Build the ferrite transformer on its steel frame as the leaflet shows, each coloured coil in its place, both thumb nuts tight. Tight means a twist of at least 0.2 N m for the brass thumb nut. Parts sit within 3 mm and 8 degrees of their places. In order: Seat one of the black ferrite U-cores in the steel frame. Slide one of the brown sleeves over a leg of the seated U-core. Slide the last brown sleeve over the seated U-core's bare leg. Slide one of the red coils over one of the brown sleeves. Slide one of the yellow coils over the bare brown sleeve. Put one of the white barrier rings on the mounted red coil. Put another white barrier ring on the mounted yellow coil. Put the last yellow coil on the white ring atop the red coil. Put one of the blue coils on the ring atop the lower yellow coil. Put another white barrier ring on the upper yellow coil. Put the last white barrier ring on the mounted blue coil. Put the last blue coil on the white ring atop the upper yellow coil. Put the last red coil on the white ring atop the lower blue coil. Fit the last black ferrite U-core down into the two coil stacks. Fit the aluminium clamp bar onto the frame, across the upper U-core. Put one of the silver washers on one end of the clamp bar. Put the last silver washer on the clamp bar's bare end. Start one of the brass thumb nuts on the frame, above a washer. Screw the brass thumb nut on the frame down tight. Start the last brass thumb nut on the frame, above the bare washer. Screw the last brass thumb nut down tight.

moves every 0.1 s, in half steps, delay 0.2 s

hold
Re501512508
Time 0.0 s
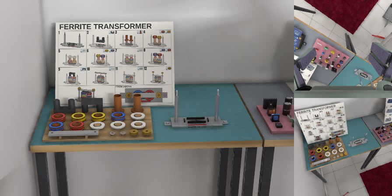C524 R635617558500600500420500441120e695590500

Re500530520
Re500544529
hold
Re499514512
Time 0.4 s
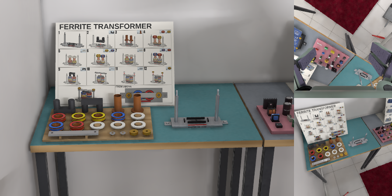C524 R635617558500600500419500441120e696596504

hold
hold
hold
B501500500
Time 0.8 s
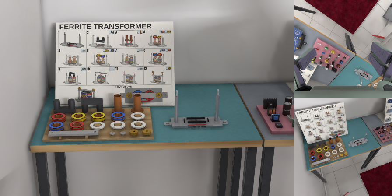C524 R635617559500600500419500441120e695598505

B506500500
B516501500
B527501500
B536502499
B544502499
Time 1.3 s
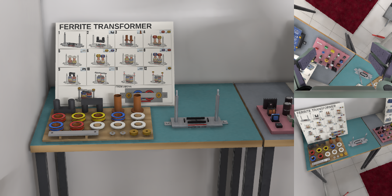C524 R634617560500600500419500441120e694598507

B551503499
B557503500
B564503499
B567503499
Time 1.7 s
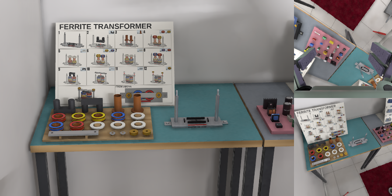C524 R623617575500600500419500441120e683598521

B568503499
B569503499
B568503499
B566503500
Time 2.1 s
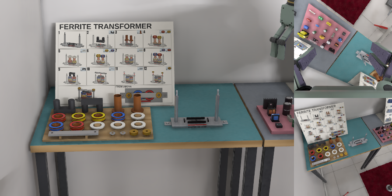C524 R605617597500600500419500441120e665598543

B561503500
B556503499
B549503499
B543502499
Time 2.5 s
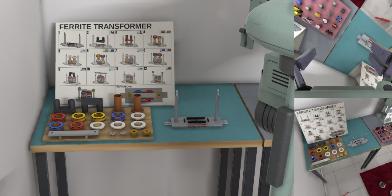C524 R587617619500600500419500441120e647598566

B534502500
B525501500
B514501500
hold
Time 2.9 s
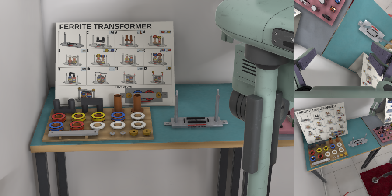C524 R576618634500600500419500441120e636598580

hold
R488500497500498500460e496484495 B500500500
R469506499500494500460e490466491
R442512497500488500460e477460504
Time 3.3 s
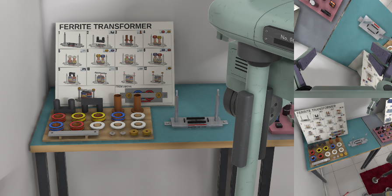C524 R574617636500600500419500441120e633596582

R421514494500484500460e467474524
R405516492500480500460e457490541
R396520494500480500460e450496549
R394520493501480502460e444498551
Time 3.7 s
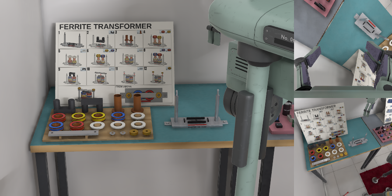C524 R562619636500600500424500435099e629591584

R393518491501478502460e437496550
R394518493501478502461
R392520494501478502500
R392520494501480502500e424500545
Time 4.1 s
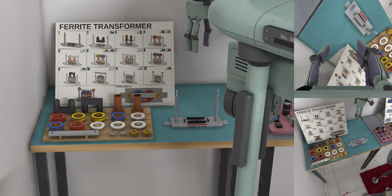C524 R537624634501600500436500423058e612590598

R396520492500480500500e420496538
R396518492500478500500
R392520494501478502500
R394520493501480502500
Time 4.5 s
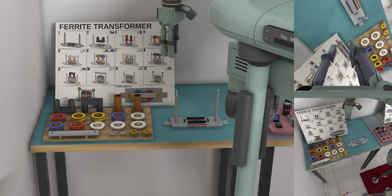C524 R514628632501600500449500414032e594590607

R393520491501480502500e408508524
R394518493501478502500e406504516
R392518494501478502500e402508511
R393520495501480502500e402514507
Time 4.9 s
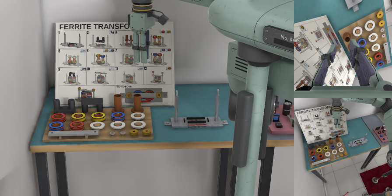C524 R491633630501600499463500407032e574592612

R395520495501480502500e402516502
R394520493501478502500e399516495
R394520493503478501500e396518487
R394520493503480501500e396518478
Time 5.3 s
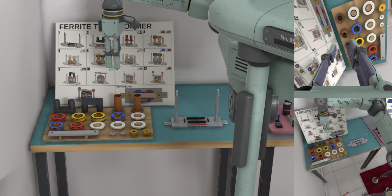C524 R468637629501600499479499402032e551595612

R392520494502478504500e394522473
R397520496501480502500e397514461
R402520496501480502500e397512452
R421516496503484503500e419514457
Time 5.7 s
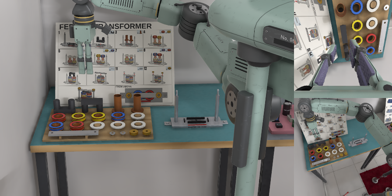C524 R445641627501600499495499400032e527599606

R444518497503488501500e440516463
R472518501
R490518502
hold
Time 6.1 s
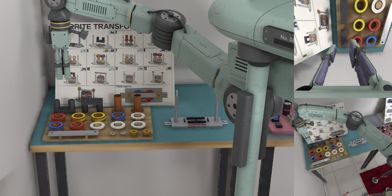C524 R430645625501600500505499400032e513602598

R501504502501500502500
hold
hold
R500510496
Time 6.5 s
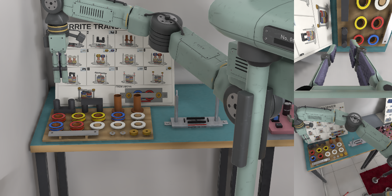C524 R429647626500600500505500400032e514603598

R500522491
R501536493
R501546497
R500554500
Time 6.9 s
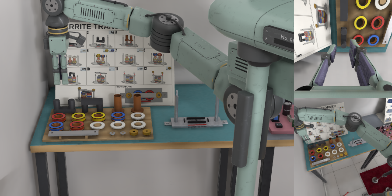C524 R429650625500600500505500400032e515605600

R500556500
R500554500e509520509
R500554500e506518508
R500550500
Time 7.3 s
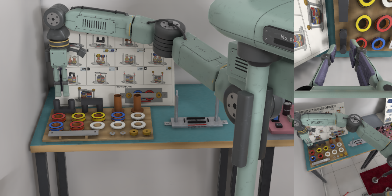C524 R429660625500600500505500400032e517609602

R500546500
R500534500
R500520500
hold
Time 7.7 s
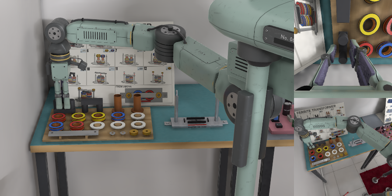C524 R429671625500600500505500400032e517614604

hold
R500500500500500500480
hold
R500500500
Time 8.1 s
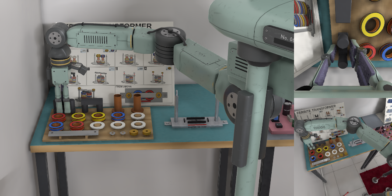C524 R429674624500600500505500400032e518615604

hold
hold
hold
hold
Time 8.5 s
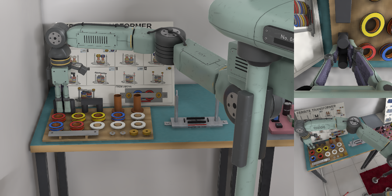C524 R429674624500600500505500400022e518615604

hold
hold
hold
R500484500
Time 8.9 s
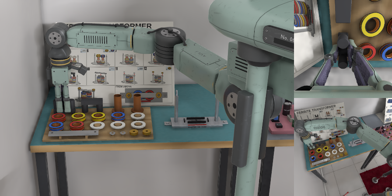C524 R429674624500600500505500400021e518615604

R502466499
R508440499
R521422497e521456502
R548426494e554452518
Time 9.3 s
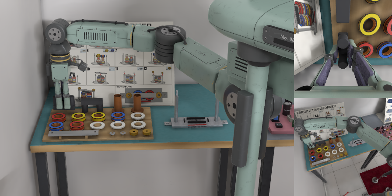C524 R430669624500600500505500400021e518614604

R576444488e580460532
R596462485e605468539
R606474483e610474534
R610478481e611478527
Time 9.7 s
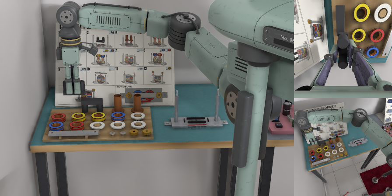C524 R445655622499600501505501400021e534603610

R612480481e609482519
R610480481e608482511
R611480483e609484504
R613478482e608484496
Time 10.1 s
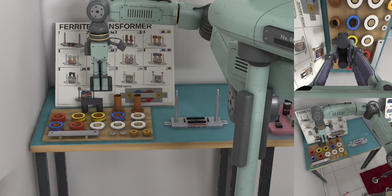C524 R468650619499600501505501400021e558599615

R610480481e607490489
R608480482e605492484
R608480482e604496478
R610480481e603498471
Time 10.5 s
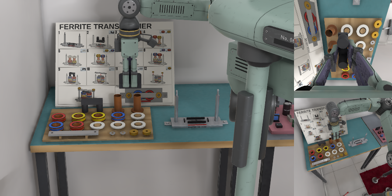C524 R489647615499600501505501400021e576596614

R611482483e603504465
R613486482e607510459
R613492482e604516453
R608496482e602520448
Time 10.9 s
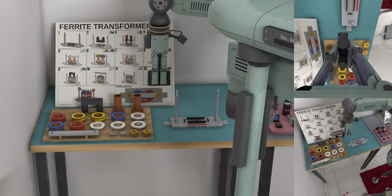C524 R512643612499600501505501400021e599596608

R602504483e592526446
R579522486e570530456
R555544491e551540471
R527574497e530546489
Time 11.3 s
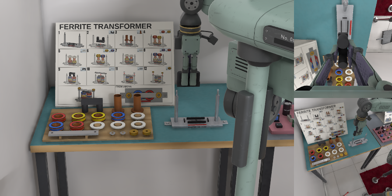C524 R536644608499600501505501400021e624602594

R509594500e515546500
R500588500e506538504
R500570500e503532503
R500546500
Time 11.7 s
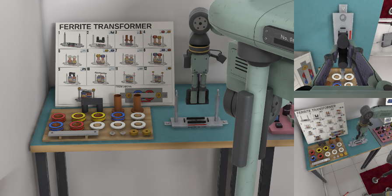C524 R540662607500600500505500400021e628611593

R500526500
R499510498
hold
hold
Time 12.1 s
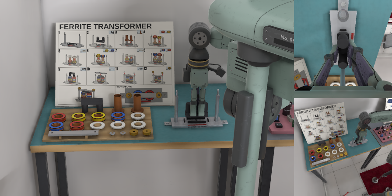C524 R540669607500600500505500400021e629615594

hold
R500502500
R501506502
R500508500499500498500
R500506500
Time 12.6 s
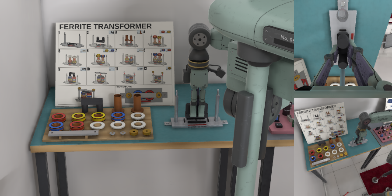C524 R540670607500600500505500400021e629615594

hold
hold
R500500500
R500502500
R500504500
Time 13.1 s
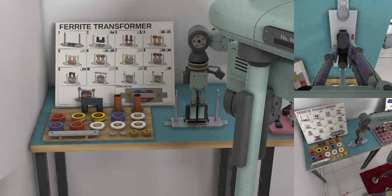C524 R540671607501600500505500400021e628616594

R500504500
hold
hold
hold
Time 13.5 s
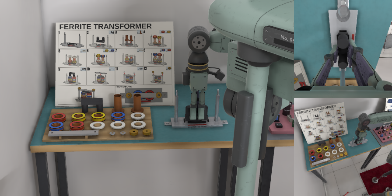C524 R540672607501600500505500400021e628616594

R500502500
R500506500
R500506500
R500506500
hold
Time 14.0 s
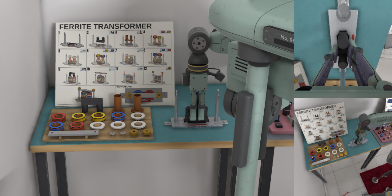C524 R540673608501600500505500400021e628617594

hold
hold
R500500500500500500510
R500500500500500500507
hold
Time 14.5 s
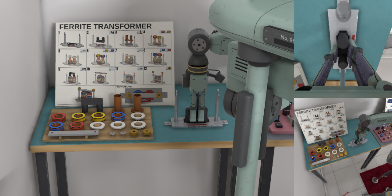C524 R540674607501600500505500400021e629617594

hold
R500494500
R500482500
R500458500
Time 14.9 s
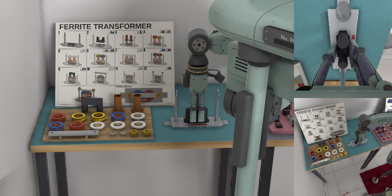C524 R540674607501600500505500400029e629618594

R500432500e496460495
R491412504e486450502
R474406511e467446515
R454414519498500501507e449446527
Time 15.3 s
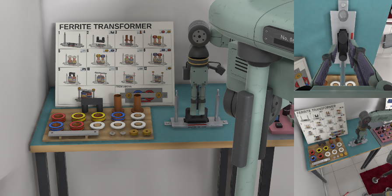C524 R540665608501600500505500400029e628613594

R435432527
R417456535
R406484540
R402508541e408490548
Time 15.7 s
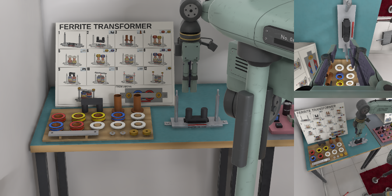C524 R529646612500600499505499400036e614601602

R404522541e411496540
R406528540503500501500e413506537
R406532540e414510532
R417532535
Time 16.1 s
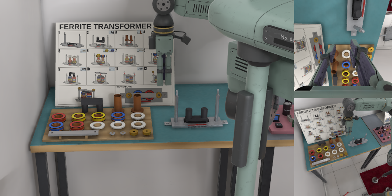C524 R511647620501600499505499400036e599599609

R440530527
R462526517
R484524507
R495516502
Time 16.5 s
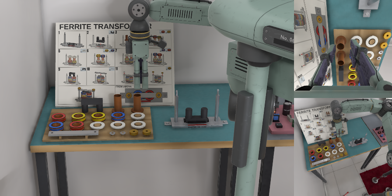C524 R493653627501600499505499400036e582602615

R501508502501500502500
hold
R500500500
hold
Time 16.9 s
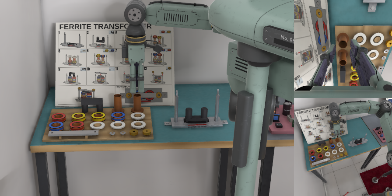C524 R491656628500600500505500400036e580604616

R500506500
R500516500
R500530500e501508502
R500542500
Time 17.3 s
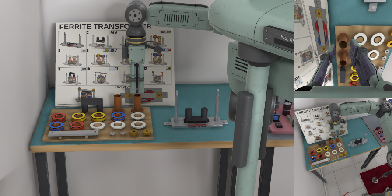C524 R491657628500600500505500400036e580604616

R502540499
R500530500
R500516500
R500506500
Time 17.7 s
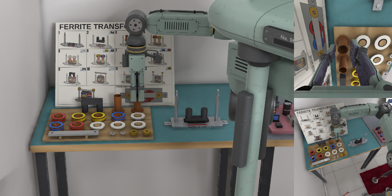C524 R491665628500600500505500400036e581608616

hold
R500500500500500500481
hold
hold
hold
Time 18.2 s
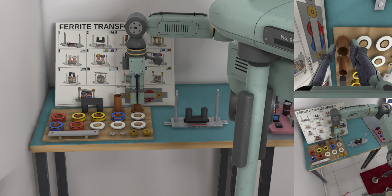C524 R491667628500600500505500400034e581609617

hold
hold
R500500500500500500491
hold
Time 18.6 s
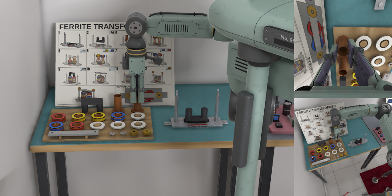C524 R491667628500600500505500400024e581609617

hold
hold
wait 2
R500486500
R502468499
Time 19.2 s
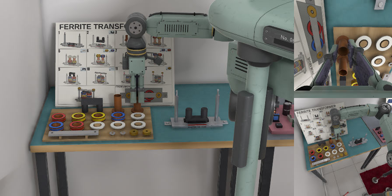C524 R491667628500600500505500400024e581609617

R513444494e511468491
R527430488e524460485
R550428475e547462479
R570432465
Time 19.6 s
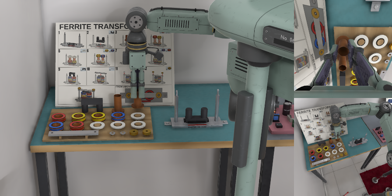C524 R492660627500600500505500400024e582606616

R581436461
R585438460
R589446458e578478459
R590456456e580482453
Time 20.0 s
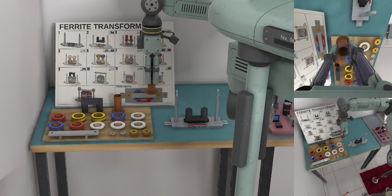C524 R506645621499600501505501400024e595599610

R590474456
R581500461
R560532473
R535558484e539534485
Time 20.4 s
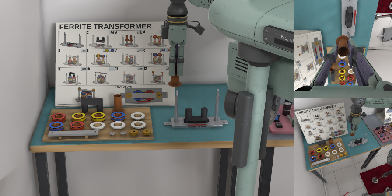C524 R525636611499600501505501400024e612596601

R515570493e522530495
R503564497
R500548500
R500528500
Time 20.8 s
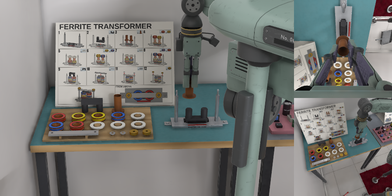C524 R534648607500600500505500400024e622604597

R500512500
hold
hold
hold
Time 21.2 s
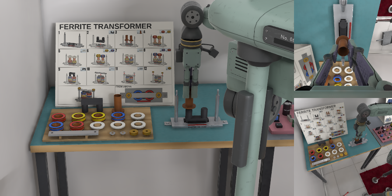C524 R534653607500600500505500400024e622607598

R500506500
R498512501
R497518499
R499520498
R500528500
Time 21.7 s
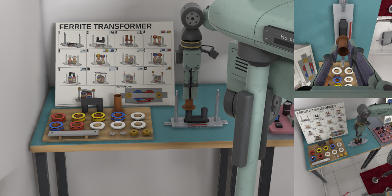C524 R533655607500600500505500400024e622608598

R500534500e504514500
R500528500e504506498
R500516500
R500508500
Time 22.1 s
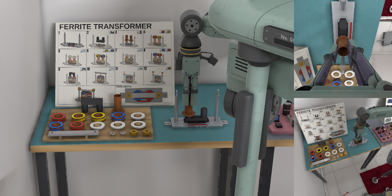C524 R533660607500600500505500400024e622610598

hold
hold
R500500500500500500510
R500500500500500500509
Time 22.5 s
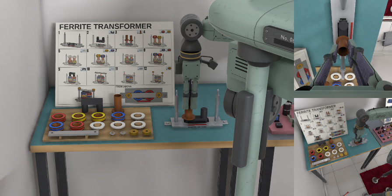C524 R533663607500600500505500400024e623610598

hold
hold
R501498502
R501486502
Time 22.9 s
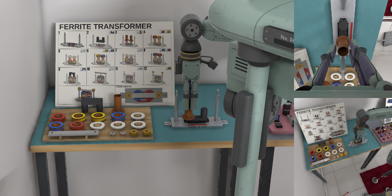C524 R533663607500600500505500400033e623610598

R500468500
R496440500
R490422502
R472430510e468458512
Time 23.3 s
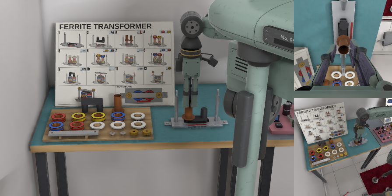C524 R533658607500600500505500400033e622608598

R447448519500500500503e445456524
R420478527
R403500533
R394514537
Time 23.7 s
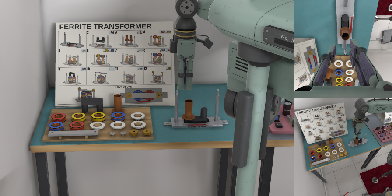C524 R527645609500600500505500400033e616601601

R392520537e398496541
R393522535e401498533
R395524534e400504527
R394526537e399510523
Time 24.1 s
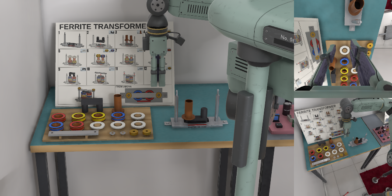C524 R503647618501600499505499400036e589599612

R402524535e406514516
R418522528e423514510
R439522521e443514506
R466522513
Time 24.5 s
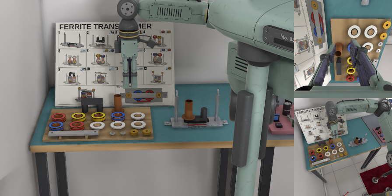C524 R483651624501600499505499400036e572601615

R487520506
R498512501
R500504500
hold
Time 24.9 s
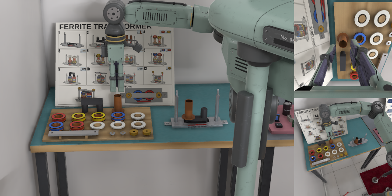C524 R475656627500600500505499400036e564603616

hold
R500512500
R501524502
R501538502
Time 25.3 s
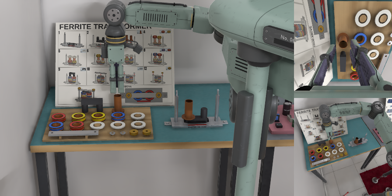C524 R475656627500600500505500400036e564604616

R500544500
R500536500e503512503
R500524500
hold
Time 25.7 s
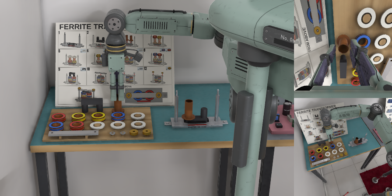C524 R475665627500600500505500400036e565608617

hold
R500500500
R500500500500500500481
hold
hold
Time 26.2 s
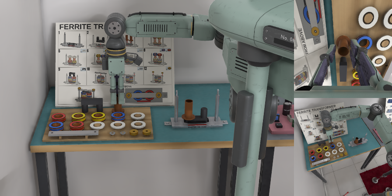C524 R475667627500600500505500400036e565608618

hold
hold
hold
hold
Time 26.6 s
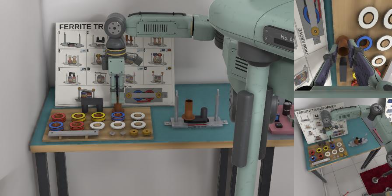C524 R475667627500600500505500400024e565608618

R500500500500500500492
hold
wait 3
R500488500
R502472499
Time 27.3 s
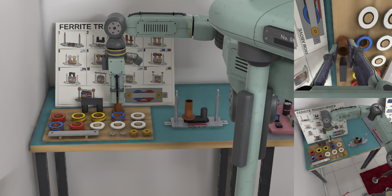C524 R475667627500600500505500400024e565608618

R510454498
R522440495e518468492
R547440488e543466489
R570450480e567472488
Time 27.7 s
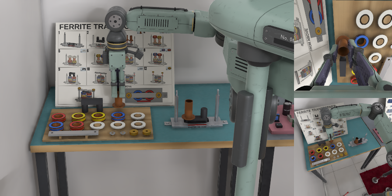C524 R477658627500600500505500400024e567604617

R586456477e583478485
R592458476e588480481
R594458475e588482476
R593458474e585484471
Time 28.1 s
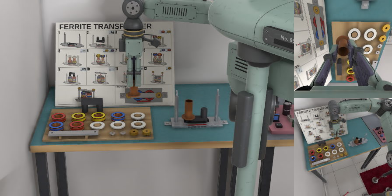C524 R494647622499600501505501400024e584599613

R592460474e582488468
R594460475e584492462
R596466475e584496458
R598480474
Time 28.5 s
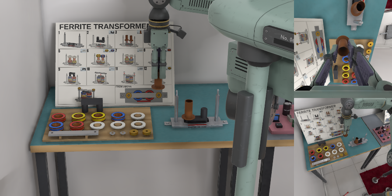C524 R511640617499600501505501400024e598596608

R598502474
R594526475e586528448
R588544476e584510434
R573554478e573512437
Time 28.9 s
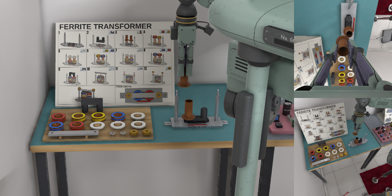C524 R532637612499600501505501400024e616598599

R548556485e548524461
R525554493e528530483
R508540499e512522497
R502524499e504508498
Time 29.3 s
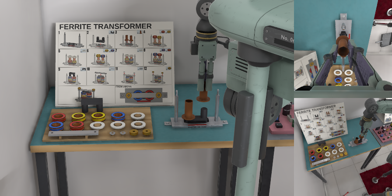C524 R546650608500600500505500400024e632604587

R500510500e502502499
Re500500500
hold
hold
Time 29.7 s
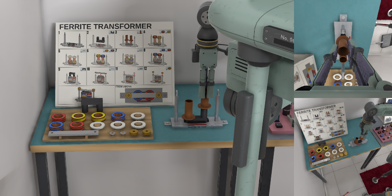C524 R546653608500600500505500400024e633605587

R500506500
R498514501
R498518501
R500520500
R499528498
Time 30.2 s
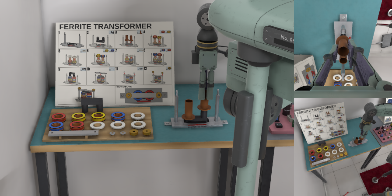C524 R546655608500600500505500400024e633606587

R500534500
R500528500
R500516500
R500508500
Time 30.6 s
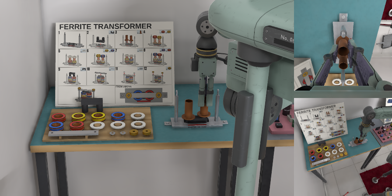C524 R546661608500600500505500400024e633609588

hold
hold
R500502500500500500510
R500502500500500500508
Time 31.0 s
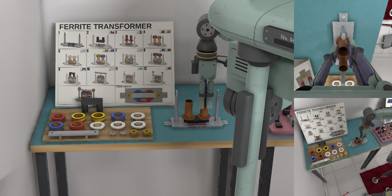C524 R546663608500600500505500400024e633610588

hold
hold
R500492500
R500478500
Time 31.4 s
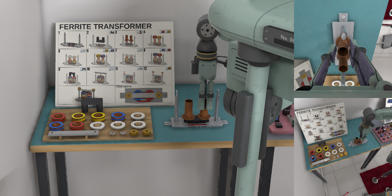C524 R546663608500600500505500400032e633611588

R497462499e495476498
R491444500e490468502
R476450500500504500500e475464513
R452468502500510500500
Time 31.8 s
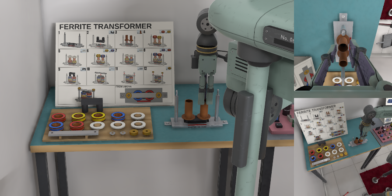C524 R545655608500600500505500400032e632606588

R426492502500516500525
R405506503500522500500
R396512503500524500500e407466557
R393514502501526502500e405476553
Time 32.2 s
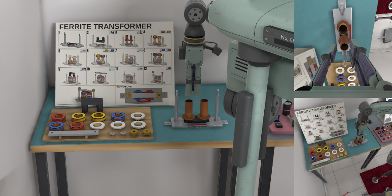C524 R533651608500600500496500400033e624601594

R389512501501526502500e396508562
R392514502501526502500e394518556
R392516502501526502500e393502541
R391514501501526502500e394490528
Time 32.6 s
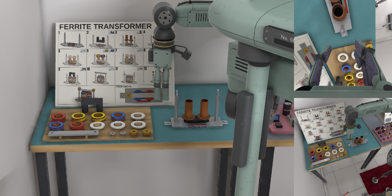C524 R510654608500600500477500403057e603597606

R392512502501526502500e393494521
R390514503501526502500e391498516
R392514502501526502500e394500508
R392512502501526502500e396506503
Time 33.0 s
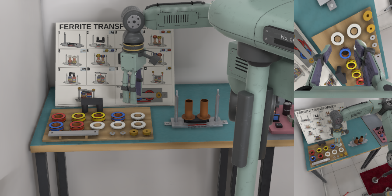C524 R487657609500600499459500409057e580597613

R392512502503526501500e394508497
R392514502503524501500e395510490
R392514502501524502500e399512484
R392514504501526502500e398518478
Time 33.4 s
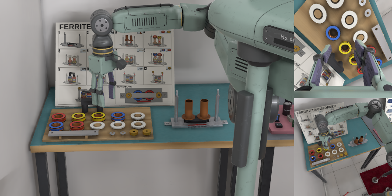C524 R460660609501600500441500420057e550599613

R394514503501526502500e399518471
R394514503502524504500
R409514503503522503500
R433516502503516501500
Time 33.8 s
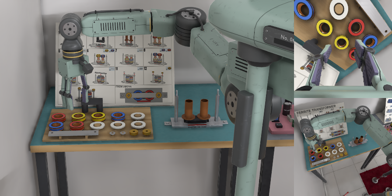C524 R437663609501600499427500432057e527603607

R457518502501510502500
R482518504
R495514504
hold
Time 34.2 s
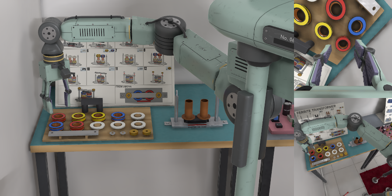C524 R427666609500600500421500439057e517607602

R501502502
hold
hold
R500508500
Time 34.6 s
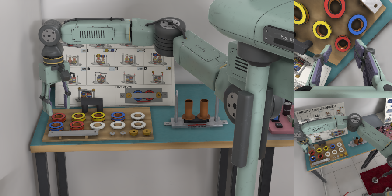C524 R427667609500600500421500438057e517607602

R500518500
R500530500
R500534500e501508502
R500528500
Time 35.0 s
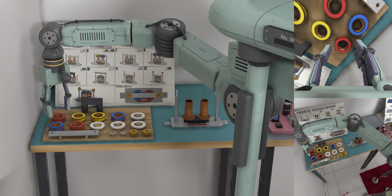C524 R427671609500600500421500438057e517609603

R500516500
hold
hold
hold
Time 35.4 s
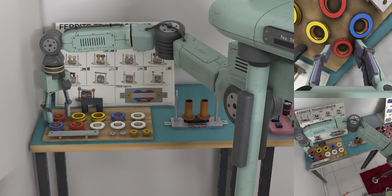C524 R427675609500600500421500438057e517610603

R500500500500500500481
hold
hold
hold
hold
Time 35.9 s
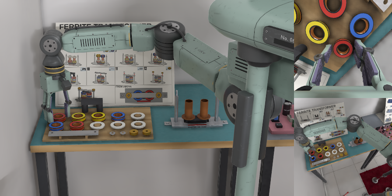C524 R427675609500600500421500438051e517610603

hold
R500500500500500500491
hold
hold
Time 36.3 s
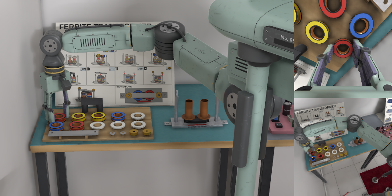C524 R427675610500600500421500438046e517610603

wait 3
R500486500
R503470501
R513450501500498500500
R530442500500494500500
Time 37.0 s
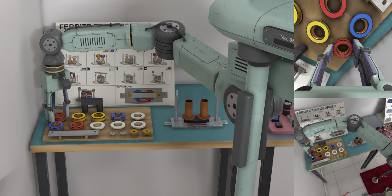C524 R427673609500600500421500438045e517610603

R560448497500486500500e563460524
R589464498499478498500e587462533
R605472499499472498500e601468536
R608474498499472498500e603476530
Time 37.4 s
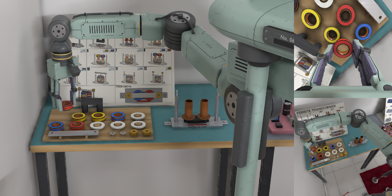C524 R436663609499600501426500433045e525604606

R612474496499470498500e609478524
R612474496497470499500e607486518
R610474497497470497500e605512519
R611474499498470496500e603520515
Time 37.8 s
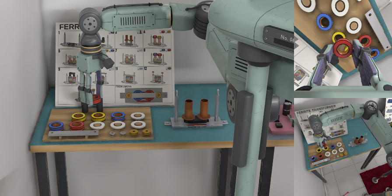C524 R459657609499600501442500419045e547597612

R609474499499470498500e603510504
R608474498499472498500e605502495
R613474498499470498500e608502487
R610474497499470498500e605500479
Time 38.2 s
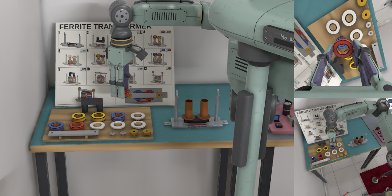C524 R483651608499600501461500408045e570599615

R610474497498470496500e602492470
R613476498498470496500e605500464
R610482497497472499500e602520463
R610490497497472499500e601526457
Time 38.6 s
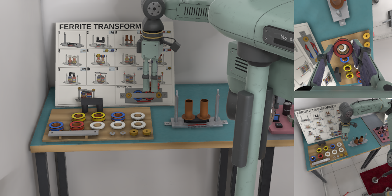C524 R507646608499600501482501402045e594599611

R596504499499474498500e587518455
R576518499499480498500e570520460
R550538499499488498500e546528475
R524550500e525532491
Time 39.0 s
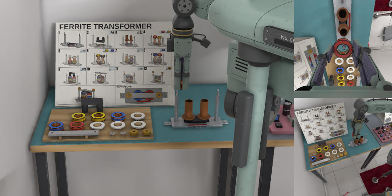C524 R530646607499600500503500400045e619604599

R509544500e508522499
R502526499
hold
R500502500
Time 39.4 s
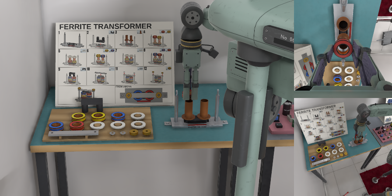C524 R533654607500600500505500400045e622608598

hold
hold
R500506500
R500512500
R500516500
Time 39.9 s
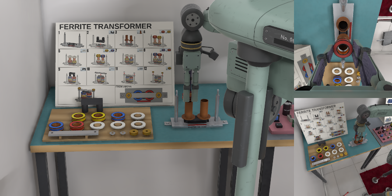C524 R533655607500600500505500400045e622609598

R500520500
R500534500
R500548500
R500548500e504520500
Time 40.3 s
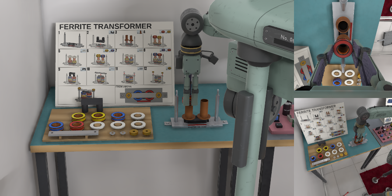C524 R533660607500600500505500400045e623612599

R500542500e504518500
R500530500e504514500
R500518500e500506500
hold
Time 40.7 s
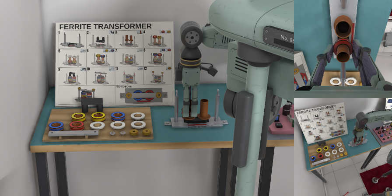C524 R533670607500600500505500400045e623617599

hold
hold
R500500500500500500510
R500500500500500500508
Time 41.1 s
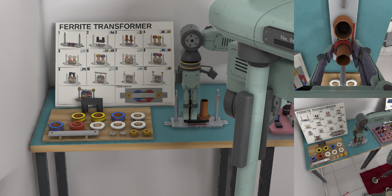C524 R533670607500600500505500400045e623617599

hold
hold
R500492500
R500480500
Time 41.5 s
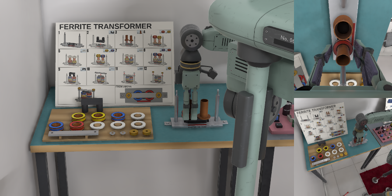C524 R533670607500600500505500400054e623617599

R496464500
R485450500500502500500
R461456502500510500503
R431478502500520500500e437468539
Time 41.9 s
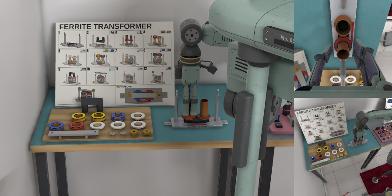C524 R533665607500600500505500400054e623615599

R408496504500528500500e412466548
R397504504500532500500e399472548
R392506504500534500500e394478543
R388506504501534502500e391482536
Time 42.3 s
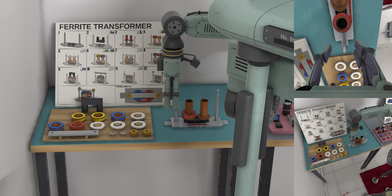C524 R514661608500600500485500401057e604607609

R386504505501534502500e390486529
R385506503501536502500e387488522
R390506503501536502500e395492514
R388506504501534502500e394498508
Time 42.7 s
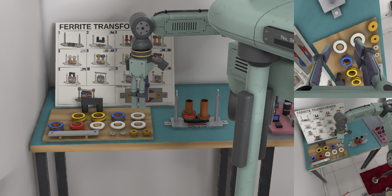C524 R490662609501600500461500408057e580603615

R386506505501534502500e391498501
R388506504501536502500e392500494
R391506505501534502500e396504487
R391506505501534502500e395508481
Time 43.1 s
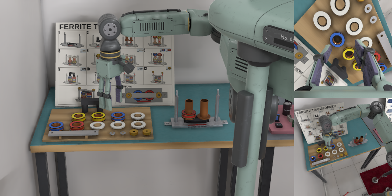C524 R469663609501600499441500419057e562603616

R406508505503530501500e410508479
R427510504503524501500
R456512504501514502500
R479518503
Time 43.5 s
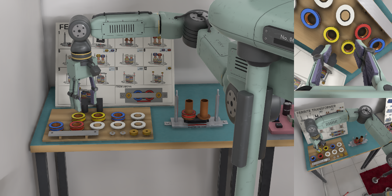C524 R447664610501600500424501435057e539604612

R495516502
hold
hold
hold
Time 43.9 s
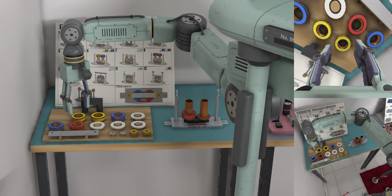C524 R443667610500600500421500438057e533607611

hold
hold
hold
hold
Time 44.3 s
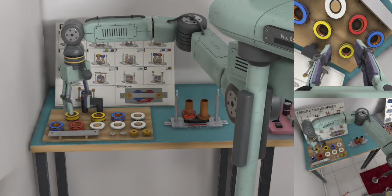C524 R443667610500600500421500438057e534607611

hold
R493490503
R481478511
R460472522
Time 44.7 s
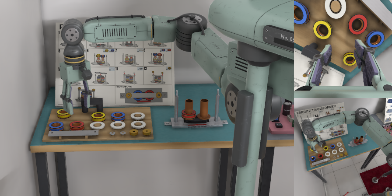C524 R443666611500600500421500438057e533606611

R442476532
R446500531e440506470
R460522522
R482528513503500501500
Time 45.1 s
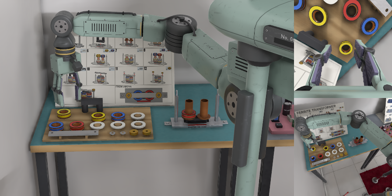C524 R434662616500600499421500438057e525607607

R494524505
R498514501
hold
hold
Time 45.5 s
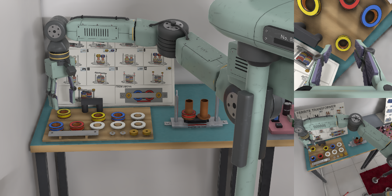C524 R430667618500600500421500438057e519609604

hold
R500510500
R500520500
R500530500
R500532500
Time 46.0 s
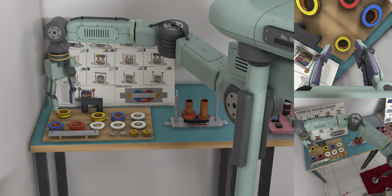C524 R430668618500600500421500438057e519610604

R500526500
R500518500
R500508500
hold
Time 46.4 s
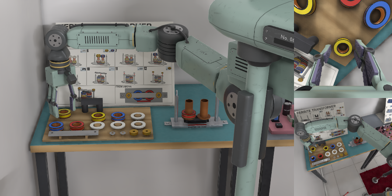C524 R430674618500600500421500438057e520613605

hold
R500500500500500500481
hold
hold
hold
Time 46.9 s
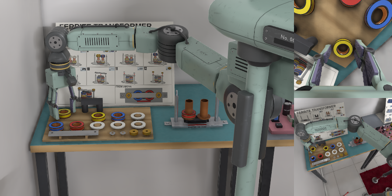C524 R430675618500600500421500438054e520614605

hold
hold
hold
hold
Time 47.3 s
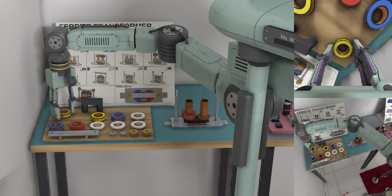C524 R430675618500600500421500438046e520614605

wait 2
R500488500
R503470501
R509446500e508470499
R519428498e518458501
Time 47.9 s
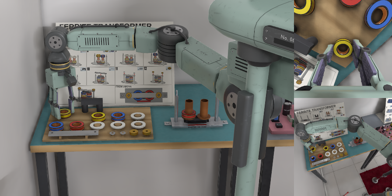C524 R430674618500600500421500438045e520613605

R544432496500492500500e543456514
R569446493500484500500
R591462492497478499500
R602474492497476499500
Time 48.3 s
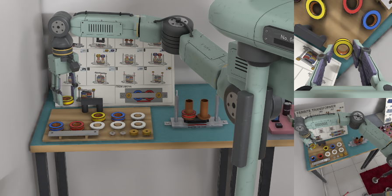C524 R437660617500600501424500435045e530604608

R606482492499476498500e604480526
R605482490499474498500e600480517
R604480488499474498500e599484511
R605480490497474499500e602492507
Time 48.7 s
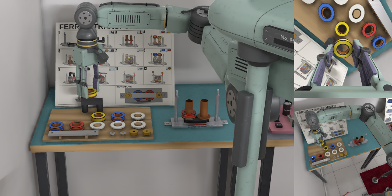C524 R456655616499600501434500425045e546600613

R606480492497474499500e601494501
R606482492498474496500e599498495
R607482489498474496500e599502491
R605482490497474499500e598502485
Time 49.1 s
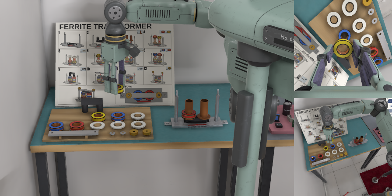C524 R481650614499600501452500412045e574598614

R605480490497474499500
R608482491499474498500
R607484489499474498500
R605490490499476498500
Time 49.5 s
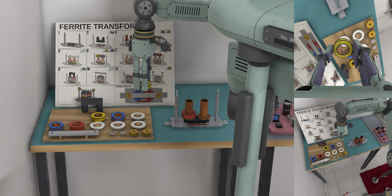C524 R503646612499600500469500405045e596599610

R608498491499474498500e596520455
R604506493499474498500e599500438
R602520492499474498500e596512435
R593532491499476498500e585520436
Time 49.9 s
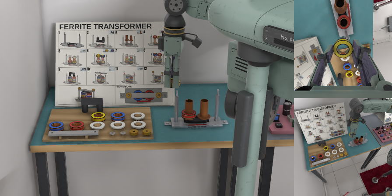C524 R523644610499600501485501401045e612603604

R574538493497482499500e569508439
R550534495497488499500e546506455
R525526498e521508479
R508520499500498500500e508510494
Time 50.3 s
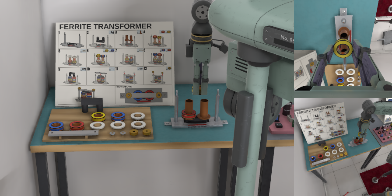C524 R543650608499600500502500400045e630605590

hold
R500502500
hold
hold
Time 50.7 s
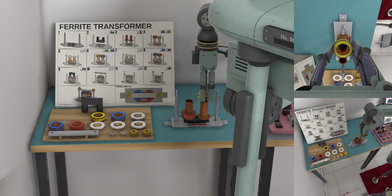C524 R546655608500600500505500400045e633607587

R500506500
R500512500
R500516500
R500520500
R500534500
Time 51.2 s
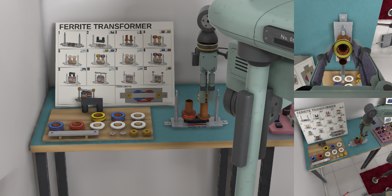C524 R546656608500600500505500400045e633608587

R500546500
R500550500
R500542500e503518501
R499530498e502506499
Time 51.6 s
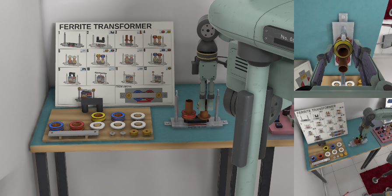C524 R546665608500600499505499400045e634612588

R500518500
hold
hold
R500500500500500500510
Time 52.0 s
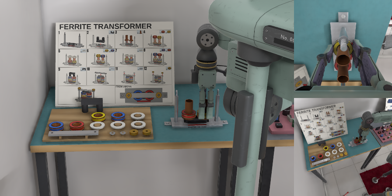C524 R546670608500600500505500400045e634614588

R500500500500500500508
hold
hold
R500498500
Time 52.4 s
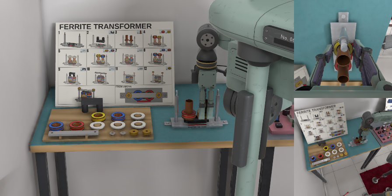C524 R546670608500600500505500400053e634615588

R500486500
R497470499
R488446497500496500500
R473428494500492500500
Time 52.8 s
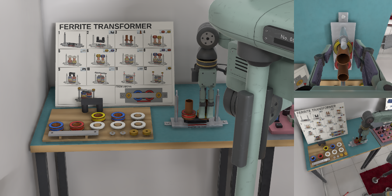C524 R546668608500600500505500400053e634614588

R448422491500482500500e452452535
R426426487500474500500e432448548
R421440485500472500500
R425456485500474500500
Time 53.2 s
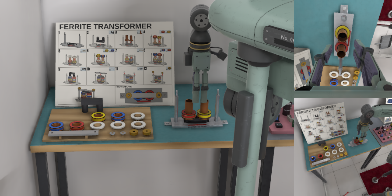C524 R536651606500600500517500401053e624604595

R425486485500476500500
R425518485500478500500e429496543
R417542485500474500500e421502544
R413554482500472500500
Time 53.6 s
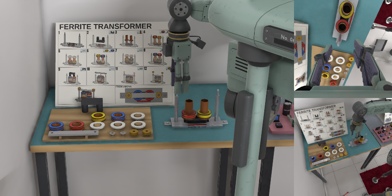C524 R522647603500600500533500405053e613600602

R409562482501470502500
R409562484501470502500
R425554485499474503500e425524527
R444546488501480502500
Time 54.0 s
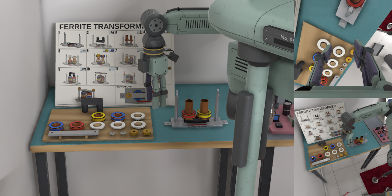C524 R500660599501600500554500416053e589605614

R469534494501490502500
R490524498
R500512500
hold
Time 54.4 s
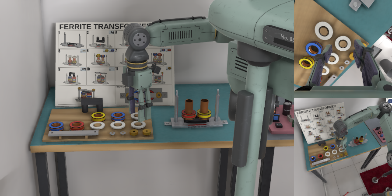C524 R493667597501600500561499421053e581607616

hold
R500514500
R500528500
R500530500
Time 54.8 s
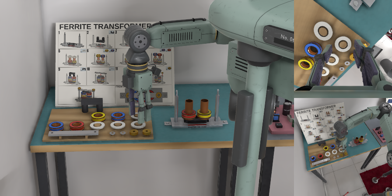C524 R493669597500600500561500421053e581609617

R500522500
R500514500
R500504500
hold
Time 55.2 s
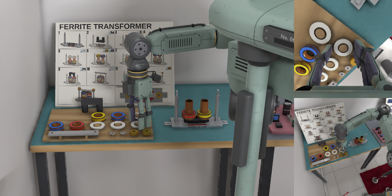C524 R493674597500600500561500421053e581612617

R500498500500500500485
R500500500
hold
hold
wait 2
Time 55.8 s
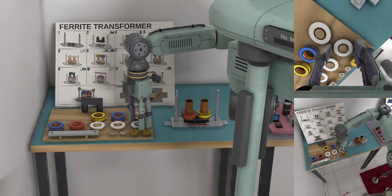C524 R493674597500600500561500421053e581612617

hold
hold
R500500500500500500492
hold
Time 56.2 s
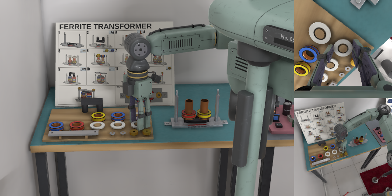C524 R493674597500600500561500421045e581612617

hold
hold
R500488500e501488497
R502474499e505480496
R510452502500502500500e512474492
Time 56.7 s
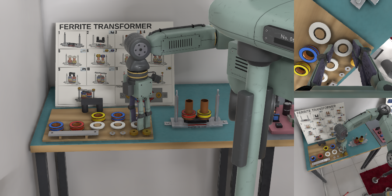C524 R493674597500600500561500421045e581612617

R520436506500508500500e524470489
R540430511500518500500e545466482
R557436514500528500500e559468476
R566440516499534498500e566470471
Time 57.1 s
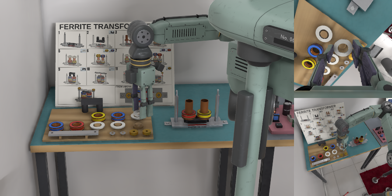C524 R497661599499600500556501417045e587604614

R569442517499536498500e569472467
R572450518499536498500e571476464
R579458520499536498500e576484459
R583472520499534498500e579494456
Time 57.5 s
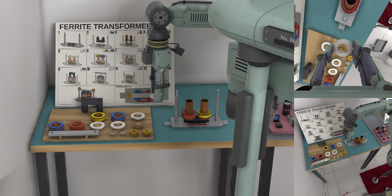C524 R512649602499600500533501406045e602599607

R583488520500532500500e577502452
R574510518499528498500e569510458
R557526514499520498500e550516469
R531540510499510498500e527520486
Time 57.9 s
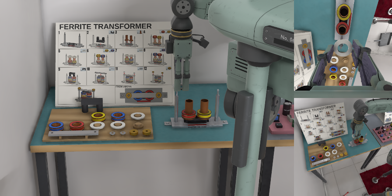C524 R529646606499600500510500400045e618599598

R512546503e514524498
R503538501e507516501
R500524500
hold
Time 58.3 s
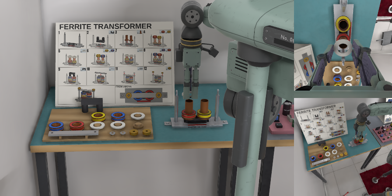C524 R534654608500600500505500400045e623603596

hold
R500500500
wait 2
R500506500
R500514500
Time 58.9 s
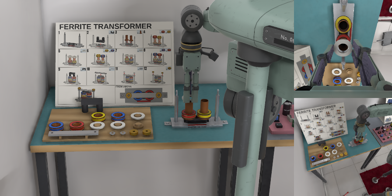C524 R534656608500600500505500400045e623604596

R499522498
R499526498
R500536500
R500544500
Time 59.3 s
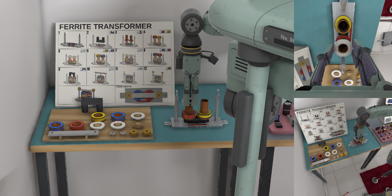C524 R534659607500600500505500400045e623605597

R500536500
R500522500
R500510500
hold
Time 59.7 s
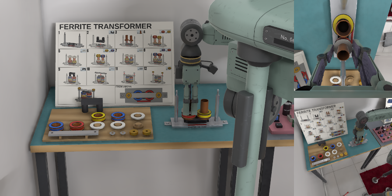C524 R534667607500600500505500400045e623610598

hold
R500502500500500500510
R500502500500500500509
hold
hold
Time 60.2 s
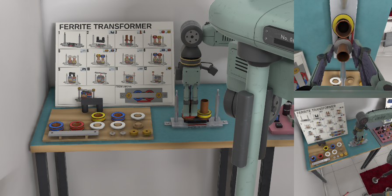C524 R534668607500600500505500400046e623610598

R500492500e501490497
R500482500e500482496
R498462501
R494440501
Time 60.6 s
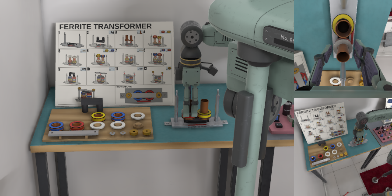C524 R533667607500600500505500400054e623610597

R479436503
R457446506
R432464511500502500503e435468536
R412484513e415472545
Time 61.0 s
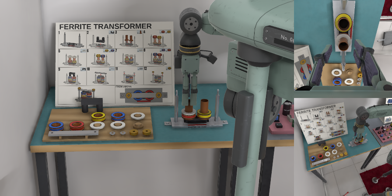C524 R532656607500600500506500400054e621604598

R405510514500500500500e411488546
R406532511e410500543
R409546512e414510538
R415550512e421518533
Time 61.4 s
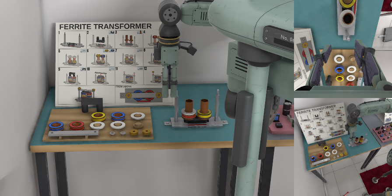C524 R514652610500600500505500400057e604599607

R428548510e433520526
R444544507
R467534504
R487524501
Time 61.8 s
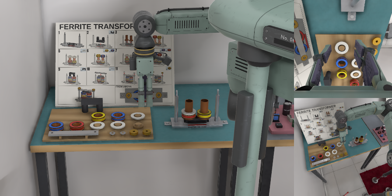C524 R496662612501600499505499400057e586602614

R498514501
hold
R500502500
hold
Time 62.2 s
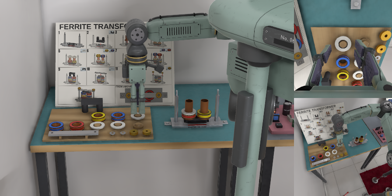C524 R492668613500600500505500400057e582605615

hold
R500508500
R500516500
R501524502
R501526502
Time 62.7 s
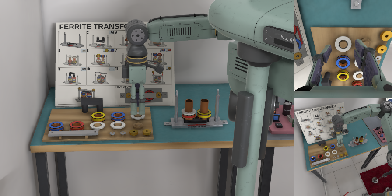C524 R492669613500600500505500400057e582605616

R500520500
R499514498
hold
R500502500
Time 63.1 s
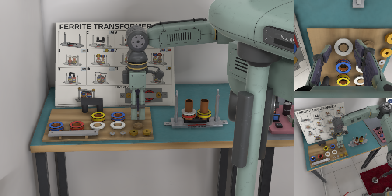C524 R492674613500600500505500400057e582608616

R501500502500500500481
hold
R500500500
hold
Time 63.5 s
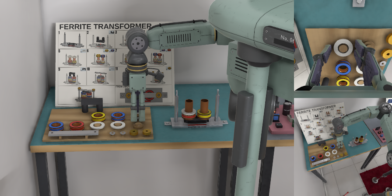C524 R492675613500600500505500400054e582609616

hold
hold
R500500500500500500492
hold
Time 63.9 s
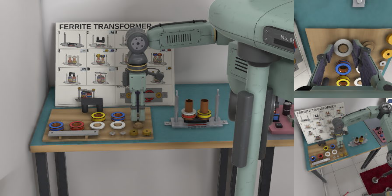C524 R492675613500600500505500400045e582609616

hold
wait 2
R500488500e501486497
R502472499
R511450500
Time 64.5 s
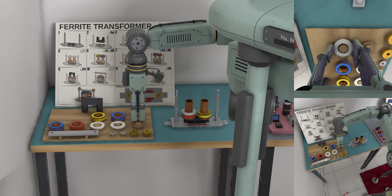C524 R492674613500600500505500400045e582608616

R523434498
R544428496e544468480
R563430494e562466472
R576434493e571472468
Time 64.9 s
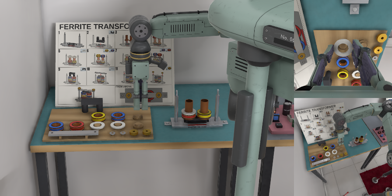C524 R497661612499600500505500400045e588602613

R580436493e576476464
R586448492e579486460
R594464491e583498456
R601486490e590512451
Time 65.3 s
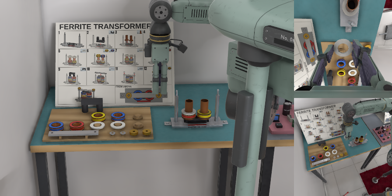C524 R514648611499600500505500400045e604597606

R600506493e587524450
R597524492e586534446
R588534491e577540448
R567538494e559534456
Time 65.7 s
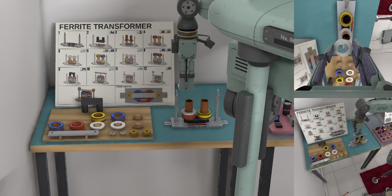C524 R535648609499600500505500400045e623602595

R547534497
R523528498
R506520499
R500510500
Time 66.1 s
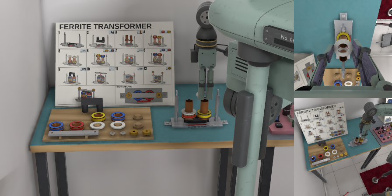C524 R546655608500600500505500400045e633608588

hold
hold
R500506500
R501514502
R501520502
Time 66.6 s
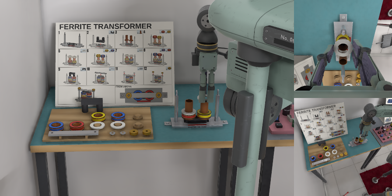C524 R546656608500600500505500400045e633609588

R502526499
R500538500
R500542500
R500534500
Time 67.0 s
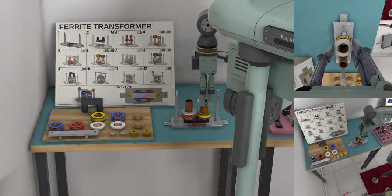C524 R546660608500600500505500400045e633611588

R500522500e504506498
hold
hold
hold
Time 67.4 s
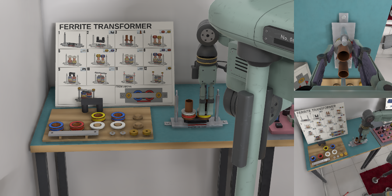C524 R546667608500600500505500400045e634615588

R500500500500500500510
R500500500500500500509
hold
hold
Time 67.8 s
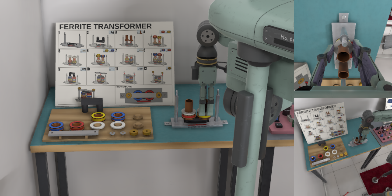C524 R546668608500600500505500400046e634614588

R500492500
R500480500
R494462501
R485442500
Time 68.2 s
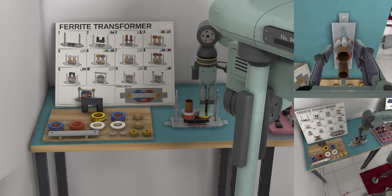C524 R546666608500600500505500400054e634614588

R465442500500506500500e466454522
R440464503500518500500
R417486504500526500503
R399502504500532500500
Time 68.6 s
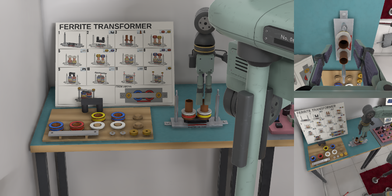C524 R541656608500600500502500400054e627605593

R392512504500536500500e405468558
R390516503501536502500e400472551
R392516504501536502500e399478543
R392514504501536502500e397488539
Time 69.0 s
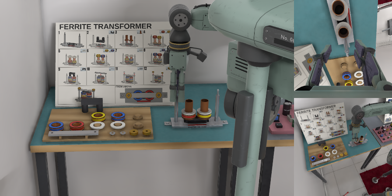C524 R519656609500600500477500403057e606599605

R391514505501536502500e394518543
R393514506501534502500e394526537
R391516505501536502500e395514525
R392516504503536501500e392502513
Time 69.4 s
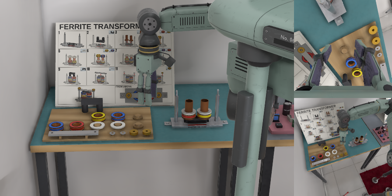C524 R496659610500600500452500412057e583600614

R394516503501536502500e395502505
R395514505501534502500e399504499
R407514507501530502500e411508496
R431516502501522502500
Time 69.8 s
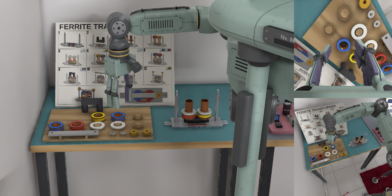C524 R473663611501600499431500428057e560601615

R457518502501514502500
R482518504503506501500
R496514502
R500508500501500502500
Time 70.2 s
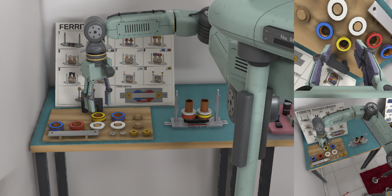C524 R460666611501600499422500438057e550602615

R501502502
hold
hold
R500510500
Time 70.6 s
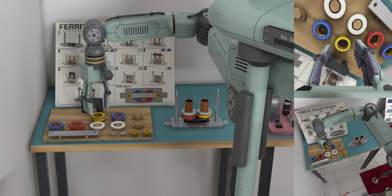C524 R459667611500600500421500439057e550603615

R502518499
R503528501
R500532500
R500528500e501508502
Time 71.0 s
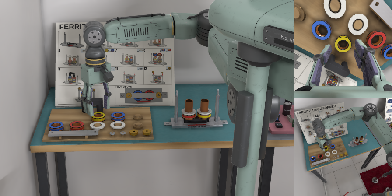C524 R460669611500600500421500439057e550604615

R500518500
hold
hold
R500500500500500500481
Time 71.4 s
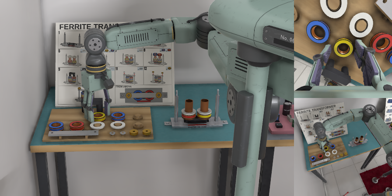C524 R460675611500600500421500439057e550606616

hold
hold
hold
hold
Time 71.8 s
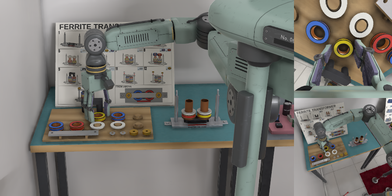C524 R460675611500600500421500439051e550607616

hold
R500500500500500500491
hold
hold
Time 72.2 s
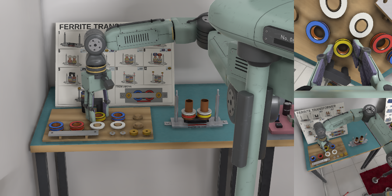C524 R460675611500600500421500439046e550607616

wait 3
R500486500
R502470499
R513450499500498500500
R528440499500492500500e529468496
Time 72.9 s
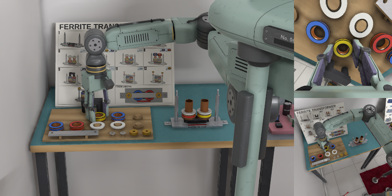C524 R460673611500600500421500438045e550605615

R556442497500480500500e554468498
R579454495499470498500e577478501
R591464497499464498500e587482498
R594464495499462498500
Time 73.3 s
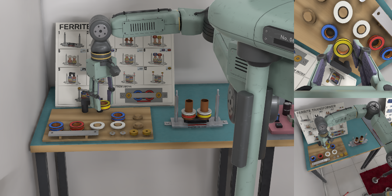C524 R466663611499600501426500433045e557600615

R596464494499462498500
R596464494499462498500
R596464494497462499500
R596466494497462499500e589502478
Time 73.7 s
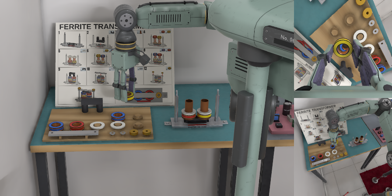C524 R486655610499600501447500415045e576598614

R596468494499464498500
R599470495499462498500
R601478496499462498500
R597488496499464498500e584522462
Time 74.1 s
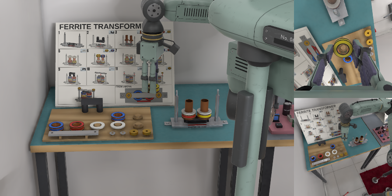C524 R506647609499600500472500404045e596599610

R590504495499466498500e583502450
R575518495499472498500e571504453
R547538497e542516472
R522550499499496498500e520524491
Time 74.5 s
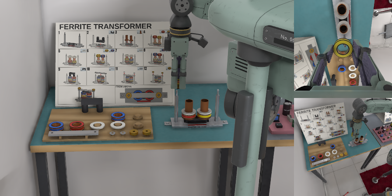C524 R529645608499600501501501400045e619603599

R506542499
R502526499
hold
hold
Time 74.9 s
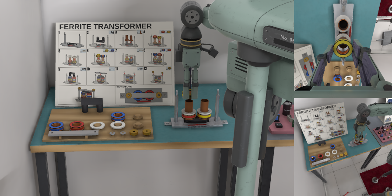C524 R533653607500600500505500400045e622607598

hold
R500506500
R500514500
R500520500
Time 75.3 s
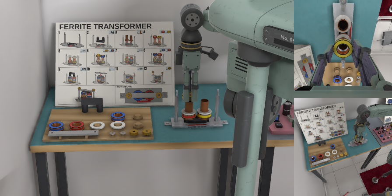C524 R533655607500600500505500400045e622608598

R500524500
R500534500
R500540500
R500534500e503514501
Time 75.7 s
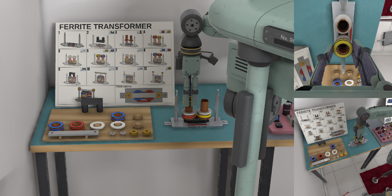C524 R533660607500600500505500400045e622610598

R500520500e502504499
R500508500
hold
hold
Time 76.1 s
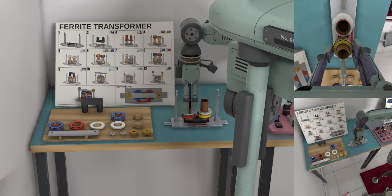C524 R533666607500600500505500400045e623613598

R500500500
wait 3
R500500500500500500510
R500500500500500500508
hold
hold
R500496500
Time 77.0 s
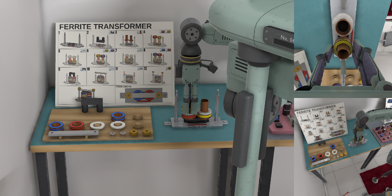C524 R533666607500600500505500400051e623613598

R500484500
R496470500
R486456502500502500500
R470458502500510500503
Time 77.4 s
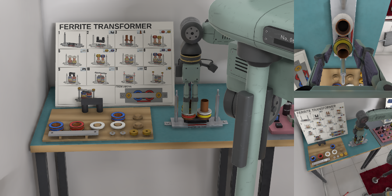C524 R533664607500600500505500400054e623612598

R449478503500522500500e452466526
R433498506500532500500e438466532
R424508507500536500500
R424512506500538500500
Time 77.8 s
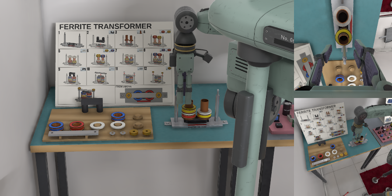C524 R527657608500600500497500400057e617606602

R424512506500538500500
R424512506501538502500
R424512507501538502500e428484521
R424512507501538502500
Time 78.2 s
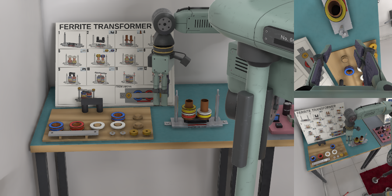C524 R508659609501600500466500406057e596601610

R422512506501538502500
R424512506501536502500
R424512506501538502500
R431512507500536500500e430494505
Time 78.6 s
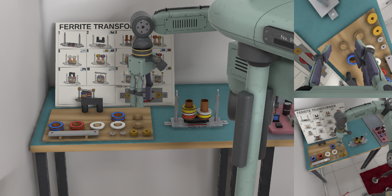C524 R494661611500600500444500417057e584599613

R437514506500530500500
R451516504501522502500
R477518502501512502500
R492516501
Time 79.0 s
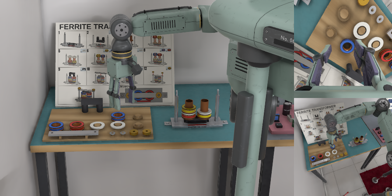C524 R479664612501600499424500435057e569599615

hold
R500502500
hold
hold
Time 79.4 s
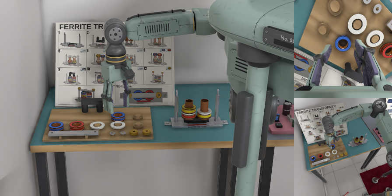C524 R476667612500600500421500439057e566600615

R500510500
R499520498
R499530498
R502532499
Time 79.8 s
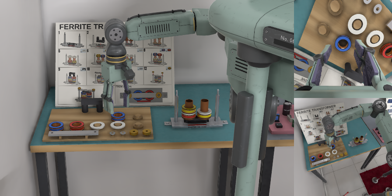C524 R476669612500600500421500439057e566602616

R502526499e501506502
R500518500
R500508500
hold
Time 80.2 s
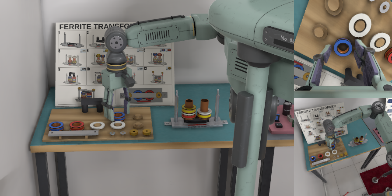C524 R476674612500600500421500439057e566604616

hold
R500500500500500500481
hold
hold
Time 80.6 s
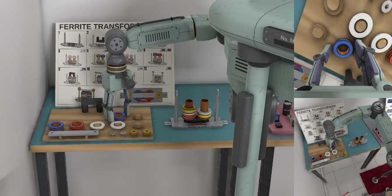C524 R476675612500600500421500439056e566604616

hold
hold
hold
hold
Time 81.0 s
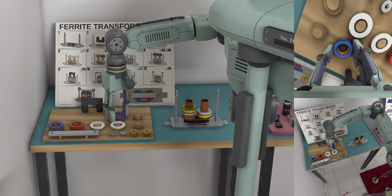C524 R476675612500600500421500439046e566604617

hold
hold
hold
R500486500
R502468499
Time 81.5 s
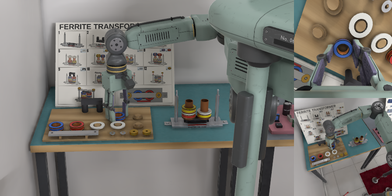C524 R476675612500600500421500439045e566604617

R513446499500496500500
R528434499500490500500e530464489
R556436497500478500500
R579444495500468500500
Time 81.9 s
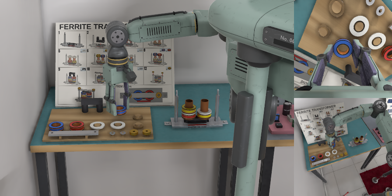C524 R478667612500600500422500437045e567601616

R590450495500464500500
R590452495499462498500
R590452495499462498500e583496476
R592454494499462498500e584498471
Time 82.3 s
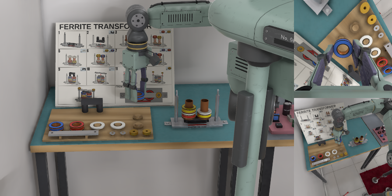C524 R494655611499600501439500421045e583596613

R594460495499462498500e585506469
R601470495499462498500e587518465
R601486495499462498500e588528463
R602500494499462498500e587538459
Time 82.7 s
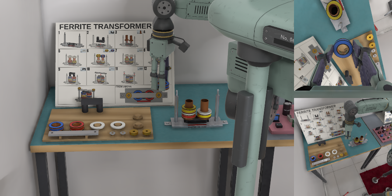C524 R514645610499600501464500407045e602597607

R601516495499462498500e587528446
R594530495499464498500e583520436
R579538495499468498500e568526446
R557538496499476498500
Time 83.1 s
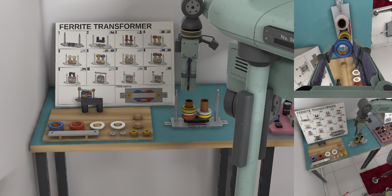C524 R536647609499600501490501400045e621603597

R528530499499488498500
R508522499
R502512499
R500504500500500500500
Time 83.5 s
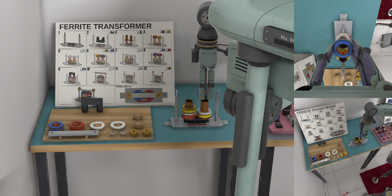C524 R546654608500600500505500400045e632610589

hold
hold
R500506500
R502512499
R502518499
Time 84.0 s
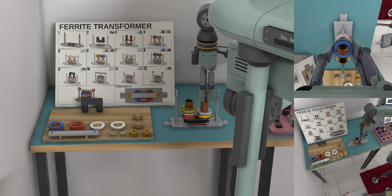C524 R546655608500600500505500400045e633610589

R500524500
R500534500
R500540500
R500532500
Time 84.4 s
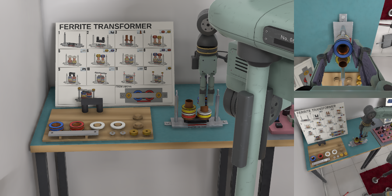C524 R546660608500600500505500400045e633612589

R500518500e504506498
R500508500e501496497
hold
hold
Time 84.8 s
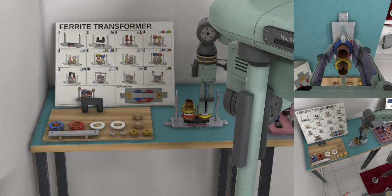C524 R546666608500600500505500400045e634616589

hold
R500500500500500500510
R500500500500500500508
hold
hold
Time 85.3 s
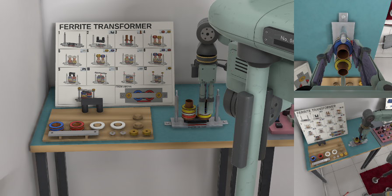C524 R546666608500600500505500400046e634615589

R500498500
R500488500
R498474501
R490454498
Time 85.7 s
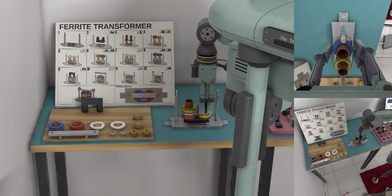C524 R546666608500600500505500400054e634615589

R479440496
R451442493e457454532
R424452488e436452548
R408462484e417450555
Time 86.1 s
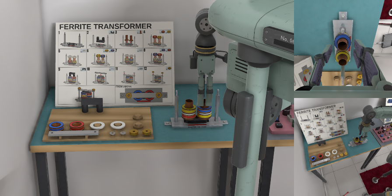C524 R544657608500600500505500400054e631611590

R400470483e410456553
R399490484e406468551
R400512483e407482546
R399528484e408494543
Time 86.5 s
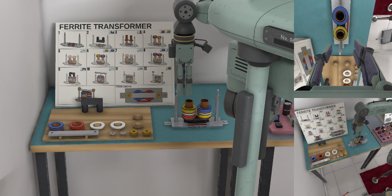C524 R525648605500600500505500400054e614600601

R401538485e405500538
R404544486e405504532
R403546484e405508527
R406546485e405514523
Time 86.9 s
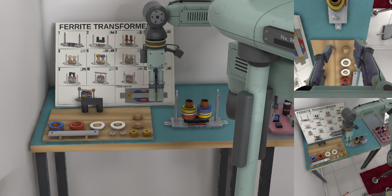C524 R504652601501600500505500400054e593598610

R410544485e409516517
R425540490e426518511
R447534493e449518508
R474526496e476514504
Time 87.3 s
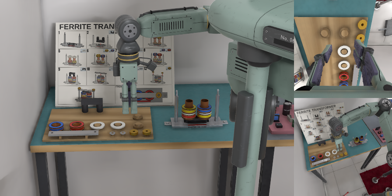C524 R482663597501600500505500400054e568601616

R491520500e493510503
R498512501e501506502
hold
hold
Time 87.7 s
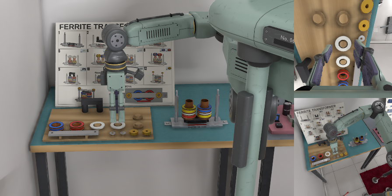C524 R477668596501600500505500400054e564602616

hold
R500514500
R500528500
R500530500
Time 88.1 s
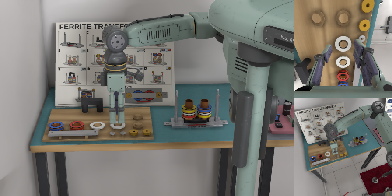C524 R476668597500600500505500400054e564603616

R502524499
R500514500
hold
R500500500
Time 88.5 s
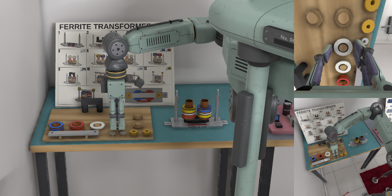C524 R476674597500600500505500400054e564606617

R502498499500500500484
hold
R500500500
hold
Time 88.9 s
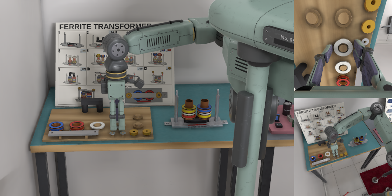C524 R477674597500600500505500400050e564606617

hold
hold
hold
hold
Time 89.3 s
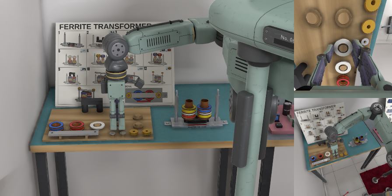C524 R477674597500600500505500400045e564606617

R500486500
R503470501e505482496
R514450502e518470492
R533436505e537468490
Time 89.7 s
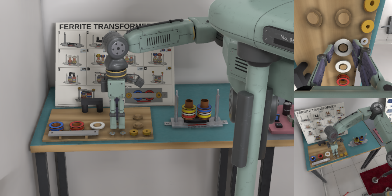C524 R477671597500600500505500400045e565604617

R562434512e567470488
R584444517e587478485
R599448519e600484479
R600450519e602490474
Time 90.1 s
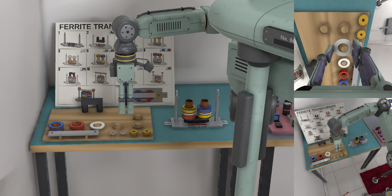C524 R489658599499600500505500400045e578598614

R600452519e602492468
R600456519e597496463
R606466521e599506458
R607480520e599520456
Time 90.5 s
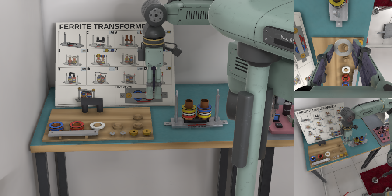C524 R507649602499600500505500400045e595597609

R595500517e584526458
R579516515e569528463
R549538511e545530478
R522550505e525526491
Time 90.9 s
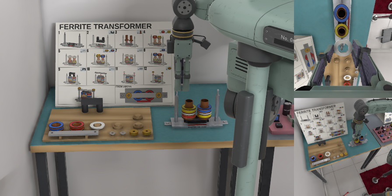C524 R530646607499600500505500400045e619602598

R508544503
R503528501
hold
R500504500
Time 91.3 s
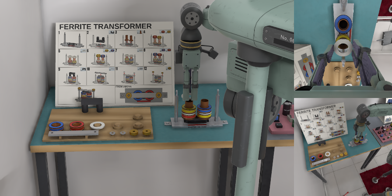C524 R533655607500600500505500400045e622606597

R500500500
hold
R500500500
R500508500
R498516501
R498522501
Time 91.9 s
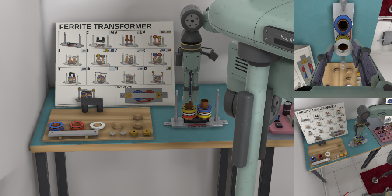C524 R533656607500600500505500400045e622607597

R500526500
R500530500
R500522500
R500510500
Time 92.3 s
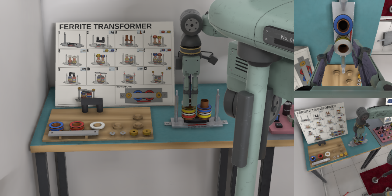C524 R533660607500600500505500400045e622609598

hold
hold
R500502500500500500510
R500502500500500500509
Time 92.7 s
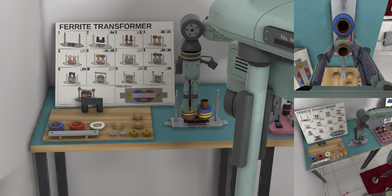C524 R533663607500600500505500400045e623611598

hold
hold
R500492500
R500480500
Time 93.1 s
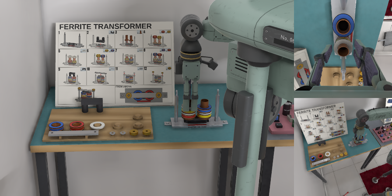C524 R533663607500600500505500400054e623611598

R493470499
R480462496e480474509
R457470493500500500497e459466521
R432492489
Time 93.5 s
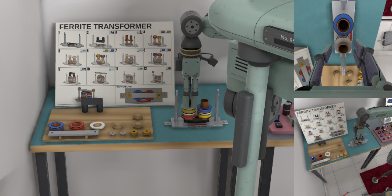C524 R533659607500600500505500400054e622609598

R411508487
R399514486
R399516484e401486542
R396516483e395486536
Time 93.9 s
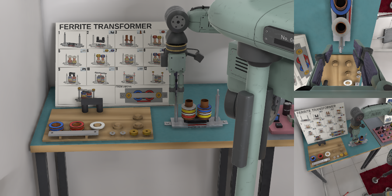C524 R517657605500600500505500400051e604603608

R397516485e395494529
R397516485e395502525
R394516484e392502518
R396516483e393504511
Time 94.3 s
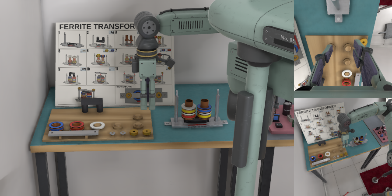C524 R495660601501600500505500400051e581602615

R396516483e397506504
R401514485e403506498
R415514487
R437516491
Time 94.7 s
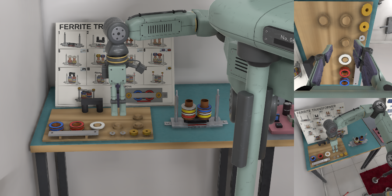C524 R472663598501600500505500400051e558603616

R461518496
R482518499
R496514500
hold
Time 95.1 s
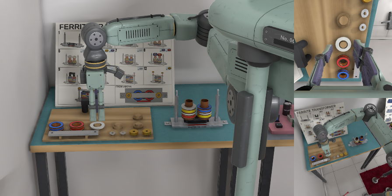C524 R461666596500600500505500400051e549605615

hold
hold
R503508501
R503516501
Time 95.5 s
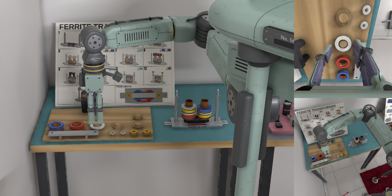C524 R460668596500600500505500400051e548606615

R500522500
R500524500
R500522500
R500514500e500500500
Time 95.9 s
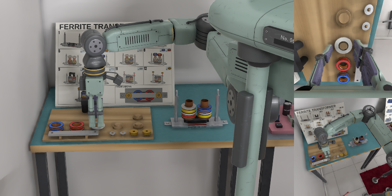C524 R460672596500600500505500400051e548608616

R500506500
hold
hold
R500500500500500500487
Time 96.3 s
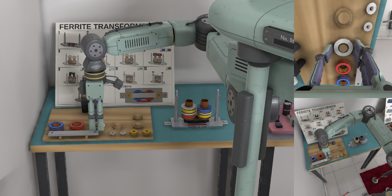C524 R460674596500600500505500400051e548608616

hold
hold
hold
hold
R500500500500500500492
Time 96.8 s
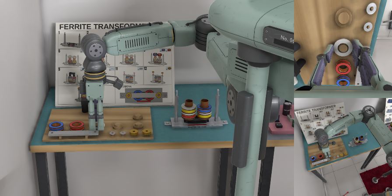C524 R460674596500600500505500400046e548608616

hold
hold
R500488500
R503472501
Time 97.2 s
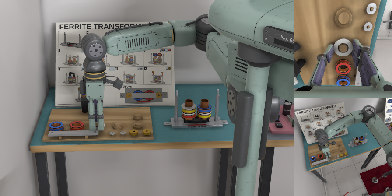C524 R460674596500600500505500400045e548608616

R514452502
R530442504
R558446507e557470501
R584456511e583470500
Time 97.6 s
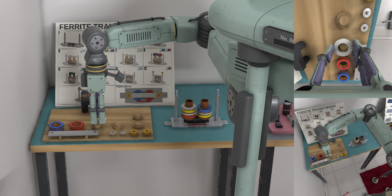C524 R462667596499600500505500400045e550606616

R599462515e598478498
R603464515e602486494
R605464514e604488488
R602464513e604490482
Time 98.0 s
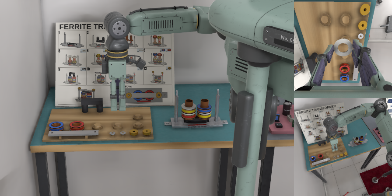C524 R480657599499600501505501400045e567600616

R601464514e599494476
R601466516e596498470
R608468515e602502463
R607476514e600512460
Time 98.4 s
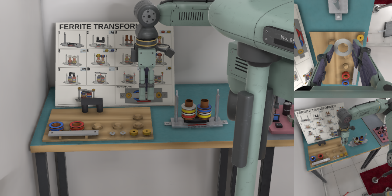C524 R505649602499600501505501400045e595598610

R607488514e597524457
R606500516e594530451
R603518515e594514436
R599532515e590506427
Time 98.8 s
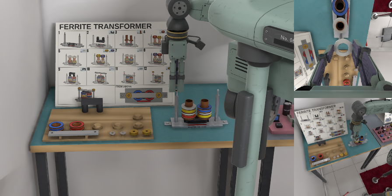C524 R525645605499600501505501400045e612601603

R577536511e566514442
R553536507e545524463
R528530503
R509522500
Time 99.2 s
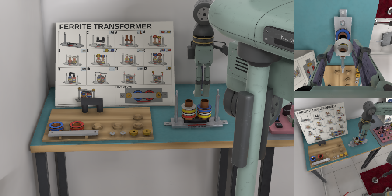C524 R545653608499600500505500400045e632606588

R501512502
hold
R500500500
hold
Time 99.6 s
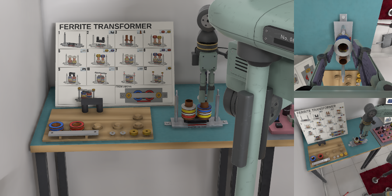C524 R546656608500600500505500400045e633608587

hold
R500508500
R499516498
R499522498
R500524500
R500524500
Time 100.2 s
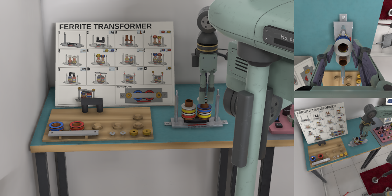C524 R546658608500600500505500400045e633610588

R500520500
R500512500
hold
hold
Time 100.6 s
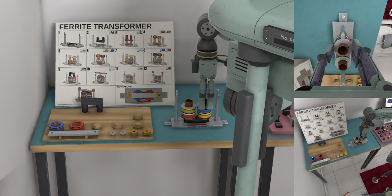C524 R546663608500600500505500400045e634612588

R500500500500500500510
R500500500500500500509
hold
hold
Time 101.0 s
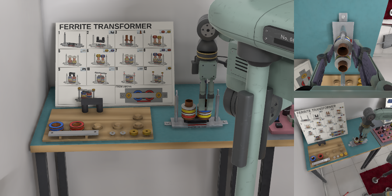C524 R546663608500600500505500400046e634612588

R500498500
R500486500
R497470499e493476499
R481458497500502500500
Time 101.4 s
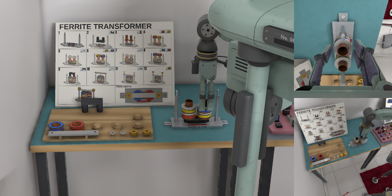C524 R546662608500600500505500400054e634612588

R461454496500508500500
R430462494500516500500
R406478490500524500500e417448555
R391488487500528500500e403448557
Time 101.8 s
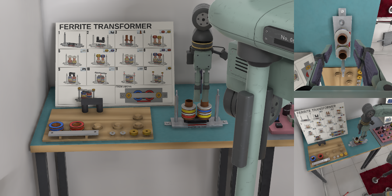C524 R540653607500600500501500400054e630606590

R390492488500528500500e398456552
R390500488501528502500e396486555
R387510487499530503500e389506556
R387518487498530501500e389504545
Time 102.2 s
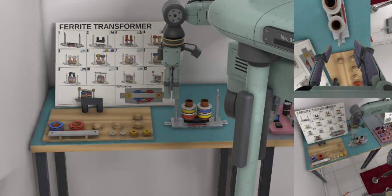C524 R517651605501600500481501402054e610596602

R388518489501530502500e388514539
R387516487501530502500e384526534
R390518488501528502500
R390520488501528502500
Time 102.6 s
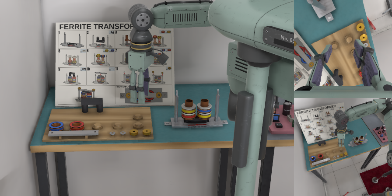C524 R493654602500600500459500409054e585597612

R388520489501528502500
R388518489501528502500e391500492
R388518489501530502500e391502485
R388518489501530502500e394508479
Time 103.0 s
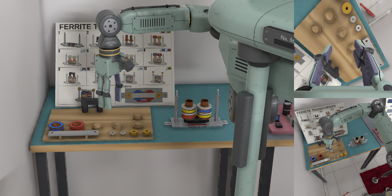C524 R469658599501600499441500419054e561599615

R388520489501530502500e394512473
R390520488503528501500
R397518489503526501500
R415520492501522502500
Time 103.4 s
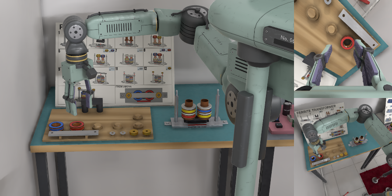C524 R445661596501600499425500434054e537600610

R439520496502516504500
R467522499502510504500
R487520501
hold
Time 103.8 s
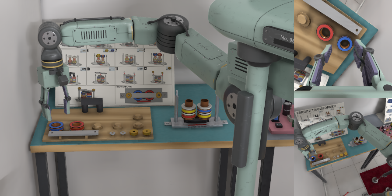C524 R428665594500600500416500445054e519605603

hold
hold
R500500500
R500502500500500500503e499494498
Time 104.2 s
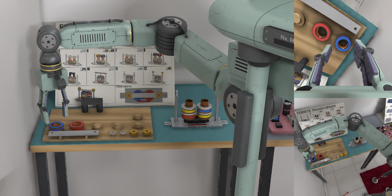C524 R428667594500600500416500446054e518607603

R500510500
R500518500
R500530500
R500534500
R500526500
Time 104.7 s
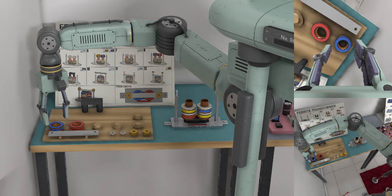C524 R428669594500600500416500446057e518607603

R500516500
R501508502
hold
hold
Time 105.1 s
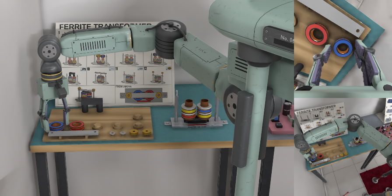C524 R428675594500600500416500446057e518610603

R500500500500500500481
hold
hold
hold
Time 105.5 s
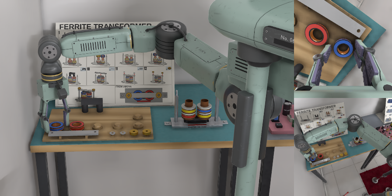C524 R428675594500600500416500446055e518610603

hold
hold
R500500500500500500492
hold
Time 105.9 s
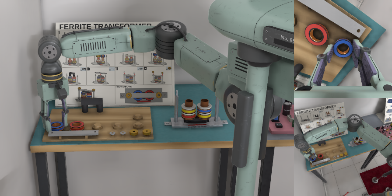C524 R428675594500600500416500446045e518610603

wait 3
R500486500
R502470499e500478496
R512450501500496500500
R528440505500492500500
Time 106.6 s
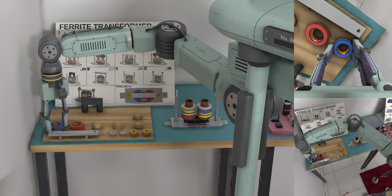C524 R428674594500600500416500446045e518610603

R559450509500484500500
R587466509499476498500e581474534
R602472512499472498500e596472534
R609472513499468498500e604480532
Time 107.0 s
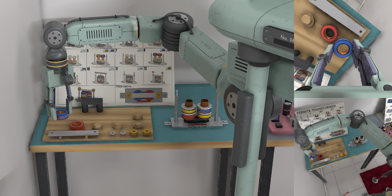C524 R434663595499600501420500441045e525603606

R609474513499468498500e604486526
R611476514498468496500e605486519
R613474513498468496500e607490514
R609474513499468498500e606496507
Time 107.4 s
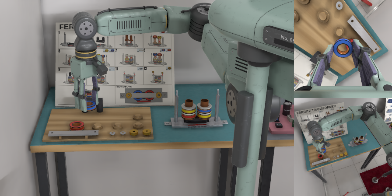C524 R457658598499600501435500424045e547599613

R611474514499466498500e608500502
R609474513498468496500e603504496
R611474514499468498500e607506489
R610474512499468498500e606512483
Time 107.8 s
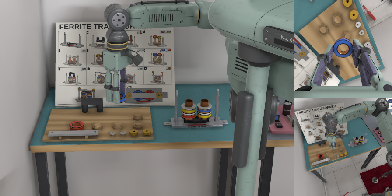C524 R480652601499600501454500411045e570597614

R610474512499468498500e604516478
R609478513498468496500e600524475
R611482514499466498500e601524466
R609490515499468498500e604504449
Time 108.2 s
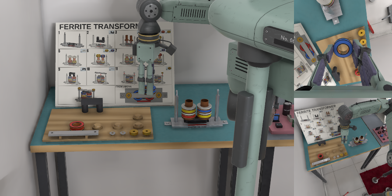C524 R504646604499600501476501403045e593600611

R598504513499472498500e593504448
R578518509499478498500e574500449
R549538507499486498500e551498462
R526550504e528504479
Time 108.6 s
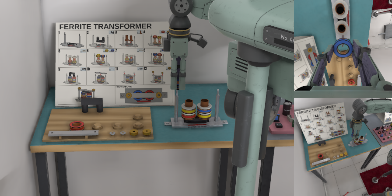C524 R526644607499600501499501400045e615603602

R509542500e511512495
R502524499e504512500
R500512500e501506502
Re500502500
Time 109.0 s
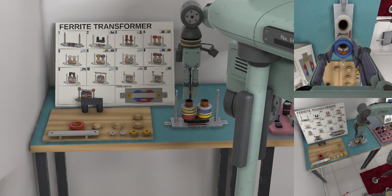C524 R533653607500600500505500400045e622604597

hold
hold
R500504500
R500514500
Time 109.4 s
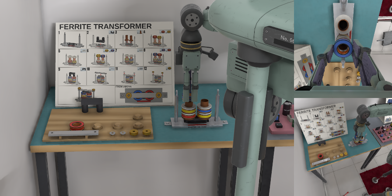C524 R533655607500600500505500400045e622605597

R500520500
R500522500
R499520498
R499516498
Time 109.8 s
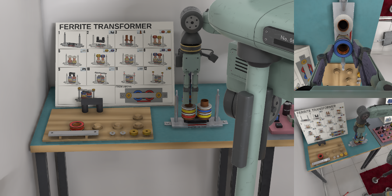C524 R533658607500600500505500400045e623607597

R500510500
hold
hold
R500500500500500500510
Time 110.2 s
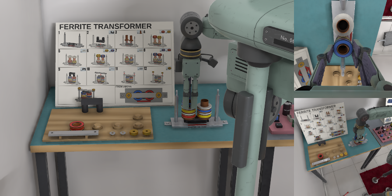C524 R533661607500600500505500400045e623608597

R500500500500500500509
hold
hold
R500492500
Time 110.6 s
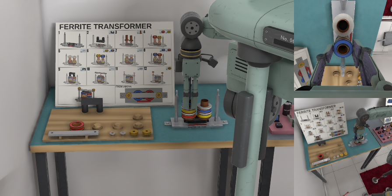C524 R533661607500600500505500400053e623608597

R500480500
R494466501e491476500
R484454498
R461460496500500500497
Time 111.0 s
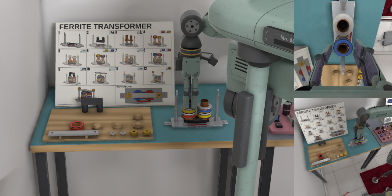C524 R533659607500600500505500400054e623607597

R435484492
R412506489e417478546
R395516486e401478549
R392516485e393486546
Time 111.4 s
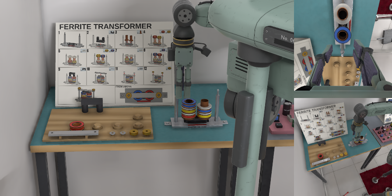C524 R525652606500600500505500400051e615602601

R388518484e389492541
R388518484e389494532
R391518485e390498523
R391516485e389502517
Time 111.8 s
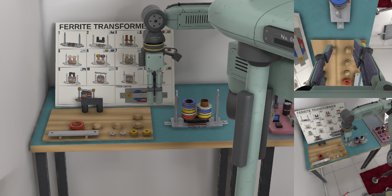C524 R499656603501600500505500400051e586598613

R389516486e389506510
R388518484e388510504
R391518485e394512497
R391518485e392512489
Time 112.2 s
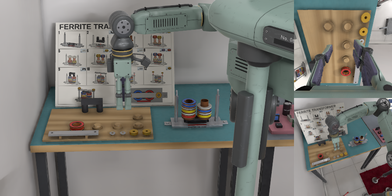C524 R476659599501600500505500400051e561599615

R391518485e394518484
R402518487e409520482
R426518491e431516483
R455518496
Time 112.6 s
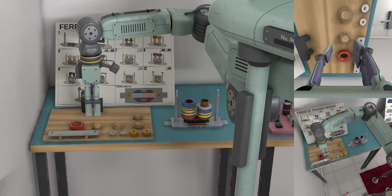C524 R455662596501600500505500400051e544601613

R479518498
R494516501
hold
hold
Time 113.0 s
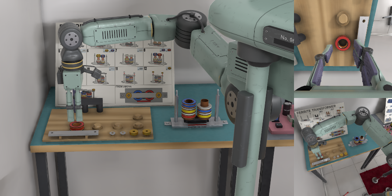C524 R444667595500600500505500400051e533605610

hold
R500510500
R500520500
R500530500
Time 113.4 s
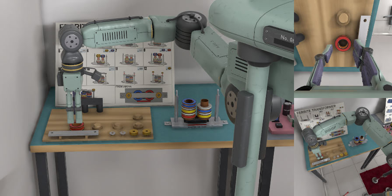C524 R444667595500600500505500400051e533605610

R500532500
R500526500
R500516500
R502508499
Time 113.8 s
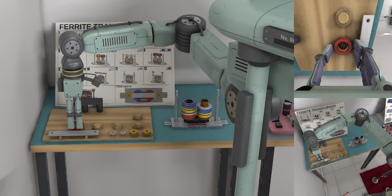C524 R444673595500600500505500400051e533608611

hold
hold
R500500500500500500487
Re499494498
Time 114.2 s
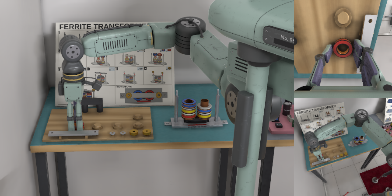C524 R444675595500600500505500400051e533609611

hold
R500500500
hold
R500500500500500500492
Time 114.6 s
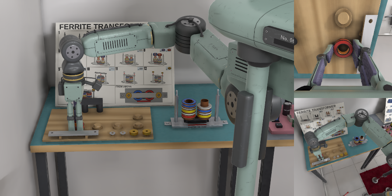C524 R444675595500600500505500400046e533608611

hold
hold
R500486500
R503468501
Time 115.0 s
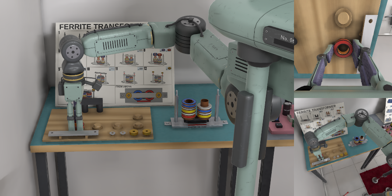C524 R444675595500600500505500400045e533608611

R514450502
R530440504e529466502
R561446508e559462509
R588458511e586470516
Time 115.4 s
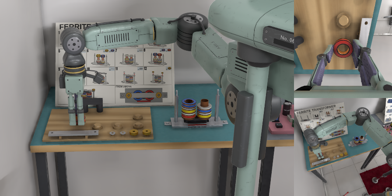C524 R446668595500600500505500400045e534606611

R604466513e601476516
R609466515e608478511
R607470514e603484504
R607470514e607486498
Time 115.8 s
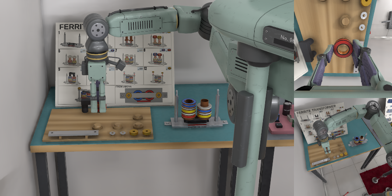C524 R468658598499600501505501400045e557598614

R607468514e605488490
R611468514e609492484
R609468515e608496478
R609468515e608500472
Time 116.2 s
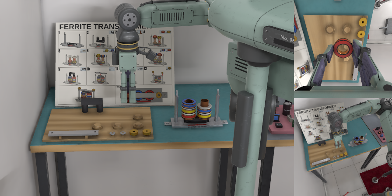C524 R491651601499600501505501400045e581595613

R609472513e605506466
R611478514e605512460
R614486515e609520454
R611498514e599530451
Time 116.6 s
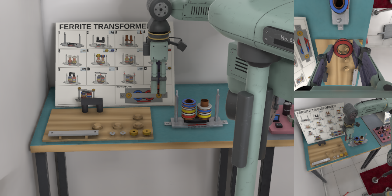C524 R515645604499600501505501400045e605596605

R609516515e596538446
R601530514e587546446
R584538511e570544451
R558536507e548518456
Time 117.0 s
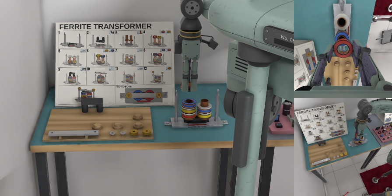C524 R538648607499600500505501400045e626605594

R530532504e527494468
R510522502e510482483
R501512502e503486492
hold
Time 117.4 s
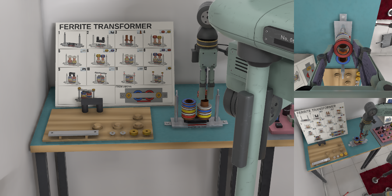C524 R546654608500600500505500400045e633606587

hold
hold
R500506500
R500514500
R500520500
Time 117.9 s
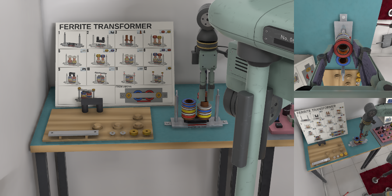C524 R546655608500600500505500400045e633605586

R500522500
R500522500
R500518500
R500510500
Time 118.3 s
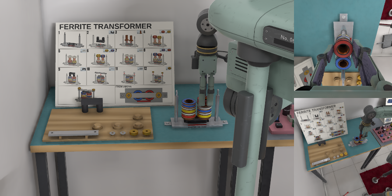C524 R546660608500600500505500400045e633608587

hold
hold
R500500500
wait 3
R500500500500500500510
R500500500500500500509
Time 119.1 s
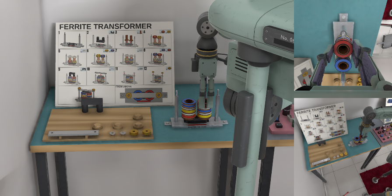C524 R546661608500600500505500400045e634608587

hold
hold
R500496500
R500486500
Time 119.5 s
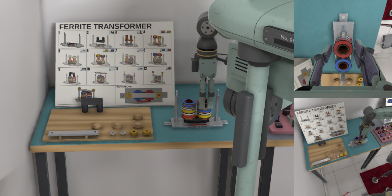C524 R546661608500600500505500400054e634608587

R496470502
R488452503
R472446506500500500478
R445458509e449464538
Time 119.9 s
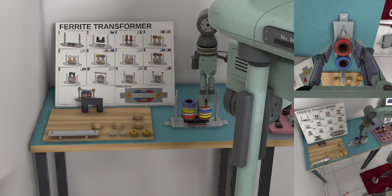C524 R546658608500600501505501400054e633607587

R421474515e429462552
R405482518e414464558
R397484520e405470558
R397488520e405478551
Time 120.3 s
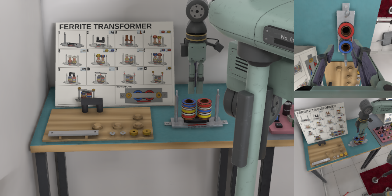C524 R535649610500600500505500400040e623600594

R396494522e402484546
R398504522e402494541
R397514520e402496535
R397520520
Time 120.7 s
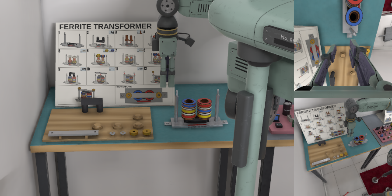C524 R513646615500600500505500400032e602595606

R396520522501500502500
R398520522
R398522522e401512514
R398522522e400512507
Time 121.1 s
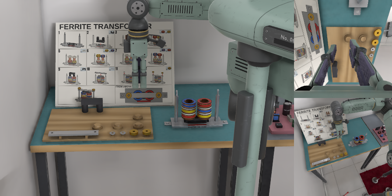C524 R491649619500600500505500400032e580595613

R398522522e398516502
R402522520e403522498
R410520518e409520492
R432520515e431516492
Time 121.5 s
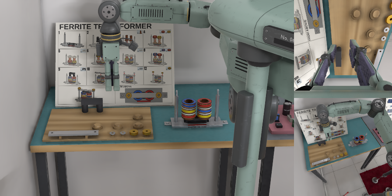C524 R469653623501600499505499400032e558598615

R458520510
R481520506
R493516503
R498510501
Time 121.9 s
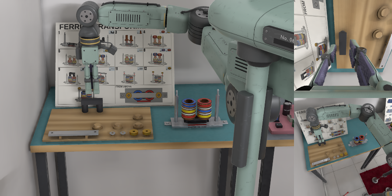C524 R454657626500600500505500400032e543602613

hold
hold
hold
R502510499
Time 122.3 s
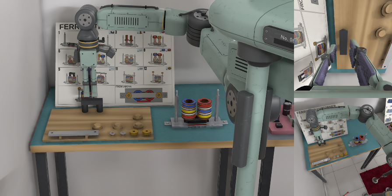C524 R453660626500600500505500400032e542604613

R502520499
R502532499
R500536500
R499532498
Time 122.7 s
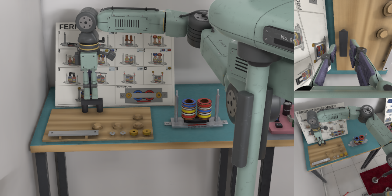C524 R453662626500600500505500400032e543605613

R500520500
hold
hold
R500500500500500500481
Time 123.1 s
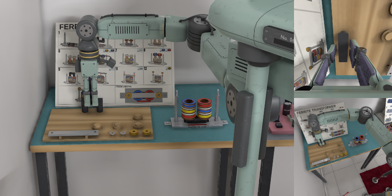C524 R453668626500600500505500400032e543608614

hold
hold
hold
hold
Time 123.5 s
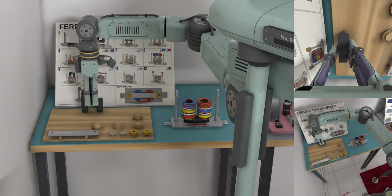C524 R453668626500600500505500400022e543608614

hold
hold
hold
hold
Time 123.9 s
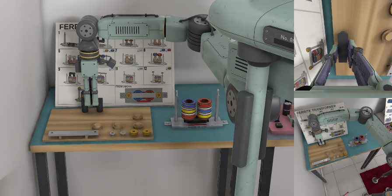C524 R453668626500600500505500400022e543608614

hold
R500488500e497488497
R502472499e500480496
R510450498e509472496
R526436495e523468498
R552444490e552470503
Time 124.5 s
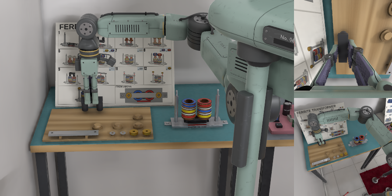C524 R453665626500600500505500400022e544605614

R578456483e579470504
R594464480e593470502
R599464477e598472498
R602466478e598478493
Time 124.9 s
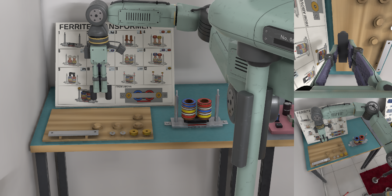C524 R463655624499600501505501400022e554600614

R600468479e595480488
R604466478e599482482
R603464476e597486476
R604466478e596488470
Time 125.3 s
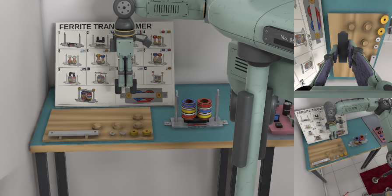C524 R485648619499600501505501400022e575594613

R602468478e594490465
R602470478e594496460
R602476478e590504457
R606484477e594512451
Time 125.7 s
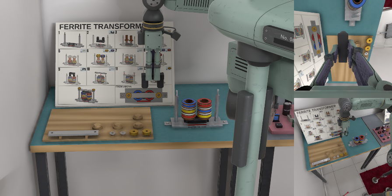C524 R507640615499600501505501400022e597592607

R606494477e591520448
R588506481e576524455
R570520486e560528462
R542536492e539528478
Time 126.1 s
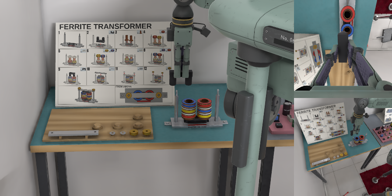C524 R529637610499600501505501400022e617594596

R520546495e521528493
R506540499e509520500
R502524499e504510500
R500510500
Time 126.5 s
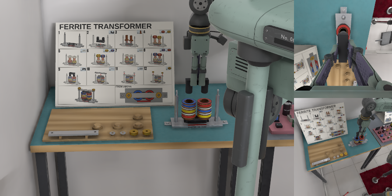C524 R539644608500600500505500400022e627600591

R500502500
hold
hold
R499504498
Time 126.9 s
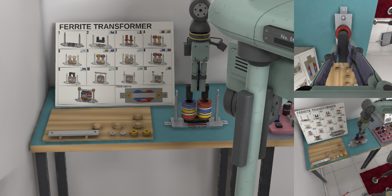C524 R540648608500600500505500400022e627602591

R499510498
R502516499
R502518499
R500526500
R500530500
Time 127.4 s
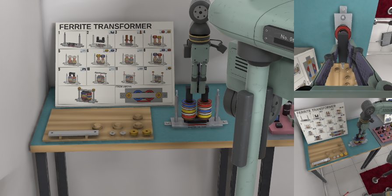C524 R540650607500600500505500400022e628604591

R500524500
R500516500
R500506500
hold
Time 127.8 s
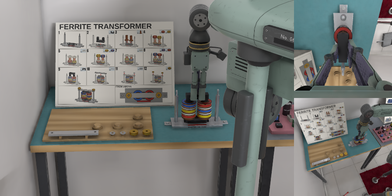C524 R540656608500600500505500400022e628607592

hold
R500500500500500500510
R500500500500500500507
hold
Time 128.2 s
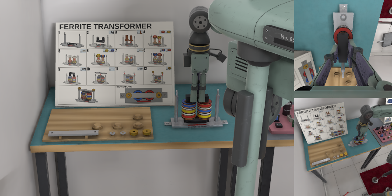C524 R540657608500600500505500400022e628607592

hold
R500492500
R500480500e498486496
R495462498e492474497
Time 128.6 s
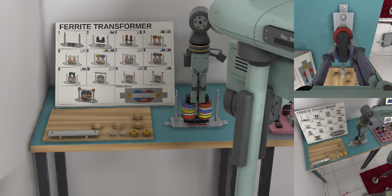C524 R540657608500600500505500400029e628607592

R487448495e484468503
R465452491500500500503e468466517
R438470484e445464533
R415490477e424466545
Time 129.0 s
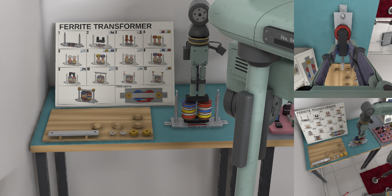C524 R538648607500600501505501400029e624600593

R398500473e408466550
R393508471e398478552
R394516473e394512561
R394524473e391522555
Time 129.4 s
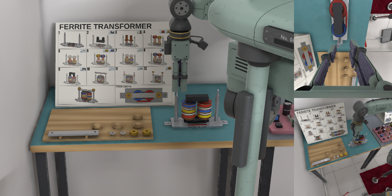C524 R522645603500600500505500400032e611594601

R393528471e389510541
R396528472e393498526
R396526474e392498518
R396528472e393502511
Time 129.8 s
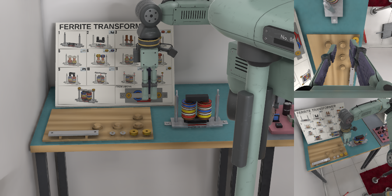C524 R496651596501600500505500400032e581595613

R396528472e395506505
R394528473e393512500
R396528474e394514493
R396530474e398516487
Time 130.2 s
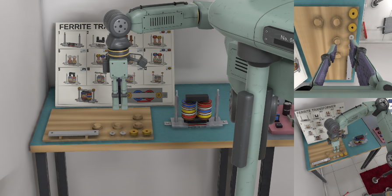C524 R473656590501600500505500400032e557597614

R396528472e397518480
R411526476e414520479
R429524484e435518481
R455524492e460516489
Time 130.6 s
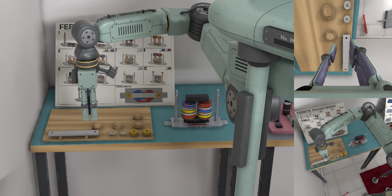C524 R454662584501600500505500400032e540599611

R479522498e483512497
R496516500
hold
hold
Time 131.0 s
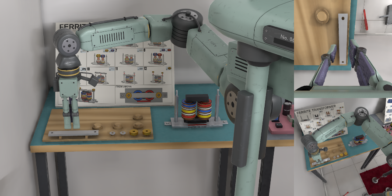C524 R443667582500600500505500400032e530603608

hold
R501508502
R501516502
R501522502
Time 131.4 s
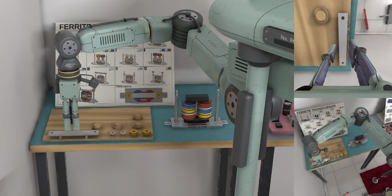C524 R443668582500600500505500400032e530603608

R500526500
R500522500
R500514500
R500506500
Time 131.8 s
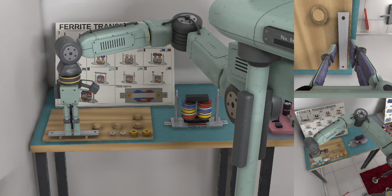C524 R443673582500600500505500400032e530606609

hold
hold
R500500500500502500481
hold
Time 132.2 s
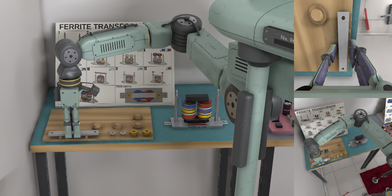C524 R443674582500600500505500400032e530607609

hold
hold
hold
hold
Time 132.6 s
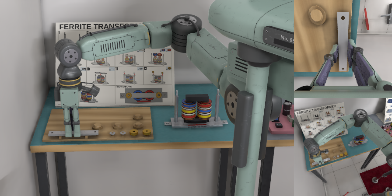C524 R443674582500600500504500400022e530607609

hold
hold
hold
hold
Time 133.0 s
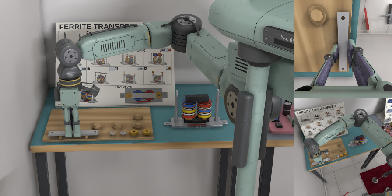C524 R443674582500600500504500400021e530607609

R500486500
R501470502e503480497
R513452505e517470499
R530444508e533470505
R559448515e559470513
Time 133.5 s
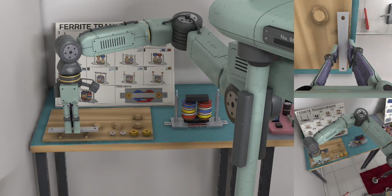C524 R444668582500600500504500400021e531603609

R583462520e581476521
R599470526e597480520
R603472529e603484515
R604472528
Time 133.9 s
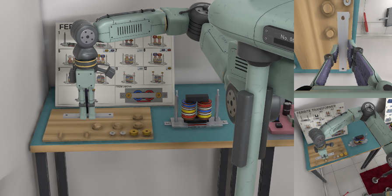C524 R458660586499600501504501400021e542599611

R604470528e602516513
R604470526e601524510
R604472528e605516499
R604472526e604506488
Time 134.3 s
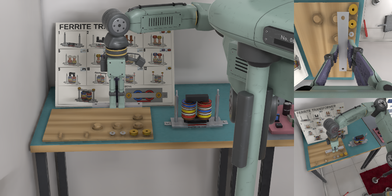C524 R483653592499600501504501400021e571599615

R604470528e607498479
R607472529e610490466
R607476529e607496461
R604484528e602510459
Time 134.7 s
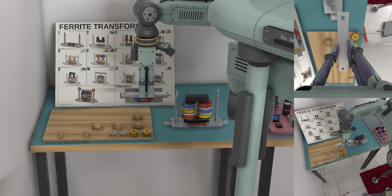C524 R505646598499600501504501400021e594599610

R607488529e599524456
R606492527e596516446
R597494525e586506442
R575498521e566496446
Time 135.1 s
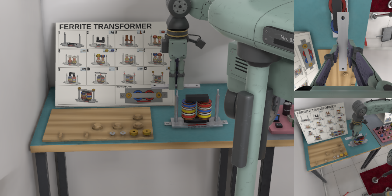C524 R528643604499600501504501400021e616602600

R552506514499498498500e545484454
R527512507e523486472
R510516502e509498490
hold
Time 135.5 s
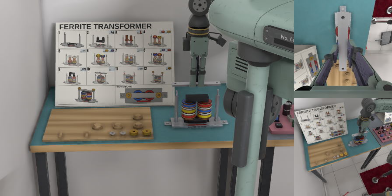C524 R539644607500600500505500400021e626601592

R500504500
hold
hold
R499506503
R501512502
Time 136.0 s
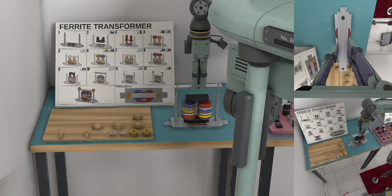C524 R540646607500600500505500400021e627601591

R500514500
R500514500
R500518500
R500524500
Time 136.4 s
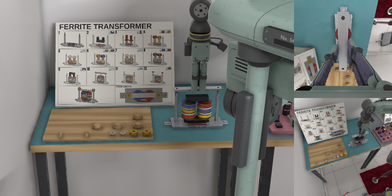C524 R540648608500600500505500400021e628602591

R500520500
R500514500
hold
hold
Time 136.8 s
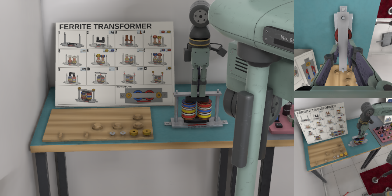C524 R540653608500600500505500400021e628605592

R500502500500500500510
R500502500500500500508
hold
hold
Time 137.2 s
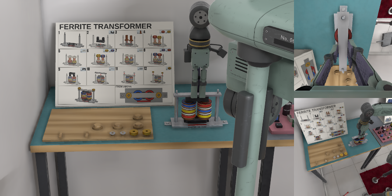C524 R540653608500600500505500400025e628605592

R500498500
R500486500
R497474499e497482497
R489462496e487472501
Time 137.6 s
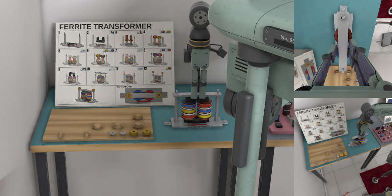C524 R540653608500600500505500400029e628605592

R474458492e476468511
R448472482e455468527
R424490473e437468539
R411504468e422472546
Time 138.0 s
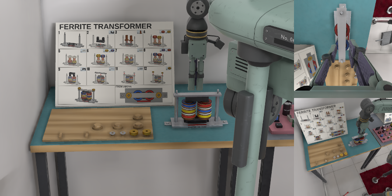C524 R534645606500600500505500400029e622598594

R406514465e415474545
R404526466e406502555
R407534467e403526558
R408540466e403520548
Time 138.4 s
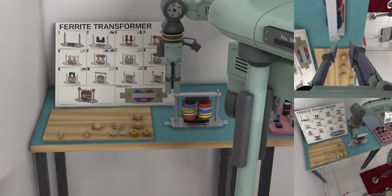C524 R517646599501600500505500400029e609593602

R408542466e403506533
R406542465e400502525
R409542468e402506520
R409542468e402510515
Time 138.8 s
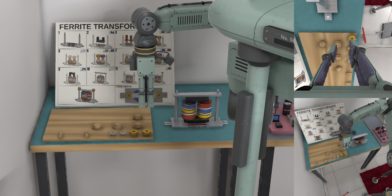C524 R497655592501600500505500400029e587596612

R414540469e406514509
R429536475e423514504
R451532483e448514501
R474526492e475512502
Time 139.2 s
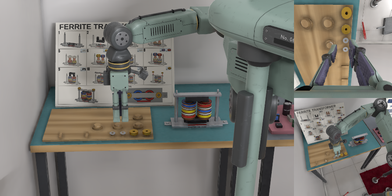C524 R478664585501600500505500400029e565598615

R490520498
hold
hold
hold
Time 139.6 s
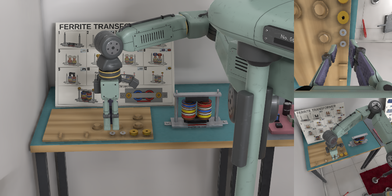C524 R473669583500600500505500400029e557600615

hold
R501508502
R501516502
R500524500
R500526500
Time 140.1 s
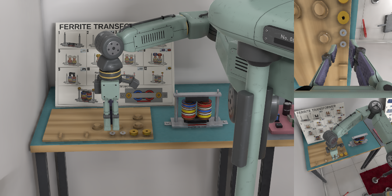C524 R473669583500600500505500400029e557601615

R500522500
R500514500
hold
hold
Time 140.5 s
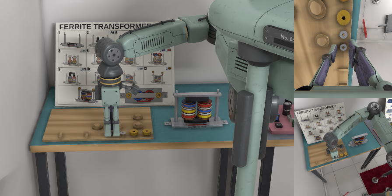C524 R473674583500600500505500400029e557603616

R500500500500500500483
hold
hold
hold
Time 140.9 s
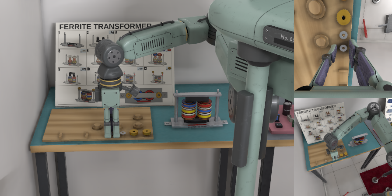C524 R473675583500600500505500400028e557604616

hold
hold
hold
hold
R500488500
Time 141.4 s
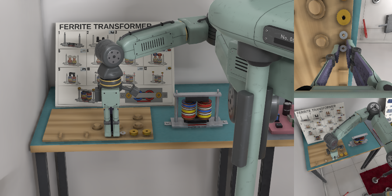C524 R473675583500600500505500400016e557604616

R503472501
R509454505e515474493
R522444510e532468492
R545444522e557474494
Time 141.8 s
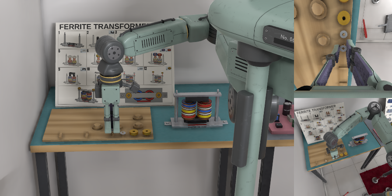C524 R473671584500600500505500400015e557603616

R567454532e579484495
R583460538e595490492
R588462540e600494488
R586462540e597496483
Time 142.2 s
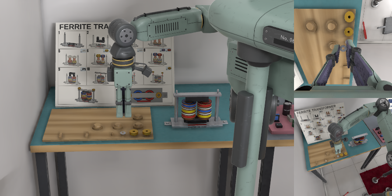C524 R484660589499600500505500400015e569597615

R587462542e595498477
R586462540e591500473
R588462540e589504469
R583466538e578504468
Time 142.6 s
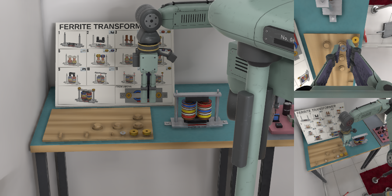C524 R505650599499600500505500400015e595597609

R575472536e569508469
R556486527e548508476
R537500519
R517510508
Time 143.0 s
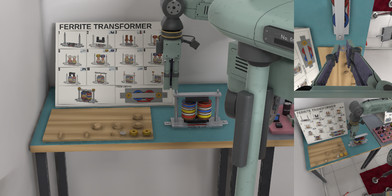C524 R520645605499600500505500400015e608598604

R505514502
R500510500
hold
hold
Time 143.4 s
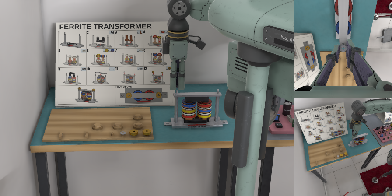C524 R523646607500600500505500400015e612600602

R500500500
R500502500
R500506500
R500512500
R500516500
R500516500
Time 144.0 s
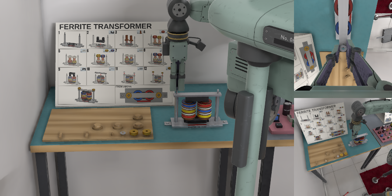C524 R523648607500600500505500400015e612601603

R500516500
R500516500
hold
hold
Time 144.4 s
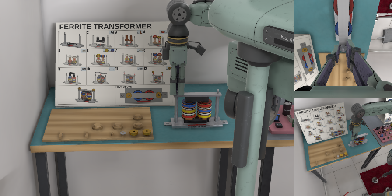C524 R523651607500600500505500400016e613603603

hold
R500500500500500500510
R500500500500500500509
hold
hold
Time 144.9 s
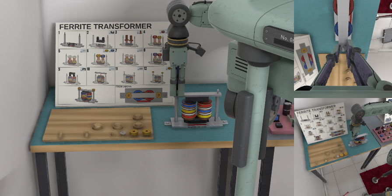C524 R523652607500600500505500400016e613603603

R500494500
R500480500
R497466499
R491460495e490476498
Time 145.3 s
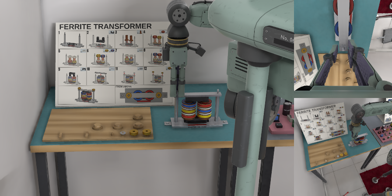C524 R523651607500600500505500400025e613602603

R476476486500500500503e476474504
R456504476e460486518
R434528466e439492530
R419542457e423492534
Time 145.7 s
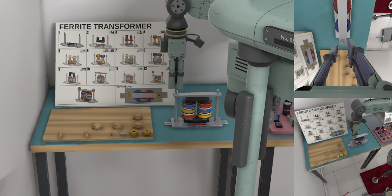C524 R521644606500600500505500400025e610598603

R412548450e410494534
R413550451e406500531
R411550452e400504527
R410550450e396506522
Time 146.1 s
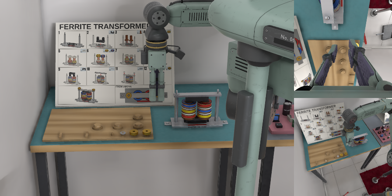C524 R505652597501600500505500400028e594596610

R421546456e409512517
R436540465e423512510
R457534478e450512507
R480526489e477510504
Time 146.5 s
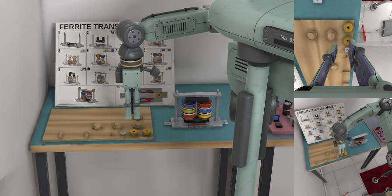C524 R485664586501600500505500400028e568598615

R494518496
hold
hold
hold
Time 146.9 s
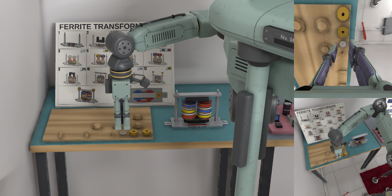C524 R481669583500600500505500400028e565599615

R500506500
R501516502
R501524502
R500524500
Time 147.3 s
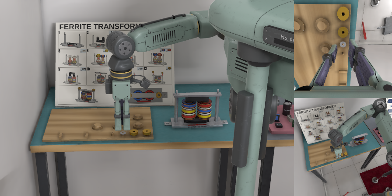C524 R481670584500600500505500400028e565601616

R500520500
R500514500
hold
hold
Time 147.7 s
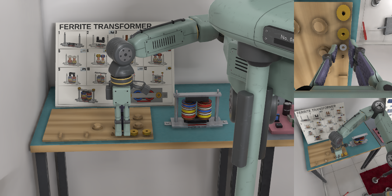C524 R481674584500600500505500400028e565603616

R500500500500500500485
hold
hold
hold
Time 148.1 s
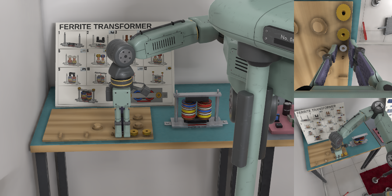C524 R481675584500600500505500400022e565603616

hold
hold
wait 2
R500486500
R503468501
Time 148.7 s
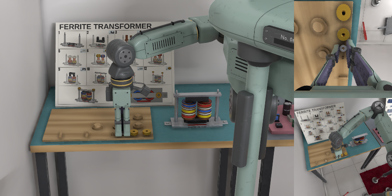C524 R481675584500600500505500400016e565603616

R515448504e523472492
R534438511e543468489
R562440521e575474486
R587450527e599486482
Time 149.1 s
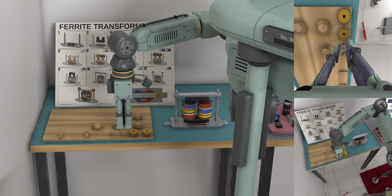C524 R483667584500600500505500400016e567600616

R597454531e613494478
R600454532e611496470
R601456534e609502464
R602458533e604508458
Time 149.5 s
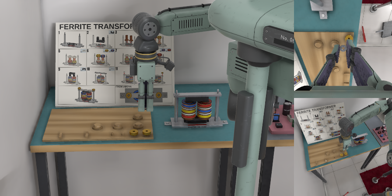C524 R504654591499600500505500400016e593596610

R602462533e600514453
R602468533e595520449
R606478536e594528445
R610488536e592530437
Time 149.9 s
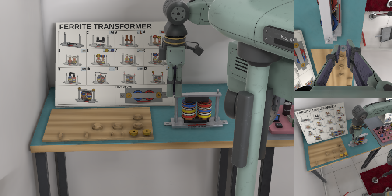C524 R523647598499600500505500400016e610598603

R610494536e589508419
R602496533e574498416
R581500525e554494430
R556506519e535486445
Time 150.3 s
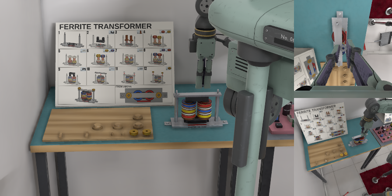C524 R546644605499600500505500400016e630603589

R529514511e517486468
R509516505e507500490
R501512502
hold
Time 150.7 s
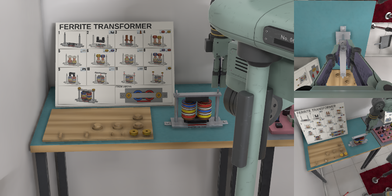C524 R556646609500600500505500400016e639601577

hold
hold
R502506499
R502514499
R502518499
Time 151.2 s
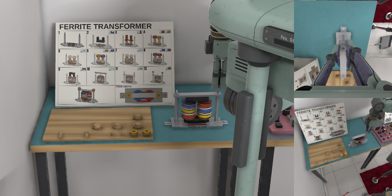C524 R556647609500600500505500400016e639602577

R500516500
R500514500
R500514500
hold
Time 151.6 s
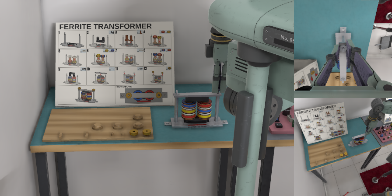C524 R556650609500600500505500400016e640604577

hold
hold
R500500500500500500510
R500500500500500500509
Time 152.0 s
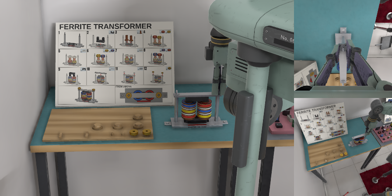C524 R556652609500600500505500400016e640605577

hold
hold
hold
hold
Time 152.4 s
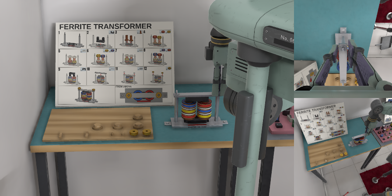C524 R556652609500600500505500400025e640605577

R500492500
R500480500
R492468497500498500500
R478460490500494500500e483470510
R456468480500486500511e470470526
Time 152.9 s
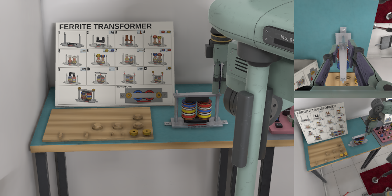C524 R556649608500600500505500400025e640604577

R430486470500476500500e456476548
R412500465500468500500e439482565
R401506461500464500500e426480570
R401512459498464501500e419484569
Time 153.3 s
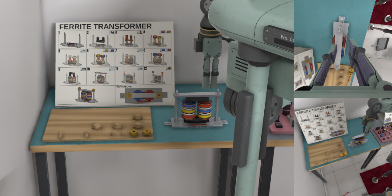C524 R542644603500600500522500402036e630597586

R402522458498462501500e412490568
R409536462500464500500e414498563
R411550463501464502500e412508559
R414560464499462503500e410516553
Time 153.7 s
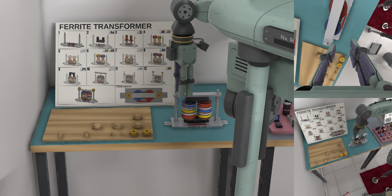C524 R524647595501600500544500410036e616595598

R417564467499462503500e410522549
R428560471501466502500e415522540
R441552476501474502500e428522530
R463540486499484503500e457520517
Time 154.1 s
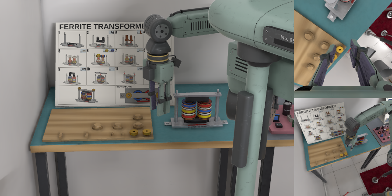C524 R505661587501600500569500427036e591598611

R484528494499492503500
R497516499
hold
hold
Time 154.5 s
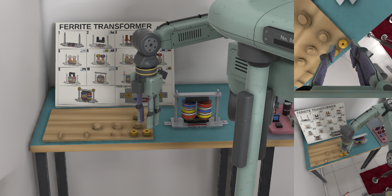C524 R500668584500600500574500433036e585601614

hold
R500510500
R500520500
R498530501
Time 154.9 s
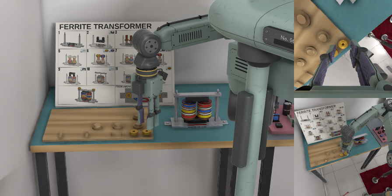C524 R500668584500600500574500433036e585601614

R500532500
R500526500
R500518500
hold
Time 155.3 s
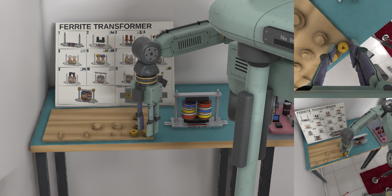C524 R500674584500600500574500433036e585604615

hold
hold
R500500500500500500481
hold
hold
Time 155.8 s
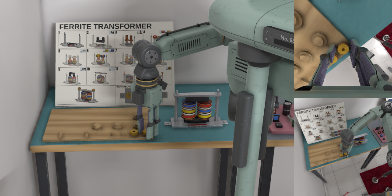C524 R499676584500600500574500433036e584605615

hold
hold
hold
hold
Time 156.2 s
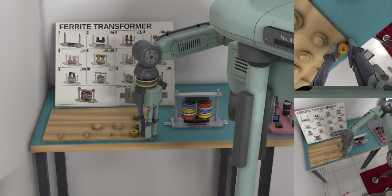C524 R499676584500600500574500433024e584605615

hold
R500500500500500500504
hold
hold
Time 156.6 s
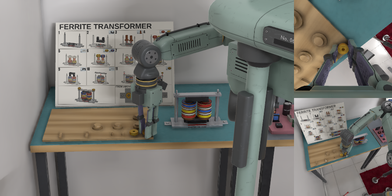C524 R499676584500600500574500433023e584605615

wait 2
R500486500
R503468501e504482494
R507450506500496500500e513474490
R511440510500492500500e518476487
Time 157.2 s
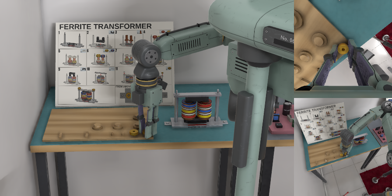C524 R499674584500600500574500433024e585603615

R516444517500480500500e526488489
R522454521500468500500e531498491
R526462523499462498500
R529464526499460498500
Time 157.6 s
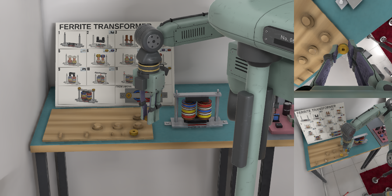C524 R502663587499600500579500439024e589600613

R528464529500460500500
R527464527502462499500
R529464526502462499500e526504490
R528466525500462500500e522504490
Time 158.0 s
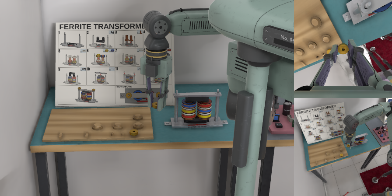C524 R508655592499600499593500464024e596603611

R530468528499462498500e527498488
R531470530499462498500e530480480
R534474531500462500500e532486479
R534480533500462500500e535492480
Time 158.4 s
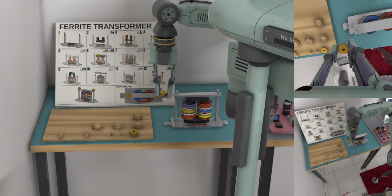C524 R515647599500600499600500495024e604603608

R534492531500466500500e534490478
R529498526502472499500e528496483
R517508514502484499500e515508493
R505516506e506510499
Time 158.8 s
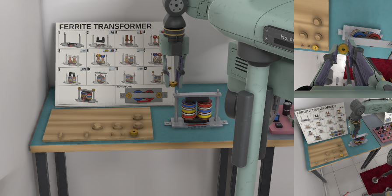C524 R521643605500600499598500519024e610601604

hold
R500504500
hold
hold
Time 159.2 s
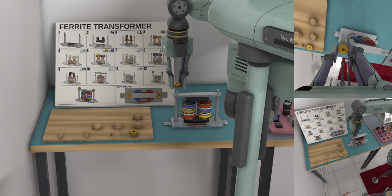C524 R523646607500600500597500526024e612603604

R498506501
R498510501
R498514501
R500514500
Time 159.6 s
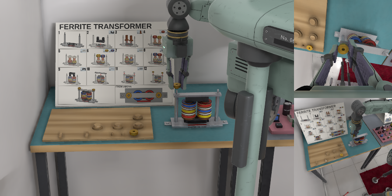C524 R523646607500600500597500526024e612603604

R500512500
R500514500
hold
R499502503
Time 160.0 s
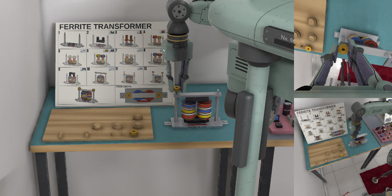C524 R523649607500600500597500526024e612604604

hold
hold
R499500503501546502490e504476489
R499500503501592502500
R499500503500612500500e505446476
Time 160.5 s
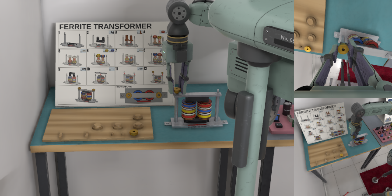C524 R523650607500600500597500523023e612603604

R499500503500614500500
R499500503502612499500e500480491
R499500503502614499500e496500502
R498500501500612500500e500498500
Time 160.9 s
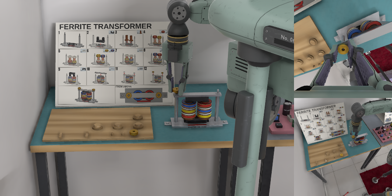C524 R523650607500600499589500455023e613596600

R498498501500614500500e499504503
R498498501500614500500e500500500
R498498501500612500500e501504502
R498498501500614500500e499494498
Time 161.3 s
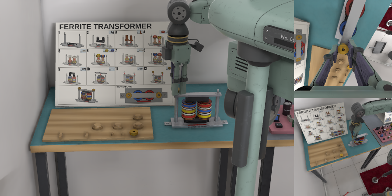C524 R523650607500600500516500401023e613596600

R498498501500614500500e499494498
R498498501500614500500e498500501
R498498501500612500500e500498500
R498498501500614500500e499504503
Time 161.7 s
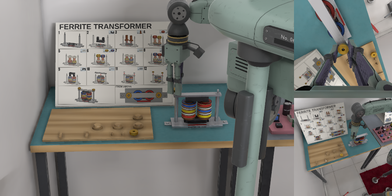C524 R523650607500600500438500421023e613596600

R498498501500612500500
R497498499500614500500e498498501
R497498499502612499500e498498501
R496498502500614500500e497504503
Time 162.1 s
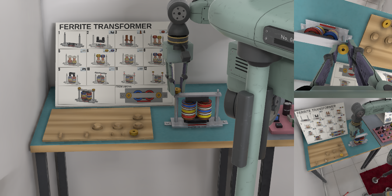C524 R523650607500600500401500483023e613595600

R496498502500614500500e497504503
R496498502500612500500e498498501
R496498502500608500500
R496498502502568499500
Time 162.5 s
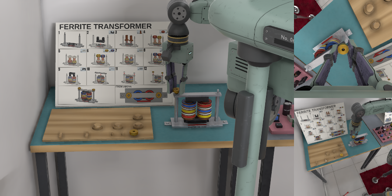C524 R523650607500600500420500560023e613596600

R496498502500524500510
hold
R498500501501494502500
R502502499502454499500
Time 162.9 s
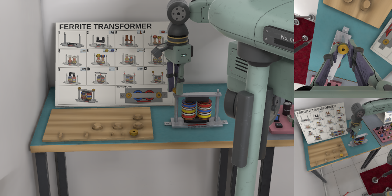C524 R523650607501600500460500592025e613592599

R502500499500412500500
R500500500500392500500e497552523
R500502500500386500500
R500500500500388500500e494536516
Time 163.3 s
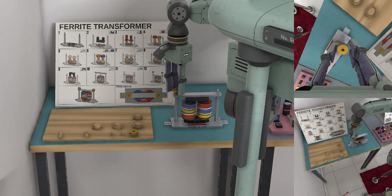C524 R523650607500600500433500574033e613597601

R500500500500388500500e497508503
R500500500502388499500e498500501
R500500500502388499500e498500501
R500500500500388500500e501506502
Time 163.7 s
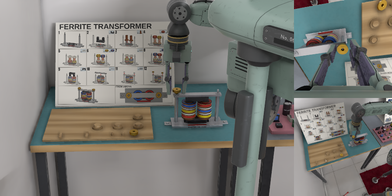C524 R523650607499600500400499499033e612605604

R500500500499386498500e500498500
R500500500500388500500e498502501
R500500500500390500500e500498500
R500500500500388500500e499504503
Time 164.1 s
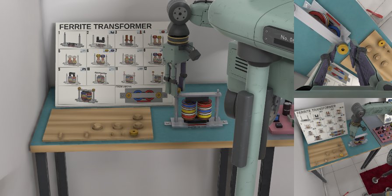C524 R523650607500600500442500419033e612605604

R500500500500388500500e500500500
R500500500500386500500e503494497
R500500500500388500500e499494498
R500500500500386500500e500498500
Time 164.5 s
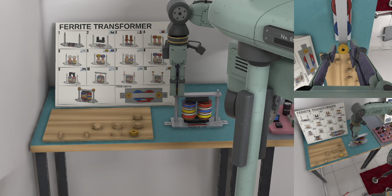C524 R523650607500600500511500401033e612606604

R500500500500388500500e501504502
R500500500500386500500e500500500
R500500500500388500500e498500501
R500500500500388500500e502498499
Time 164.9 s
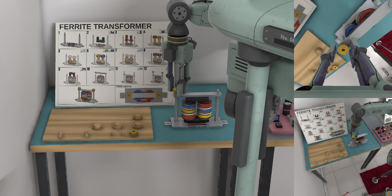C524 R523650607500600499587500450033e612605604

R500500500501386502500e498504501
R500500500500386500500e504502500
R500500500500386500500e499506503
R500500500500386500500e500500500
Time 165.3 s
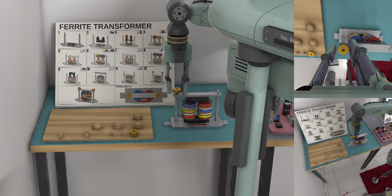C524 R523650607500600500595500530033e612606604

R500500500500398500500e502498499
R500500500500434500500
hold
R500500500500496500500
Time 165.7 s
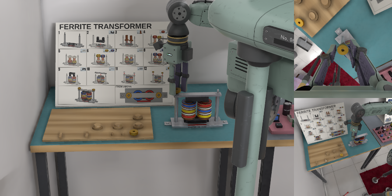C524 R523650607500600500547500588033e612606605

hold
R499500498500500500467
hold
R500500500
hold
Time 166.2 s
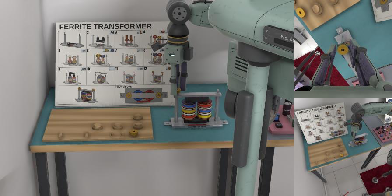C524 R523650607500600500542500591033e612606605

hold
hold
hold
hold
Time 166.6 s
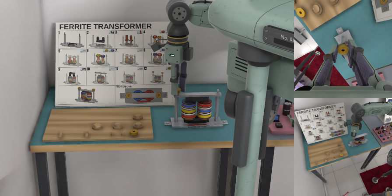C524 R523650607500600500542500591024e612607605

hold
hold
R500500500500546500500e504474489
R500500500500594500500
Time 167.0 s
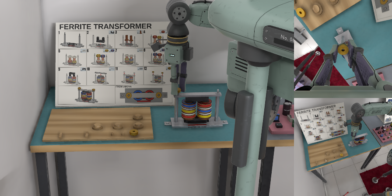C524 R523650607500600500542500591023e612607605

R500500500500612500500e507448477
R500500500500614500500
R500500500500612500500e503476488
R500500500500614500500e502490495
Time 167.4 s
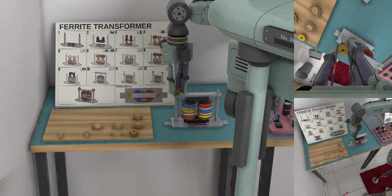C524 R523650607500600500593500538023e613597601

R500500500500612500500e500500500
R500500500500612500500
R500500500500612500500e499496498
R499500498500612500500e499506503
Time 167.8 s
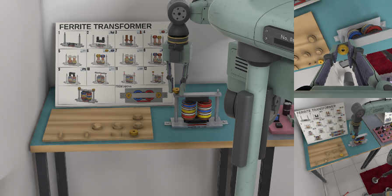C524 R523650607500600500590500456023e613595600

R497498499500612500500e498500501
R497498499500612500500e497504503
R498498501500612500500e499504503
R498498501500612500500e499504503
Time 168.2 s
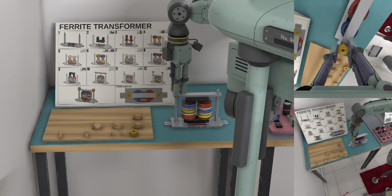C524 R523650607500600500528500404023e613595600

R498498501500614500500e501492497
R498498501500612500500e499494498
R498498501500614500500e498502501
R498498501500614500500e500500500
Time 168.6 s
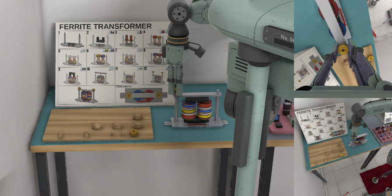C524 R524650607500600500448500415023e613595600

R498498501500614500500e499504503
R498498501502612499500e499502503
R498498501502612499500e499502503
R498498501500614500500e498490496
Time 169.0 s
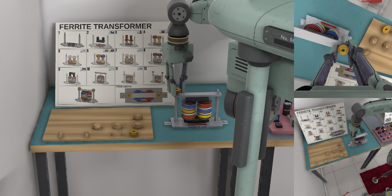C524 R523650607500600500404500472023e613596600

R499498503500614500500e499494498
R499498503502614499500e499502503
R499498503502612499500e500498500
R499498503500604500500
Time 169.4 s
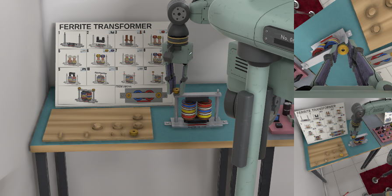C524 R523650607500600500421500561023e613595600

R499498503500566500500
R501498502500526500510
hold
R500500500500492500500
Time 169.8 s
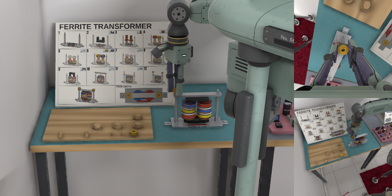C524 R523650607500600500460500592023e613593599

R500502500500454500500
R500502500500412500500e497538519
R498500501500390500500
R500500500500386500500
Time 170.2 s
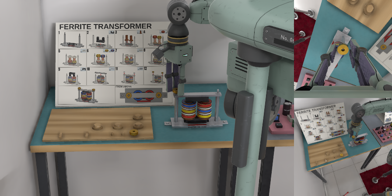C524 R523650607500600500441500581033e613594599

R500500500500386500500e494548520
R500500500502386499500e496514506
R500500500502386499500e497506503
R500500500500386500500e502498499
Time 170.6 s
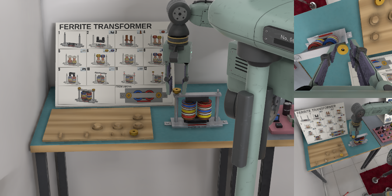C524 R523650607500600500401500511033e612605604

R500500500500388500500e499506503
R500500500500388500500e499496498
R499500498500388500500e498502501
R500500500500388500500e499496498
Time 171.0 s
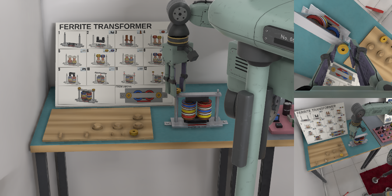C524 R523650607500600500426500433033e612606604

R500500500500388500500e499506503
R500500500500388500500e502498499
R500500500500386500500e502498499
R500500500500388500500e501492497
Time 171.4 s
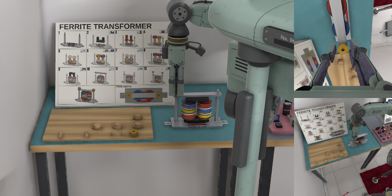C524 R523650607500600500500500400033e612606604

R500500500500388500500e498500501
R500500500500386500500e500498500
R500500500500388500500e499506503
R500500500500388500500e500498500
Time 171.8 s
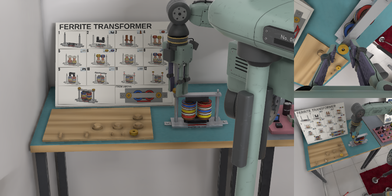C524 R523650607500600500575500433033e612605604

R500500500500388500500e498500501
R500500500500390500500e502498499
R500500500501388502500e500504500
R500500500500386500500e502498499
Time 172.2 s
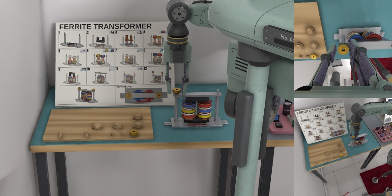C524 R523650607500600500600500510033e612605604

R500500500500388500500e498514505
R500500500500394500500
R500500500500432500500e493524510
R500500500500474500500
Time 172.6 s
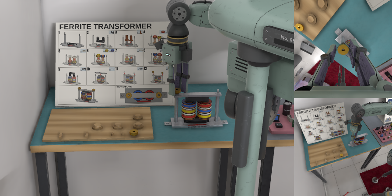C524 R523650607500600500552500585033e611609606

R500500500
hold
R500500500500502500467
R500500500
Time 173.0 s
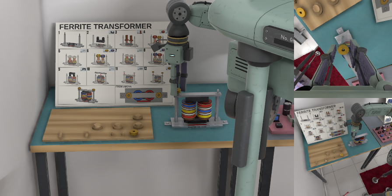C524 R523650607500600500542500591033e611610606

hold
hold
hold
hold
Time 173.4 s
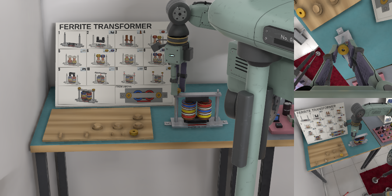C524 R523650607500600500543500590024e611610606

hold
hold
R500500500500546500500
R500500500500592500500e509462485
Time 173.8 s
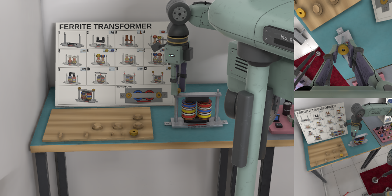C524 R523650607500600500543500590023e611610606

R500500500500608500500
R500500500500614500500e508450479
R500500500500612500500e506444475
R500500500500612500500
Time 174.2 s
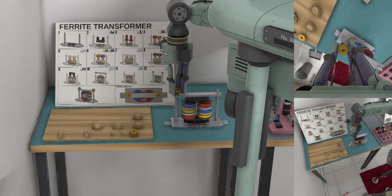C524 R523650607500600500588500547023e612604604

R500500500500612500500e500482491
R499500498500614500500e499504503
R499500498500612500500e498500501
R499500498500610500500e499496498
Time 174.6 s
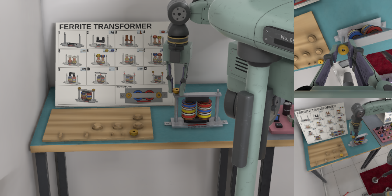C524 R523650607500600500590500456023e613596600

R499500498500614500500e499494498
R497500499500612500500e499502503
R497500499500610500500e499502503
R497500499500612500500e499504503
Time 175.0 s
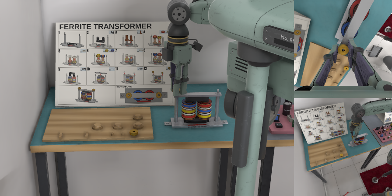C524 R523650607500600500529500404023e613595600

R497500499501612502500e502510504
R497500499501612502500e500502500
R497500499501612502500e499496498
R497500499501614502500e501496497
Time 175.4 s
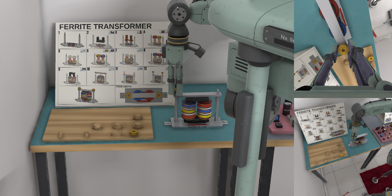C524 R524650607500600500449500414023e613596600

R496500502500612500500e499504503
R496500502500614500500e499502503
R496500502501614502500e499504503
R498498501501614502500e501496497
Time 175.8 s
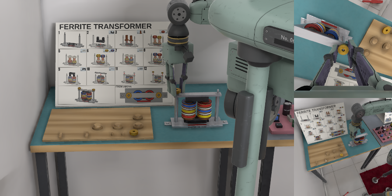C524 R524650607501600500402500480023e613596600

R498498501501614502500e499498498
R498498501500612500500e501504502
R498498501502612499500e498498501
R499498503502604499500
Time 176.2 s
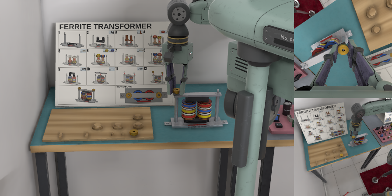C524 R523651607500600500420500560023e613596600

R499498503500566500500
R499498503500524500510
hold
R501500502500492500500
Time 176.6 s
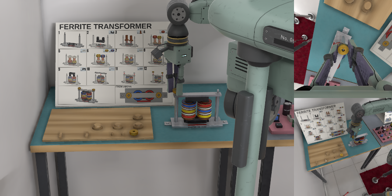C524 R523650607500600500459500591025e613593599

R500502500500452500500
R500502500500410500500e499538518
R500500500500392500500
R500500500500388500500
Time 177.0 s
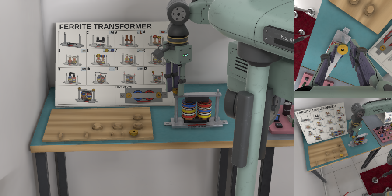C524 R523650607500600500431500572033e613597601

R500500500500386500500e494550520
R500502500500390500500e498514505
R500500500500386500500e499506503
R500500500500388500500e499494498
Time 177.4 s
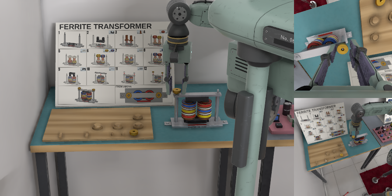C524 R523650607500600500400500508033e612605604

R500500500500386500500e499506503
R500500500502388499500e502496499
R500500500500388500500e499506503
R500500500500386500500e501494497
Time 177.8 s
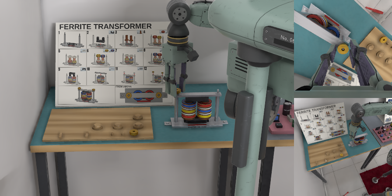C524 R523650607500600500427500432033e612606604

R500500500500388500500e501506502
R502500499500386500500e501494497
R500500500500386500500e497496499
R500500500500388500500e501492497
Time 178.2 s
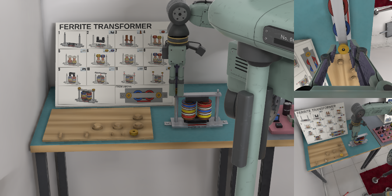C524 R523650607500600500502500400033e612606604

R500500500500388500500e500500500
R500500500500388500500e500498500
R500500500500386500500e499506503
R500500500500388500500e500500500
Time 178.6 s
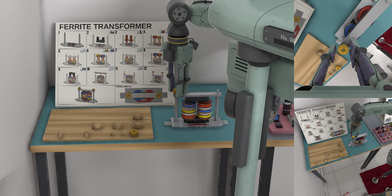C524 R523651607500600500576500435033e612605604

R500500500500390500500e501506502
R500500500500388500500e502498499
R500500500500388500500e500500500
R500500500500388500500e502498499
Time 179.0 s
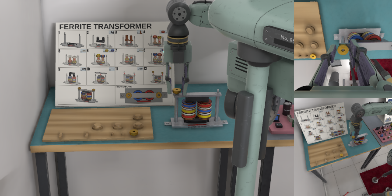C524 R523651607500600500597500523033e612606604

R500500500500388500500e498514505
R500500500500394500500e496528511
R500500500500434500500
R500500500
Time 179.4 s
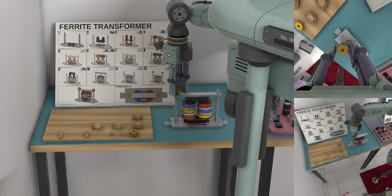C524 R523650607500600500550500587033e611609606

hold
R500500500500500500500
hold
R500500500500500500467
hold
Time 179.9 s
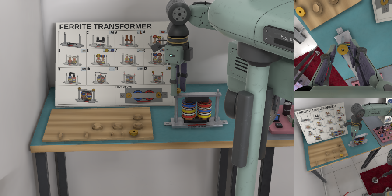C524 R523650607500600500541500591033e611610606

hold
hold
hold
hold
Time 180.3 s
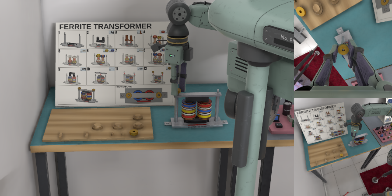C524 R523650607500600500541500591024e611610606

hold
hold
hold
hold
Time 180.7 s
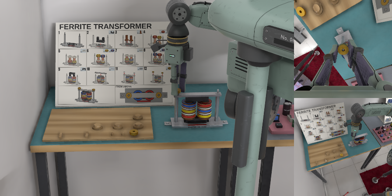C524 R523650607500600500541500591023e611610606

R501500502500548500500e506482493
R501500502500594500500e509462485
R501500502500612500500e511452480
R501500502500614500500e508450479
R501500502500614500500e507448477
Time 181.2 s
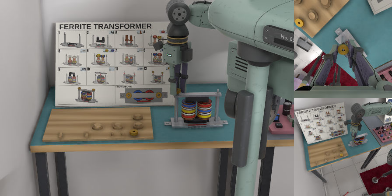C524 R523650607500600500575500566023e612604604

R500500500500614500500
R500500500500614500500e502482490
R500500500500612500500e500504500
R500500500500612500500e502500499
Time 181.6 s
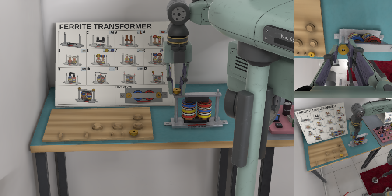C524 R523650607500600500600500498023e613596600

R500500500500614500500e499496498
R500500500500616500500e501494497
R498500501500612500500e499504503
R498500501500614500500e498500501
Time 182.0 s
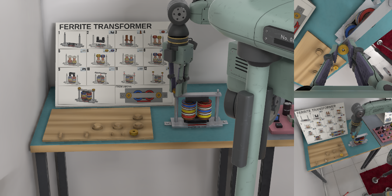C524 R523651607500600500558500418023e613595600

R498500501500612500500e498502501
R498500501500614500500e499504503
R498500501500614500500e498500501
R498500501500614500500e498498501
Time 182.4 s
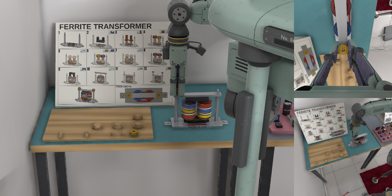C524 R524651607500600500489500401023e613596600

R498500501500612500500e499494498
R496500502500612500500e499502503
R496500502500614500500e496500502
R497500503500614500500e499504503
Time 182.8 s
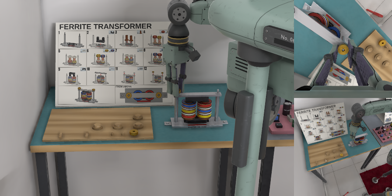C524 R524651607500600500413500450023e613596600

R499500503502612499500e499494498
R499500503502612499500e500498500
R499500503502614499500e497502503
R499498503500614500500e497496499
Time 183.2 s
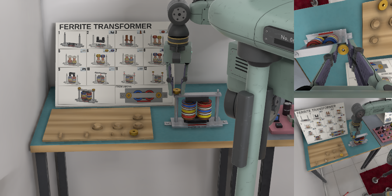C524 R523651607500600500402500521023e613596600

R499498503500604500500
R499498503500568500500
R499498503502526499510
R499500503
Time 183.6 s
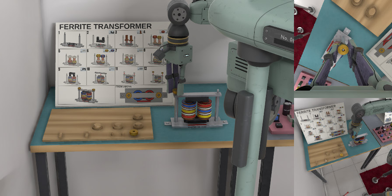C524 R523651607500600500449500586023e613594599

hold
hold
R500500500500492500500
R500500500500454500500
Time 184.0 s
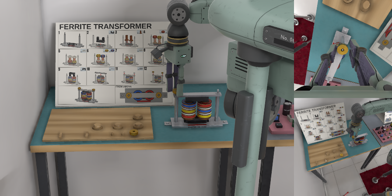C524 R523651607500600501459500591033e613592598

R500500500500412500500
R500500500500390500500e497552523
R500500500499386498500
R500500500499388498500e494546520
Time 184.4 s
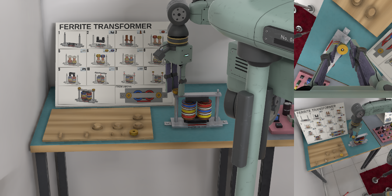C524 R523651607500600500424499565033e613600602

R500502500500386500500e498514505
R500502500500386500500e499508503
R500500500500390500500e500498500
R500500500500388500500e499506503
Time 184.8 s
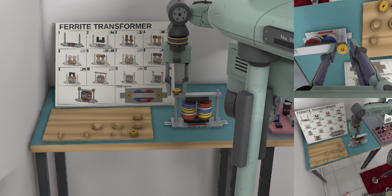C524 R523651607500600500400500497033e612605604

R502500499500388500500e501494497
R500500500500388500500e498504501
R500498500500388500500e499496498
R500500500500388500500e499506503
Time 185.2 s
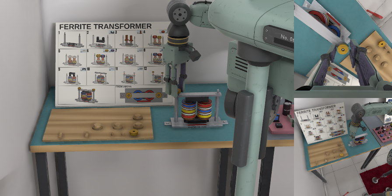C524 R523651607500600500443500418033e612606604

R500500500502386499500e500496500
R500500500500388500500e499506503
R500500500500388500500e501494497
R500500500500386500500e496502502
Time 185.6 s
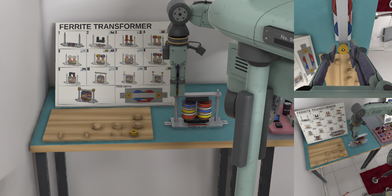C524 R523651607500600500513500401033e612606604

R500500500500388500500e497494499
R500500500500388500500e502498499
R500500500500388500500e503492497
R500500500500388500500e500500500
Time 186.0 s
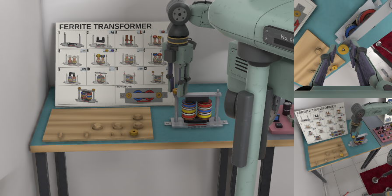C524 R523651607500600500582500443033e612606604

R500500500500386500500e500500500
R500500500500386500500e501506502
R500500500500386500500e502498499
R500500500500388500500e498514505
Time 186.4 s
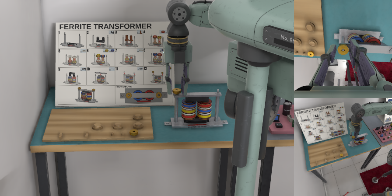C524 R523651607500600500594500533033e612606604

R500500500500396500500e494530511
R500500500500436500500
R500500500500474500500
hold
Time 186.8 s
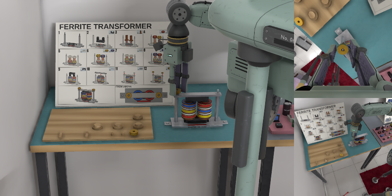C524 R523651607500600500551500586033e612609605

hold
R500500500500502500467
hold
hold
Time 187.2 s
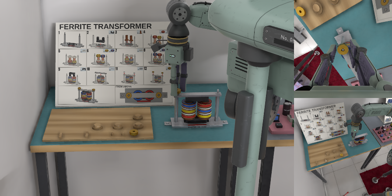C524 R523651607500600500541500591033e611610606

hold
hold
hold
hold
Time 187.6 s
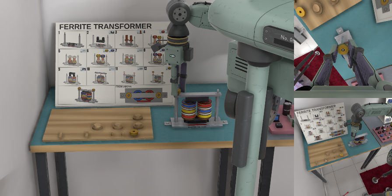C524 R523651607500600500541500591024e611610606

hold
hold
hold
R501500502500544500500e503478492
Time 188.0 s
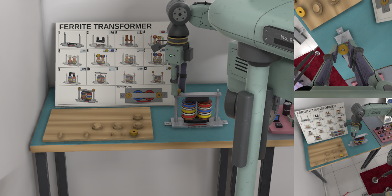C524 R523651607500600500541500591023e611610606

R501500502500590500500
R501500502500610500500e507454482
R500500500500612500500e505446478
R500500500500610500500
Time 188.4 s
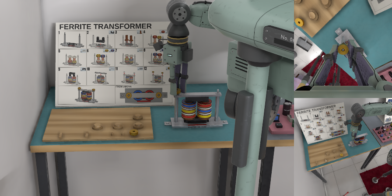C524 R523651607500600500567500574023e612607605

R500500500500612500500
R500500500500608500500e500480491
R500500500500608500500
R500500500500610500500e499496498
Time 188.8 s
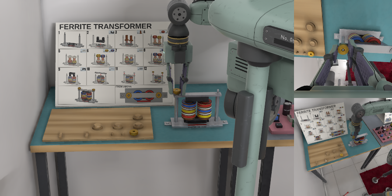C524 R523651607500600500600500491023e613596600

R500500500500610500500e498510505
R498500501500610500500e499502503
R498500501500608500500e498498501
R498500501500610500500e499494498
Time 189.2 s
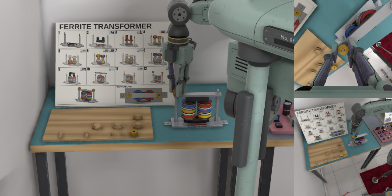C524 R523651607500600500562500422023e613596600

R498500501500610500500e499506503
R498500501500610500500
R498500501500606500500e498500501
R498500501500592500500
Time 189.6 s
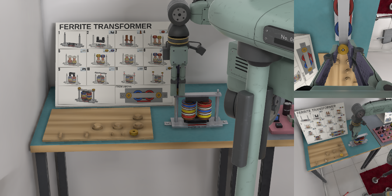C524 R523651607500600500486500401023e613595600

R498500501500576500500e500506504
R498500501500568500500e501512506
R499500503500566500500
R499500503501566502500e499498498
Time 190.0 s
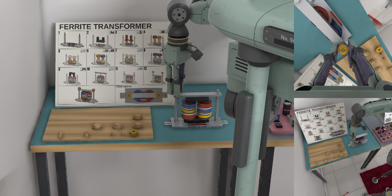C524 R523651607500600500429500430023e613596600

R499500503501568502500e501506502
R499500503500568500500
R499500503500562500500e499494498
R499500503501540502500
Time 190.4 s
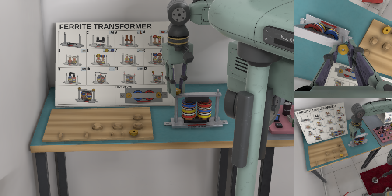C524 R523651607500600500406500466023e613596600

hold
hold
hold
R499500503500546500500e499504503
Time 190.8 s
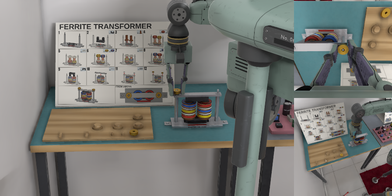C524 R523651607500600500400500495023e613595600

R499500503502592499500e500500500
R499500503502612499500e499504503
R499500503500604500500
R499500503501576502500e501486493
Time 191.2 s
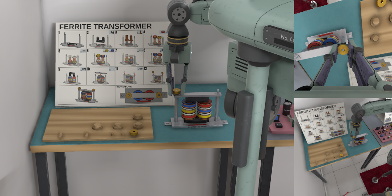C524 R523651607500600500404500528023e613596600

R499498503501542502500
R498498501500516500500
hold
hold
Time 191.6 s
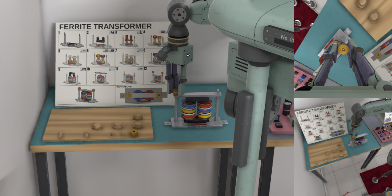C524 R523651607500600500432500574023e613594599

R499498503502500499510
hold
hold
hold
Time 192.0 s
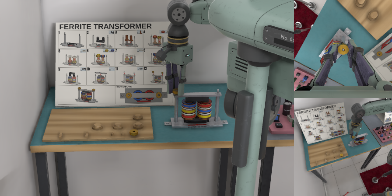C524 R523651607500600500433500574025e613594599

hold
R500488500
R499474498
R497460497
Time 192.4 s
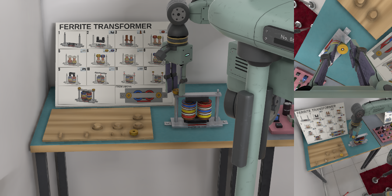C524 R523651607501600500433500574033e613593599

R490458493498498501497
R476476486498488501500
R465502476500476500500
R456522471500468500500
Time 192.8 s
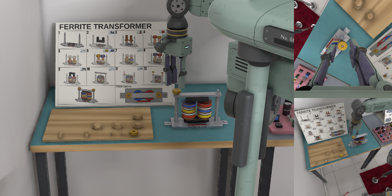C524 R522643606500600500433500574032e612591599

R453530468500466500500
R455534468500464500500
R456534469500464500500e454510525
R454534470501464502500
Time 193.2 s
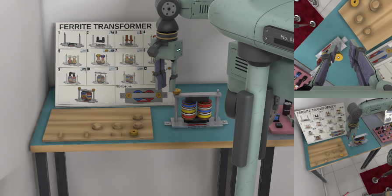C524 R514646600500600500419500558030e604593604

R454534470501464502500
R456536469500464500500
R455536468500464500500
R456534469498464501500
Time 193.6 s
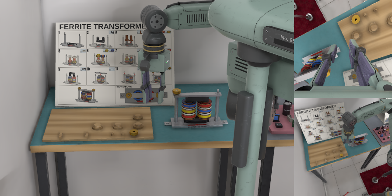C524 R504654594500600500406500534030e593596610

R456534471499466503500
R459536472501468502500
R468534477500474500500e456512509
R481526487500484500500
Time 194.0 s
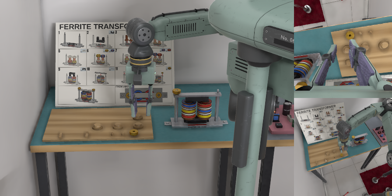C524 R494661587500600500400500508030e580601614

R492520497
R497510499
hold
hold
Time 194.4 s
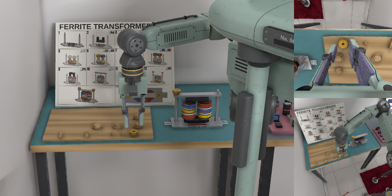C524 R490667584501600500400501495030e574603616

hold
R503510501
R503520501
R501528502
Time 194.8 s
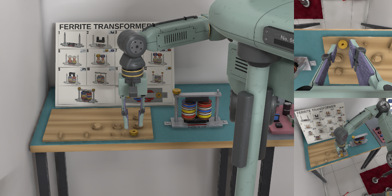C524 R490668584500600500400500495030e574603616

R498532501
R500526500
R500516500
R500508500
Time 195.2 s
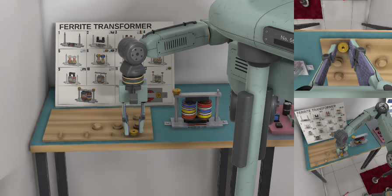C524 R490674584500600500400500495030e574606617

hold
hold
R500500500500500500487
hold
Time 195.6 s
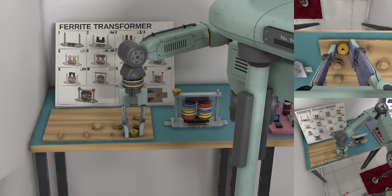C524 R490676584500600500400500495030e573607617

hold
hold
hold
R500500500500500500493
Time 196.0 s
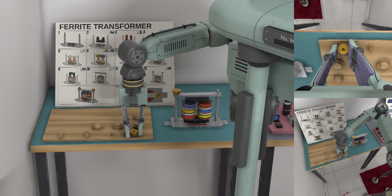C524 R490676584500600500400500495024e573607617

hold
hold
R500486500
R503472501
R511452504500498500500e516474493
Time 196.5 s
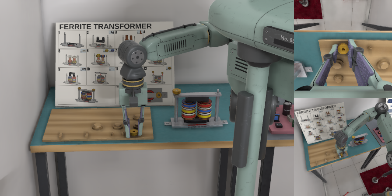C524 R490676584500600500400500495023e573607617

R521438508500492500500e530470489
R544440515500482500500e553482487
R563450522500472500500e575498486
R573458526499466498500e583508485
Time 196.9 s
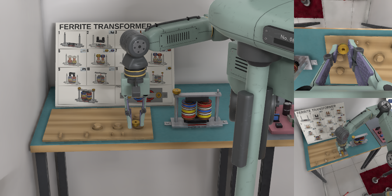C524 R493664585500600500400500491023e581602615

R578458528499464498500e585514480
R578460528499464498500e581514475
R578460528499464498500
R578460528499464498500e577498461
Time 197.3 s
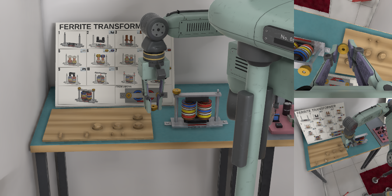C524 R507656591499600500405499470023e595604612

R578462528501464497500e581480451
R583468529501464497500e582472439
R586476530499464498500e580488438
R586484531499464498500e576494435
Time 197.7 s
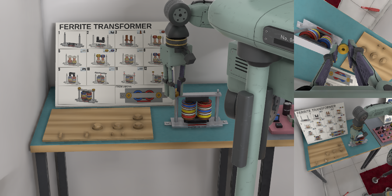C524 R523647597499600500416499446023e612604604

R585490532500464500500e569492430
R584492530502464499500e566492427
R578494528502468499500e553486428
R563500522499474498500e541492444
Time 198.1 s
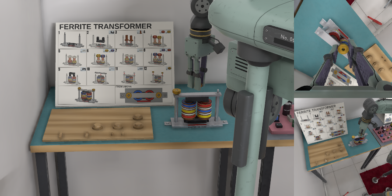C524 R544643604499600500436499423023e633602586

R544508515499482498500
R521514508
R506516504
hold
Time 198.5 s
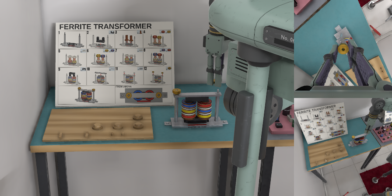C524 R555643608499600500449499414023e638602578

hold
R500500500
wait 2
R502506499
R502512499
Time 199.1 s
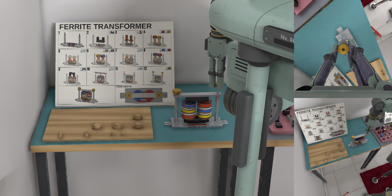C524 R556646609500600500450500413023e639604578

R500514500
R500512500
R500512500
R500512500
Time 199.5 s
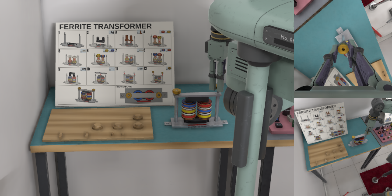C524 R556648609500600500450500413023e639605578

hold
R502502499
hold
hold
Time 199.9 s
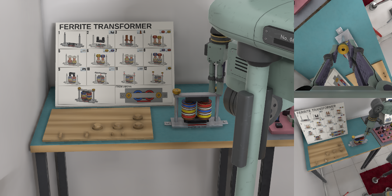C524 R556650609500600500450500413023e640606578

R502500499500540500490e502476486
R502500499500580500500
R502500499500596500500e499448472
R502500499500596500500
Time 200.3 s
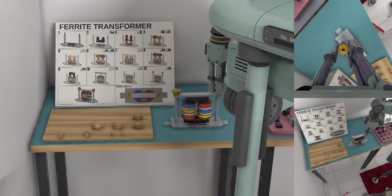C524 R556650609500600500427500431023e640602576

R502500499499600498500e498476490
R500500500500598500500
R500500500500598500500e500498500
R500500500500598500500e499502503
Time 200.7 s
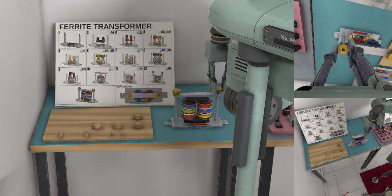C524 R556650609500600500400500496023e639595572

R500500500500596500500e501506502
R500500500500598500500e498494496
R500498500500596500500e500498500
R500498500500598500500e499492498
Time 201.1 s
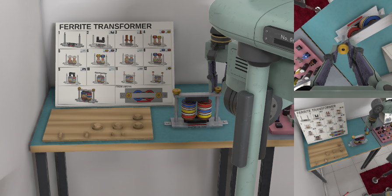C524 R557650608500600500417500556023e639595573

R501498502500596500500e500498500
R499498503500590500500
R499498503500560500500
R499500503500522500510
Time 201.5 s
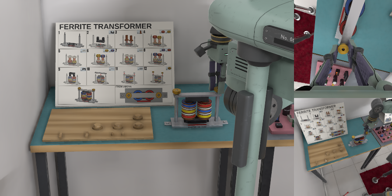C524 R557650608500600500482500598023e639593572

hold
R499502503500492500500
R500502500500452500500
R499500498500410500500
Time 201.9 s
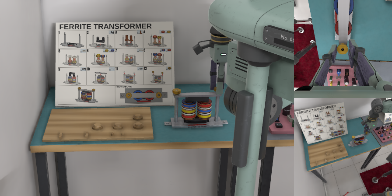C524 R556650609500600500492500600031e638592571

R500500500500392500500e506558528
R500502500500390500500
R500500500500388500500e500532515
R500500500500386500500e499512507
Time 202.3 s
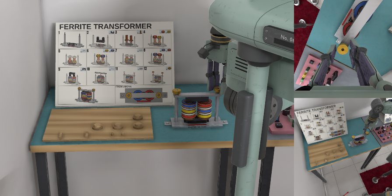C524 R556650609500600500426500568033e640604577

R500500500499388498500e500494500
R500500500500386500500e498498501
R500500500500386500500e498500501
R500500500500386500500e501496497
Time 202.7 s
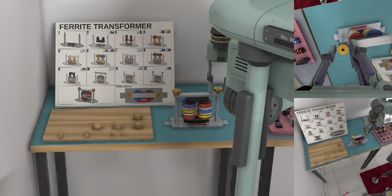C524 R556650609500600500400500501033e640605578

R500500500500388500500e500500500
R500500500500388500500e501496497
R500500500500390500500e500508504
R500500500500386500500e501502502
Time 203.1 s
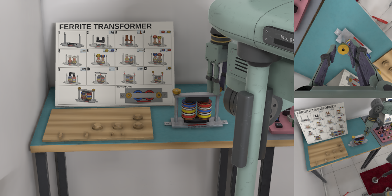C524 R556650609500600500432500426033e640605578

R500500500500386500500e501504502
R500500500502386499500e500500500
R500500500500388500500e501496497
R500500500500388500500e500500500
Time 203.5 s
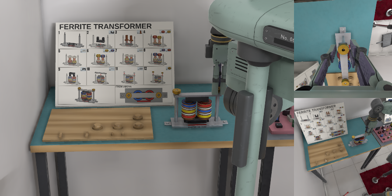C524 R556650609500600500520500402033e640606578

R500500500500388500500e501496497
R500500500500388500500e500500500
R500500500500388500500e500498500
R500500500500388500500e501496497
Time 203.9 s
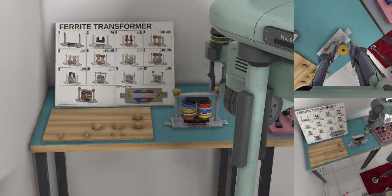C524 R556650609500600500586500449033e640605578

R500500500500390500500e500500500
R500500500500386500500e501496497
R500500500500386500500e500508504
R500500500500394500500
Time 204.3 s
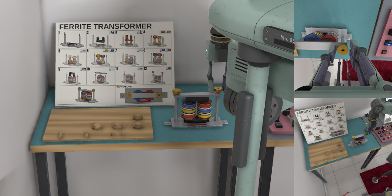C524 R556650609500600500596500529033e640605578

R500500500500434500500e498530514
R500500500500474500500
hold
R500500500
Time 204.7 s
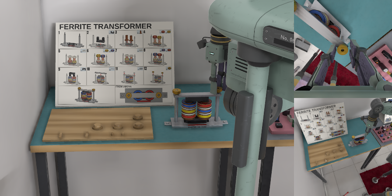C524 R556650609500600500569500572033e639610580

R500502500500502500467
hold
R500500500
hold
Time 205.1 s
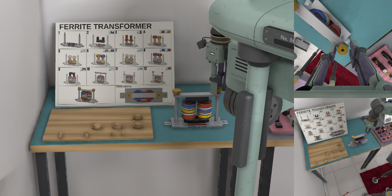C524 R556650608500600500569500572032e639610580

hold
hold
hold
hold
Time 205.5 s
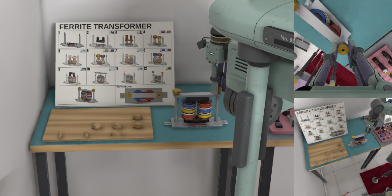C524 R556650608500600500569500572024e639610580

hold
hold
R501498502500546500500e501474488
R501498502500592500500
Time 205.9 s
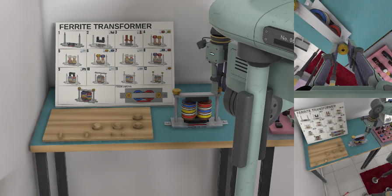C524 R556650608500600500569500572023e639610580

R501498502500610500500e501446473
R501498502500612500500e498440470
R501498502500612500500
R501498502500614500500e498472486
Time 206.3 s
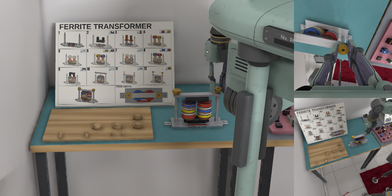C524 R556650608500600500598500517023e640602576

R501498502500614500500e498494496
R501498502500614500500e498494496
R501498502500614500500e500500500
R500498500500612500500e499496498
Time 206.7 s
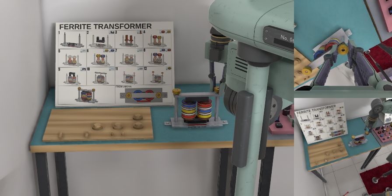C524 R556650608500600500571500430023e639595573

R500498500500612500500e499496498
R500498500500612500500e500500500
R500498500500612500500e499502503
R500498500500614500500e499502503
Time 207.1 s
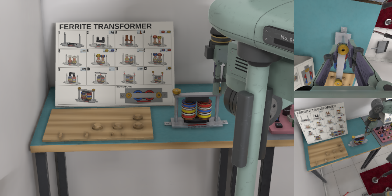C524 R556650608500600500507500400023e639595572

R500498500500612500500e499502503
R501498502500612500500e497496499
R499498503500612500500e498498501
R499498503500614500500e497494499
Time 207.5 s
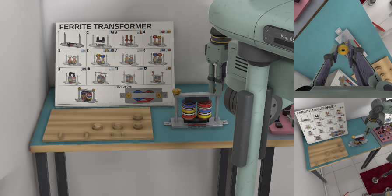C524 R556650608500600500424500435023e639595572

R499498503500612500500e498496501
R499498503500612500500e500506504
R499498503500614500500e501502502
R499498503500612500500e500498500
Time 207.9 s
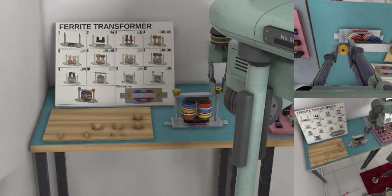C524 R556650608500600500401500514023e639595573

R499498503502612499500e500498500
R499498503502612499500e499494498
R501498502500612500500e498498501
R501498502500606500500
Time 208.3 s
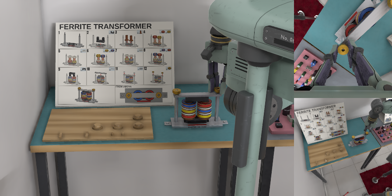C524 R556650608500600500435500576023e639595573

R501498502500568500500e497484493
R501498502500524500510
hold
R500500500500492500500
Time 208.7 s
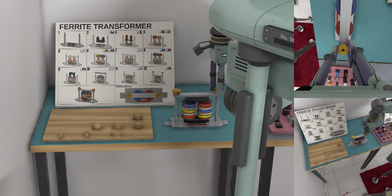C524 R556650608500600500490500599023e639593572

R499500498500452500500
R499500498500410500500
R500500500500390500500e504558529
R500502500500390500500
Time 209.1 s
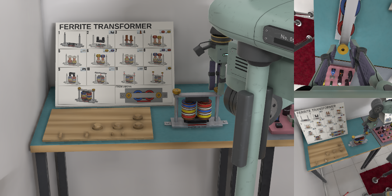C524 R556650608500600500457500590033e640599574

R500500500502388499500e499522512
R500502500501388497500e499500503
R500500500499388498500e498494501
R500500500500388500500e499496498
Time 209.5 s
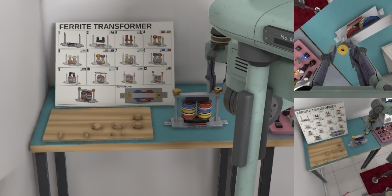C524 R556650608500600501404500529033e640605577

R500500500500388500500e499504503
R500500500500388500500e501506502
R500500500500388500500e499506503
R500500500500388500500e499496498
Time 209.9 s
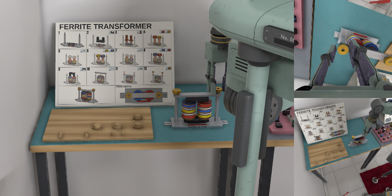C524 R556650608500600500409500458033e640605578

R500500500500386500500e500500500
R500500500500386500500e500498500
R500500500500388500500e499494498
R500500500500386500500e500500500
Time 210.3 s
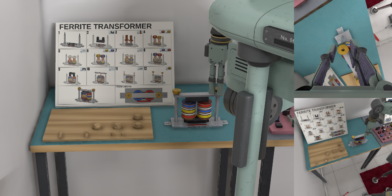C524 R556650608500600500470500405033e640606578

R500500500500386500500e501496497
R500500500500388500500e500500500
R500500500500386500500e500498500
R500500500500388500500e498498501
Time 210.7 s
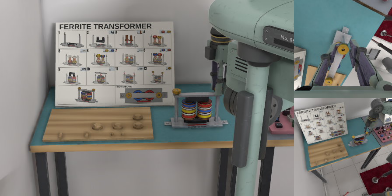C524 R556650608500600500551500414033e640605578

R500500500500388500500e501504502
R500500500500388500500e501504502
R500500500500386500500e500508504
R500500500500388500500e502500499
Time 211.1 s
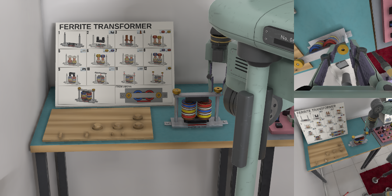C524 R556650608500600500600500490033e640606578

R500500500500386500500e502510504
R500500500500394500500e498528514
R500500500500436500500
R500500500500476500500
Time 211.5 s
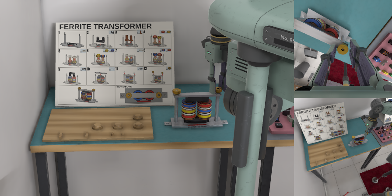C524 R556650608500600500575500566033e639609579

hold
hold
R500500500500500500467
hold
hold
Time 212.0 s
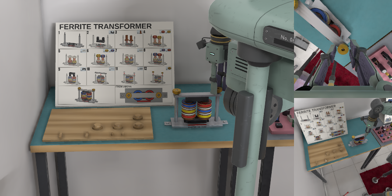C524 R556650608500600500568500574033e639610580

hold
hold
hold
hold
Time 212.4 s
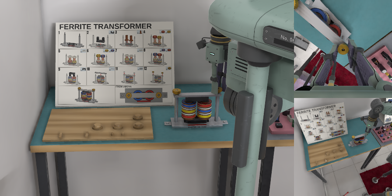C524 R556650608500600500568500574024e639610580

hold
hold
hold
R500500500500546500500e503476488
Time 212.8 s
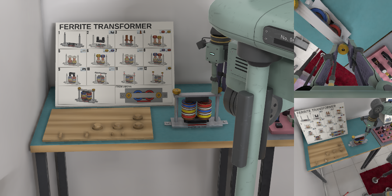C524 R556650608500600500568500574023e639610580

R500500500500594500500e503452477
R500500500500610500500e502442471
R500500500500610500500
R500500500500614500500e496444471
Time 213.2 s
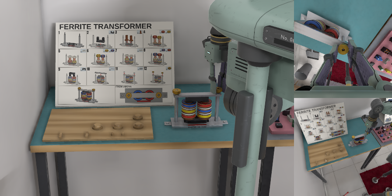C524 R556650608500600500596500528023e640602576

R500500500500612500500e497470484
R500500500500614500500e499486492
R500500500500614500500e501496497
R500500500500612500500e502500499
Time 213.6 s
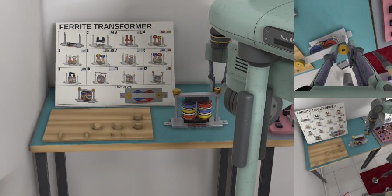C524 R556650608500600500590500456023e639595573

R500500500500610500500e503504501
R500500500500612500500e501504502
R500500500500612500500e501504502
R500500500500612500500e501496497
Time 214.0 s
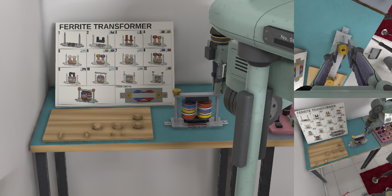C524 R556650608500600500529500404023e639595573

R500500500500614500500e500500500
R500500500500614500500e499496498
R500500500500612500500e499498498
R500500500500614500500e502508504
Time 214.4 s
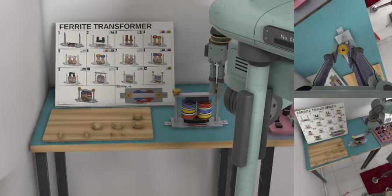C524 R556650608500600500440500420023e639595572

R500500500500614500500e501504502
R500500500500612500500e500498500
R500500500500612500500e498500501
R500500500500612500500e498494496
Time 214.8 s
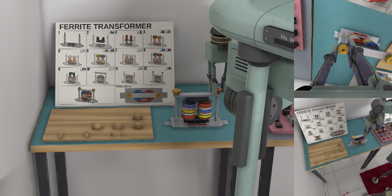C524 R556650608500600500402500481023e639595573

R500500500500612500500e498498501
R500500500500612500500e501508506
R500500500500612500500e498498501
R500500500500612500500e498492496
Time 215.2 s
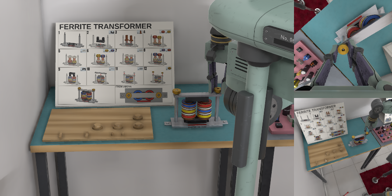C524 R556650608500600500420500560023e639595572

R500498500500604500500e498490495
R500498500500568500500
R500498500500524500510
R501500502
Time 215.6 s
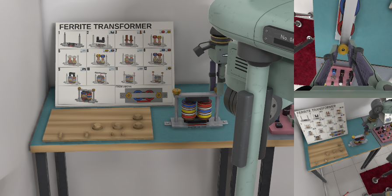C524 R556650608500600500487500599023e639594572

R499500503500492500500
R499502503500454500500
R500502500500412500500
R500500500500390500500
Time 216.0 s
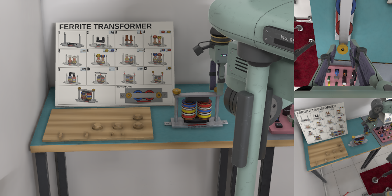C524 R556650609500600500484500599033e639594572

R500500500500386500500e501556528
R500500500500386500500e499520512
R500502500499388498500e500504504
R500500500501388497500e498496501
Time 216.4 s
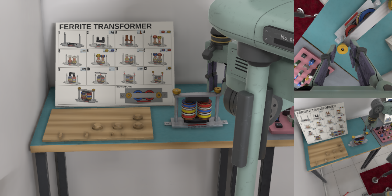C524 R556650609499600500412499548033e640606578

R500500500500388500500e500492496
R500500500500390500500e502500499
R500500500500388500500e501496497
R500500500500386500500e500510504
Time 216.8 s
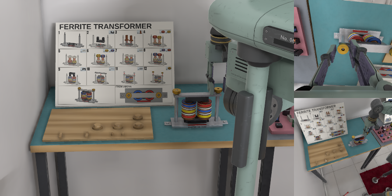C524 R556650609500600500405500468033e640605578

R500500500500388500500e500500500
R500500500500388500500e501504502
R500500500500386500500e500500500
R500500500500386500500e499496498
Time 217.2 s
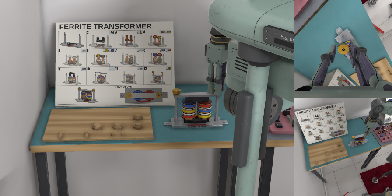C524 R556650609500600500460500408033e640606578

R500500500500388500500e500498500
R500500500500390500500e499494498
R500500500500386500500e500500500
R500500500500386500500e500498500
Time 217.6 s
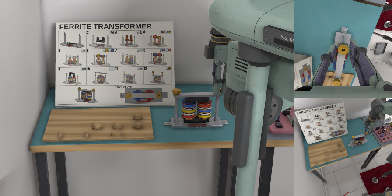C524 R556650609500600500532500405033e640606578

R500500500500386500500e500508504
R500500500500388500500e501504502
R500500500500388500500e501496497
R500500500500386500500e500498500
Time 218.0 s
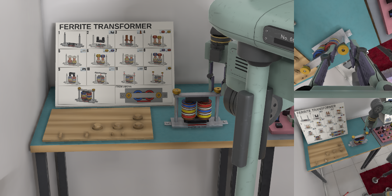C524 R556651609500600500592500460033e640606578

R500500500500388500500e502500499
R500500500500386500500e500510504
R500500500500396500500e498528514
R500500500500434500500
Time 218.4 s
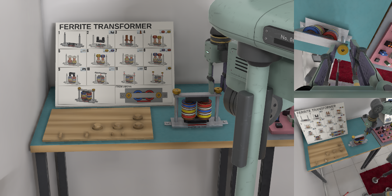C524 R556650609500600500586500551033e640606578

R500500500500474500500
hold
hold
R500500500500502500467
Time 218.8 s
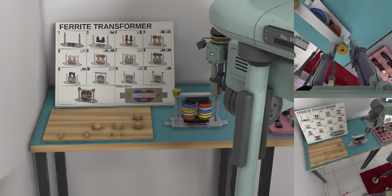C524 R556650609500600500567500574033e639610580

hold
hold
hold
hold
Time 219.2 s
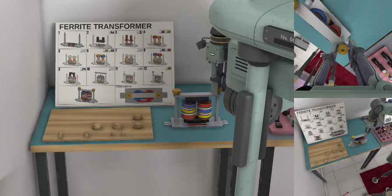C524 R556650608500600500568500574024e639610580

R501500502500500500500
hold
hold
hold
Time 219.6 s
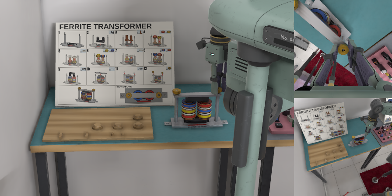C524 R556650608500600500568500574023e639610580

hold
R501500502500546500500e503476488
R501500502500592500500e505454476
R503500501500614500500e502444471
R503500501500616500500e500442470
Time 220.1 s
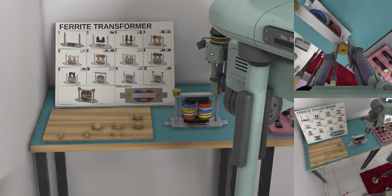C524 R556650608500600500576500565023e639608579

R503500501500614500500
R501500502500614500500e499470483
R501500502500614500500e498484490
R500500500500612500500e498494496
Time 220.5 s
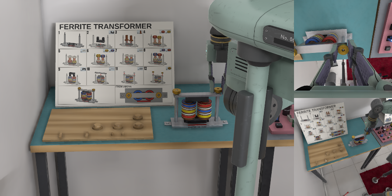C524 R556650609500600500599500488023e639597574

R500500500500612500500e500500500
R500500500500612500500e501502502
R500500500500610500500e501504502
R500500500500612500500e499504503
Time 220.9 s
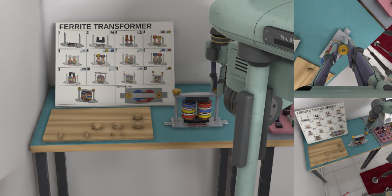C524 R556651609500600500547500412023e639595572

R498500501500616500500e497494499
R498500501500614500500e499500503
R498500501500612500500e498496501
R499500503500612500500e498498501
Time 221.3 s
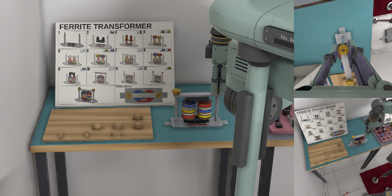C524 R557651608500600500467500406023e639595573

R499500503500612500500e500508504
R499500503500614500500e499504503
R499500503500612500500e500498500
R499500503502612499500e501500502
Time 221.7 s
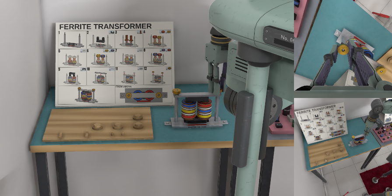C524 R557651608500600500408500461023e639596573

R499498503502614499500e499494498
R499498503502614499500e500498500
R500498504502614499500e499494498
R500498504500612500500e499494498
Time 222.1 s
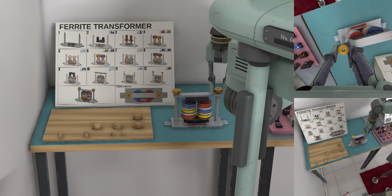C524 R556651608500600500405500532023e639595573

R500498504500614500500e499484492
R500498504502606499500e499494498
R502498504502568499500
R502498504500526500510
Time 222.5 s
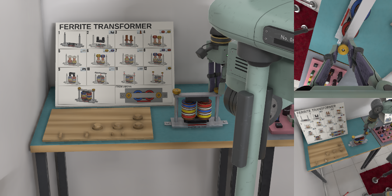C524 R556651608500600500470500595023e639594572

R502500504
R501502502502492499500
R499502498502452499500
R499500498500410500500
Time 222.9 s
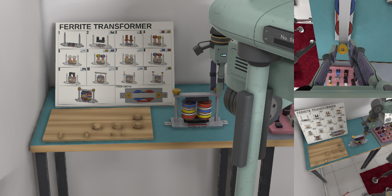C524 R556650609500600499490500600031e639594572

R500500500500390500500
R501500502500388500500e501554526
R500500500500386500500e499522512
R500500500499386498500e498502505
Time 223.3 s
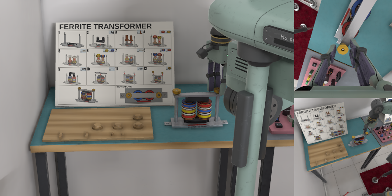C524 R556651609500600500432499574033e640605577

R500500500499386498500e498494501
R500502500500386500500e499496498
R500500500500386500500e500500500
R500500500500388500500e501502502
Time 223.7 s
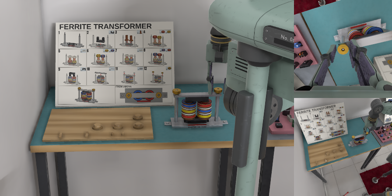C524 R556651609500600500400500509033e640606578

R500500500500386500500e500510504
R500500500500386500500e501496497
R500500500500388500500e501496497
R500500500500386500500e499494498
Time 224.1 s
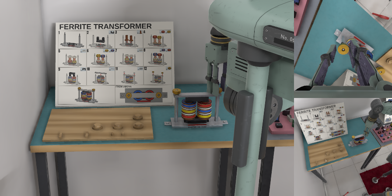C524 R556651609500600500427500432033e640606578

R498500501500388500500e498496501
R500500500500390500500e500500500
R500500500500390500500e501496497
R500500500500386500500e502510504
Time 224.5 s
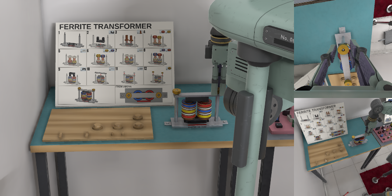C524 R556651609500600500502500400033e640605578

R500500500500386500500e501504502
R500500500500388500500e500500500
R500500500500386500500e503496497
R500500500500386500500e501496497
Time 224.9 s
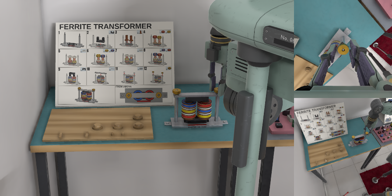C524 R556651609500600500575500434033e640606578

R500500500500388500500e500500500
R500500500500386500500e501496497
R500500500500386500500e500510504
R500500500500396500500e499530513
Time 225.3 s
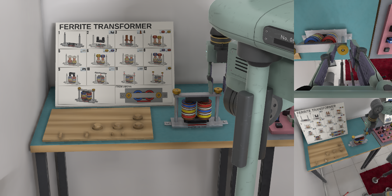C524 R556651609500600500598500522033e640605578

R500500500500434500500
R500500500500476500500
hold
hold
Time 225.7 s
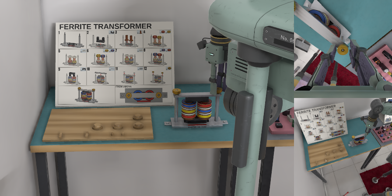C524 R556651609500600500568500573033e640610580

R500500500500500500467
hold
hold
hold
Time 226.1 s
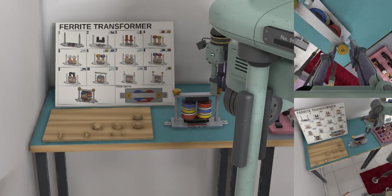C524 R556651609500600500568500574032e639610580

hold
hold
hold
hold
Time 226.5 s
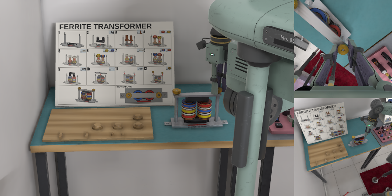C524 R556651608500600500567500574024e639610580

hold
hold
R501500502500546500500e502480490
R501500502500590500500e502456479
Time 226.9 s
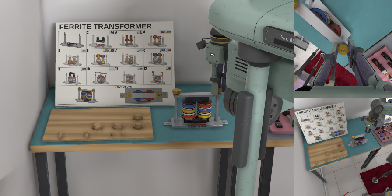C524 R556651608500600500567500574023e639610580

R501500502500610500500e501444473
R501500502500610500500e499444472
R500500500500612500500
R500500500500610500500e498474486
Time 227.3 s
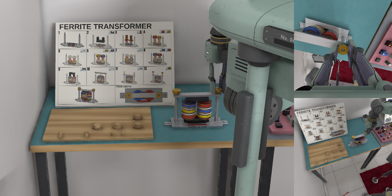C524 R556651608500600500598500521023e640603576

R500500500500612500500e499484492
R500500500500612500500e499494498
R500500500500610500500e501502502
R500500500500608500500e499498498
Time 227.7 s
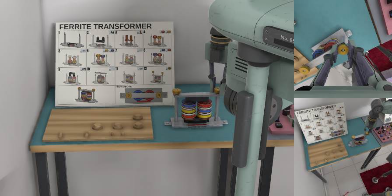C524 R556651608500600500582500442023e639596573

R500500500500610500500e500502500
R500500500500608500500e500500500
R498500501500610500500e500498500
R498500501500612500500e499500503
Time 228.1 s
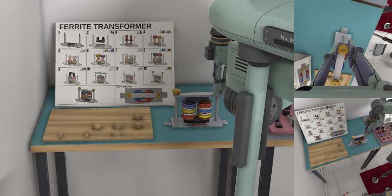C524 R556651608500600500505500400023e639596573

R498500501500612500500e499496498
R499500503500608500500e501502502
R499500503500608500500e500498500
R499500503500608500500e500498500
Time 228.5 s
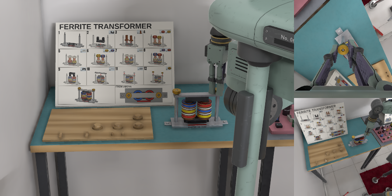C524 R556651608500600500438500422023e639595573

R499500503500612500500e501502502
R499500503500610500500e499496498
R499500503500608500500e501502502
R499500503502608499500e500498500
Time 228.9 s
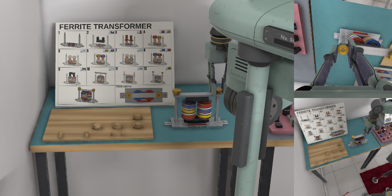C524 R556651608500600500400500492023e639595573

R499500503502610499500e500498500
R499498503500610500500e501502502
R501498502500610500500e499496498
R501498502500604500500e496488495
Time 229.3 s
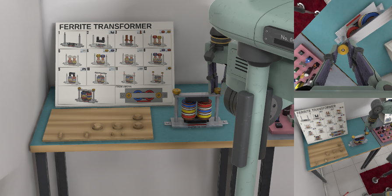C524 R556651608500600500425500566023e639595573

R501498502500564500500
R501498502500522500510
hold
hold
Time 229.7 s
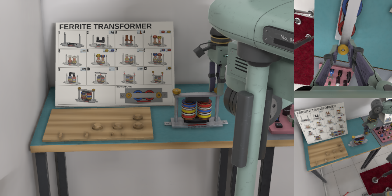C524 R556651608500600500474500597023e639594572

hold
R500502500500492500500
R500502500500456500500
R500500500500414500500
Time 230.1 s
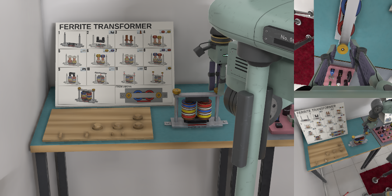C524 R556651609500600500474500597033e639593572

R500500500500394500500
R500500500502392499500e501552526
R500500500502390499500e500518509
R500500500499390498500e499508507
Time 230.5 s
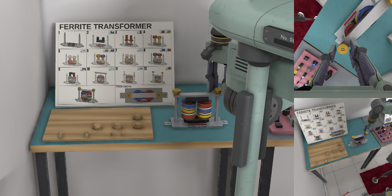C524 R556651609500600500416500555033e640605577

R500500500499388498500e499500503
R500500500500390500500e500502500
R502500499500390500500e501498497
R500500500500398500500e500498500
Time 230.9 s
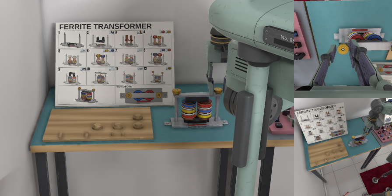C524 R556651609500600500401500486033e640606578

R500500500500436500500
R500500500500476500500e499496498
hold
hold
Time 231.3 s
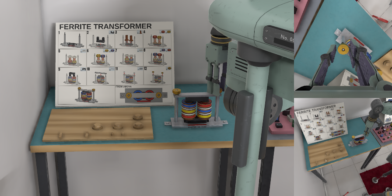C524 R556651608500600500425500433033e640606578

hold
R500500500500500500467
hold
hold
hold
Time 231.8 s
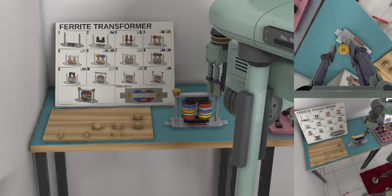C524 R556651608500600500426500433030e640605577

hold
hold
hold
hold
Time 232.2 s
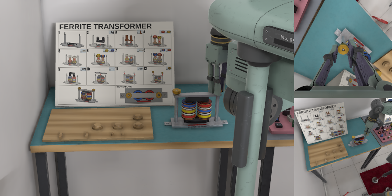C524 R556651608500600500426500433024e640605577

hold
hold
R500500500500528500500
R500500500500556500500
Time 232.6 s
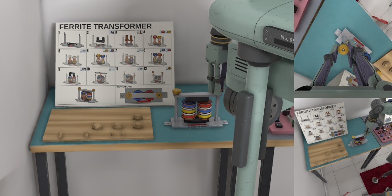C524 R556651608500600500426500433023e640605577

R501500502500568500500
R501500502500566500500e498462481
R501500502500568500500
R501500502500566500500
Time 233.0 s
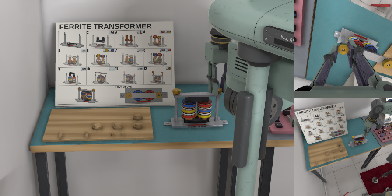C524 R556651608500600500406500467023e640602576

R501500502500566500500e497484493
R501500502500562500500e498500501
R501500502500540500500
hold
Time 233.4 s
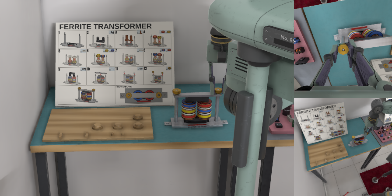C524 R556651608500600500401500515023e639595572

hold
hold
R501500502500546500500e497502503
R501500502500590500500e497494499
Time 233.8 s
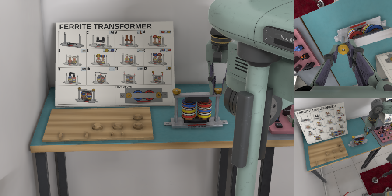C524 R556651608500600500404500527023e639595572

R501500502502608499500e498498501
R501500502502606499500e497492497
R501500502500576500500e498492496
R501500502500538500500e500500500
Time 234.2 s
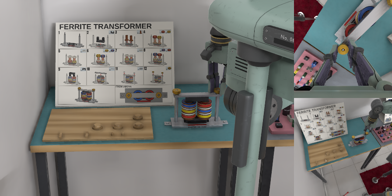C524 R556651608500600500444500583024e639595572

R501500502500516500500
hold
hold
R501500502500546500500
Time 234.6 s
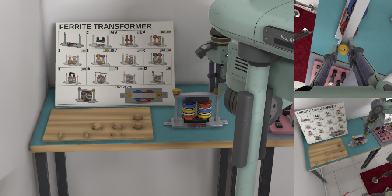C524 R556651608500600500459500591023e639595572

R501500502500586500500e496488495
R501500502502572499500e500500500
R501500502502536499500
R501500502500514500500
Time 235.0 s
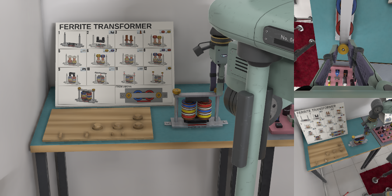C524 R556651608500600500495500600024e639593571

hold
hold
R501500502500500500510
hold
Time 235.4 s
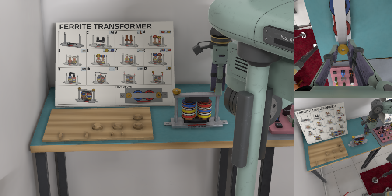C524 R556651608500600500504500600023e639593571

hold
hold
R500492500500500500511
R500476500
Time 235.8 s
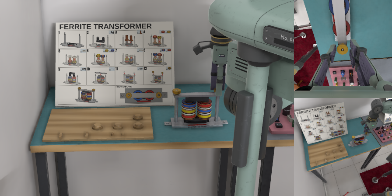C524 R556651609500600500504500600033e639593571

R500450500
R500422500e492486501
R500410500e490494511
R499420498e488500518
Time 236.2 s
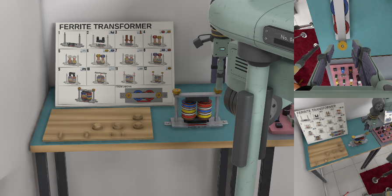C524 R556643609500600500504500600045e638591571

R500438500499500498500e488500518
R500462500e491496510
R500480500e494496505
R500492500
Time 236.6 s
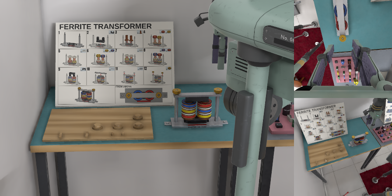C524 R556627609500600500504500600045e637590573

hold
hold
hold
hold
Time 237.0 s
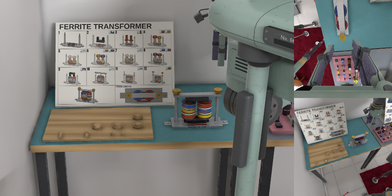C524 R556626609500600500504500600044e636590574

hold
hold
hold
hold
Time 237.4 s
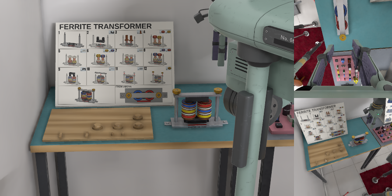C524 R556626609500600500504500600044e636590574

hold
hold
hold
hold
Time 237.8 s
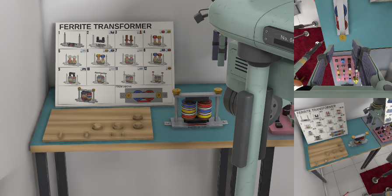C524 R556626609500600500504500600044e636590574

done
